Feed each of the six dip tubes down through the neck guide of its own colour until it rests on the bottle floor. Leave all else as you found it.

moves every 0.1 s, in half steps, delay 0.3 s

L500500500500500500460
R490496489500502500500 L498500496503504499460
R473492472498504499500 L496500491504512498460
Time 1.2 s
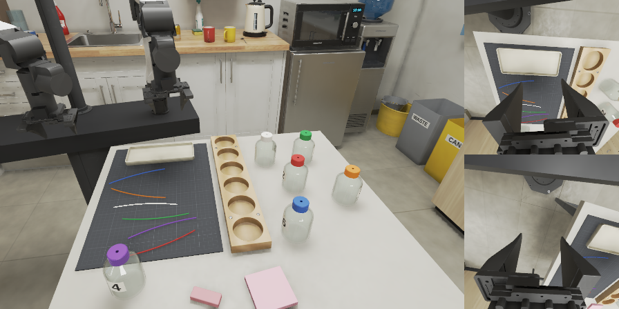C534 R377602422500600500595500531075 L454589436500600500595500531075

R452484452498506496500 L493500484508522495477
R432478435496510495500 L490500478510532495500
R422472424494512494500 L487500471513536494500
R416472423494512494500 L488500469514538492500
R419474429494510494500 L488502469512538491500
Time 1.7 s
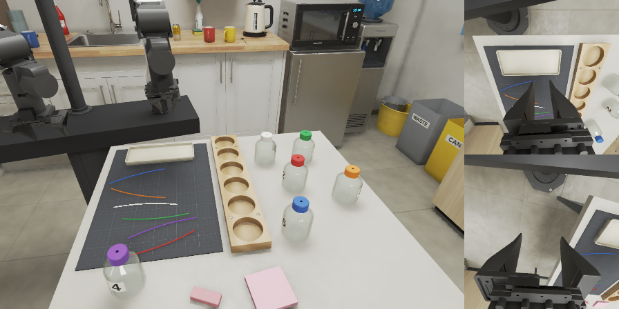C534 R371600416501600499596499528075 L454589434502600504598497521030

R424480437494510494500 L490504470511538493500
R438486448496508495500 L490508470511538493500
R454490460498506496500 L488510469512538491500
R471494475 L488514469511540490500
R487496490498500499500 L488514469510538492500
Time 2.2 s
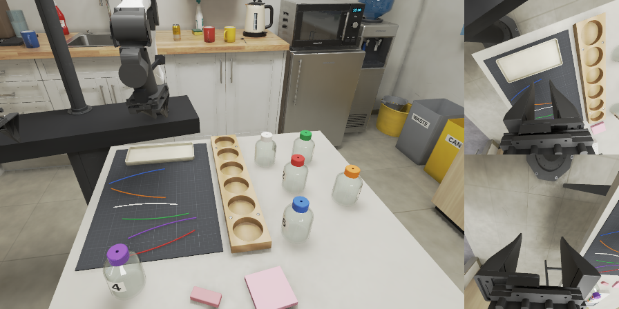C534 R352595398506600494598496519075 L451589427511599512599491489030

R495498497498500499500 L490516470510538492500
L489516468508538491500
L488520469508540491500
L488524469508540491500
L488526467508540491500
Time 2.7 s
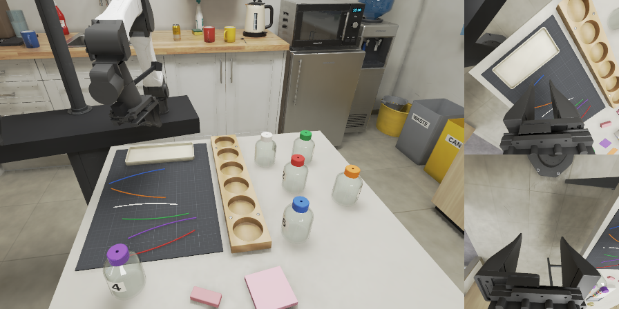C534 R347594393507600493598495517075 L448592419522596515589486457030

L487526468508540491500
L487526468511540490500
L488524469511538490500
L487524468511538490500
L486520466508538491500
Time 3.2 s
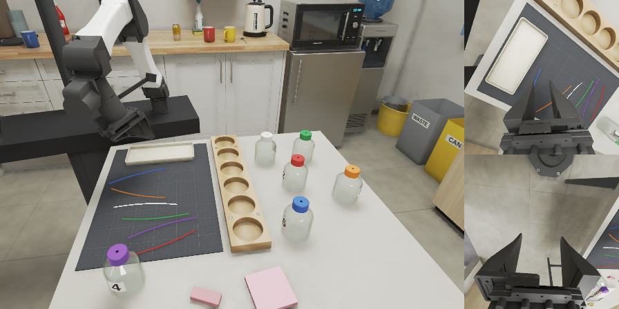C534 R347594393506600493598495517075 L445598412534593512569484429030

L484520465508540491500
L485520463508540491500
L485524463511538490500
L484524465511538490500
L483524466511538490500
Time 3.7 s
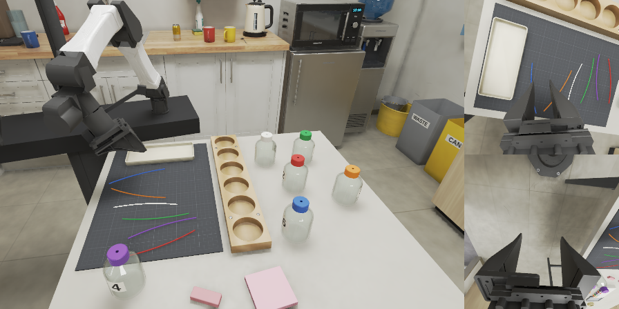C534 R347594393506600493598495517075 L442602404544590506541486410030

L481520465509540489500
L483520463509540489500
L480522464512540488500
L481522465511536490500
L484520469511532490500
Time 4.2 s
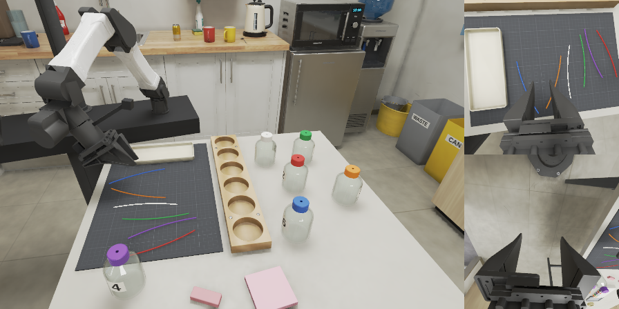C534 R347594393506600493598495517075 L438607395551586497509491401030

L488516474507526493500
L491512480506520494500
L495508490503512495500
L498506496502506497500
hold
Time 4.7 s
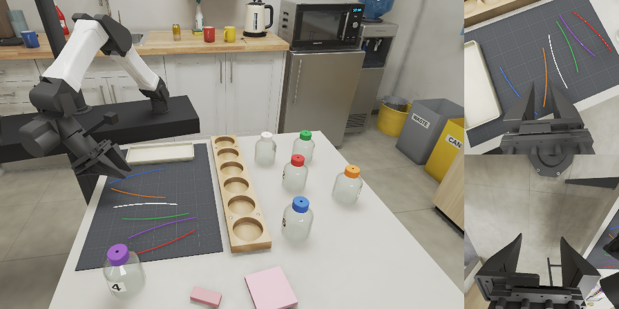C534 R347594393506600493598495517075 L434611387555583489482498402030

hold
L498508499503502499497
L503524499504504498500
L505542496504508498500
L505552496505510496500
L506550494507510497500
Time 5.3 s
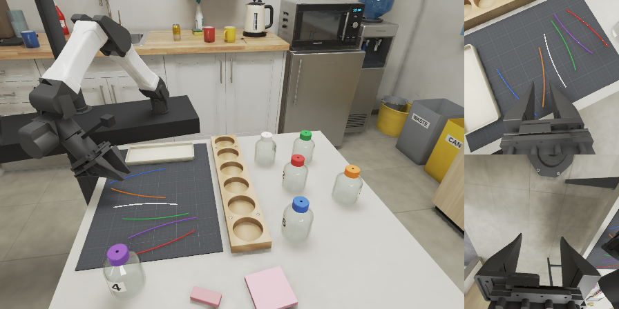C534 R347594393506600493598495517075 L434612386556582488479500402027

L507540497
L504528500
L502520501
L503518502
L501520506503500502500
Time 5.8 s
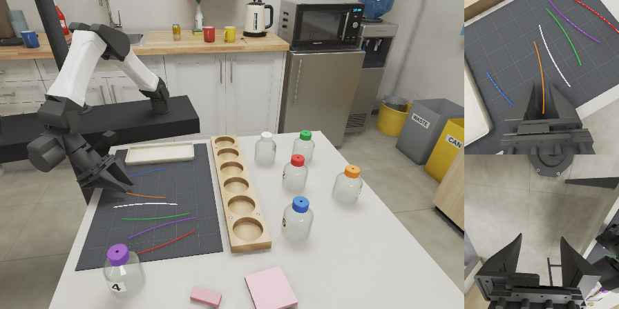C534 R347594393506600493598495517075 L435622385556582487473503404027

L498522511505500503500
L495526511507500504500
L498532515509500505479
hold
hold
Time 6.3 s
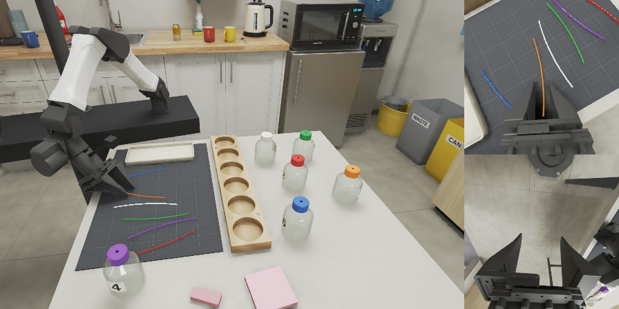C534 R347594393506600493598495517075 L435625385556582487472503404027

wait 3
L500512507501496506500
L502492501491490506500
L503480499485484509500
L504470498480480514500
L511462493476478516500
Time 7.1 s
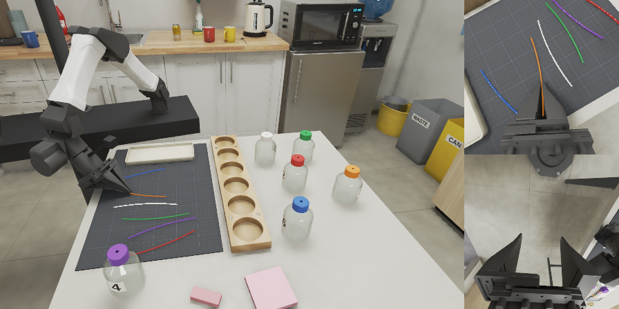C534 R347594393506600493598495517075 L435624385556581486473503404002

L522458490475474518500
L535458489473472517500
L542462488473470517500
L550462488473470517500
L554460489473472517500
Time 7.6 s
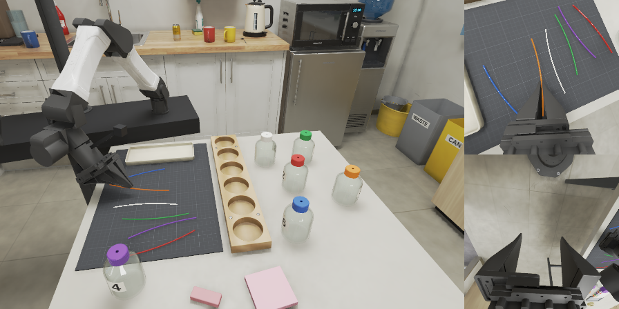C534 R347594393506600493598495517075 L437618384551584482489486402002

L559458487472472515500
L562458487472472515500
L565462490474472515500
L565464490474472515500
L567462490472470515500
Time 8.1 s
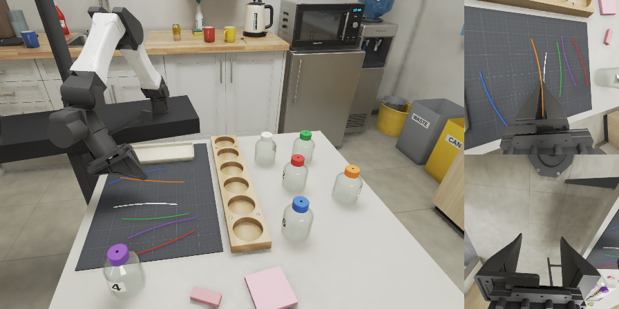C534 R347594393506600493598495517075 L450610382545586475516465408002

L567460490472470515500
L568458488472472515500
L568460488470472514500
L568462488470472514500
L567464490470472514500
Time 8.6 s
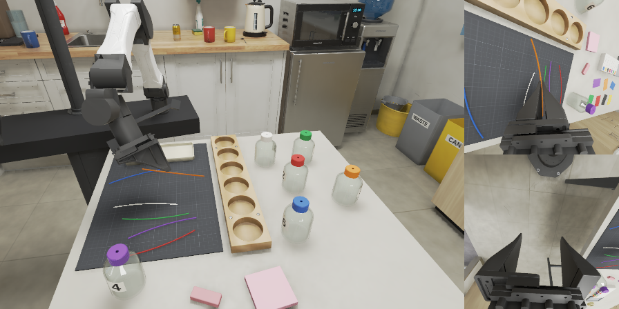C534 R347594393506600493598495517075 L466602380542585468543451424002

L569462491470472514500
L571462492470474514500
L572462493470474514500
L573464496470472514500
L572464497470472514500
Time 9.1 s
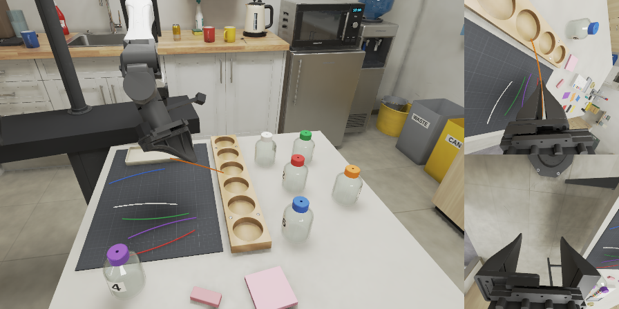C534 R347594393506600493598495517075 L482594378540582458564442449002

L572466497470474514500
L570472496471474513500
L572478497471474513500
L571482499472474515500
L572480502472474515500
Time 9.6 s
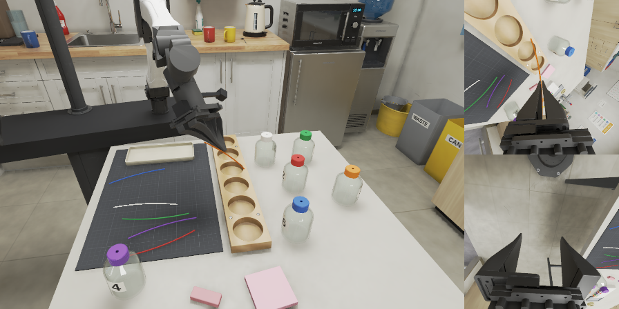C534 R347594393506600493598495517075 L499586377541575448579442480002

L573476503470472514500
L574474506471472513500
L573476507471474513500
L574480510470474514500
L574482513470474514500
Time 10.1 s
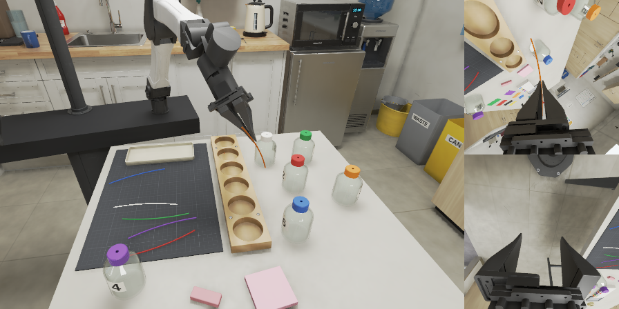C534 R347594393506600493598495517075 L516581377546567441587451512002

L576482514473474514500
L576482518473474514500
L575482520470474514500
L574482524470474514500
L576482525473474514500
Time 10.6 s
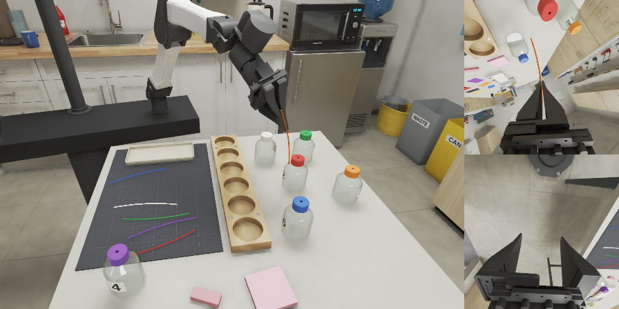C534 R347594393506600493598495517075 L534575380552557437585468541002

L568486527476476513500
L557492526479478511500
L543498522483484508500
L534500516487488506500
L523500509491492504500
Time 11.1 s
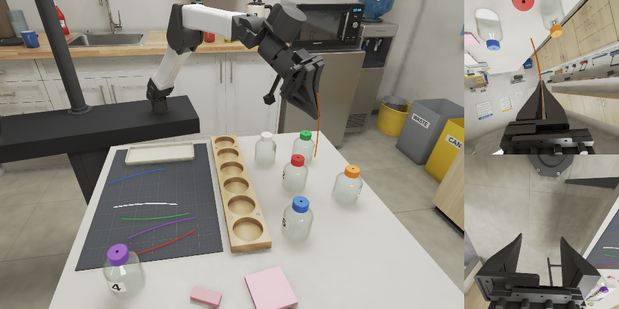C534 R347594393506600493598495517075 L552570386560549437576489564002

L516500505
L508500502497498501500
hold
L503502499499500502500
hold
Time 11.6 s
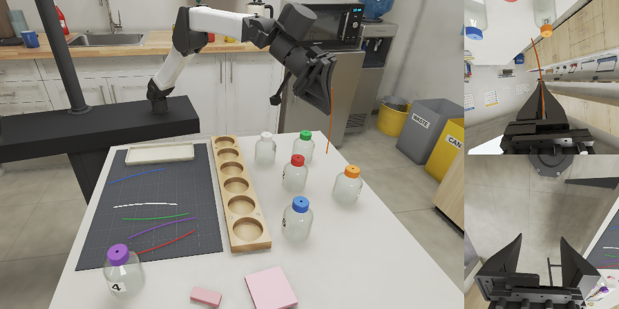C534 R347594393506600493598495517075 L558570390564546438570499571002

hold
L529516494502498489500
L551528489505496477500
L559534487504494474500
L551534496505494480500
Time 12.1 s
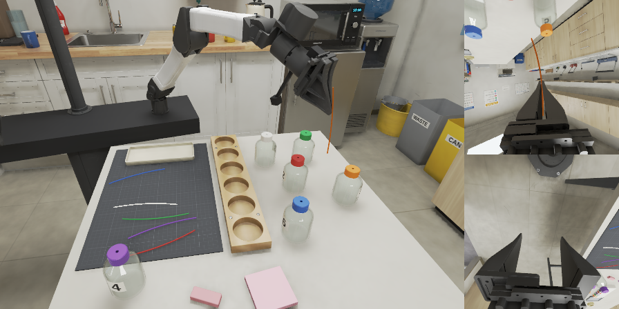C534 R347594393506600493598495517075 L559570390564546438570500572002

L532528494503496488500
L518522494500498496500
L514514499
L507512497
hold
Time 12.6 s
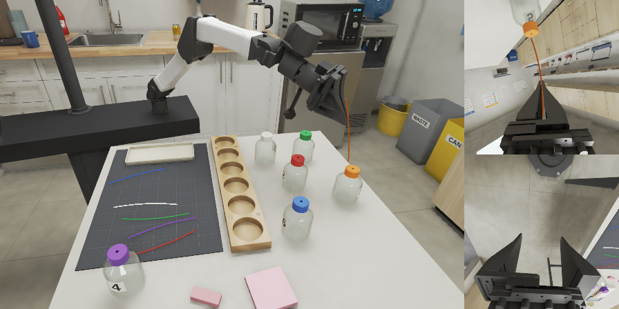C534 R347594393506600493598495517075 L569576387572537441567486573002

L503506499
hold
hold
L507510497497498501500
L509514494496498500500
L510516499
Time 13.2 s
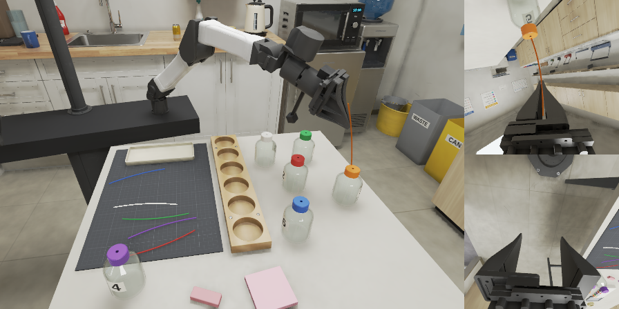C534 R347594393506600493598495517075 L570577387573536442566486574002

L506514501
L503514499
L503520499501500503500
L503520499
L503518499
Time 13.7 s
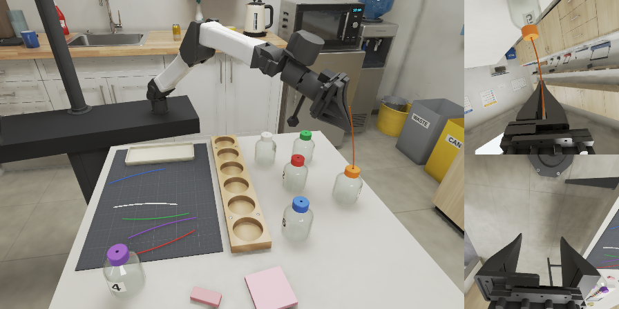C534 R347594393506600493598495517075 L571579386573534441566487574002

hold
hold
L500514496501500503500
L501520491502500504500
L504526493504500505500
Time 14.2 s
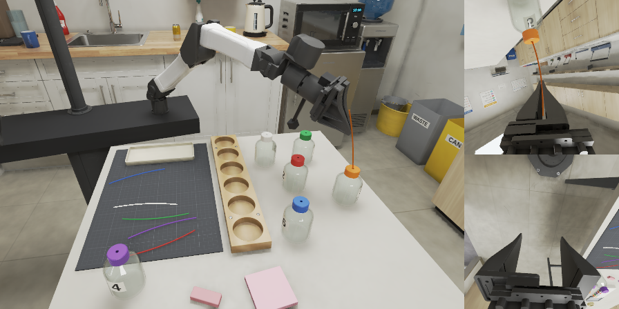C534 R347594393506600493598495517075 L572581386573535441566488574002

L502534492
L504544490504500505500
L503552488504500505500
L505554489504500505500
L506554490504500505500
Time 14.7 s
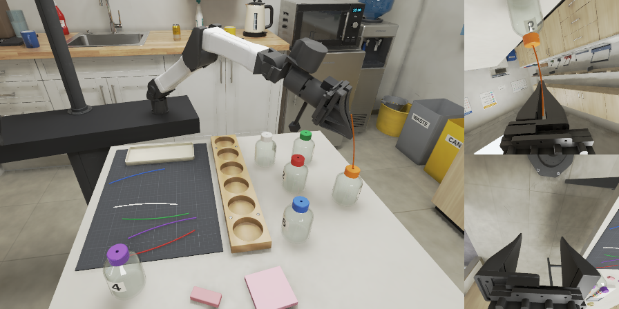C534 R347594393506600493598495517075 L572584384572536441566488574002

L508550491504500505500
L507546493
L504542493502500504500
L502538492
L503532495503500502500
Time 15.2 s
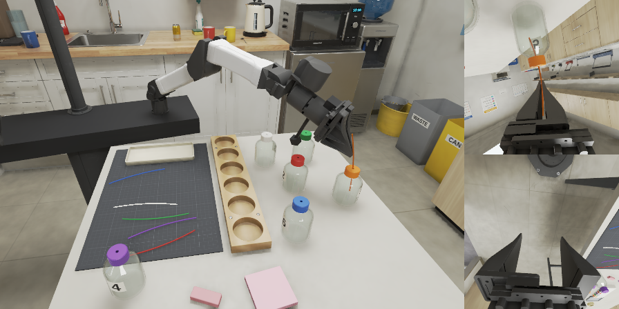C534 R347594393506600493598495517075 L574595382571540442567488574002

L500528493
hold
hold
L500500500500500500500
hold
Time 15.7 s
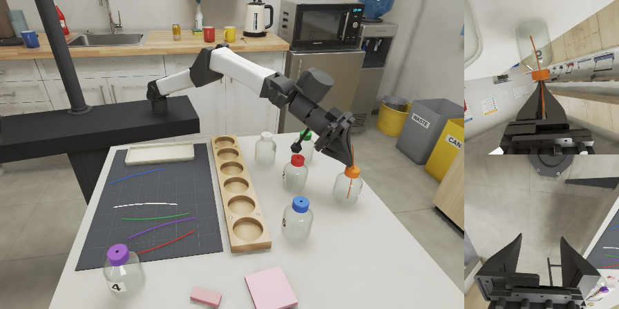C534 R347594393506600493598495517075 L575601381570542443567488573002

hold
hold
L498502499500500500533
hold
hold
hold
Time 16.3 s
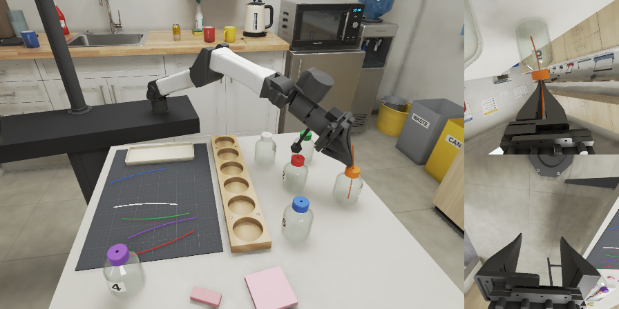C534 R347594393506600493598495517075 L575600381570542442567488573005

hold
L490504505502500504500
L480500514
L472488523
L466472528
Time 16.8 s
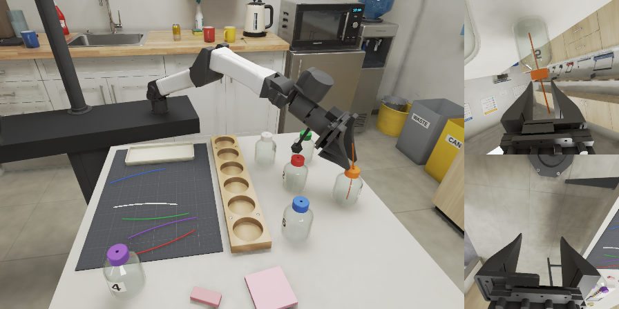C534 R347594393506600493598495517075 L575600381571541442567488573035

L465466526502500501500
L469464521
L483468516
hold
hold
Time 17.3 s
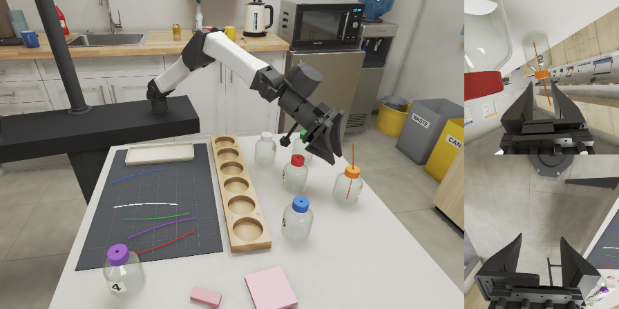C534 R347594393506600493598495517075 L568597386570544443567488573035

hold
L493474493505504496497
L480466487512510496500
L463464484522516495500
L446468485529520494500
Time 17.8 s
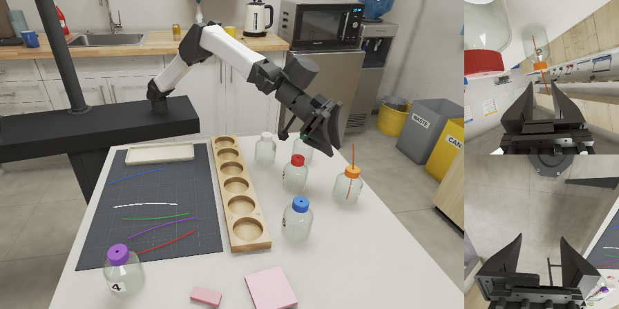C534 R347594393506600493598495517075 L566595388569544443567488573034

L431476486533522497500
L427484488533522497500
L425490492534522495500
L423496495534522495500
L417502501535522496500
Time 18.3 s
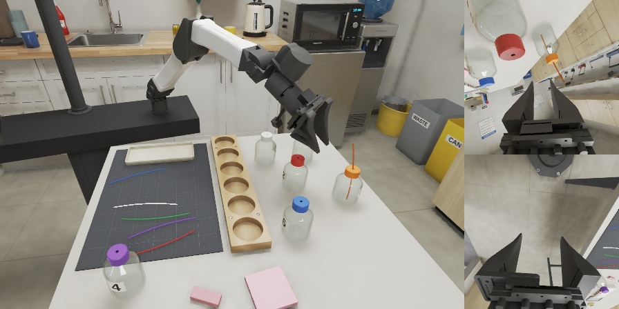C534 R347594393506600493598495517075 L555591385562555445577472558032

L415508504536520499500
L411512507536520499500
L410512506534522498500
L411512507535522496500
L412512505535522496500
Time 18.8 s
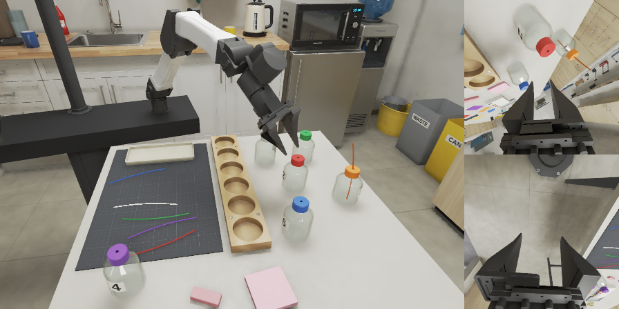C534 R347594393506600493598495517075 L535592384554569452584457532032

L414514506535522496500
L413516508534522498500
L415516509534522498500
L414514510535522496500
L410514513535522496500
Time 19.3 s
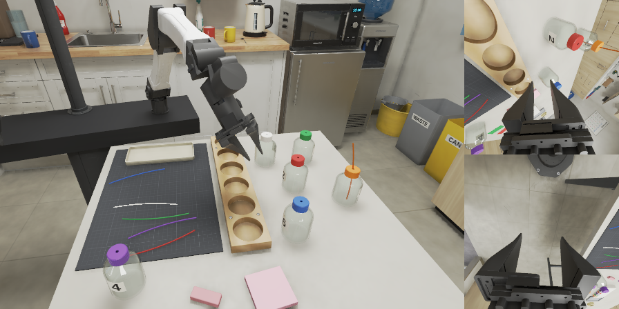C534 R347594393506600493598495517075 L514597384548581465586450502032

L407514513535522496500
L408514516533524497500
L410516517533524497500
L409522522535524496500
L409522522534524495500
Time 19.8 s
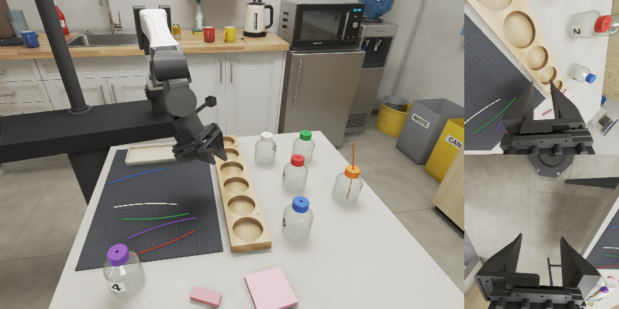C534 R347594393506600493598495517075 L492601387544588482583452471032

L409524522534524495500
L412528521534524495500
L412532521536526494500
L414530522534526495500
L414526525534526495500
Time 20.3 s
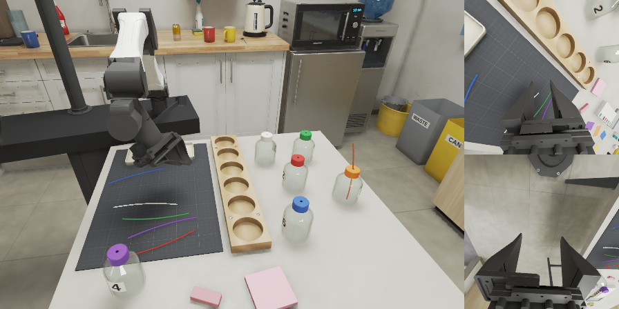C534 R347594393506600493598495517075 L470606391545589496573461443032

L412522526532526494500
L412524526532526494500
L414522525532526494500
L422520525529524494500
L430518523525520494500
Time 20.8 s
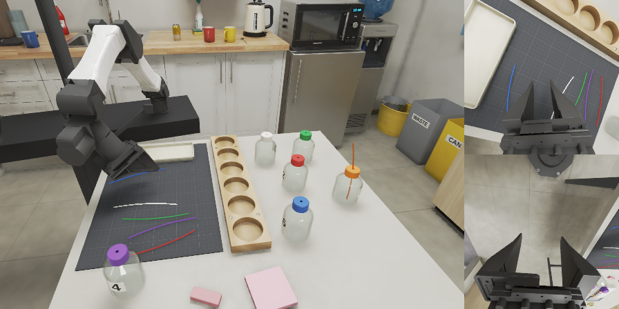C534 R347594393506600493598495517075 L448612397549586511556478420032

L445516518518514497500
L461514514513510498500
L476508509508506498500
hold
hold
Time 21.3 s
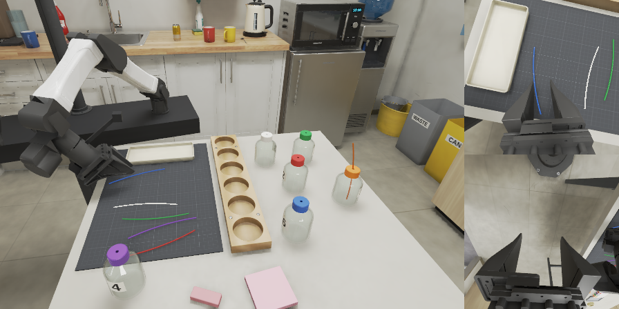C534 R347594393506600493598495517075 L432616401555581519541494409032

hold
L501518510501494503495
L501532517501488506500
L501534517501490506500
L502528508
L502522504
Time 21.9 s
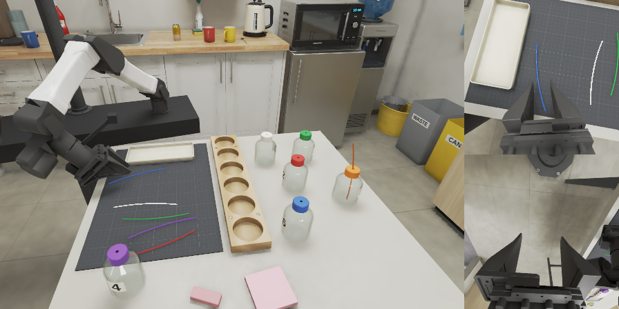C534 R347594393506600493598495517075 L430618402555581521540496409030

L501518503
L501516506502498501500
L500518507503496502500
L498522508505496503500
L496524510505496503479
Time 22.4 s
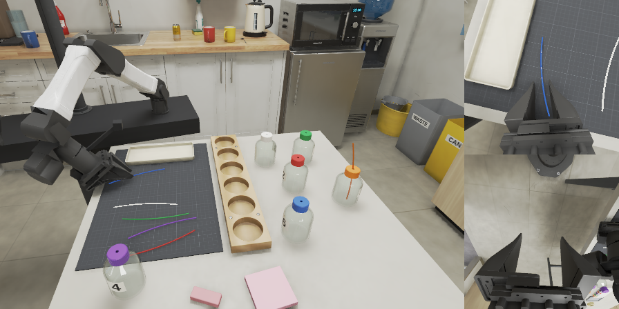C534 R347594393506600493598495517075 L430623404552582523544497410027

L496526510
hold
L501524498501498503497
hold
L501524498499498502505
hold
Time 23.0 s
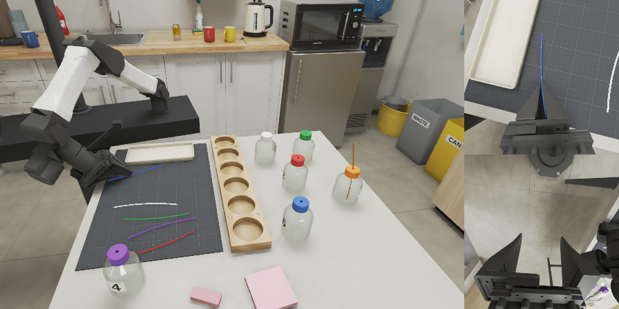C534 R347594393506600493598495517075 L429624406551582525545500410003

hold
L500526500501496503497
hold
hold
L500524500500498504500
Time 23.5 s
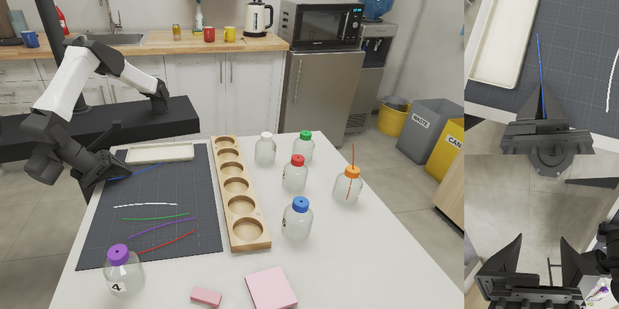C534 R347594393506600493598495517075 L429623406552582525544499410003

hold
hold
R500500500500500500500 L500500500500500500500
hold
hold
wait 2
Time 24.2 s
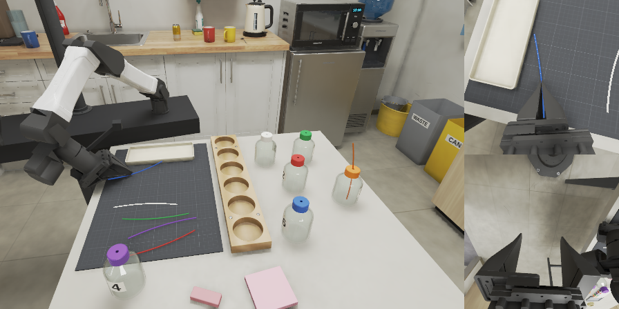C534 R347594393506600493598495517075 L429623406552581525544500410001

L501502491491498504500
L503500483480496506500
L506490483473494509500
L512478484472490511500
L523466481469486512500
L534460476468484513500
L545456473466482514500
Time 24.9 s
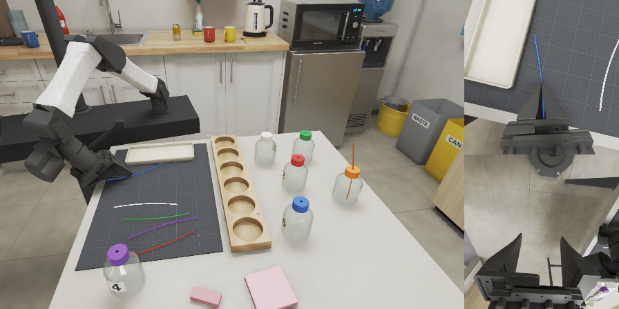C534 R347594393506600493598495517075 L430623404549585518546492412001

L553456471466480514500
L558458470468480513500
L561460469468480513500
L562462472468480513500
L561464474468480513500
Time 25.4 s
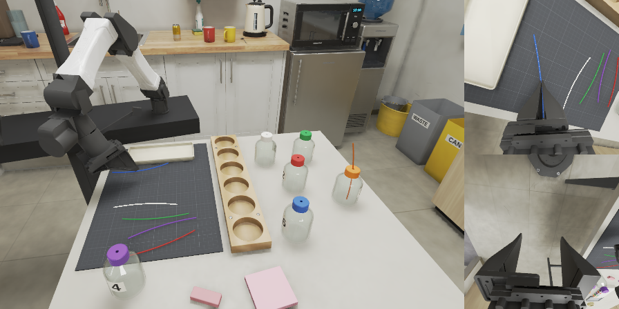C534 R347594393506600493598495517075 L439614398538592500559475423001

L559466473468482513500
L560468471467482512500
L563468470467480512500
L564468471467480512500
L563468473467482512500
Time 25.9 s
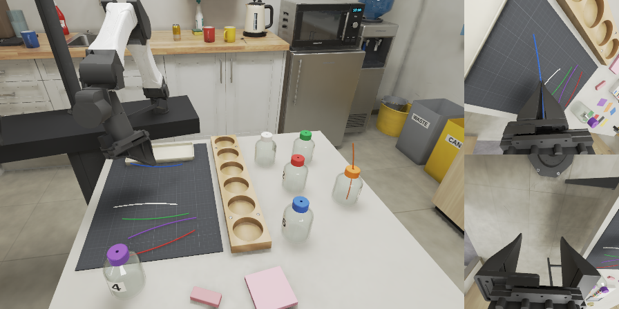C534 R347594393506600493598495517075 L453606391530593480574464443001

L562468475467482512500
L563466473467480512500
L563466473467480512500
L564466476467480512500
L566466477464480513500
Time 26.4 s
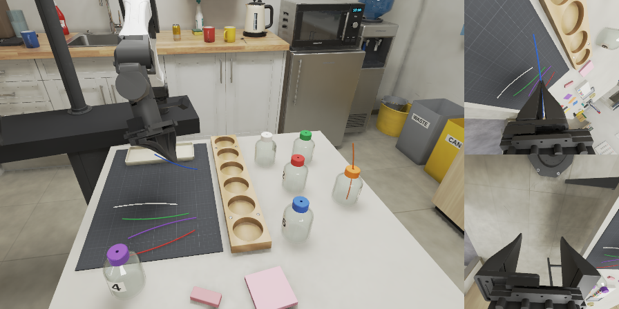C534 R347594393506600493598495517075 L469599384525588459585460467001

L566466480464480513500
L568468481467482512500
L570468482467482512500
L572468483465482511500
L570468482465480511500
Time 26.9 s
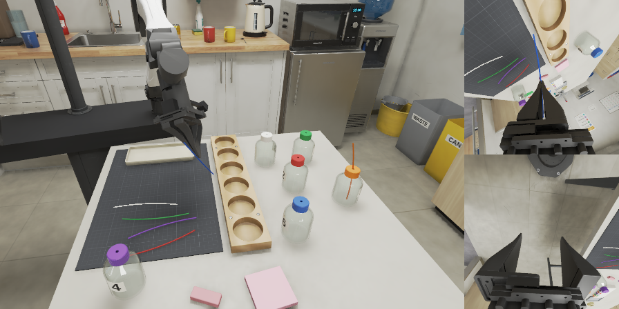C534 R347594393506600493598495517075 L484592378525576440593464493001

L567470483467482512500
L567472483466482514500
L570474482466482514500
L570474485467482512500
L568472485467482512500
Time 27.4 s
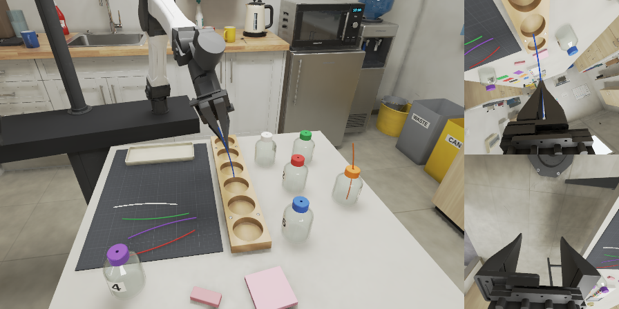C534 R347594393506600493598495517075 L501584374529559425595475517001

L562474487469484512500
L555476487473486509500
L544482489480490506500
L532486494483492504500
L522492495489496503500
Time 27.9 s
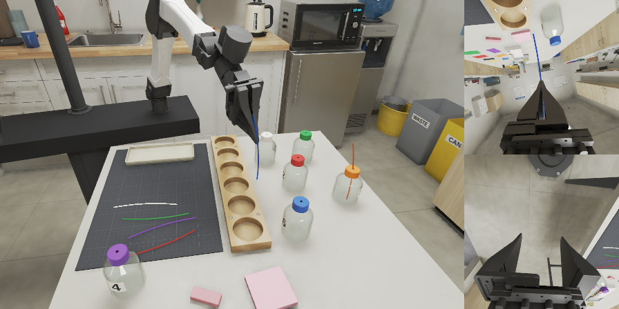C534 R347594393506600493598495517075 L517578370536541416593492535001

L514496497493498503500
hold
hold
hold
L518504485500502500500
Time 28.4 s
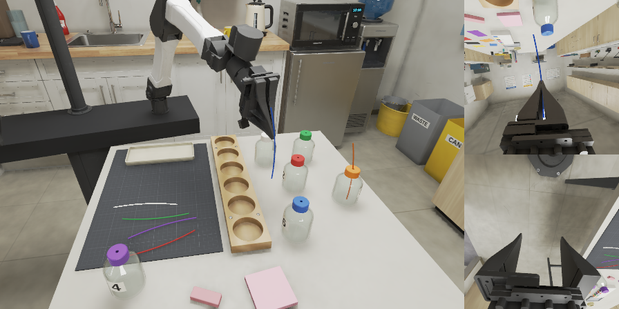C534 R347594393506600493598495517075 L524574369539531414591500541001

L533506473
L539508467501504498500
L535510470
L533508473501506498500
L531508477
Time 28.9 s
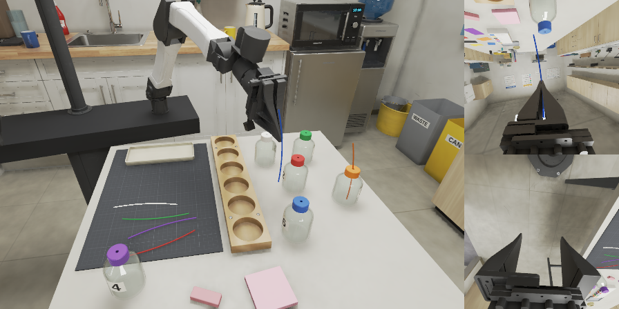C534 R347594393506600493598495517075 L528575366539531413591500541001

L528508482501504498500
L524510484
L520512486
L515512488500502500500
L512512488
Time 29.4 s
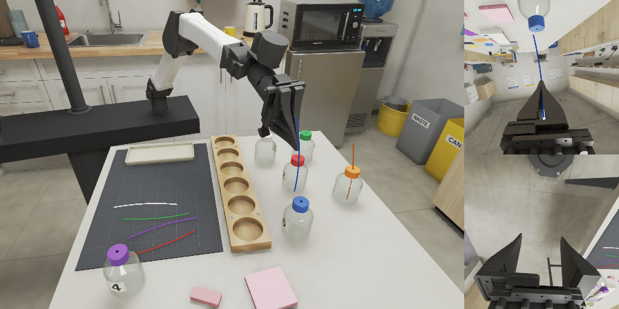C534 R347594393506600493598495517075 L535576360536531412593498537001

L508514491499502502500
L507512493
L505512496499500502500
hold
hold
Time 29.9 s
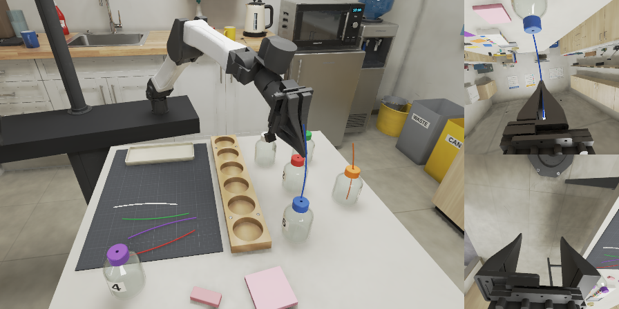C534 R347594393506600493598495517075 L538578357535531411593499536001

L504506498497500501500
L505508496
L505508496497498501500
hold
L509508501499498502500
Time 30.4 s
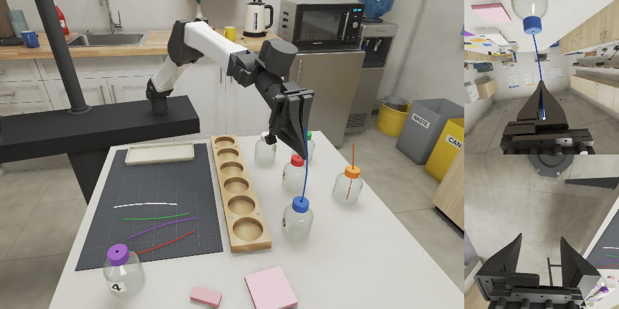C534 R347594393506600493598495517075 L538578356535529411593500536001

L504510500
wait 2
L503512502502500501500
L501516503503500502500
L501516503
L502518504503500502500
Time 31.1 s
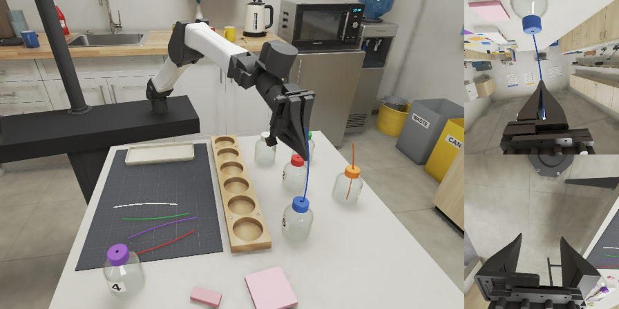C534 R347594393506600493598495517075 L539579356536528411593500537001

L502520501
L502524501503500502500
L502528501504500505500
L501530503
L499532502
hold
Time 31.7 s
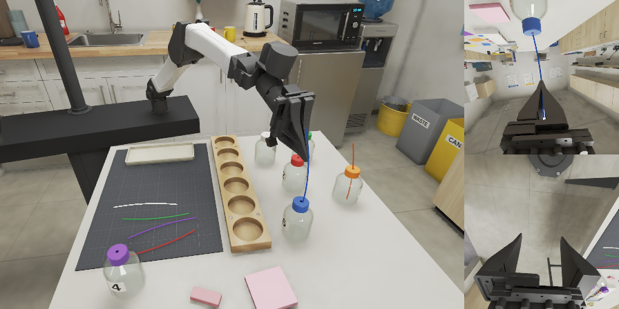C534 R347594393506600493598495517075 L539579356535529411593500537001

hold
hold
L497510505503500502500
L496490507503500499500
L497486512506500499500
L496486514506502499500
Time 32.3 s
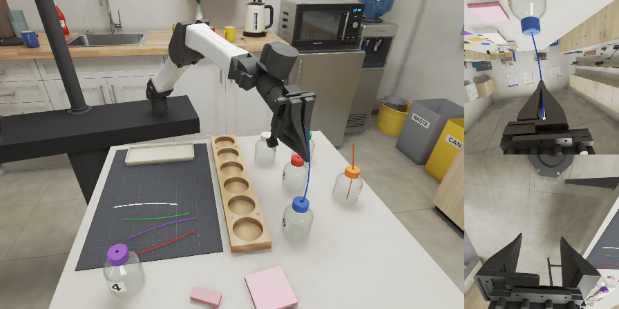C534 R347594393506600493598495517075 L539579355535528411593500537001

L497484512504502498500
L494484506
L497488505501500498500
hold
hold
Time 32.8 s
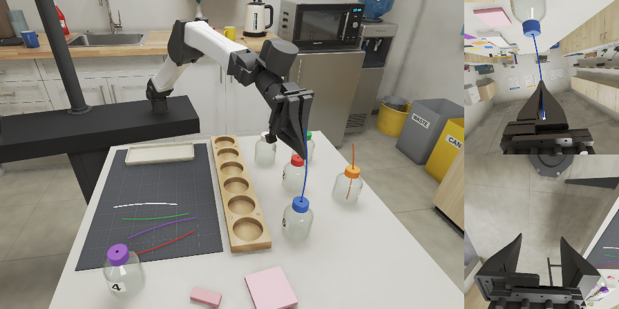C534 R347594393506600493598495517075 L538578357535531412593498536001

hold
L502506501501500503500
L503516499501498506500
L502518497
L503518499
L504520500
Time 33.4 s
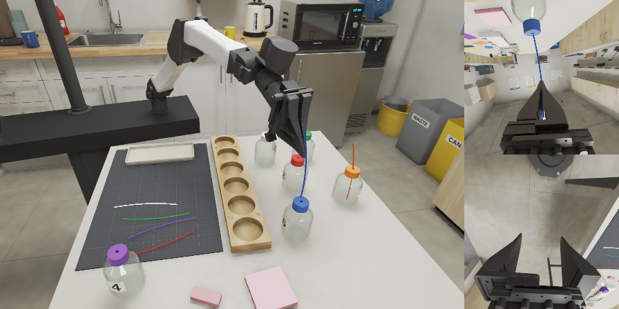C534 R347594393506600493598495517075 L538579358534532412593498536001

L503526502504500505500
L498524499504500505500
L497524501
hold
hold
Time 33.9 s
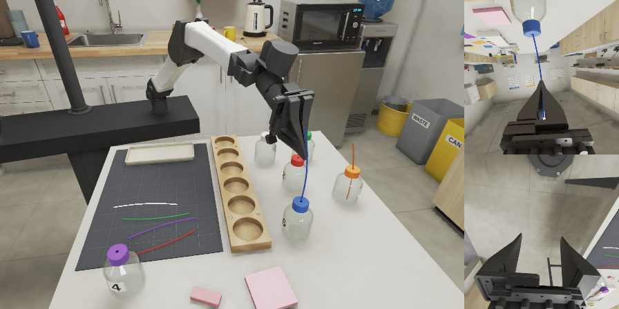C534 R347594393506600493598495517075 L538579357534531411593499536001

L496510502503500502500
L498496503501500498500
L500492507
L501492506501500498500
L498500499503500499500
L503508499
L506510499500500500500
L502514497
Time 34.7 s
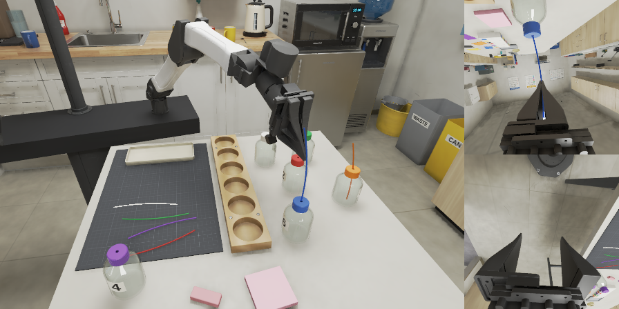C534 R347594393506600493598495517075 L538579357534532412593498536001

L498514496502500501500
hold
hold
L496530500505500503500
L488540497509500505500
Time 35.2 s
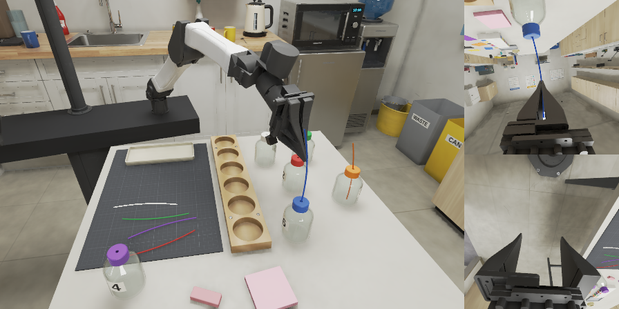C534 R347594393506600493598495517075 L538580357535532412593498536001

L490540496509500505500
L495532492
L497534489506500501500
L496540488506502501500
L496546488508502502500
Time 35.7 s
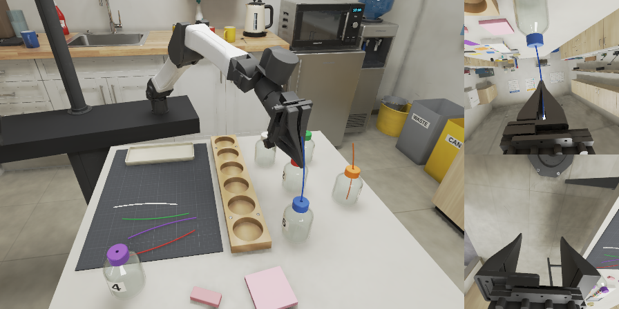C534 R347594393506600493598495517075 L537585356534536413593499536001

L497550489508500502500
L500550488508500502500
L500550488508500502500
L502544489508500502500
L500538493
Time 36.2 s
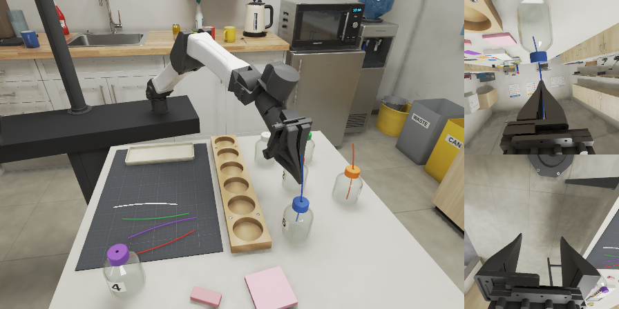C534 R347594393506600493598495517075 L537594354533540415593498536001

L500528493503500502500
L499522494503502502500
hold
hold
hold
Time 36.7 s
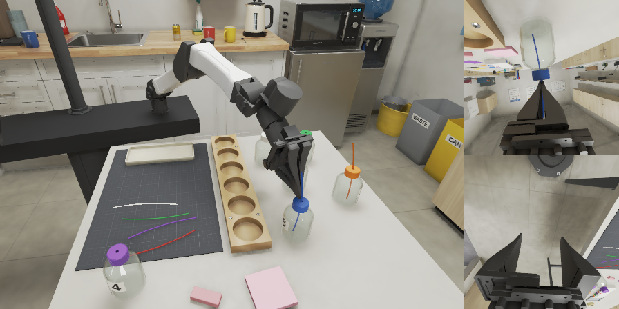C534 R347594393506600493598495517075 L537601352533544416593498536001

L500500500500500500500
hold
hold
L497504498
L502500501500500500500
hold
hold
hold
L500500500
hold
hold
L500500500
L500500500500500500512
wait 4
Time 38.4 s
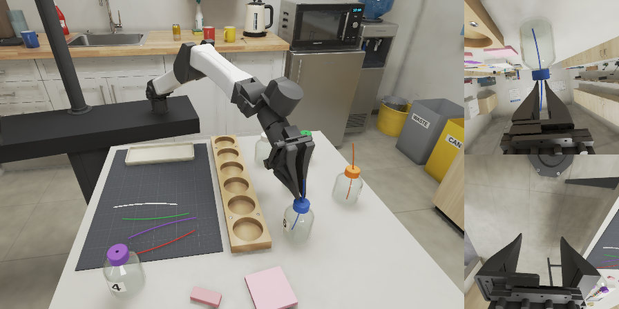C534 R347594393506600493598495517075 L538601352533544416594498535013

hold
hold
hold
L492498509502500501522
L484496518
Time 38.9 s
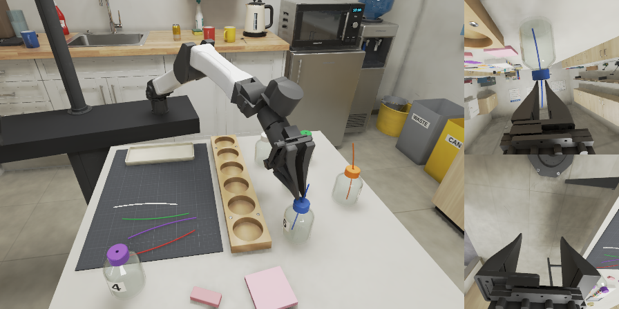C534 R347594393506600493598495517075 L538601352533544416593498535013

L482484533503500502500
L483470539
L484460534
L488464530
L494476517
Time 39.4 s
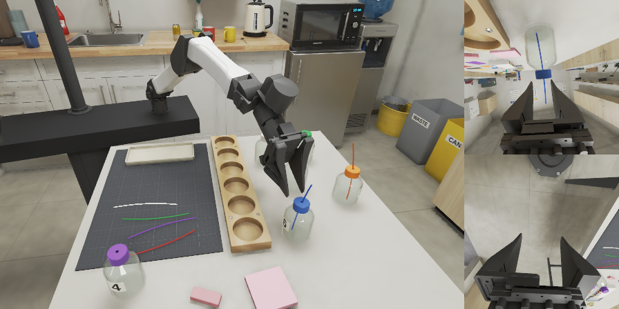C534 R347594393506600493598495517075 L535600356532546417593498535035

L498488511
hold
hold
L489496503505506496497
L477498507512510491500
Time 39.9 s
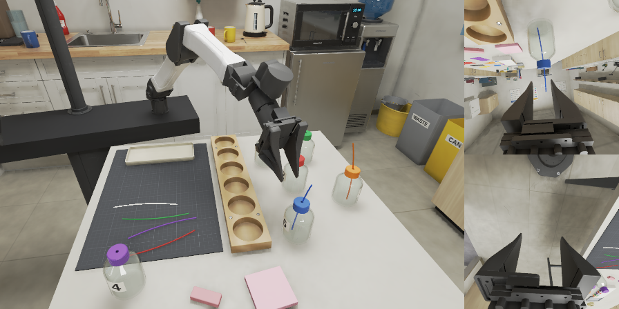C534 R347594393506600493598495517075 L533595361532546417594498535035

L465504511520514486500
L453508508527520483500
L443510505529522483500
L440510503529522483500
L441506504529522483500
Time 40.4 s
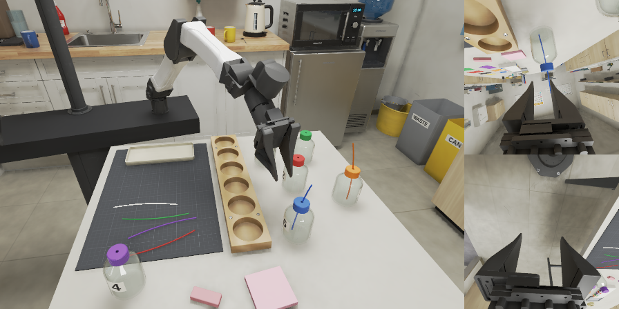C534 R347594393506600493598495517075 L528596362529552420595490528032

L443506505529522483500
L445506506528522482500
L444506503529522480500
L442506502529524480500
L441506504528524482500
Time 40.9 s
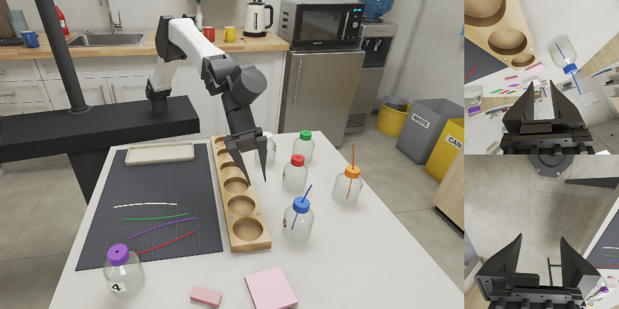C534 R347594393506600493598495517075 L514600363523568430596472505032

L441506504528524482500
L443506505528522482500
L442506502528522482500
L444510503528524482500
L443514505528524482500
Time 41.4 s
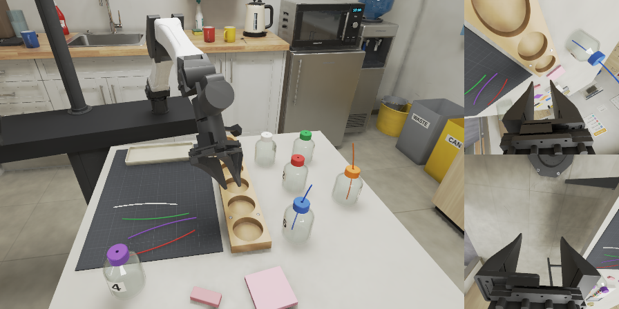C534 R347594393506600493598495517075 L500604364522580444589460478032

L443518509529524483500
L443518509529522483500
L444518510530522481500
L445516509530524481500
L447514510529524483500
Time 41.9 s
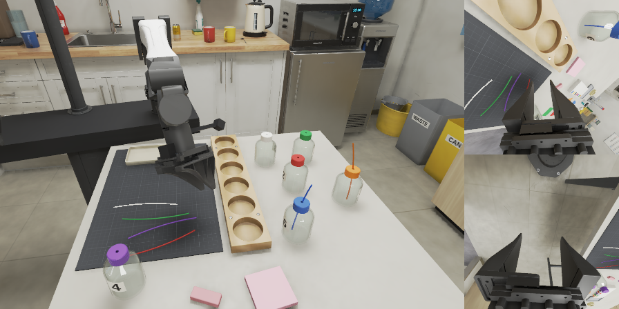C534 R347594393506600493598495517075 L486606365525588459576456452032

L446512511528524482500
L446512511528524482500
L446514511528524482500
L446516511529524483500
L447518514530524481500
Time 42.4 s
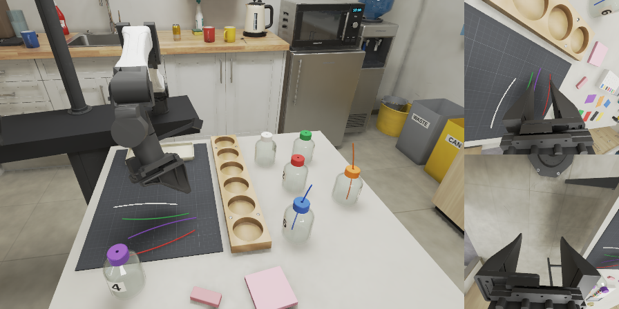C534 R347594393506600493598495517075 L473609368532591475558460428032

L447516514528524482500
L447514514528524482500
L448514513528526482500
L448516513528526482500
L449516514528524482500
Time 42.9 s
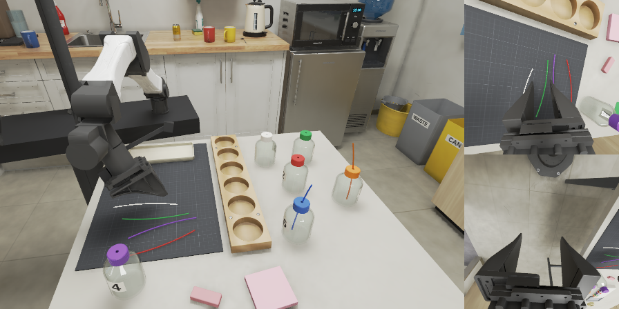C534 R347594393506600493598495517075 L460612371542590490536473411032

L453514511525522482500
L458512512521520485500
L466508510516516489500
L475506506512512491500
L486506503
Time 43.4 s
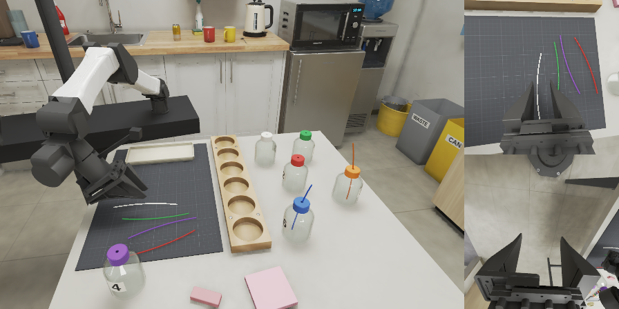C534 R347594393506600493598495517075 L448615374554584499514490402032

hold
hold
hold
L498528503504502498495
L497548505506502494500
L497550505
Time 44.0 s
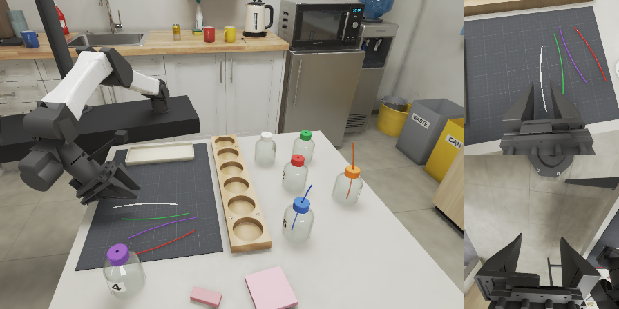C534 R347594393506600493598495517075 L444616375557582501508496400032

L499534502
L500520500
L500518500500500500500
L498522503503500502500
L493530507505500503500
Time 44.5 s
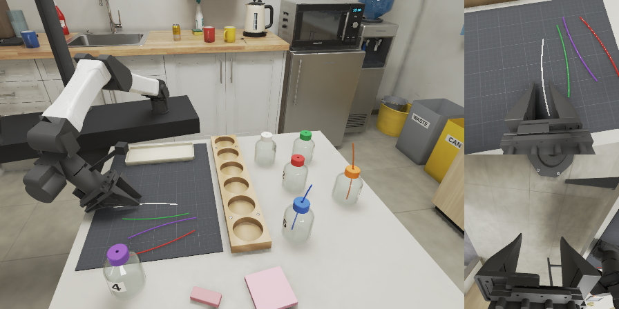C534 R347594393506600493598495517075 L443624376559581503507498400027

L494536510506498506500
L493542512507498507479
L490544513
hold
hold
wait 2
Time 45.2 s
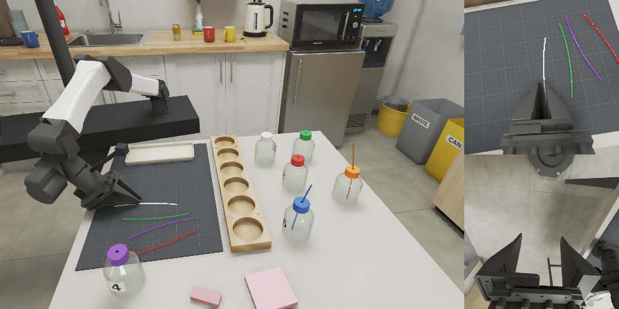C534 R347594393506600493598495517075 L443624377559581505507500400003

L492538502503498507517
L492530502
L493524503
L492522505
L492522502
L492526502
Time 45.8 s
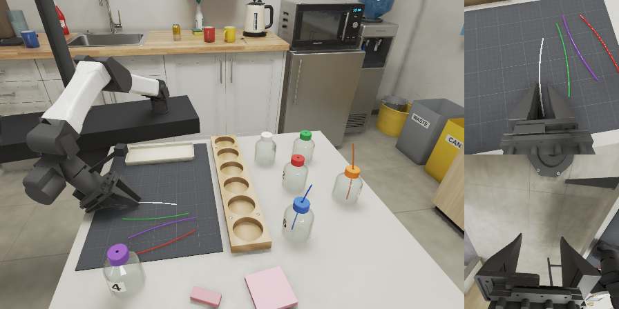C534 R347594393506600493598495517075 L443624376559581503507499400019

L490526501
hold
hold
L492530502501498510486
L490532501
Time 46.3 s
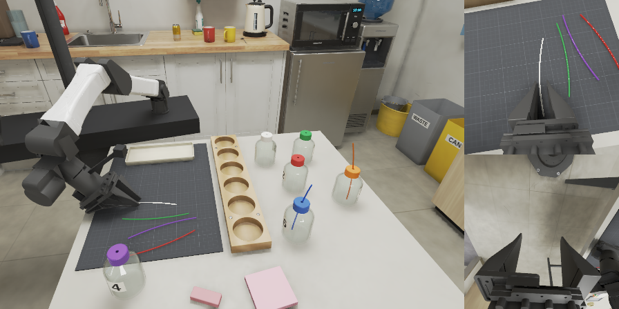C534 R347594393506600493598495517075 L443624376559580505507501400019

L490534501
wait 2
L494514494493496507500
L498496499489492507500
L500486500484486511500
L500478500481480516500
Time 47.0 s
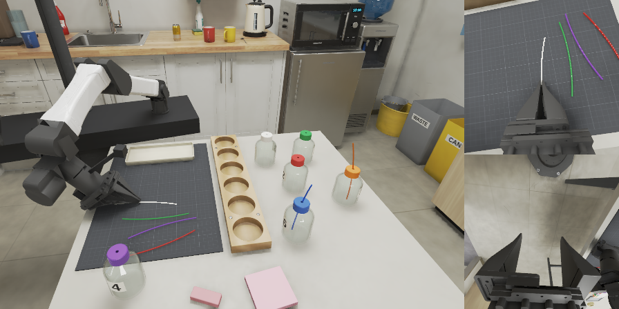C534 R347594393506600493598495517075 L443624377559580507507503400002

L504464500475476518500
L514458504472474518500
L524456510472472518500
L533460515473472517500
L539464521475472518500
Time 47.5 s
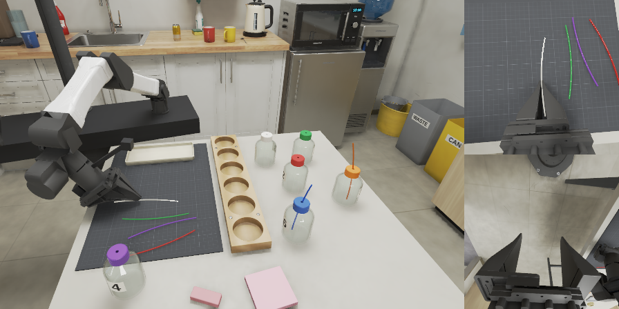C534 R347594393506600493598495517075 L444621378552585504520493402002

L541466525476472516500
L542466528476470516500
L542464528476470516500
L543462529475472518500
L545462530475472518500
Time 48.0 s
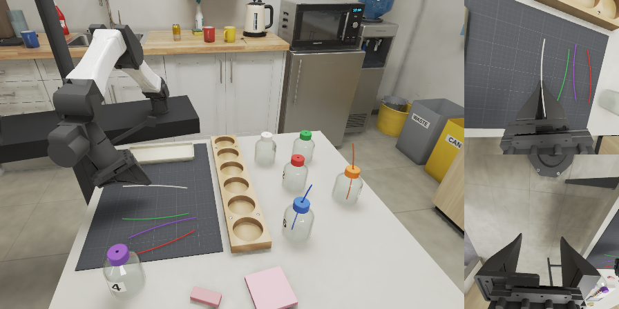C534 R347594393506600493598495517075 L452612381540592495544476413002

L546464533475472518500
L546464533476472516500
L545464534474472515500
L544464532474472515500
L546466533473472517500
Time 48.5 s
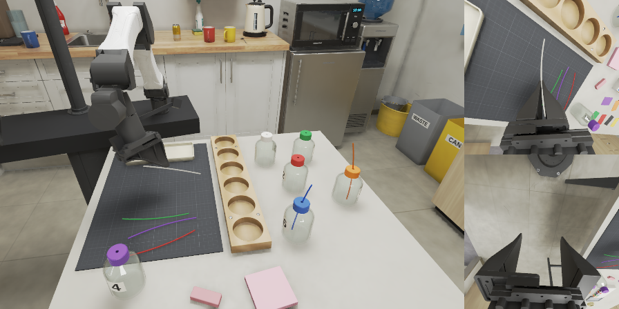C534 R347594393506600493598495517075 L462604388530594484567468433002

L546466533473472517500
L544468536474472515500
L542468535474472515500
L542470535474472515500
L544472536473472517500
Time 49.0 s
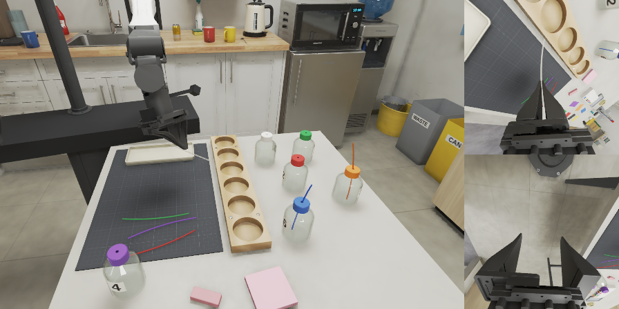C534 R347594393506600493598495517075 L474596396523593470584466458002

L544474536473472517500
L545474537474472515500
L545474537473474514500
L544474539473474514500
L546474540473472514500
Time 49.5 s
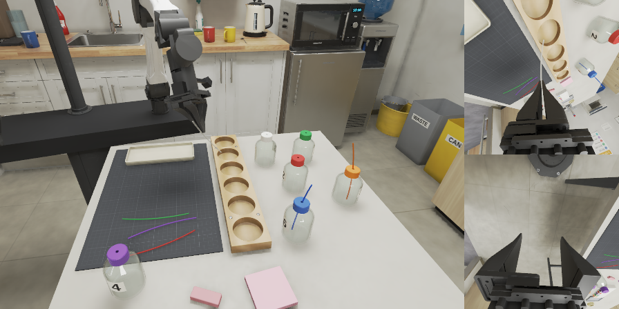C534 R347594393506600493598495517075 L484589405520587456595471487002

L546472540473472514500
L545474542473474514500
L542476542472474515500
L542476542472472515500
L545476542473472514500
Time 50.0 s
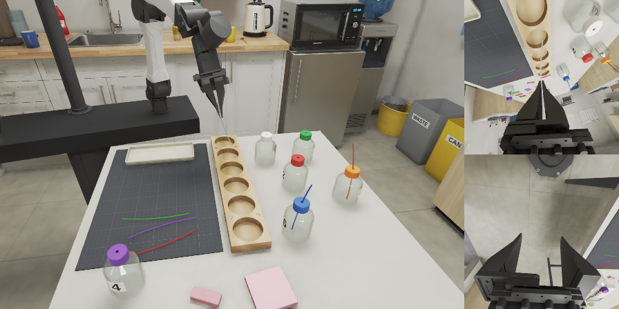C534 R347594393506600493598495517075 L496583414523578442597482514002

L545476542473474514500
L544476543473474514500
L539478540475476510500
L531482533479480508500
L522486525483484508500
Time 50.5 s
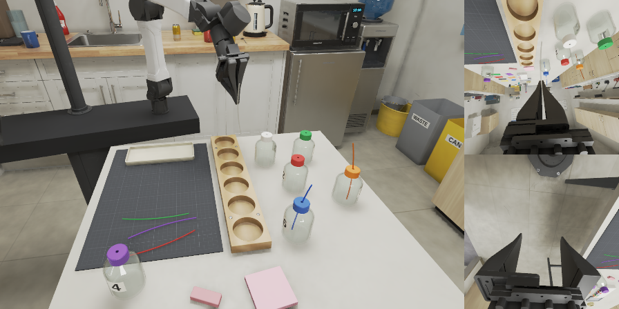C534 R347594393506600493598495517075 L507578424529567431592500538002

L516490519487488506500
L510492513491492504500
L505494510
L501496506497498501500
hold
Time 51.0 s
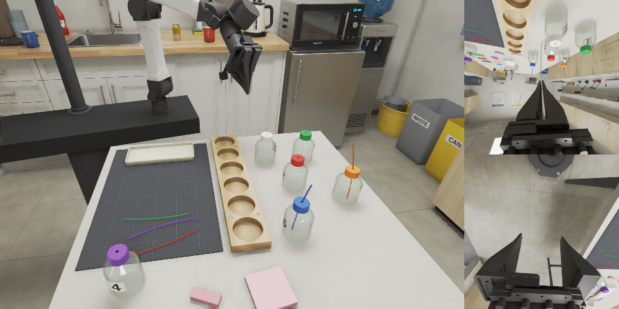C534 R347594393506600493598495517075 L514574431536557426584514552002

hold
hold
L527494483510502499500
L550492468522504499500
L559492461527506498500
L542502470523506500500
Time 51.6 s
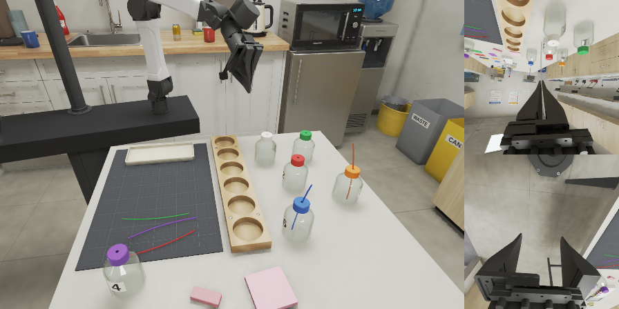C534 R347594393506600493598495517075 L515574433537556426583516553002

L524510480515502502500
L515514488505498503500
L507512493501496503500
L507510493499498502500
hold
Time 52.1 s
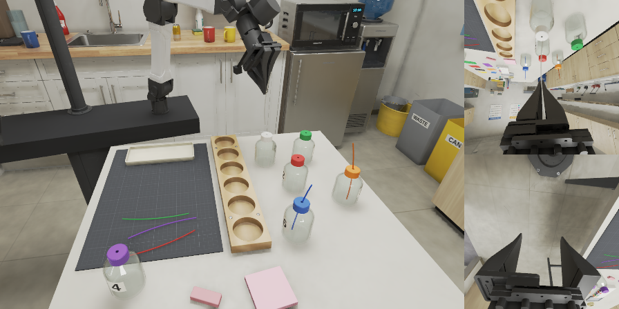C534 R347594393506600493598495517075 L525573426535568435585507552002

hold
hold
L504506493498496503500
L506512490496492507500
L506514490496492510500
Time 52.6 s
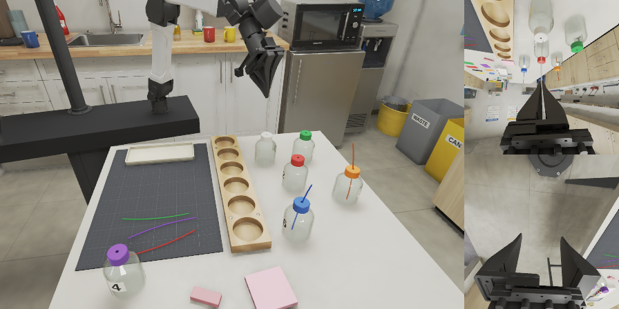C534 R347594393506600493598495517075 L526574425535568436584508554002

L505510491496494507500
L502506492498496503500
hold
hold
hold
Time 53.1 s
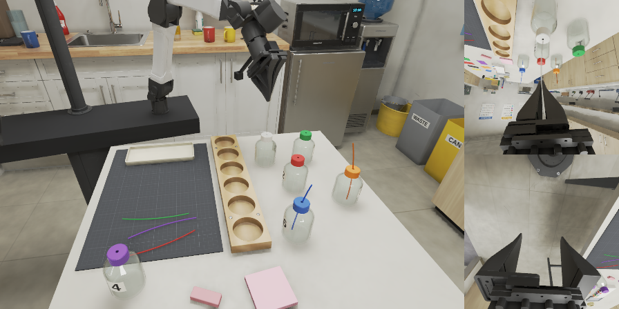C534 R347594393506600493598495517075 L527576424535568436581514558002

L502506497
L504512498501500503500
L504514498
L501514494501500503500
L504512498501500503500
L503512499
L499510497501500503500
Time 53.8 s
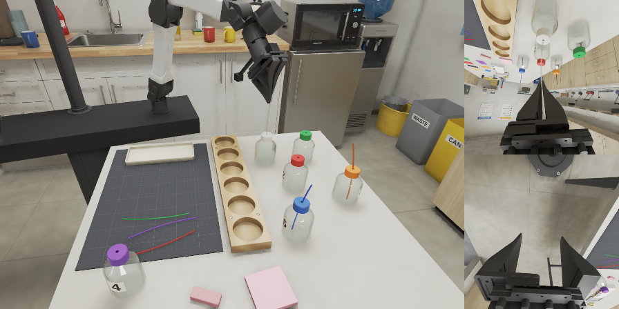C534 R347594393506600493598495517075 L527578423534569436580514558002

hold
hold
L499514502
L500524504502500504500
L497526505501502503500
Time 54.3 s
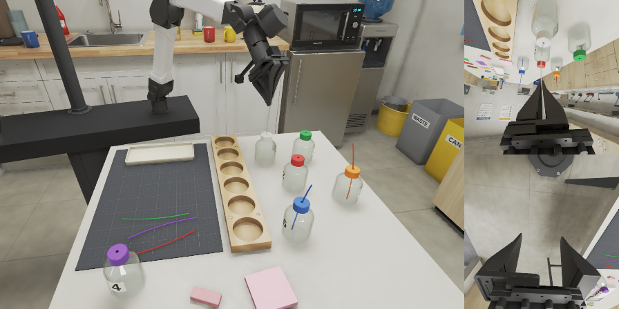C534 R347594393506600493598495517075 L528579423533569436580515558002

L498520503498502499500
L496528502498500499500
L497536501498498499500
L499540502497498498500
L498542503
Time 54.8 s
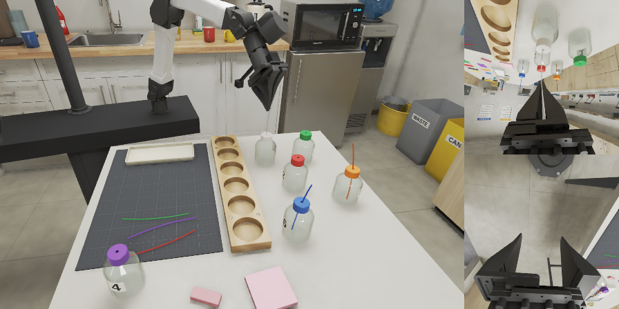C534 R347594393506600493598495517075 L527584424533570436580516558002

L496542502495500497500
L493540500495500497500
L493538500494500499500
L492536502496500500500
L492532502
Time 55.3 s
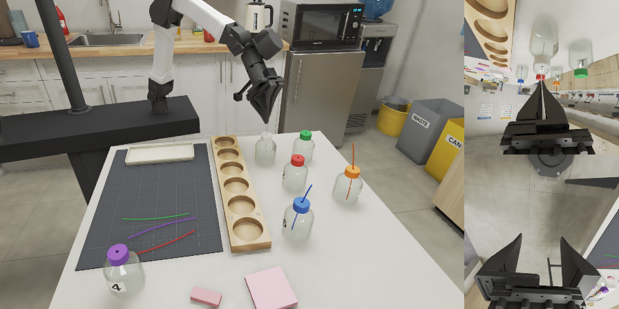C534 R347594393506600493598495517075 L527594424535567434580515558002

L492530502498500503500
L493522500
hold
hold
L492514502501500506533
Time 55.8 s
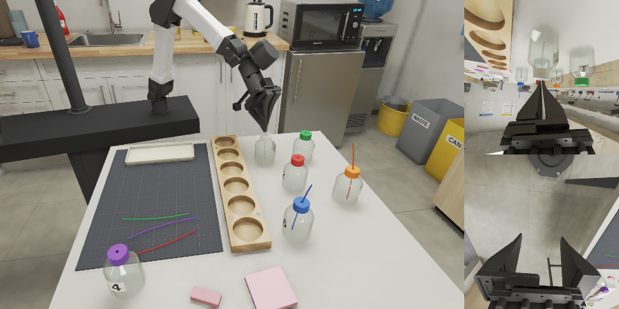C534 R347594393506600493598495517075 L527601424536564432580515558002

hold
L494514506
hold
L490514505
L485504512
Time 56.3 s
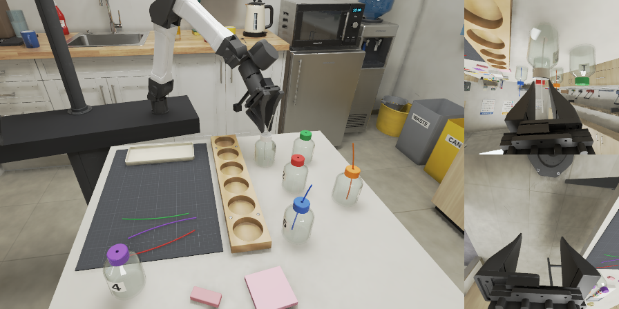C534 R347594393506600493598495517075 L527601423537563432581515557035

L482494522
L478476531
L476460535
L480458532
L483468527
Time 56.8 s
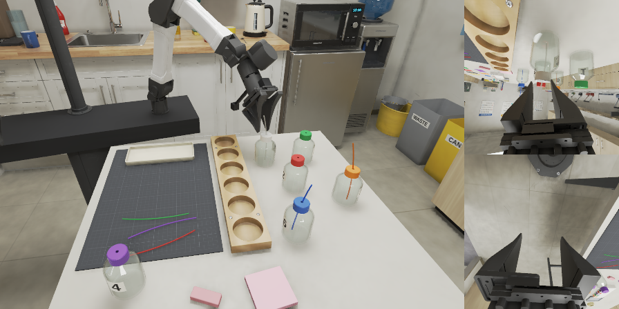C534 R347594393506600493598495517075 L525601426535565433580517558035

L490484517
hold
hold
L496500502
L495500504502502501503
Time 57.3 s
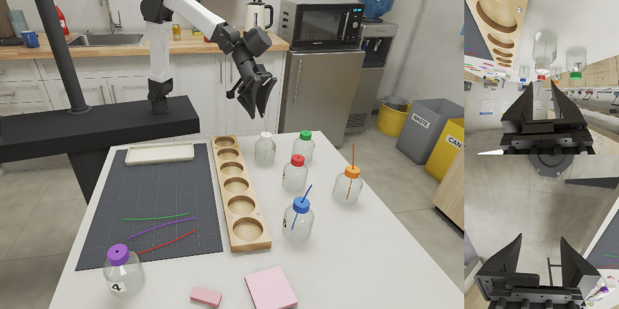C534 R347594393506600493598495517075 L521593432535565432580517558035

L486502503507508497500
L475502503511514493500
L464504497516520489500
L456506487522528488500
L451510477524532487500
L453512473526532485500
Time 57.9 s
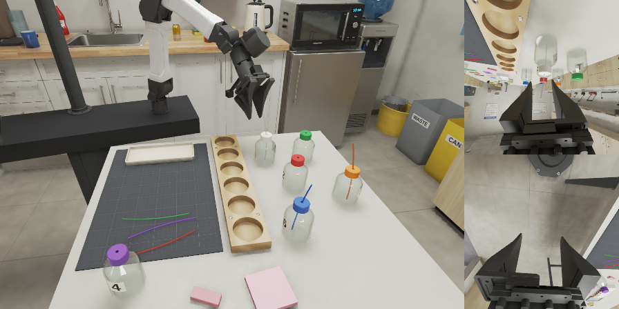C534 R347594393506600493598495517075 L518594432533567434584512554038

L455510466524530484500
L457506459525530482500
L459504452525532482500
L463506449524532484500
L463512449524532484500
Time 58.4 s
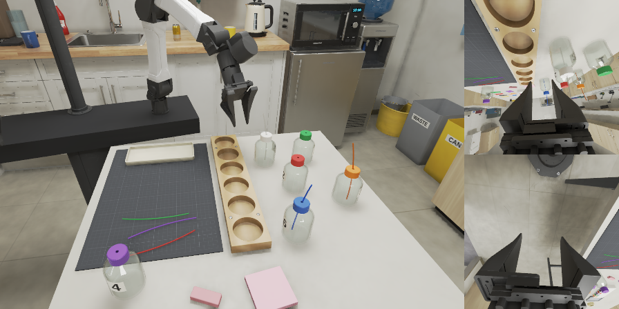C534 R347594393506600493598495517075 L507597426525577441595493531038

L462516451524532484500
L463514454524532484500
L464512452524532484500
L464512452524532484500
L463514449525532482500
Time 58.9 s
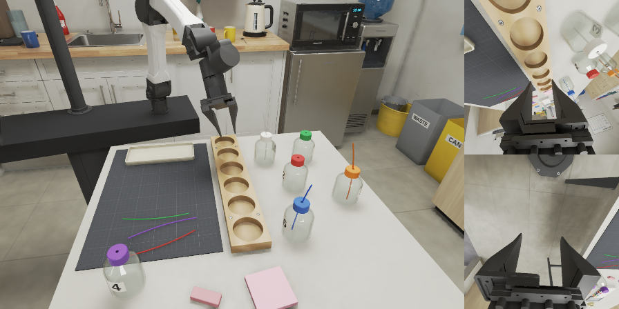C534 R347594393506600493598495517075 L498599414522585451597476501038

L462514451525532482500
L462512451524532484500
L463514454524532484500
L462516455522532483500
L460516454523532481500
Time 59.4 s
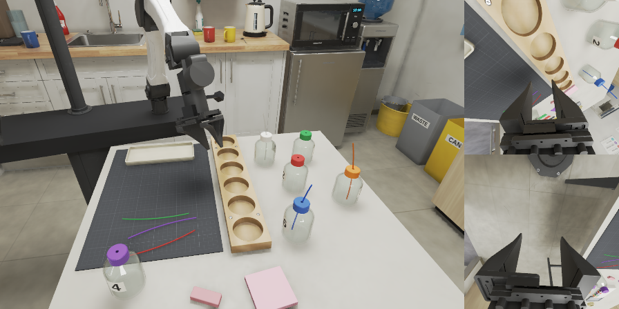C534 R347594393506600493598495517075 L489602402522590463589466470038

L460516454523532481500
L460516454522532483500
L459518456522532483500
L459518456523534481500
L457518455523534481500
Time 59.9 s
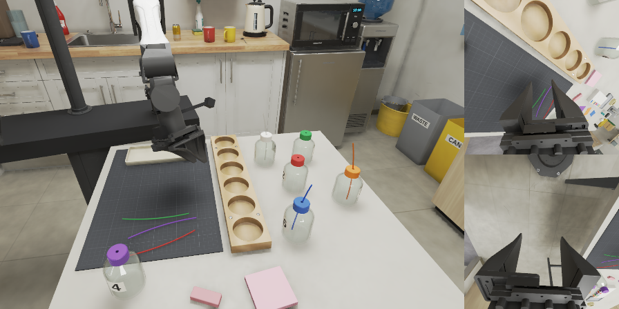C534 R347594393506600493598495517075 L480606391527593474572462441038

L459520456523532481500
L459520456520532482500
L458520458520532482500
L457518459521534480500
L458520458521534480500
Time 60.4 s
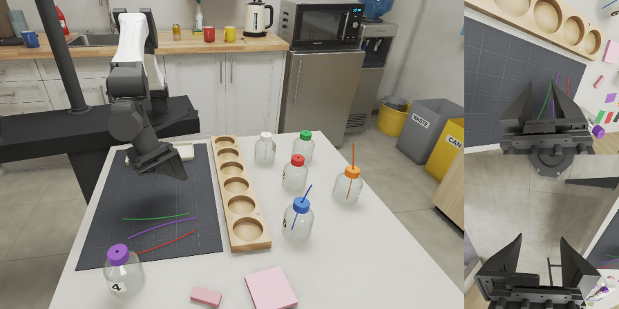C534 R347594393506600493598495517075 L470610380535592483547467418038

L461520460521532480500
L460518462521532480500
L459516463520532482500
L462516467519530484500
L467514470517528484500
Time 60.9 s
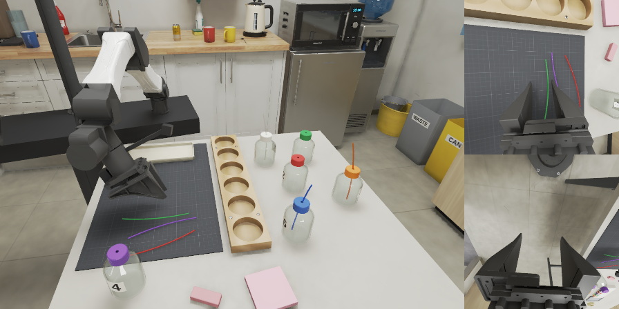C534 R347594393506600493598495517075 L460614370545588487518477404038

L476512478513522487500
L483510485510514492500
L489506491505508496500
hold
L498504499
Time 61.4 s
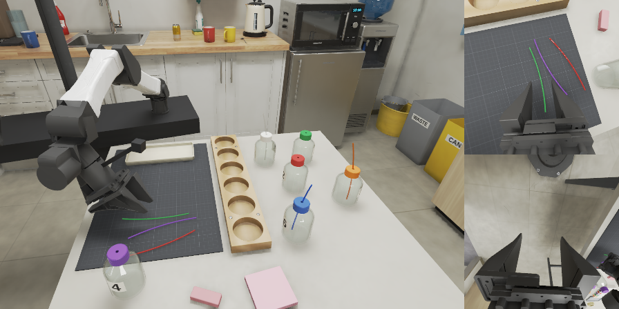C534 R347594393506600493598495517075 L453617363553584488494490401038

L500502500501500498500
hold
L498502499
hold
L498506499501500498489
L498522499501496498500
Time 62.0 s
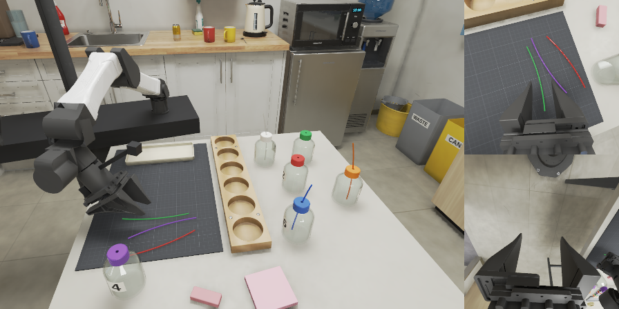C534 R347594393506600493598495517075 L452617362553584488492491401038

L498540499502492497500
L499544502502492497500
L500536504
L501524503
L497520501
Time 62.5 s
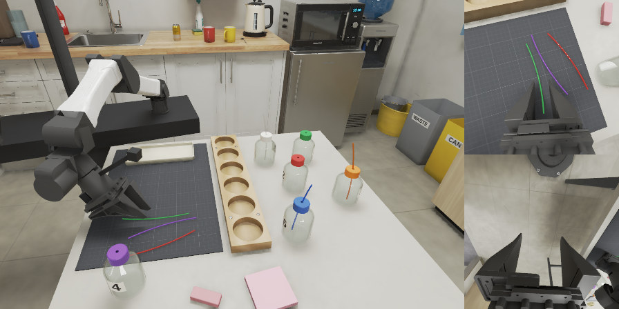C534 R347594393506600493598495517075 L452621362555583490495492400027

L492526502502500504500
L495534504506500506500
L489542507506500509500
L486548508506500509479
L485550509
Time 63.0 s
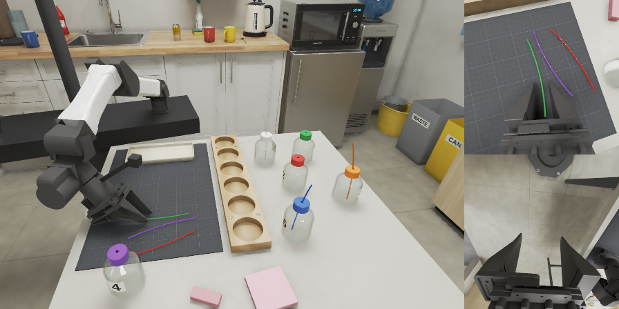C534 R347594393506600493598495517075 L452624362556583492496493400027

L492548502504500509500
L491548504505500510497
hold
L491546504504500509505
hold
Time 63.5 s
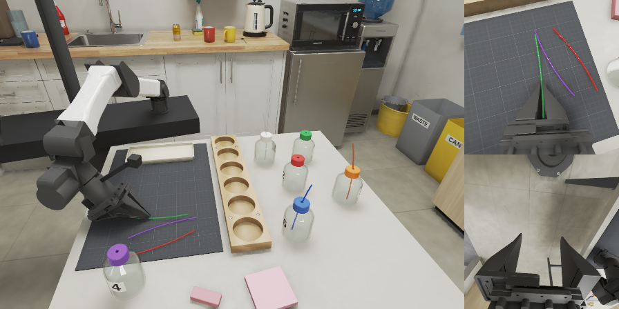C534 R347594393506600493598495517075 L452625363556583493496494400001

hold
L486548503504500512497
L489548503
L489548503504502512505
hold
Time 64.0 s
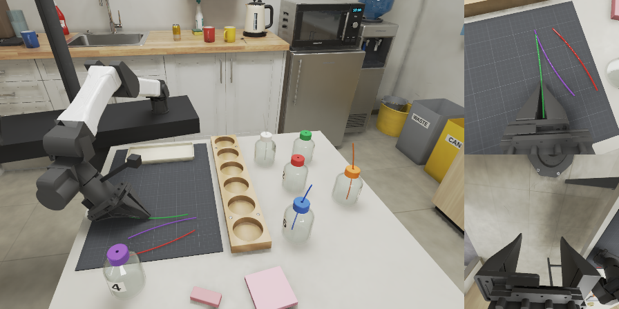C534 R347594393506600493598495517075 L452625363556582493496494400002

L486548503
L487544502503500511497
L496518495495496509500
L501494491487492510505
L501482491480486514500
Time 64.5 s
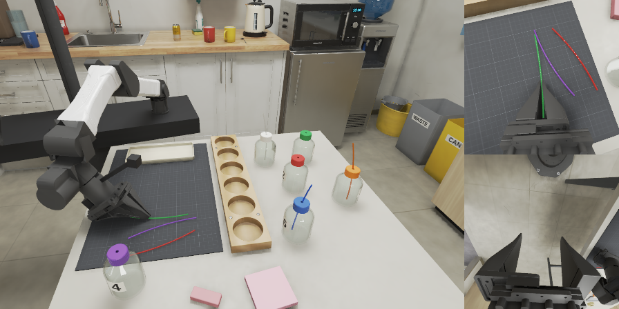C534 R347594393506600493598495517075 L452625363556583493496494400003

L505470496476482516500
L517456496471476517497
L531446500470474519500
L542448505469472516505
L551454513472470515500
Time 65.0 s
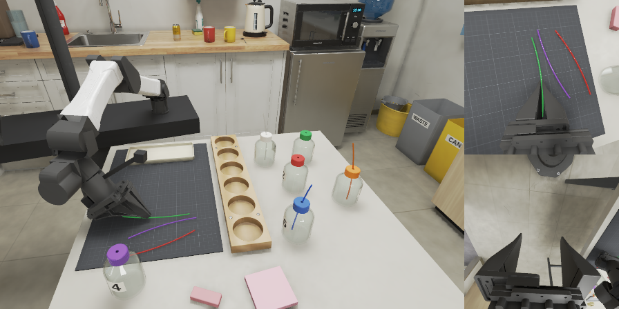C534 R347594393506600493598495517075 L453622363552585488507483402003

L555460517473470517500
L559460522473472517497
L561458526473472517500
L563456527471472517505
L563456527471472517500
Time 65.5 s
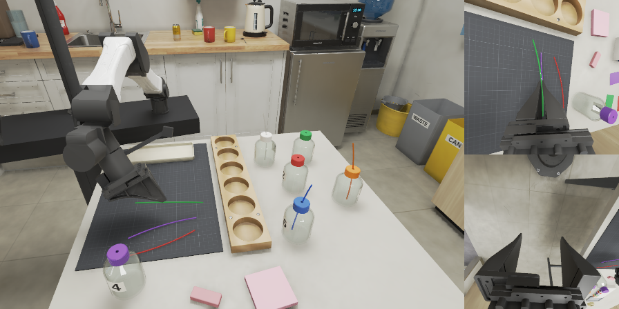C534 R347594393506600493598495517075 L465611365544587478533462414003

L564460530472472515497
L564462530472472515500
L564464533470472514500
L565464535470472514500
L566464538468474513500
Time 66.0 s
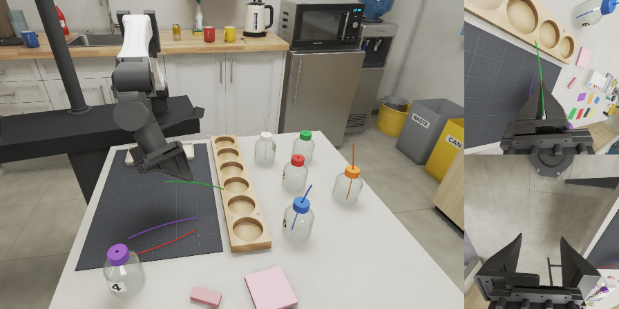C534 R347594393506600493598495517075 L480602371539586467557450435001

L565464540468474513500
L564464541468474513500
L565464540468474513500
L565466543467474512500
L564468544467474512500
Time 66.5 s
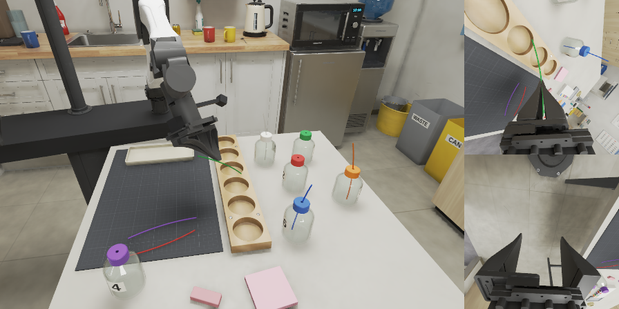C534 R347594393506600493598495517075 L496594380538581455575445464001

L561470547468474511500
L561470547468474511500
L560472548468474511500
L560474551467474512500
L557474552468476511500
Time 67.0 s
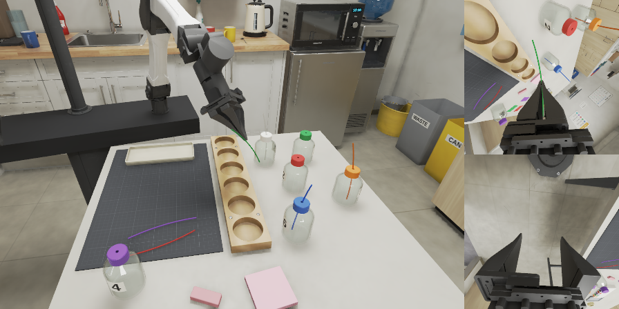C534 R347594393506600493598495517075 L512587391542571443585447497001

L553476556468476511500
L551478559466476510500
L548480563465474511500
L543482564466474510500
L537482565468476511500
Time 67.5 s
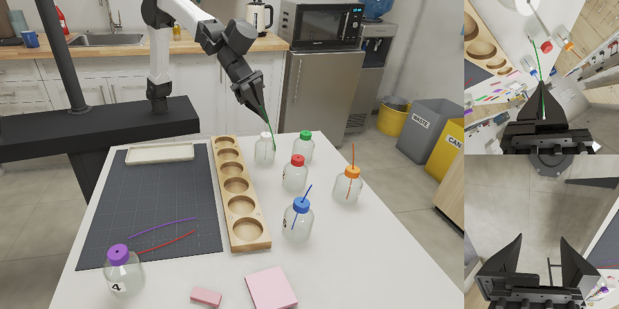C534 R347594393506600493598495517075 L526581403549558435586459528001

L533484569467476512500
L530484573465476511500
L525486574468476511500
L517488567470478510500
L511490558473482509500
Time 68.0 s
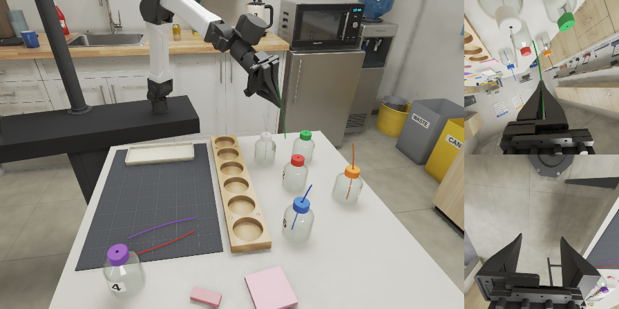C534 R347594393506600493598495517075 L536578420559544432580479556001

L505492545480486506500
L502492534485490505500
L501494522491494504500
L501496514494496501500
L500496507497498501500
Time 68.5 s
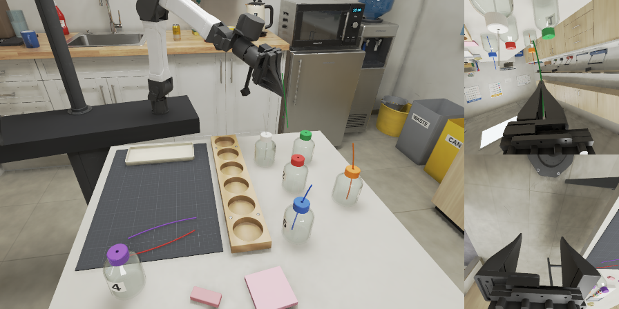C534 R347594393506600493598495517075 L539576434567535434571498571001

hold
L499496502
hold
L506494499500500500500
L532490487511500505500
L561486474521500511500
L570488470528500512500
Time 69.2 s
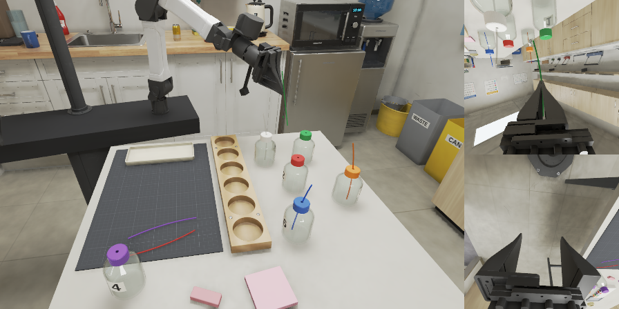C534 R347594393506600493598495517075 L540576436568534435569501572001

L552500473528502512500
L534508479525502513500
L527510483521502511500
L519512488512500507500
L512514491504498505500
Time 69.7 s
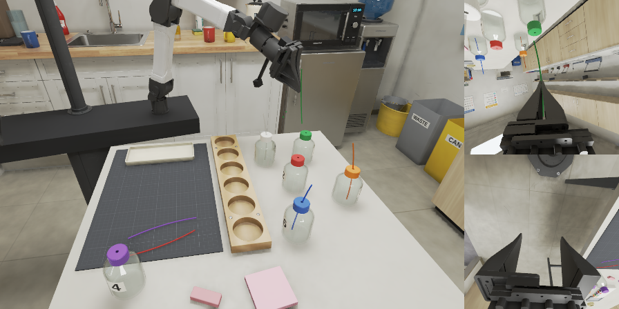C534 R347594393506600493598495517075 L551573431565548441569494572001

L509512494
L506508494
L503506495
hold
hold
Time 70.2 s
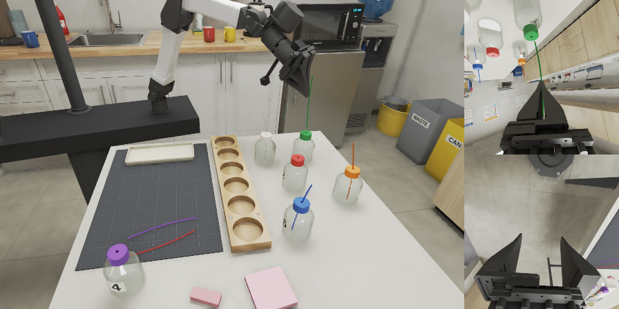C534 R347594393506600493598495517075 L555575429562557446570492571001

hold
L502506497498498503500
L500510496497496505500
L498510492497496505500
L499508497497496505500
L501508498
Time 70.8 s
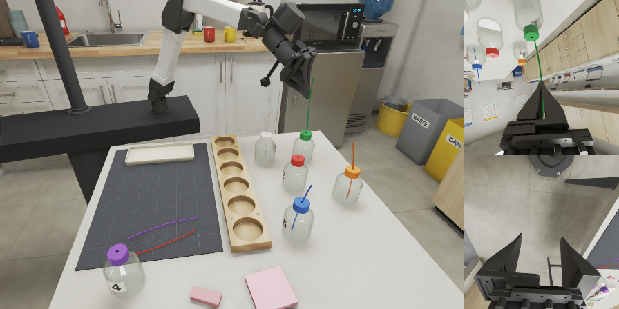C534 R347594393506600493598495517075 L556576428562557446569494572001

hold
hold
hold
L489492498493494507500
L482486498487488513500
L486492496489490510500
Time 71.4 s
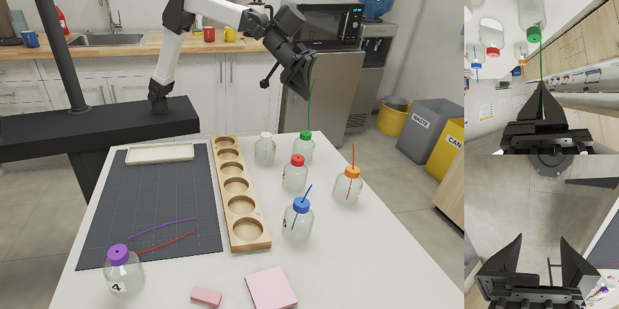C534 R347594393506600493598495517075 L556577428561558446568497573001

L497500493495496504500
L504504498497498501500
L504502498
L501502494
L499504494499500502500
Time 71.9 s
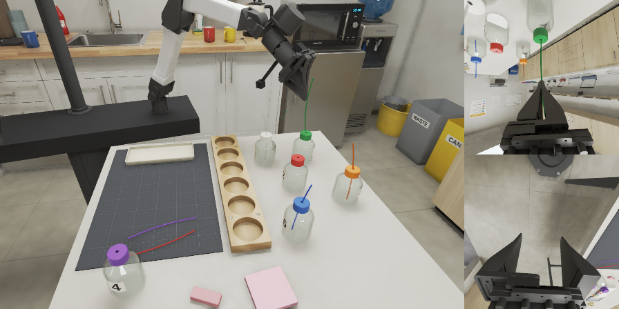C534 R347594393506600493598495517075 L554577428561559446563505577001

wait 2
L499508497
L500510496500498504500
L500514496
L503514499
L499514497
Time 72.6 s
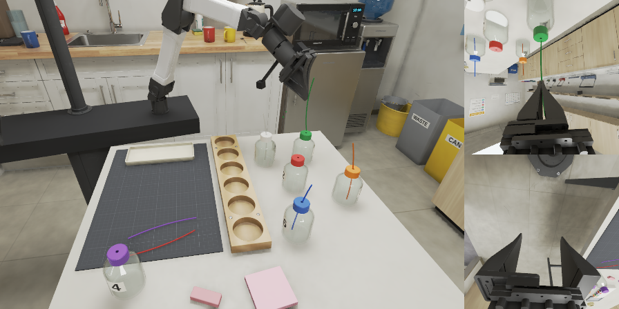C534 R347594393506600493598495517075 L554577427561558446563506578001

L500514496501500503500
L500516496
L503514499
L501510498
hold
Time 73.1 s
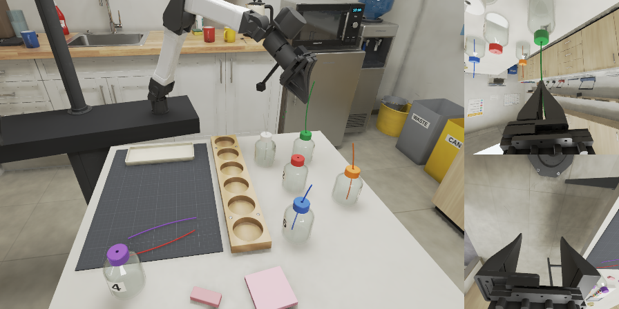C534 R347594393506600493598495517075 L554580427560559446562507578001

hold
L500514500502500504500
L497524501
L498530499
L501532498
L503538499
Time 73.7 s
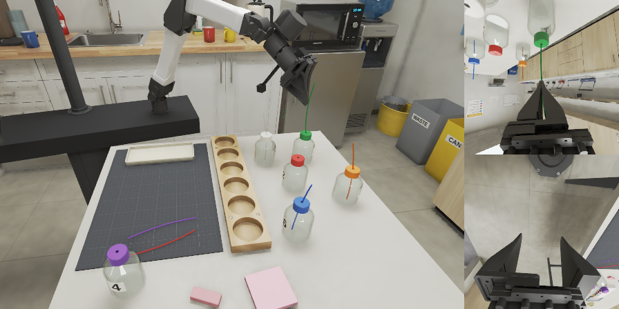C534 R347594393506600493598495517075 L555581427560560447562507578001

L500546496
L501552494
L503552495
L500552496
L498552499
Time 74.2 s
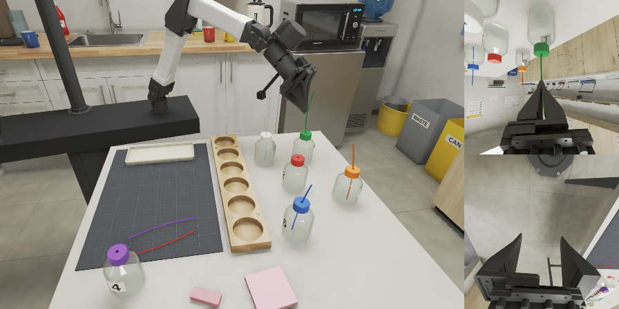C534 R347594393506600493598495517075 L555588427560560447562507578001

L496548500
L495542497
L494536501
L494530501
hold
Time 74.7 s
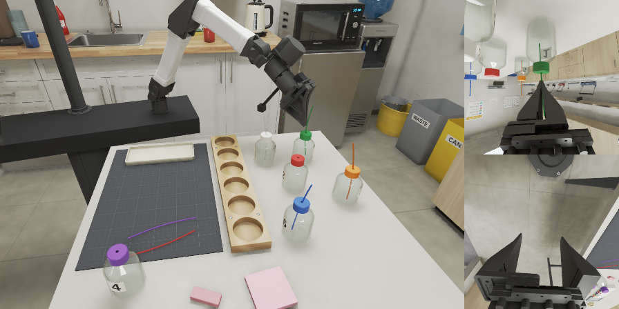C534 R347594393506600493598495517075 L556598426560560447562507578001

hold
hold
L494516501501500506515
L494514501
L492512498
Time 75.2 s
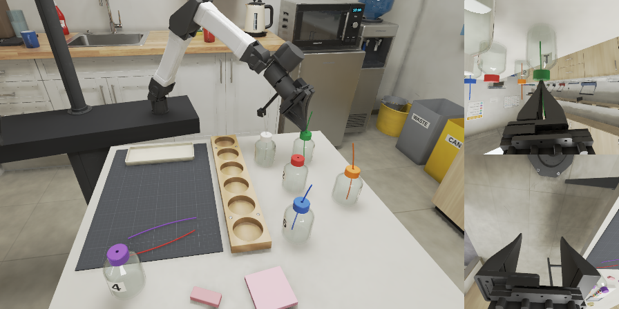C534 R347594393506600493598495517075 L556601426560559446562507578001

hold
hold
L489502510502500504519
L482488515
L473472521
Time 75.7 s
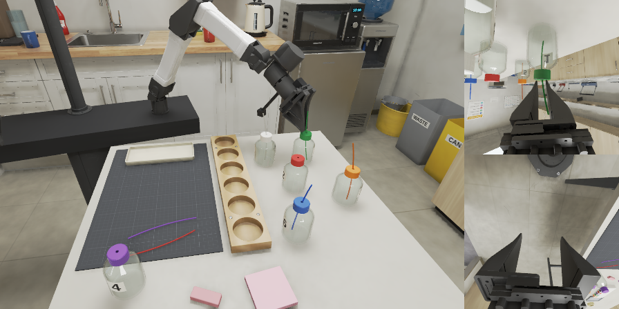C534 R347594393506600493598495517075 L556601425560559446563508578016

L473458525
L478452524
L482458517
L488474512500500500500
hold
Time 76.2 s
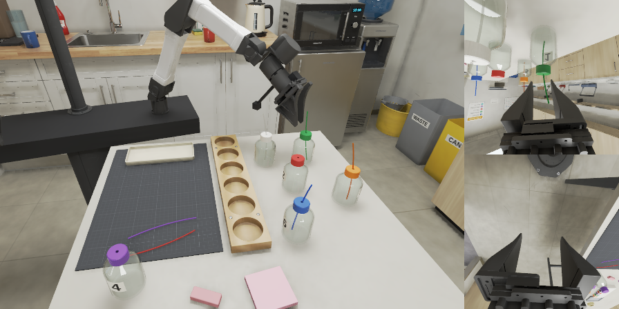C534 R347594393506600493598495517075 L552595429559561447562508578035

hold
hold
L479484496502502501525
L460466485505506503500
L445454459508510502500
L437454426508512502500
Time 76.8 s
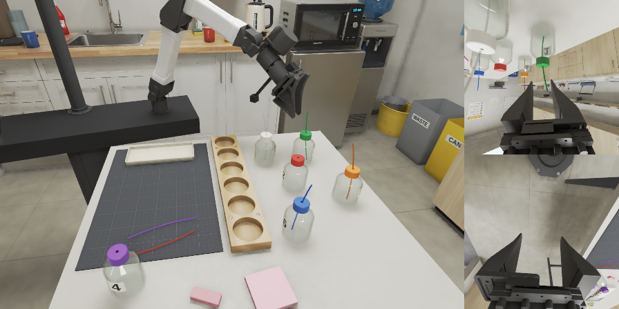C534 R347594393506600493598495517075 L550591431559561447562508578035

L434468405508514502500
L434482401510514504500
L430502408510514504500
L424522413511514505500
L417538421511514505500
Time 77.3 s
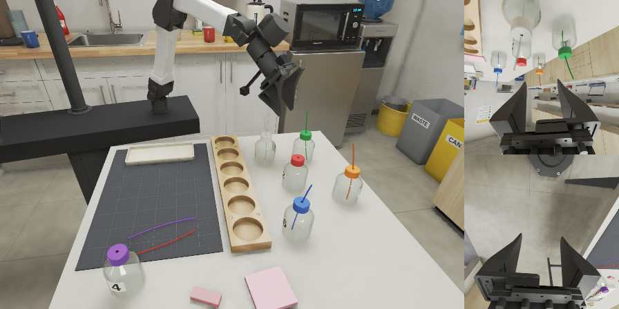C534 R347594393506600493598495517075 L538583418553566446568505573060

L416546423511514505500
L412548425510514506500
L413550428510514506500
L410550428511514505500
L408548427511512505500
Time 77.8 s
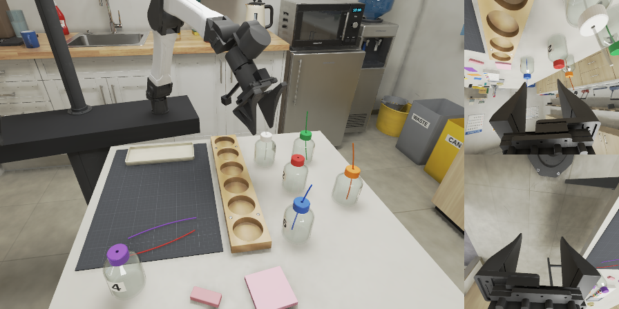C534 R347594393506600493598495517075 L519588397544571446576502564060

L407544429511512505500
L407544429510514504500
L408548432510514504500
L405552432508512502500
L405552437508512502500
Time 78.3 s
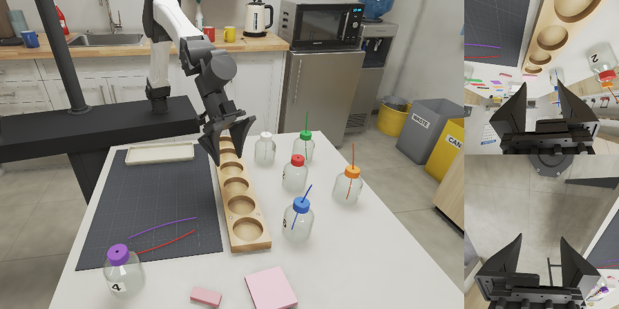C534 R347594393506600493598495517075 L498599379535578448583500555060

L405552441508512502500
L415548448507512504500
L427544455505510503500
L442536464504508500500
L457526474504506500500
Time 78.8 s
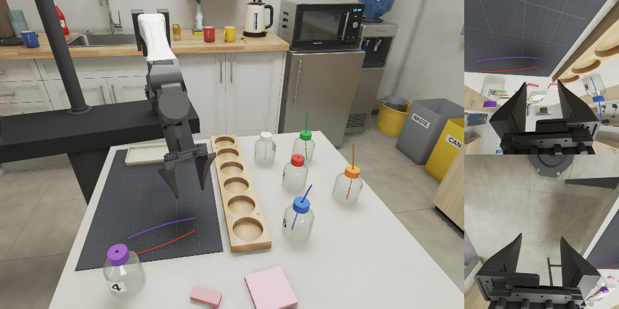C534 R347594393506600493598495517075 L475610363527582449589499546060

L476516485
hold
hold
hold
L501524494501498503500
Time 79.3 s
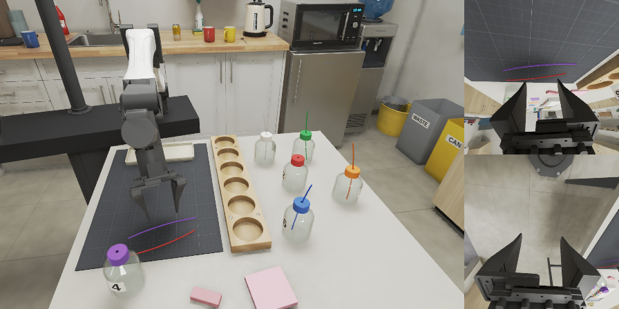C534 R347594393506600493598495517075 L463617355522584450592499540060

L505542489
L501550491502500504500
L502540501503500502500
L501526503
L502518501
L501524506503500502500
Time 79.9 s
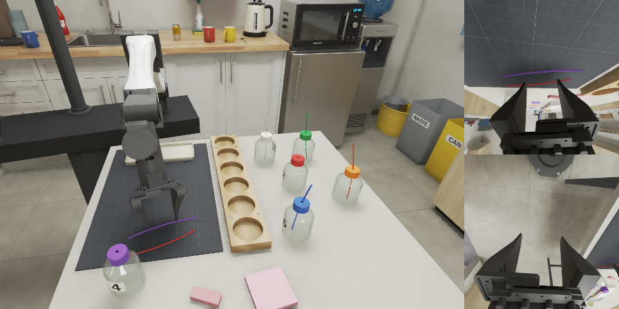C534 R347594393506600493598495517075 L463623354521584451592500540060

L496530510
L495526516506502501500
L492522525510502504500
L488522539513504506500
L484522553517506506500
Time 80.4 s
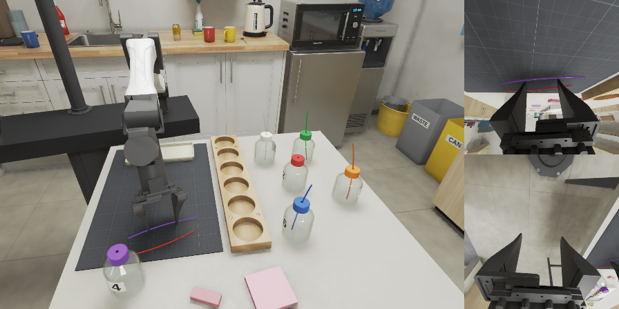C534 R347594393506600493598495517075 L462625354521585451592500540060

L476522570524508507500
L474522580527508510500
L472520588529508511500
L471520590530508509500
L470518587530508509500
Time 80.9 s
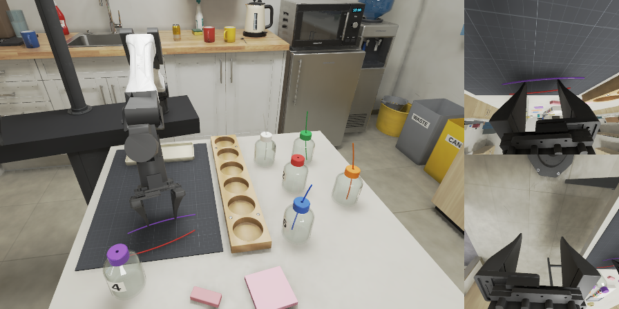C534 R347594393506600493598495517075 L460625359517586453594501535060

L470516587530508509500
L470516587530508509500
L470514587531508507500
L470514587531508507500
L470516587531508507500
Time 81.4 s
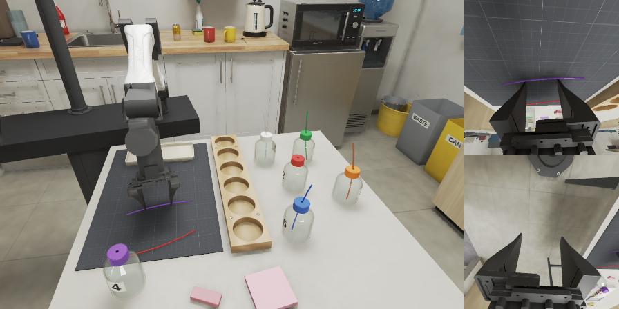C534 R347594393506600493598495517075 L455625373510592463596501529060

L473516582528508508500
L476516577526506507500
L479516569525506506500
L482512560
L488498542
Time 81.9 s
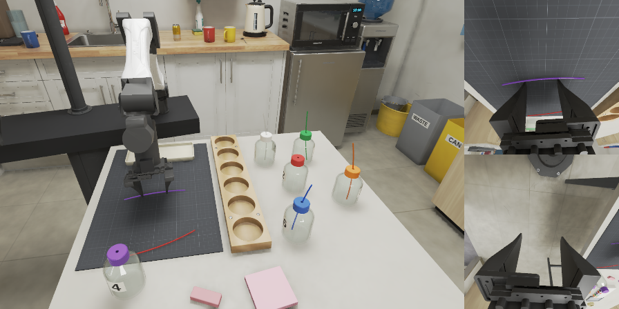C534 R347594393506600493598495517075 L450625384505596474597501523060

L493480526514498504500
L496460507
L495454497
L496464495
L495480497
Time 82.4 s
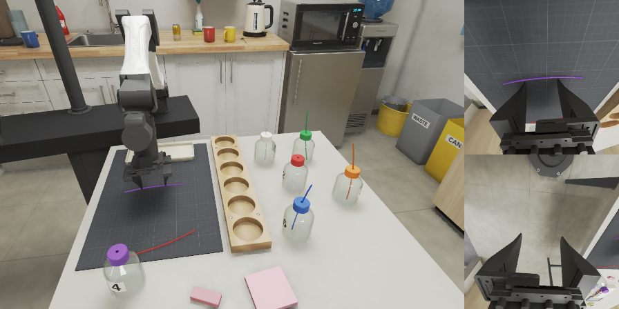C534 R347594393506600493598495517075 L449623391504598482598500522060

hold
hold
L499492497499492506470
L499492497501484510500
L500492500506476513500
L501498506511468516500
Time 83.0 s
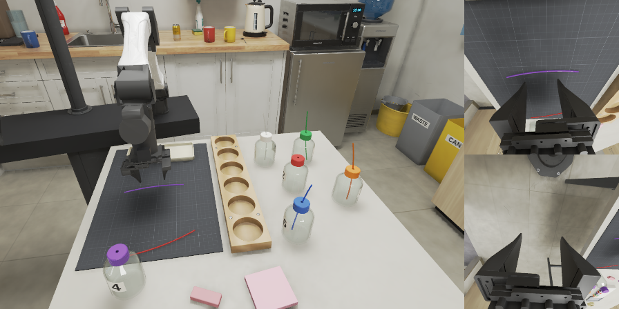C534 R347594393506600493598495517075 L448619390503599483598500522060

L504504509513464517500
L503506511513462517500
L503504511513462517500
L502500508512462519500
L503500507512464519500
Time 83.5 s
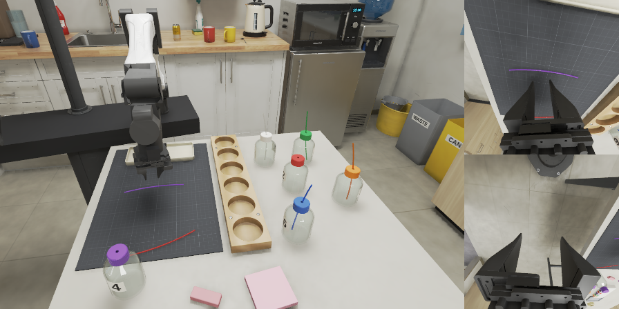C534 R347594393506600493598495517075 L449617391496599488590509542030

L504500505510464518500
L504502505511464516500
L502502504513462517500
L502502504513462517500
L502500504513464517500
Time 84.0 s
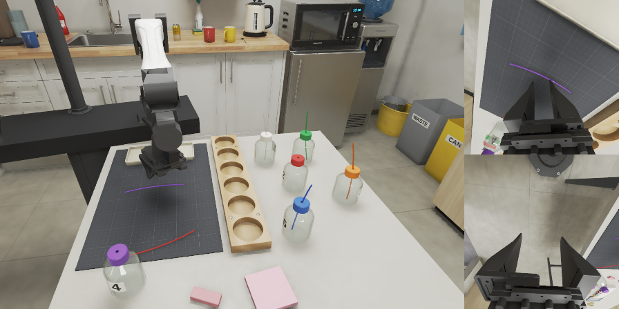C534 R347594393506600493598495517075 L449617393483598495571516568030

L503500502513464517500
L503502499512464519500
L504502500514462520500
L504502500515462518500
L506502499515464518500
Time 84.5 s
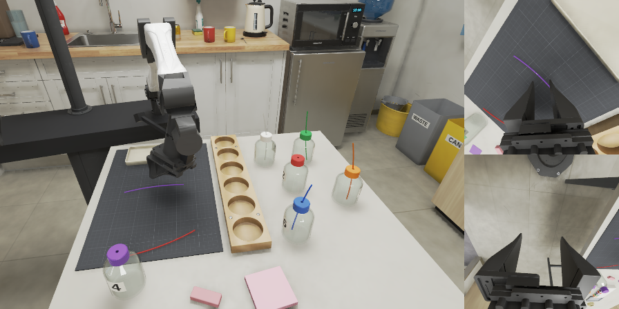C534 R347594393506600493598495517075 L450617394471596498545516588030

L506502499513464517500
L506504499515464518500
L506504499515464518500
L505504496513468517500
L504502498512470515500
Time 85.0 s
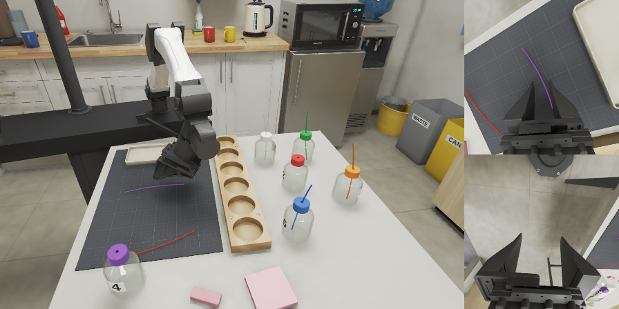C534 R347594393506600493598495517075 L451617394458590497513510599030

L503502499510478511500
L502504501506484509500
L503502499503490507500
hold
hold
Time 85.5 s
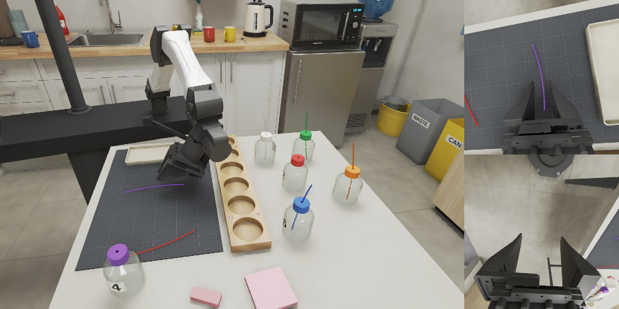C534 R347594393506600493598495517075 L452617393448585493487500599030

hold
L498518492502500504497
L496534483506500506500
L498540487
L497532498
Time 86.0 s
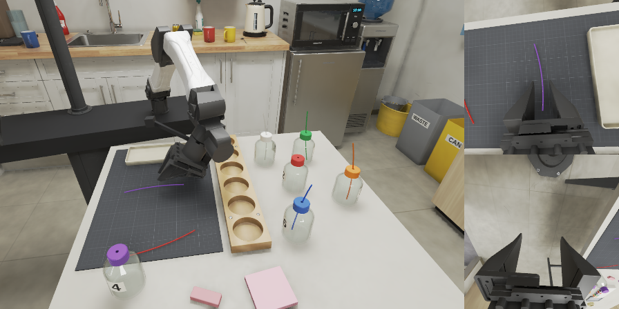C534 R347594393506600493598495517075 L452617393446584492484499599030

L496520502
L496516500502500501500
L494518501504502500500
L499522506506502499500
L500526507507502497500
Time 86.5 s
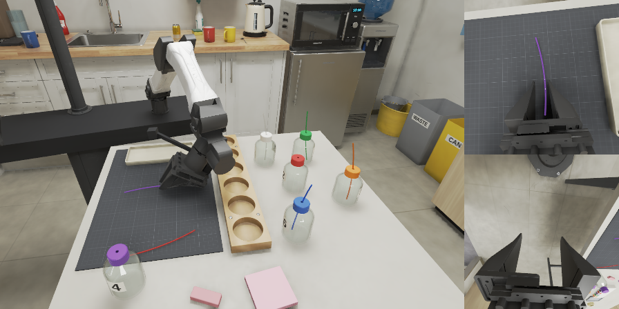C534 R347594393506600493598495517075 L452624391445583494483496599027

L501530510507502497479
hold
hold
L497530512509502496500
hold
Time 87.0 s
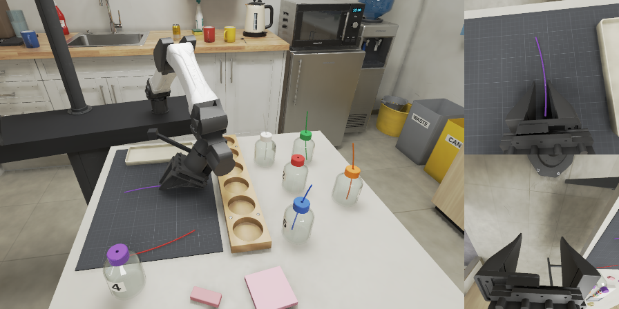C534 R347594393506600493598495517075 L452625391444583494483496599014

hold
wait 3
L499512506500506496500
L500492500494510491500
L501484498490516487500
L504476493485520482500
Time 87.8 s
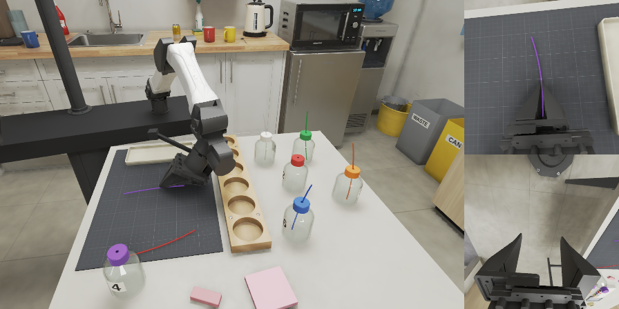C534 R347594393506600493598495517075 L452625391444583494483496598002

L509468485480524479500
L511462474478524475500
L512460465476526474500
L510462461476526474500
L511464460475526475500
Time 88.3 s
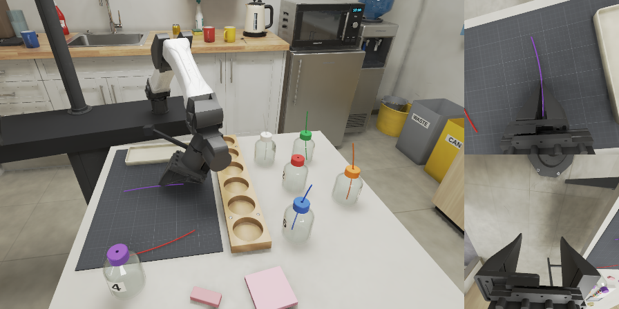C534 R347594393506600493598495517075 L453622390452587494496505600002

L508464460478526475500
L509462459478526475500
L508460456476526474500
L507466458478526475500
L506470459480526476500
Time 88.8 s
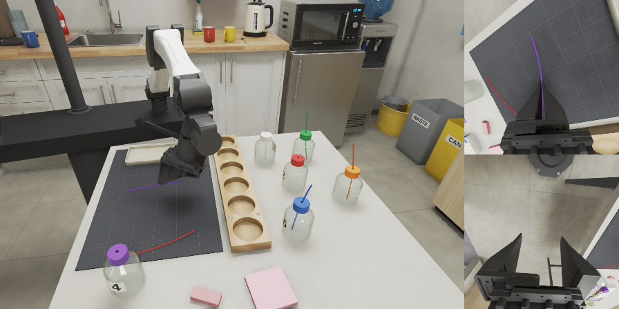C534 R347594393506600493598495517075 L455614382469594485520522596002

L506470459480526476500
L506472459478526475500
L506472459478526475500
L506474459478524475500
L505468458475524475500
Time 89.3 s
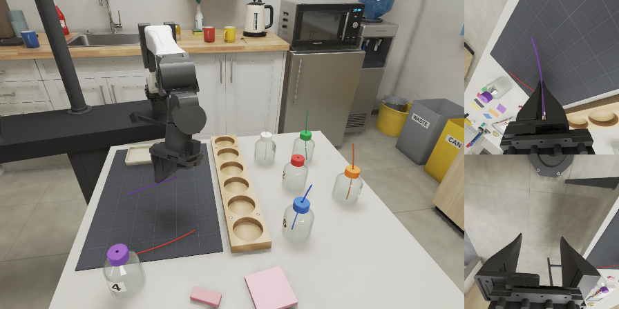C534 R347594393506600493598495517075 L457605371484595473546531583002

L502466459475524475500
L503462460476526474500
L502460462476524474500
L502456462476524474500
L501458463476524474500
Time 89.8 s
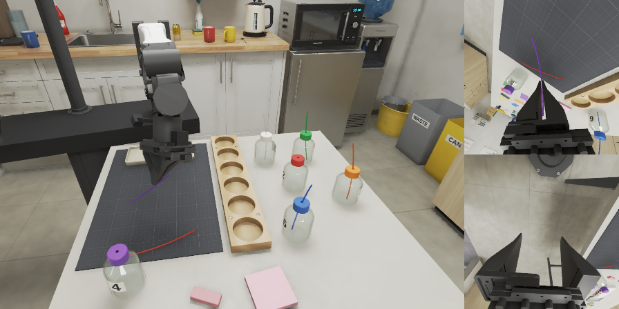C534 R347594393506600493598495517075 L459599362496590457568534565002

L501460463476526474500
L502460462476524474500
L502460462476524474500
L501462463476524474500
L500462465478524475500
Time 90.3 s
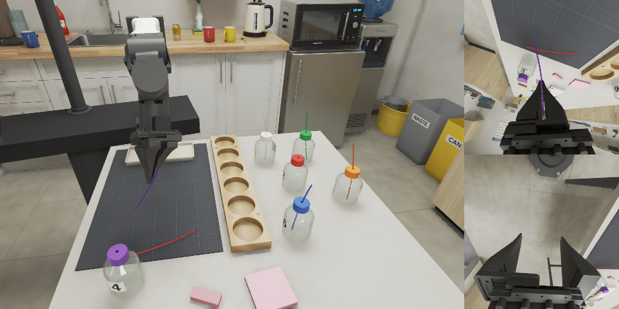C534 R347594393506600493598495517075 L459591353504581442586527543002

L501458463478524475500
L501458463476524474500
L500458462476524474500
L499460467480522476500
L498464473482518480500
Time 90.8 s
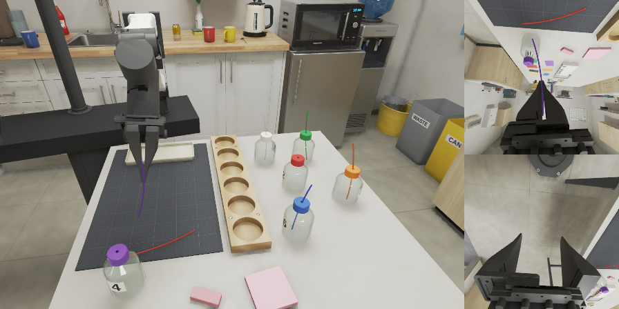C534 R347594393506600493598495517075 L460583344507568427597513521002

L499470478484514483500
L498478485488510488500
L497484489493508493500
hold
L495492497497504498500
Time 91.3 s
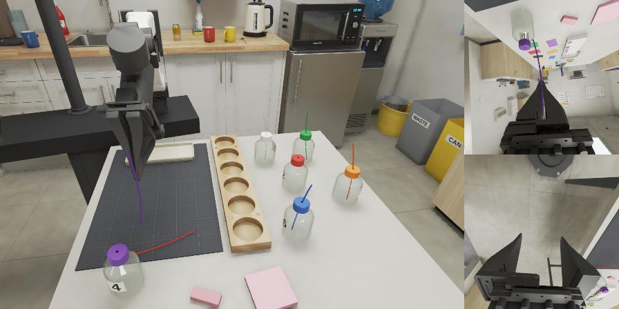C534 R347594393506600493598495517075 L460576337505554416600496504002

hold
hold
hold
L477496484494500499500
L461496469490500496500
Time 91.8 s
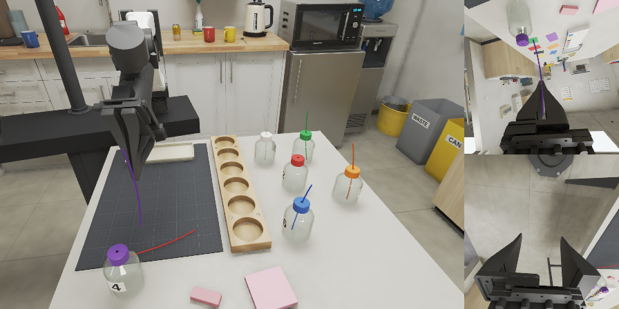C534 R347594393506600493598495517075 L461575335504551414600493501002

L454498465490502496500
L461504469492502498500
L476512478
L492518486
L499516490
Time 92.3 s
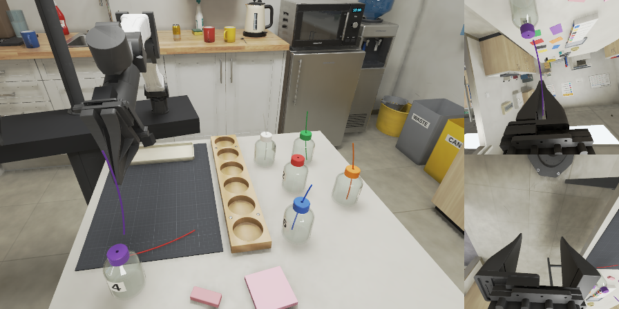C534 R347594393506600493598495517075 L454574330505547412600491501002

L495510492499500502500
hold
hold
hold
L501510498
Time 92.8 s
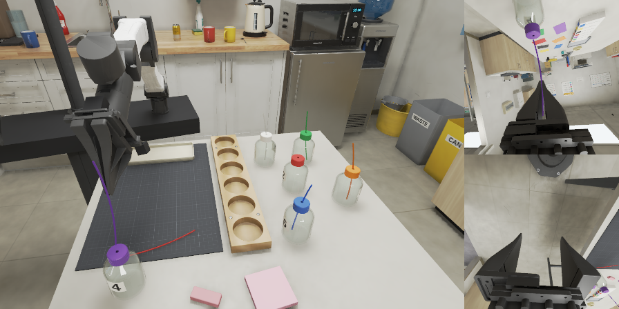C534 R347594393506600493598495517075 L452576328505546411600492501002

L501514498503500499500
L497518498
L501512498
hold
hold
L502510497501500498500
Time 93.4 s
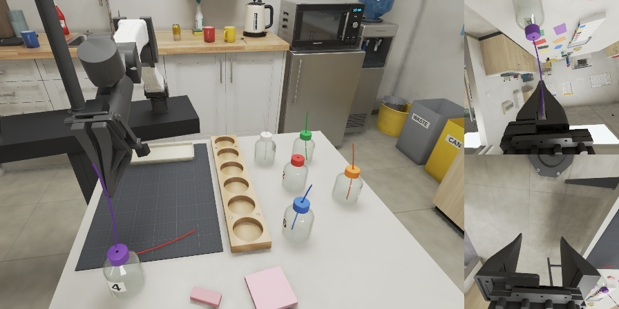C534 R347594393506600493598495517075 L452578327504546412600491500002

L501516494
L503516495
L500514496501500498500
L496516495
L503516495
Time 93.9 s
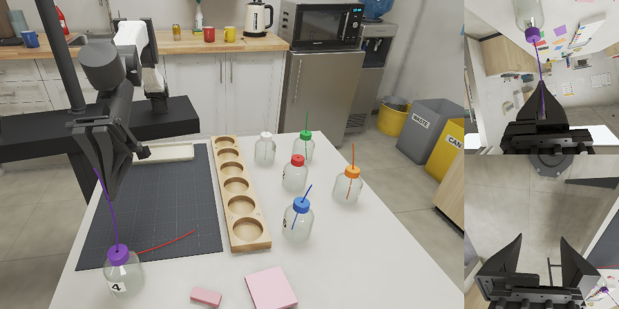C534 R347594393506600493598495517075 L452579327505547412600491500002

L502512497502500501500
hold
hold
hold
L498510496
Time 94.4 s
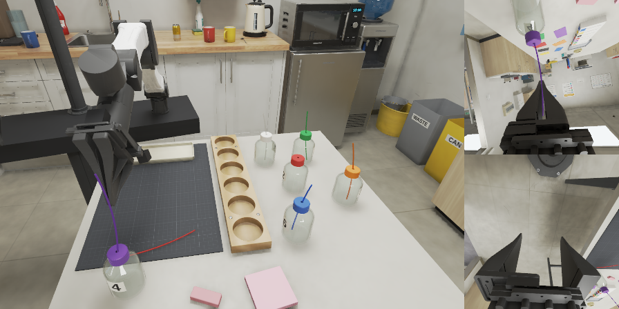C534 R347594393506600493598495517075 L453581326505547412600491500002

L496516495503500499500
L499528494504500500500
L496540495506500501500
L494552494
L494556494507500500500
L497558493
L500556493
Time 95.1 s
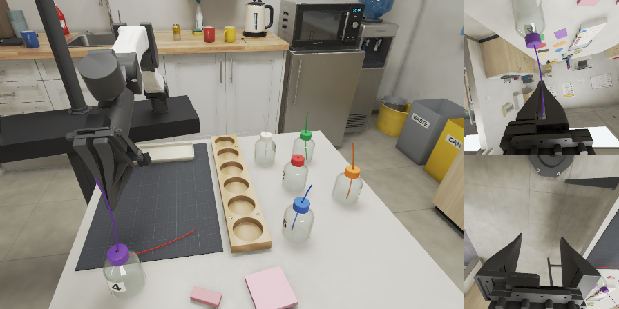C534 R347594393506600493598495517075 L452583325504548412600491500002

L500554493504500500500
L497552493
L499548497506500499500
L500542500
L502536501
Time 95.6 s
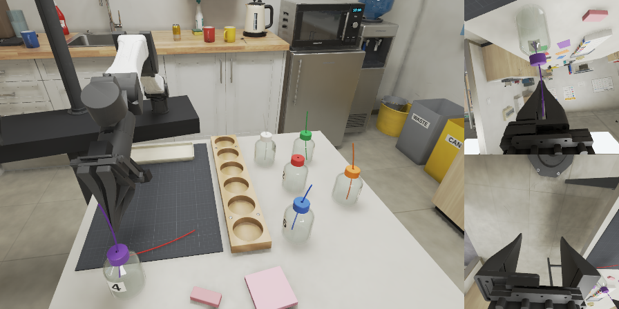C534 R347594393506600493598495517075 L451594323504550414600491500002

L502534501
hold
L496522502506500499500
hold
hold
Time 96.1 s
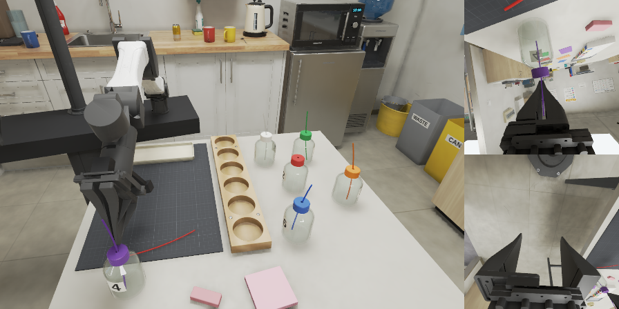C534 R347594393506600493598495517075 L452601322504551414600491500002

hold
hold
L500518504504500500533
hold
hold
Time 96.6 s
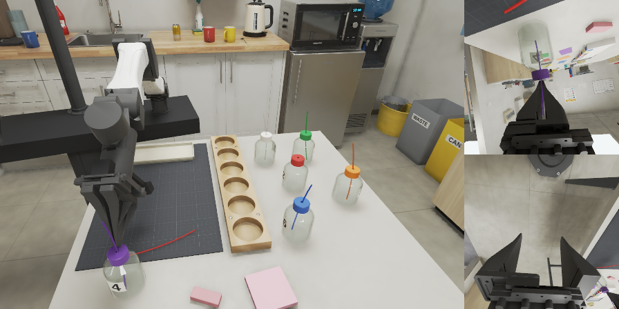C534 R347594393506600493598495517075 L452601322504551414600491500002

L498520508
hold
hold
L498510511
L499498521
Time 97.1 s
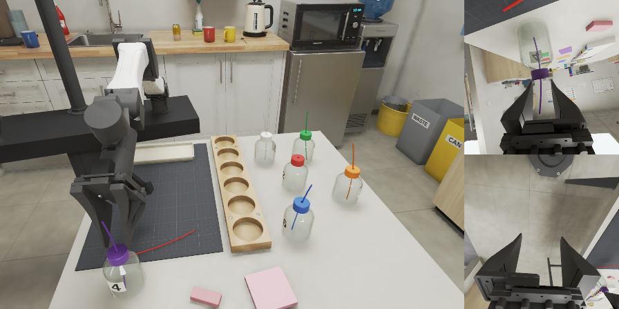C534 R347594393506600493598495517075 L452601322505550414600491500035

L496484533
L498462541
L499450539
L502452534
L503464525
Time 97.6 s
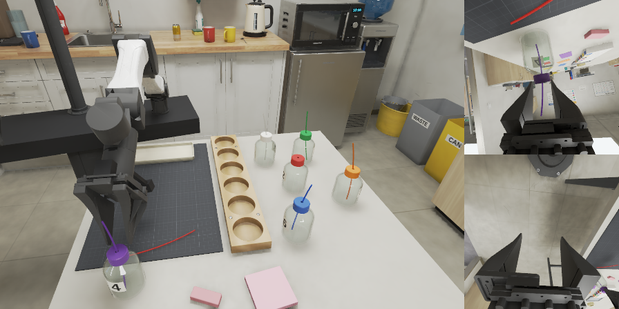C534 R347594393506600493598495517075 L452602326504553415600491500035

hold
hold
hold
L507506507506494501525
L513512513511488505500
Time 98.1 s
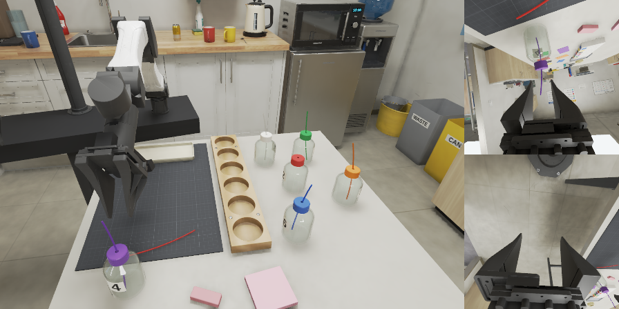C534 R347594393506600493598495517075 L451594333504552415600491499035

L522522518515480507500
L523534519518474509500
L528548519520470510500
L533556518520470510500
L535562519520468510500
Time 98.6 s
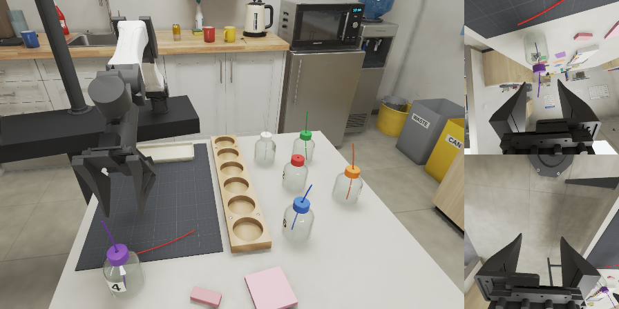C534 R347594393506600493598495517075 L453596335509557419600493506060

L532562520518468509500
L526556518515470509500
L521548515514474508500
L518538509510480506500
L515530507508486502500
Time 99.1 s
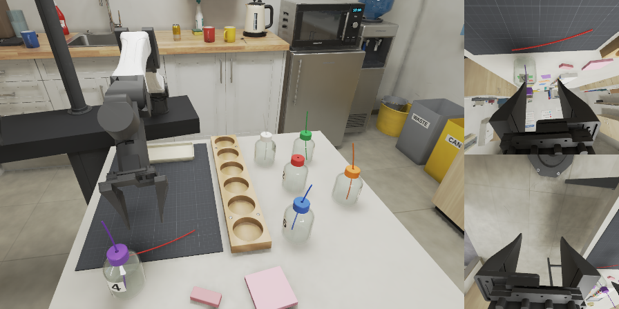C534 R347594393506600493598495517075 L460608340523571433595498531060

L509522505504492500500
hold
hold
hold
L509532494502494501500
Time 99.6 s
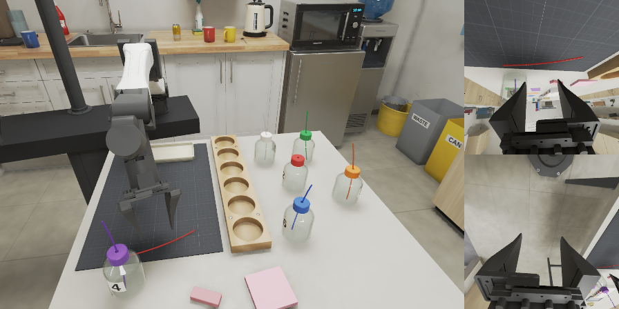C534 R347594393506600493598495517075 L463616342529577442590499544060

L515556488503492502500
L511562490505494503500
L506550501
L503530502
L503522499
L502530504503500502500
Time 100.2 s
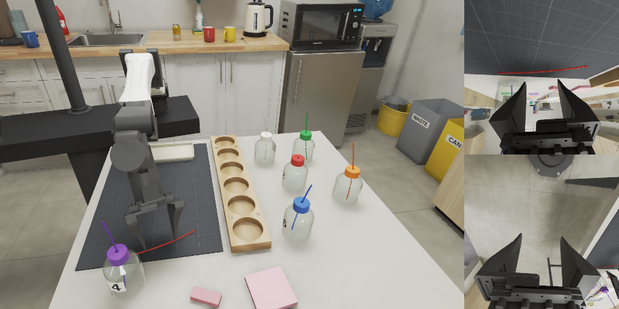C534 R347594393506600493598495517075 L465623340530578444588500547060

L500538512508500502500
L493534515510500504500
L486526522510502506500
L486526534516502508500
L482528548521502511500
L477526561526502511500
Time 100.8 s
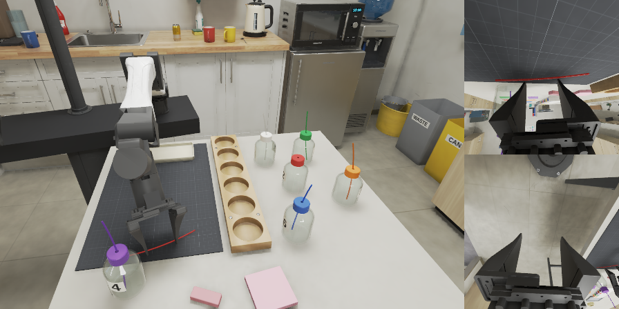C534 R347594393506600493598495517075 L464625340529578444589500547060

L466526571529504513500
L468526579534502514500
L465526580534502514500
L464526581537502513500
L463526583537504513500
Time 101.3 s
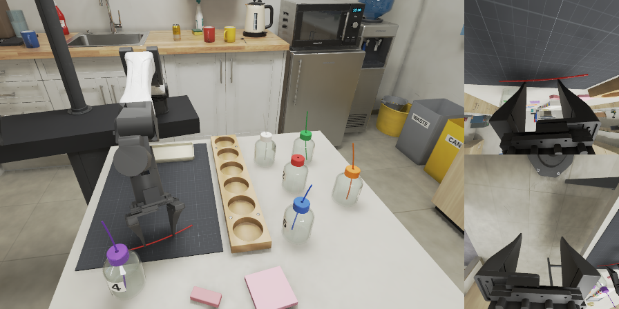C534 R347594393506600493598495517075 L461625346524583450589502545060

L462522585536504515500
L461522586536504515500
L461522582537502513500
L462522580537502513500
L465522580537502513500
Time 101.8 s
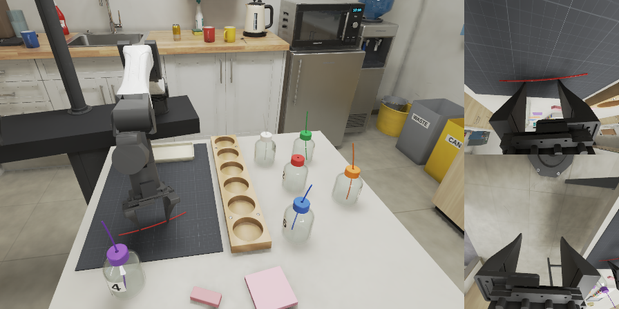C534 R347594393506600493598495517075 L455625357516591463590502543060

L470522576532502513500
L474520569530500512500
L476518563527500510500
L482500545522500506500
L489480529516500505500
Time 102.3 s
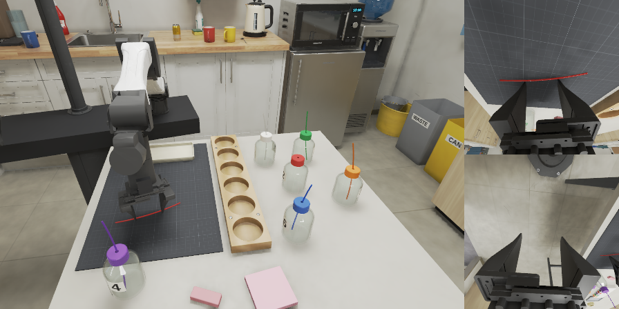C534 R347594393506600493598495517075 L451625366510596474591502541060

L494462513
L494454501
L495466497
L495484497
hold
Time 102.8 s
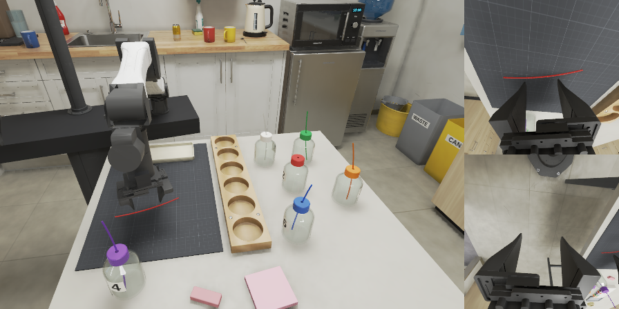C534 R347594393506600493598495517075 L450621371507598484591500541060

hold
L499506506501492506470
L498506511504484509500
L496502518508474514500
L499494521508468517500
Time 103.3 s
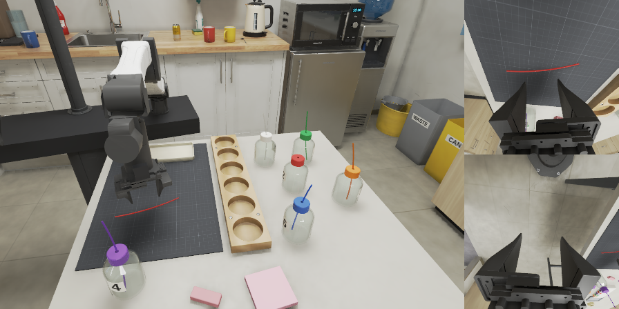C534 R347594393506600493598495517075 L450617370507598483591501541060

L504492521507464519500
L503492518507462519500
L502490515509462520500
L502488513509464520500
L501490510507464519500
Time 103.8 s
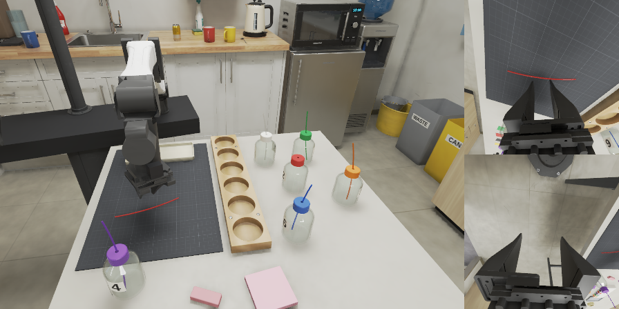C534 R347594393506600493598495517075 L449617374498599489578508562030

L499498509507464519500
L501500506509464520500
L503496502509462520500
L504496500507462519500
L503500499505464519500
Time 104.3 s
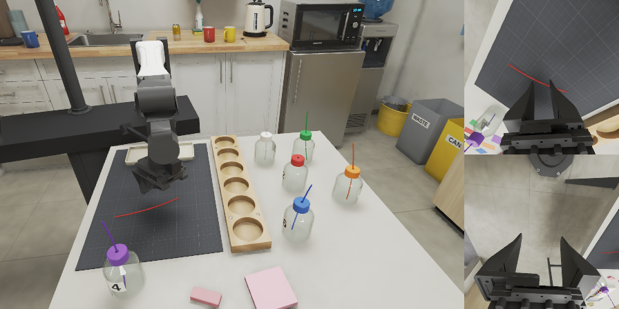C534 R347594393506600493598495517075 L449615377484599494553514583030

L504502498505464519500
L503500495505462519500
L504498493506462518500
L503498495505462519500
L504498493505462519500
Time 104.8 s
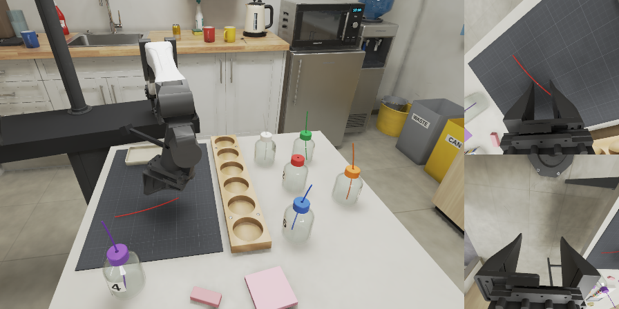C534 R347594393506600493598495517075 L450616377471595493523515596030

L505498496506462520500
L506498494505464519500
L506498494505464519500
L505498491505464519500
L506496490507464519500
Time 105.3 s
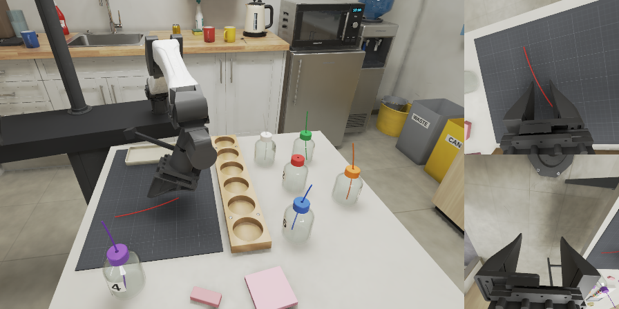C534 R347594393506600493598495517075 L451617376459590486489511599030

L508496491506466518500
L507496493505470515500
L506496494504478512500
L506496494502484508500
L503494495500490504500
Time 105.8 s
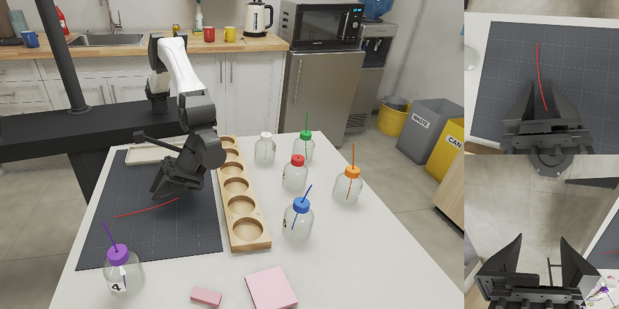C534 R347594393506600493598495517075 L452618374451584477460502592030

hold
L502496501
L502496501499500502500
hold
hold
L501514494499500502497
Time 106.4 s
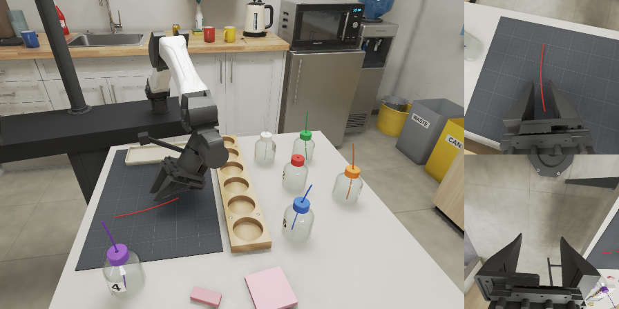C534 R347594393506600493598495517075 L453618373450583474451498587030

L501532491498500503500
L503540495500498504500
L498534503502498504500
L497524505
L501520506
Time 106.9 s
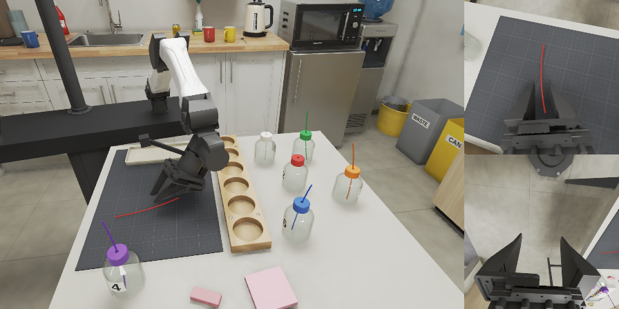C534 R347594393506600493598495517075 L453620372449582474452497588027

L501524506504500500500
L501528510508500498500
L505532515509500496500
L508538517510500495479
L504540517
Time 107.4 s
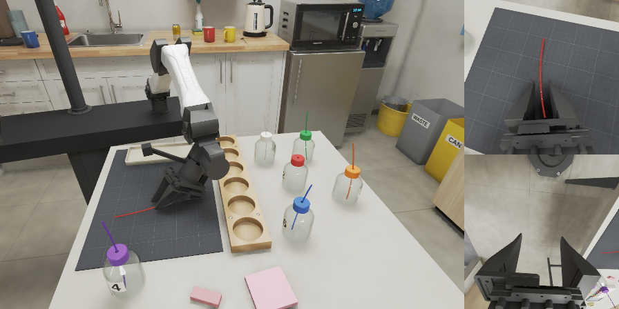C534 R347594393506600493598495517075 L453625373448581474451496587027

hold
hold
L502540515512500496497
hold
L504540517510500495505
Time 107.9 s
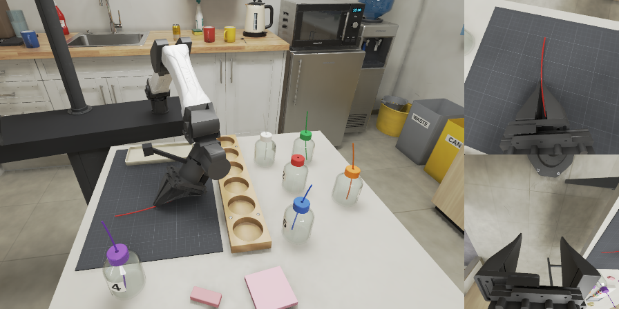C534 R347594393506600493598495517075 L453625373448582474451497587003

hold
L504540517
hold
L499540516512500496500
L502540515
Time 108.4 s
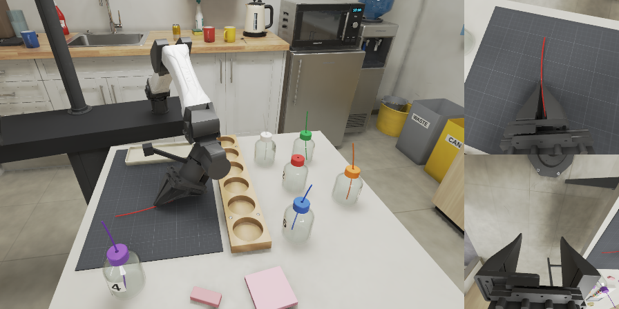C534 R347594393506600493598495517075 L453625373448582474451497587002

L504540517
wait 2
L502512508504502493500
L503484502500506488500
L511466505498510480500
L520452503496512472500
L537438501493514465500
L550430503492516463500
L558432505494518461500
L565440512495516462500
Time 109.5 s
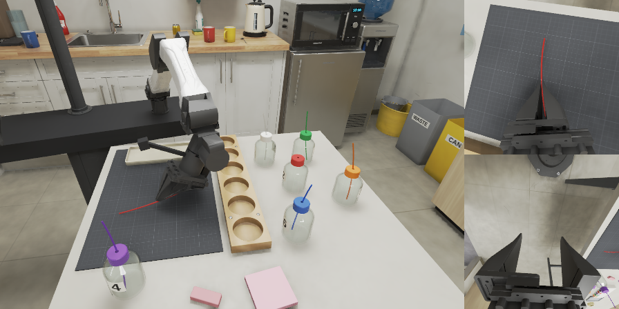C534 R347594393506600493598495517075 L455620374457588477457502590002

L572446516497514463500
L576448518498514461500
L575448516496516460500
L575450516496516460500
L576454514497516463500
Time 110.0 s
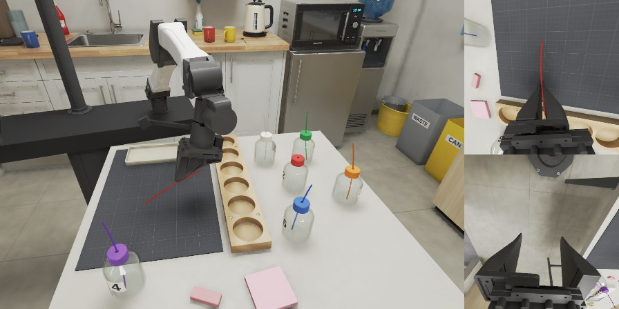C534 R347594393506600493598495517075 L470606376484596478473517595002

L577458512497514463500
L577456512498514461500
L576460514500514462500
L577458512500516462500
L576460514500516462500
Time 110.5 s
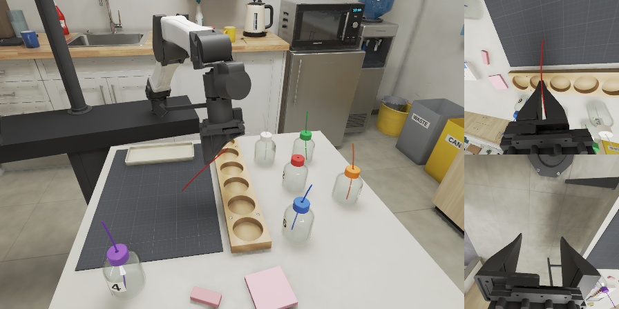C534 R347594393506600493598495517075 L489596380512596477492524597002

L575460516499514460500
L574462517499514460500
L574460517500514462500
L574456517500514462500
L570458520501512461500
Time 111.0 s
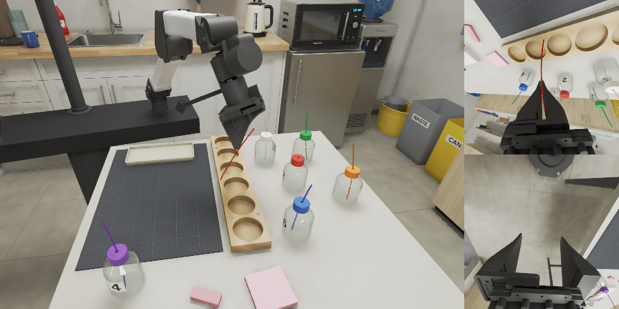C534 R347594393506600493598495517075 L507588383539588474513523597002

L566462522502512462500
L558464519502512466500
L550468519502510471500
L536474518500508477500
L528480515499506483500
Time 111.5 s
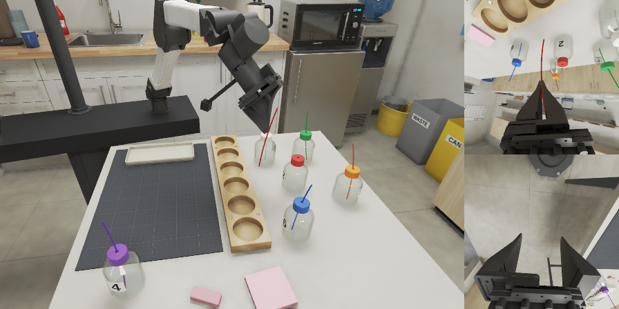C534 R347594393506600493598495517075 L524579387562572469530515594002

L520486510500502488500
L514490504500500493500
hold
hold
hold
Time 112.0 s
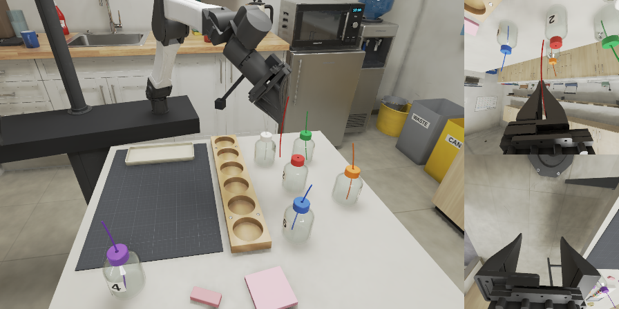C534 R347594393506600493598495517075 L531575390570562466537509593002

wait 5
L519496507501500503500
L535496512500502504500
L543496517500502504500
L538500519
L533502515502500504500
L525504513
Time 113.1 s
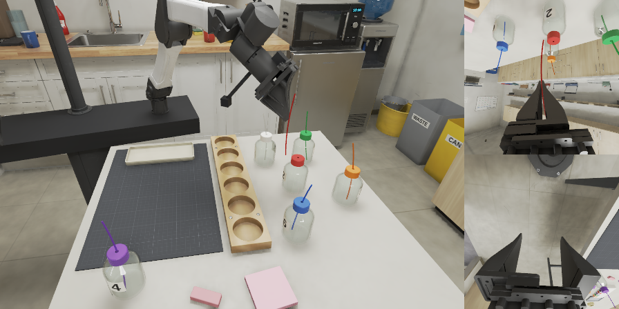C534 R347594393506600493598495517075 L535574391569563465537510592002

L517508506
L513512498502502501500
L510512495
L507512497
hold
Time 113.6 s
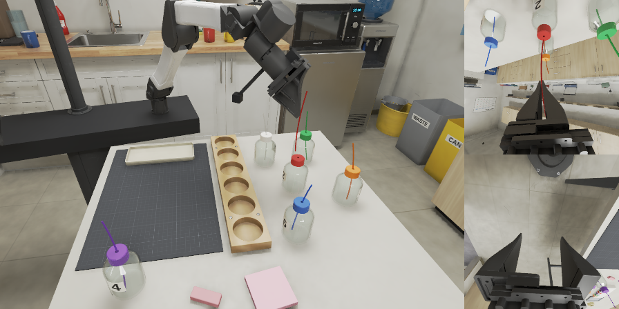C534 R347594393506600493598495517075 L541574394568564466537510592002

hold
hold
L503508502503502499500
L504510500
L505510503504502500500
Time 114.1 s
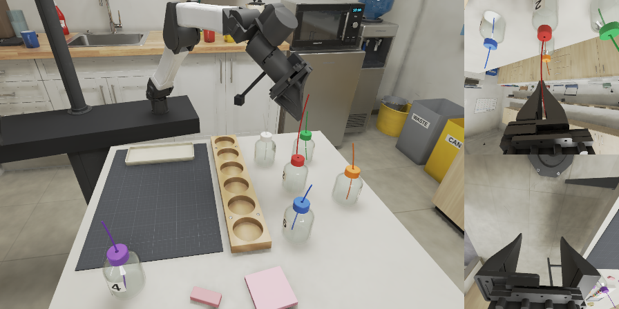C534 R347594393506600493598495517075 L542575393568565465538510592002

L505508503
hold
hold
hold
L506508499501502498500
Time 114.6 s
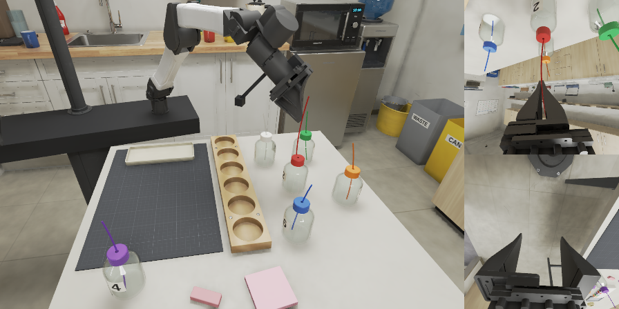C534 R347594393506600493598495517075 L542576394568565466539508592002

L507512500503502499500
L506518501
L503518499
L503516499502500501500
L506514501
L504508500502500501500
hold
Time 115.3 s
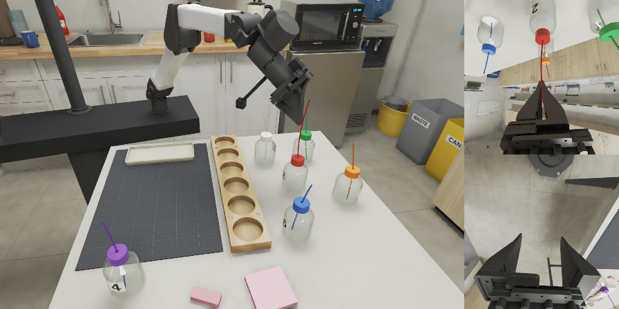C534 R347594393506600493598495517075 L543578393568565466540507591002

hold
hold
L499506502
L498510503
L502518508
L501522506
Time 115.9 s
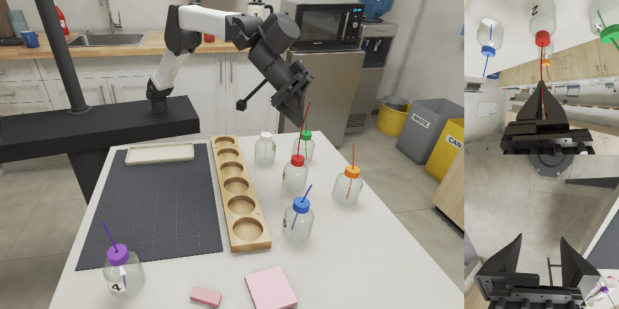C534 R347594393506600493598495517075 L543580393567566466540506591002

L502524504
L503528502
L505534503
L503540502
L502542504499500497500
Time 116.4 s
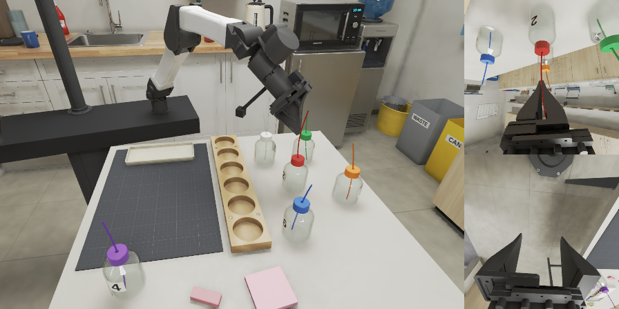C534 R347594393506600493598495517075 L543585394567567467540506592002

L501540506
L500536504499500497500
L496530500
L498522503
L498514503501500498500
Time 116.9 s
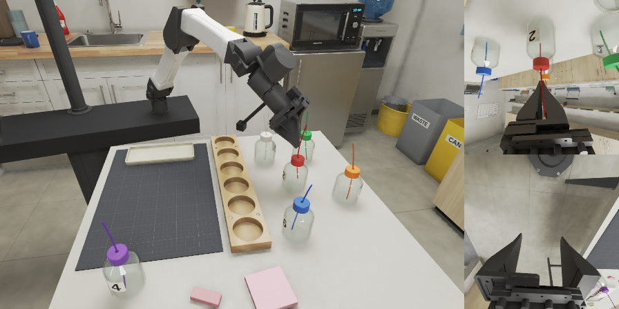C534 R347594393506600493598495517075 L544595394568565466540506592002

L498508503
hold
L497504505502500501500
hold
L493504500
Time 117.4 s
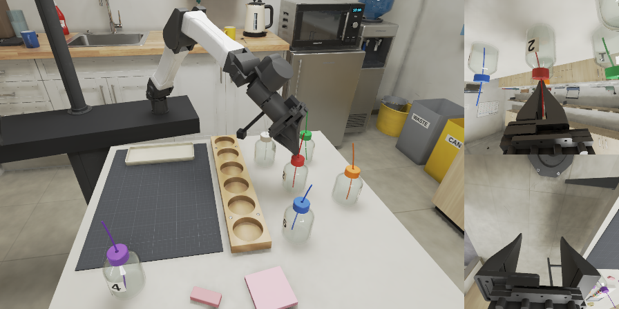C534 R347594393506600493598495517075 L544600393569564465540506591002

L494502501
L497500505502500501533
hold
L494502501
hold
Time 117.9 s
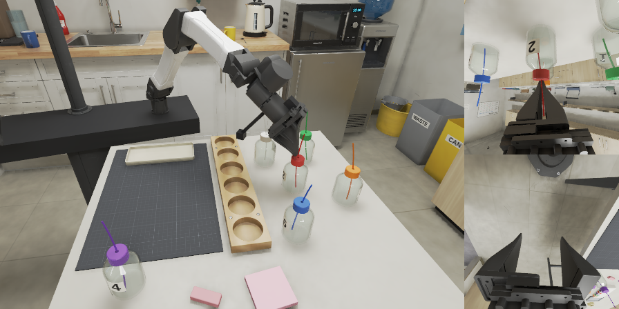C534 R347594393506600493598495517075 L544601393569564465540506591002

hold
hold
hold
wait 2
L491494506
L482484510502500501540
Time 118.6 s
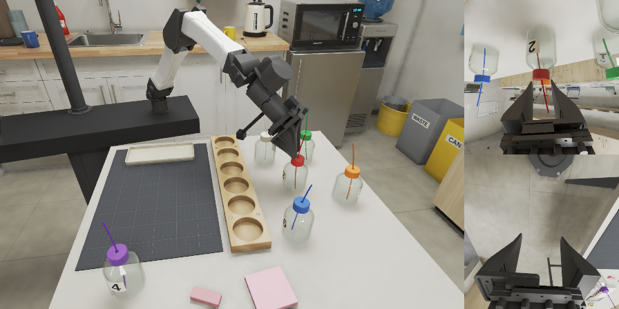C534 R347594393506600493598495517075 L544601393569564465540506591035

L466468517
L449450522
L439438526
L436434529
L445444525
L460462520
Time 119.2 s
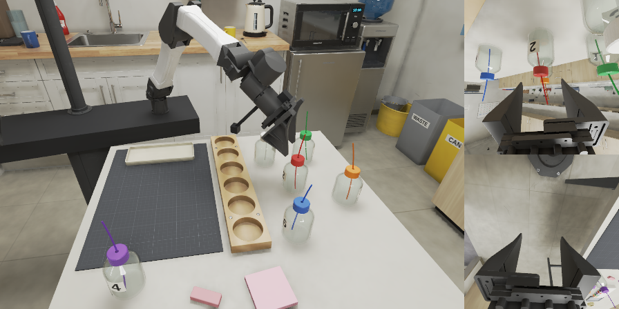C534 R347594393506600493598495517075 L538596396568564466540506591075

L476478513
hold
hold
hold
hold
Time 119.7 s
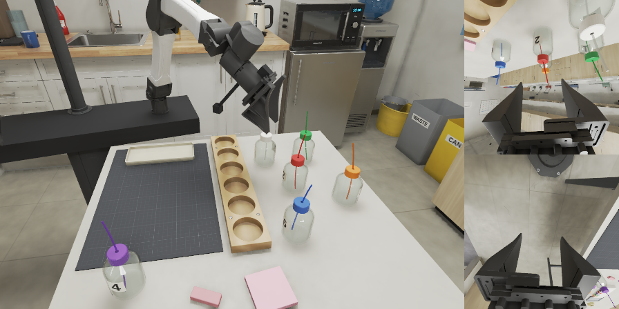C534 R347594393506600493598495517075 L527584401569564465540506591075

hold
hold
hold
hold
hold
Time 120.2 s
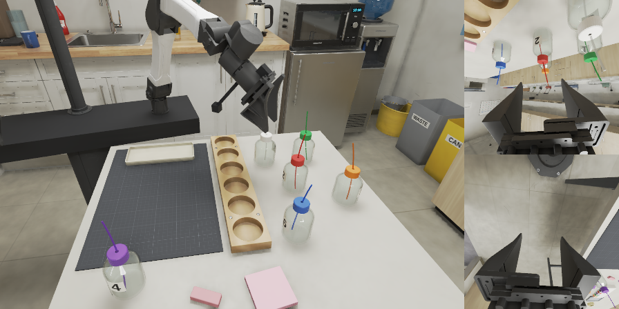C534 R347594393506600493598495517075 L527584401569564465541506591075

hold
hold
hold
hold
hold
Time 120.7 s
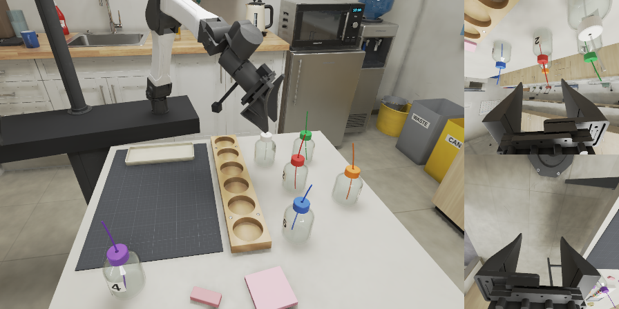C534 R347594393506600493598495517075 L527584401569564465541506591075

done
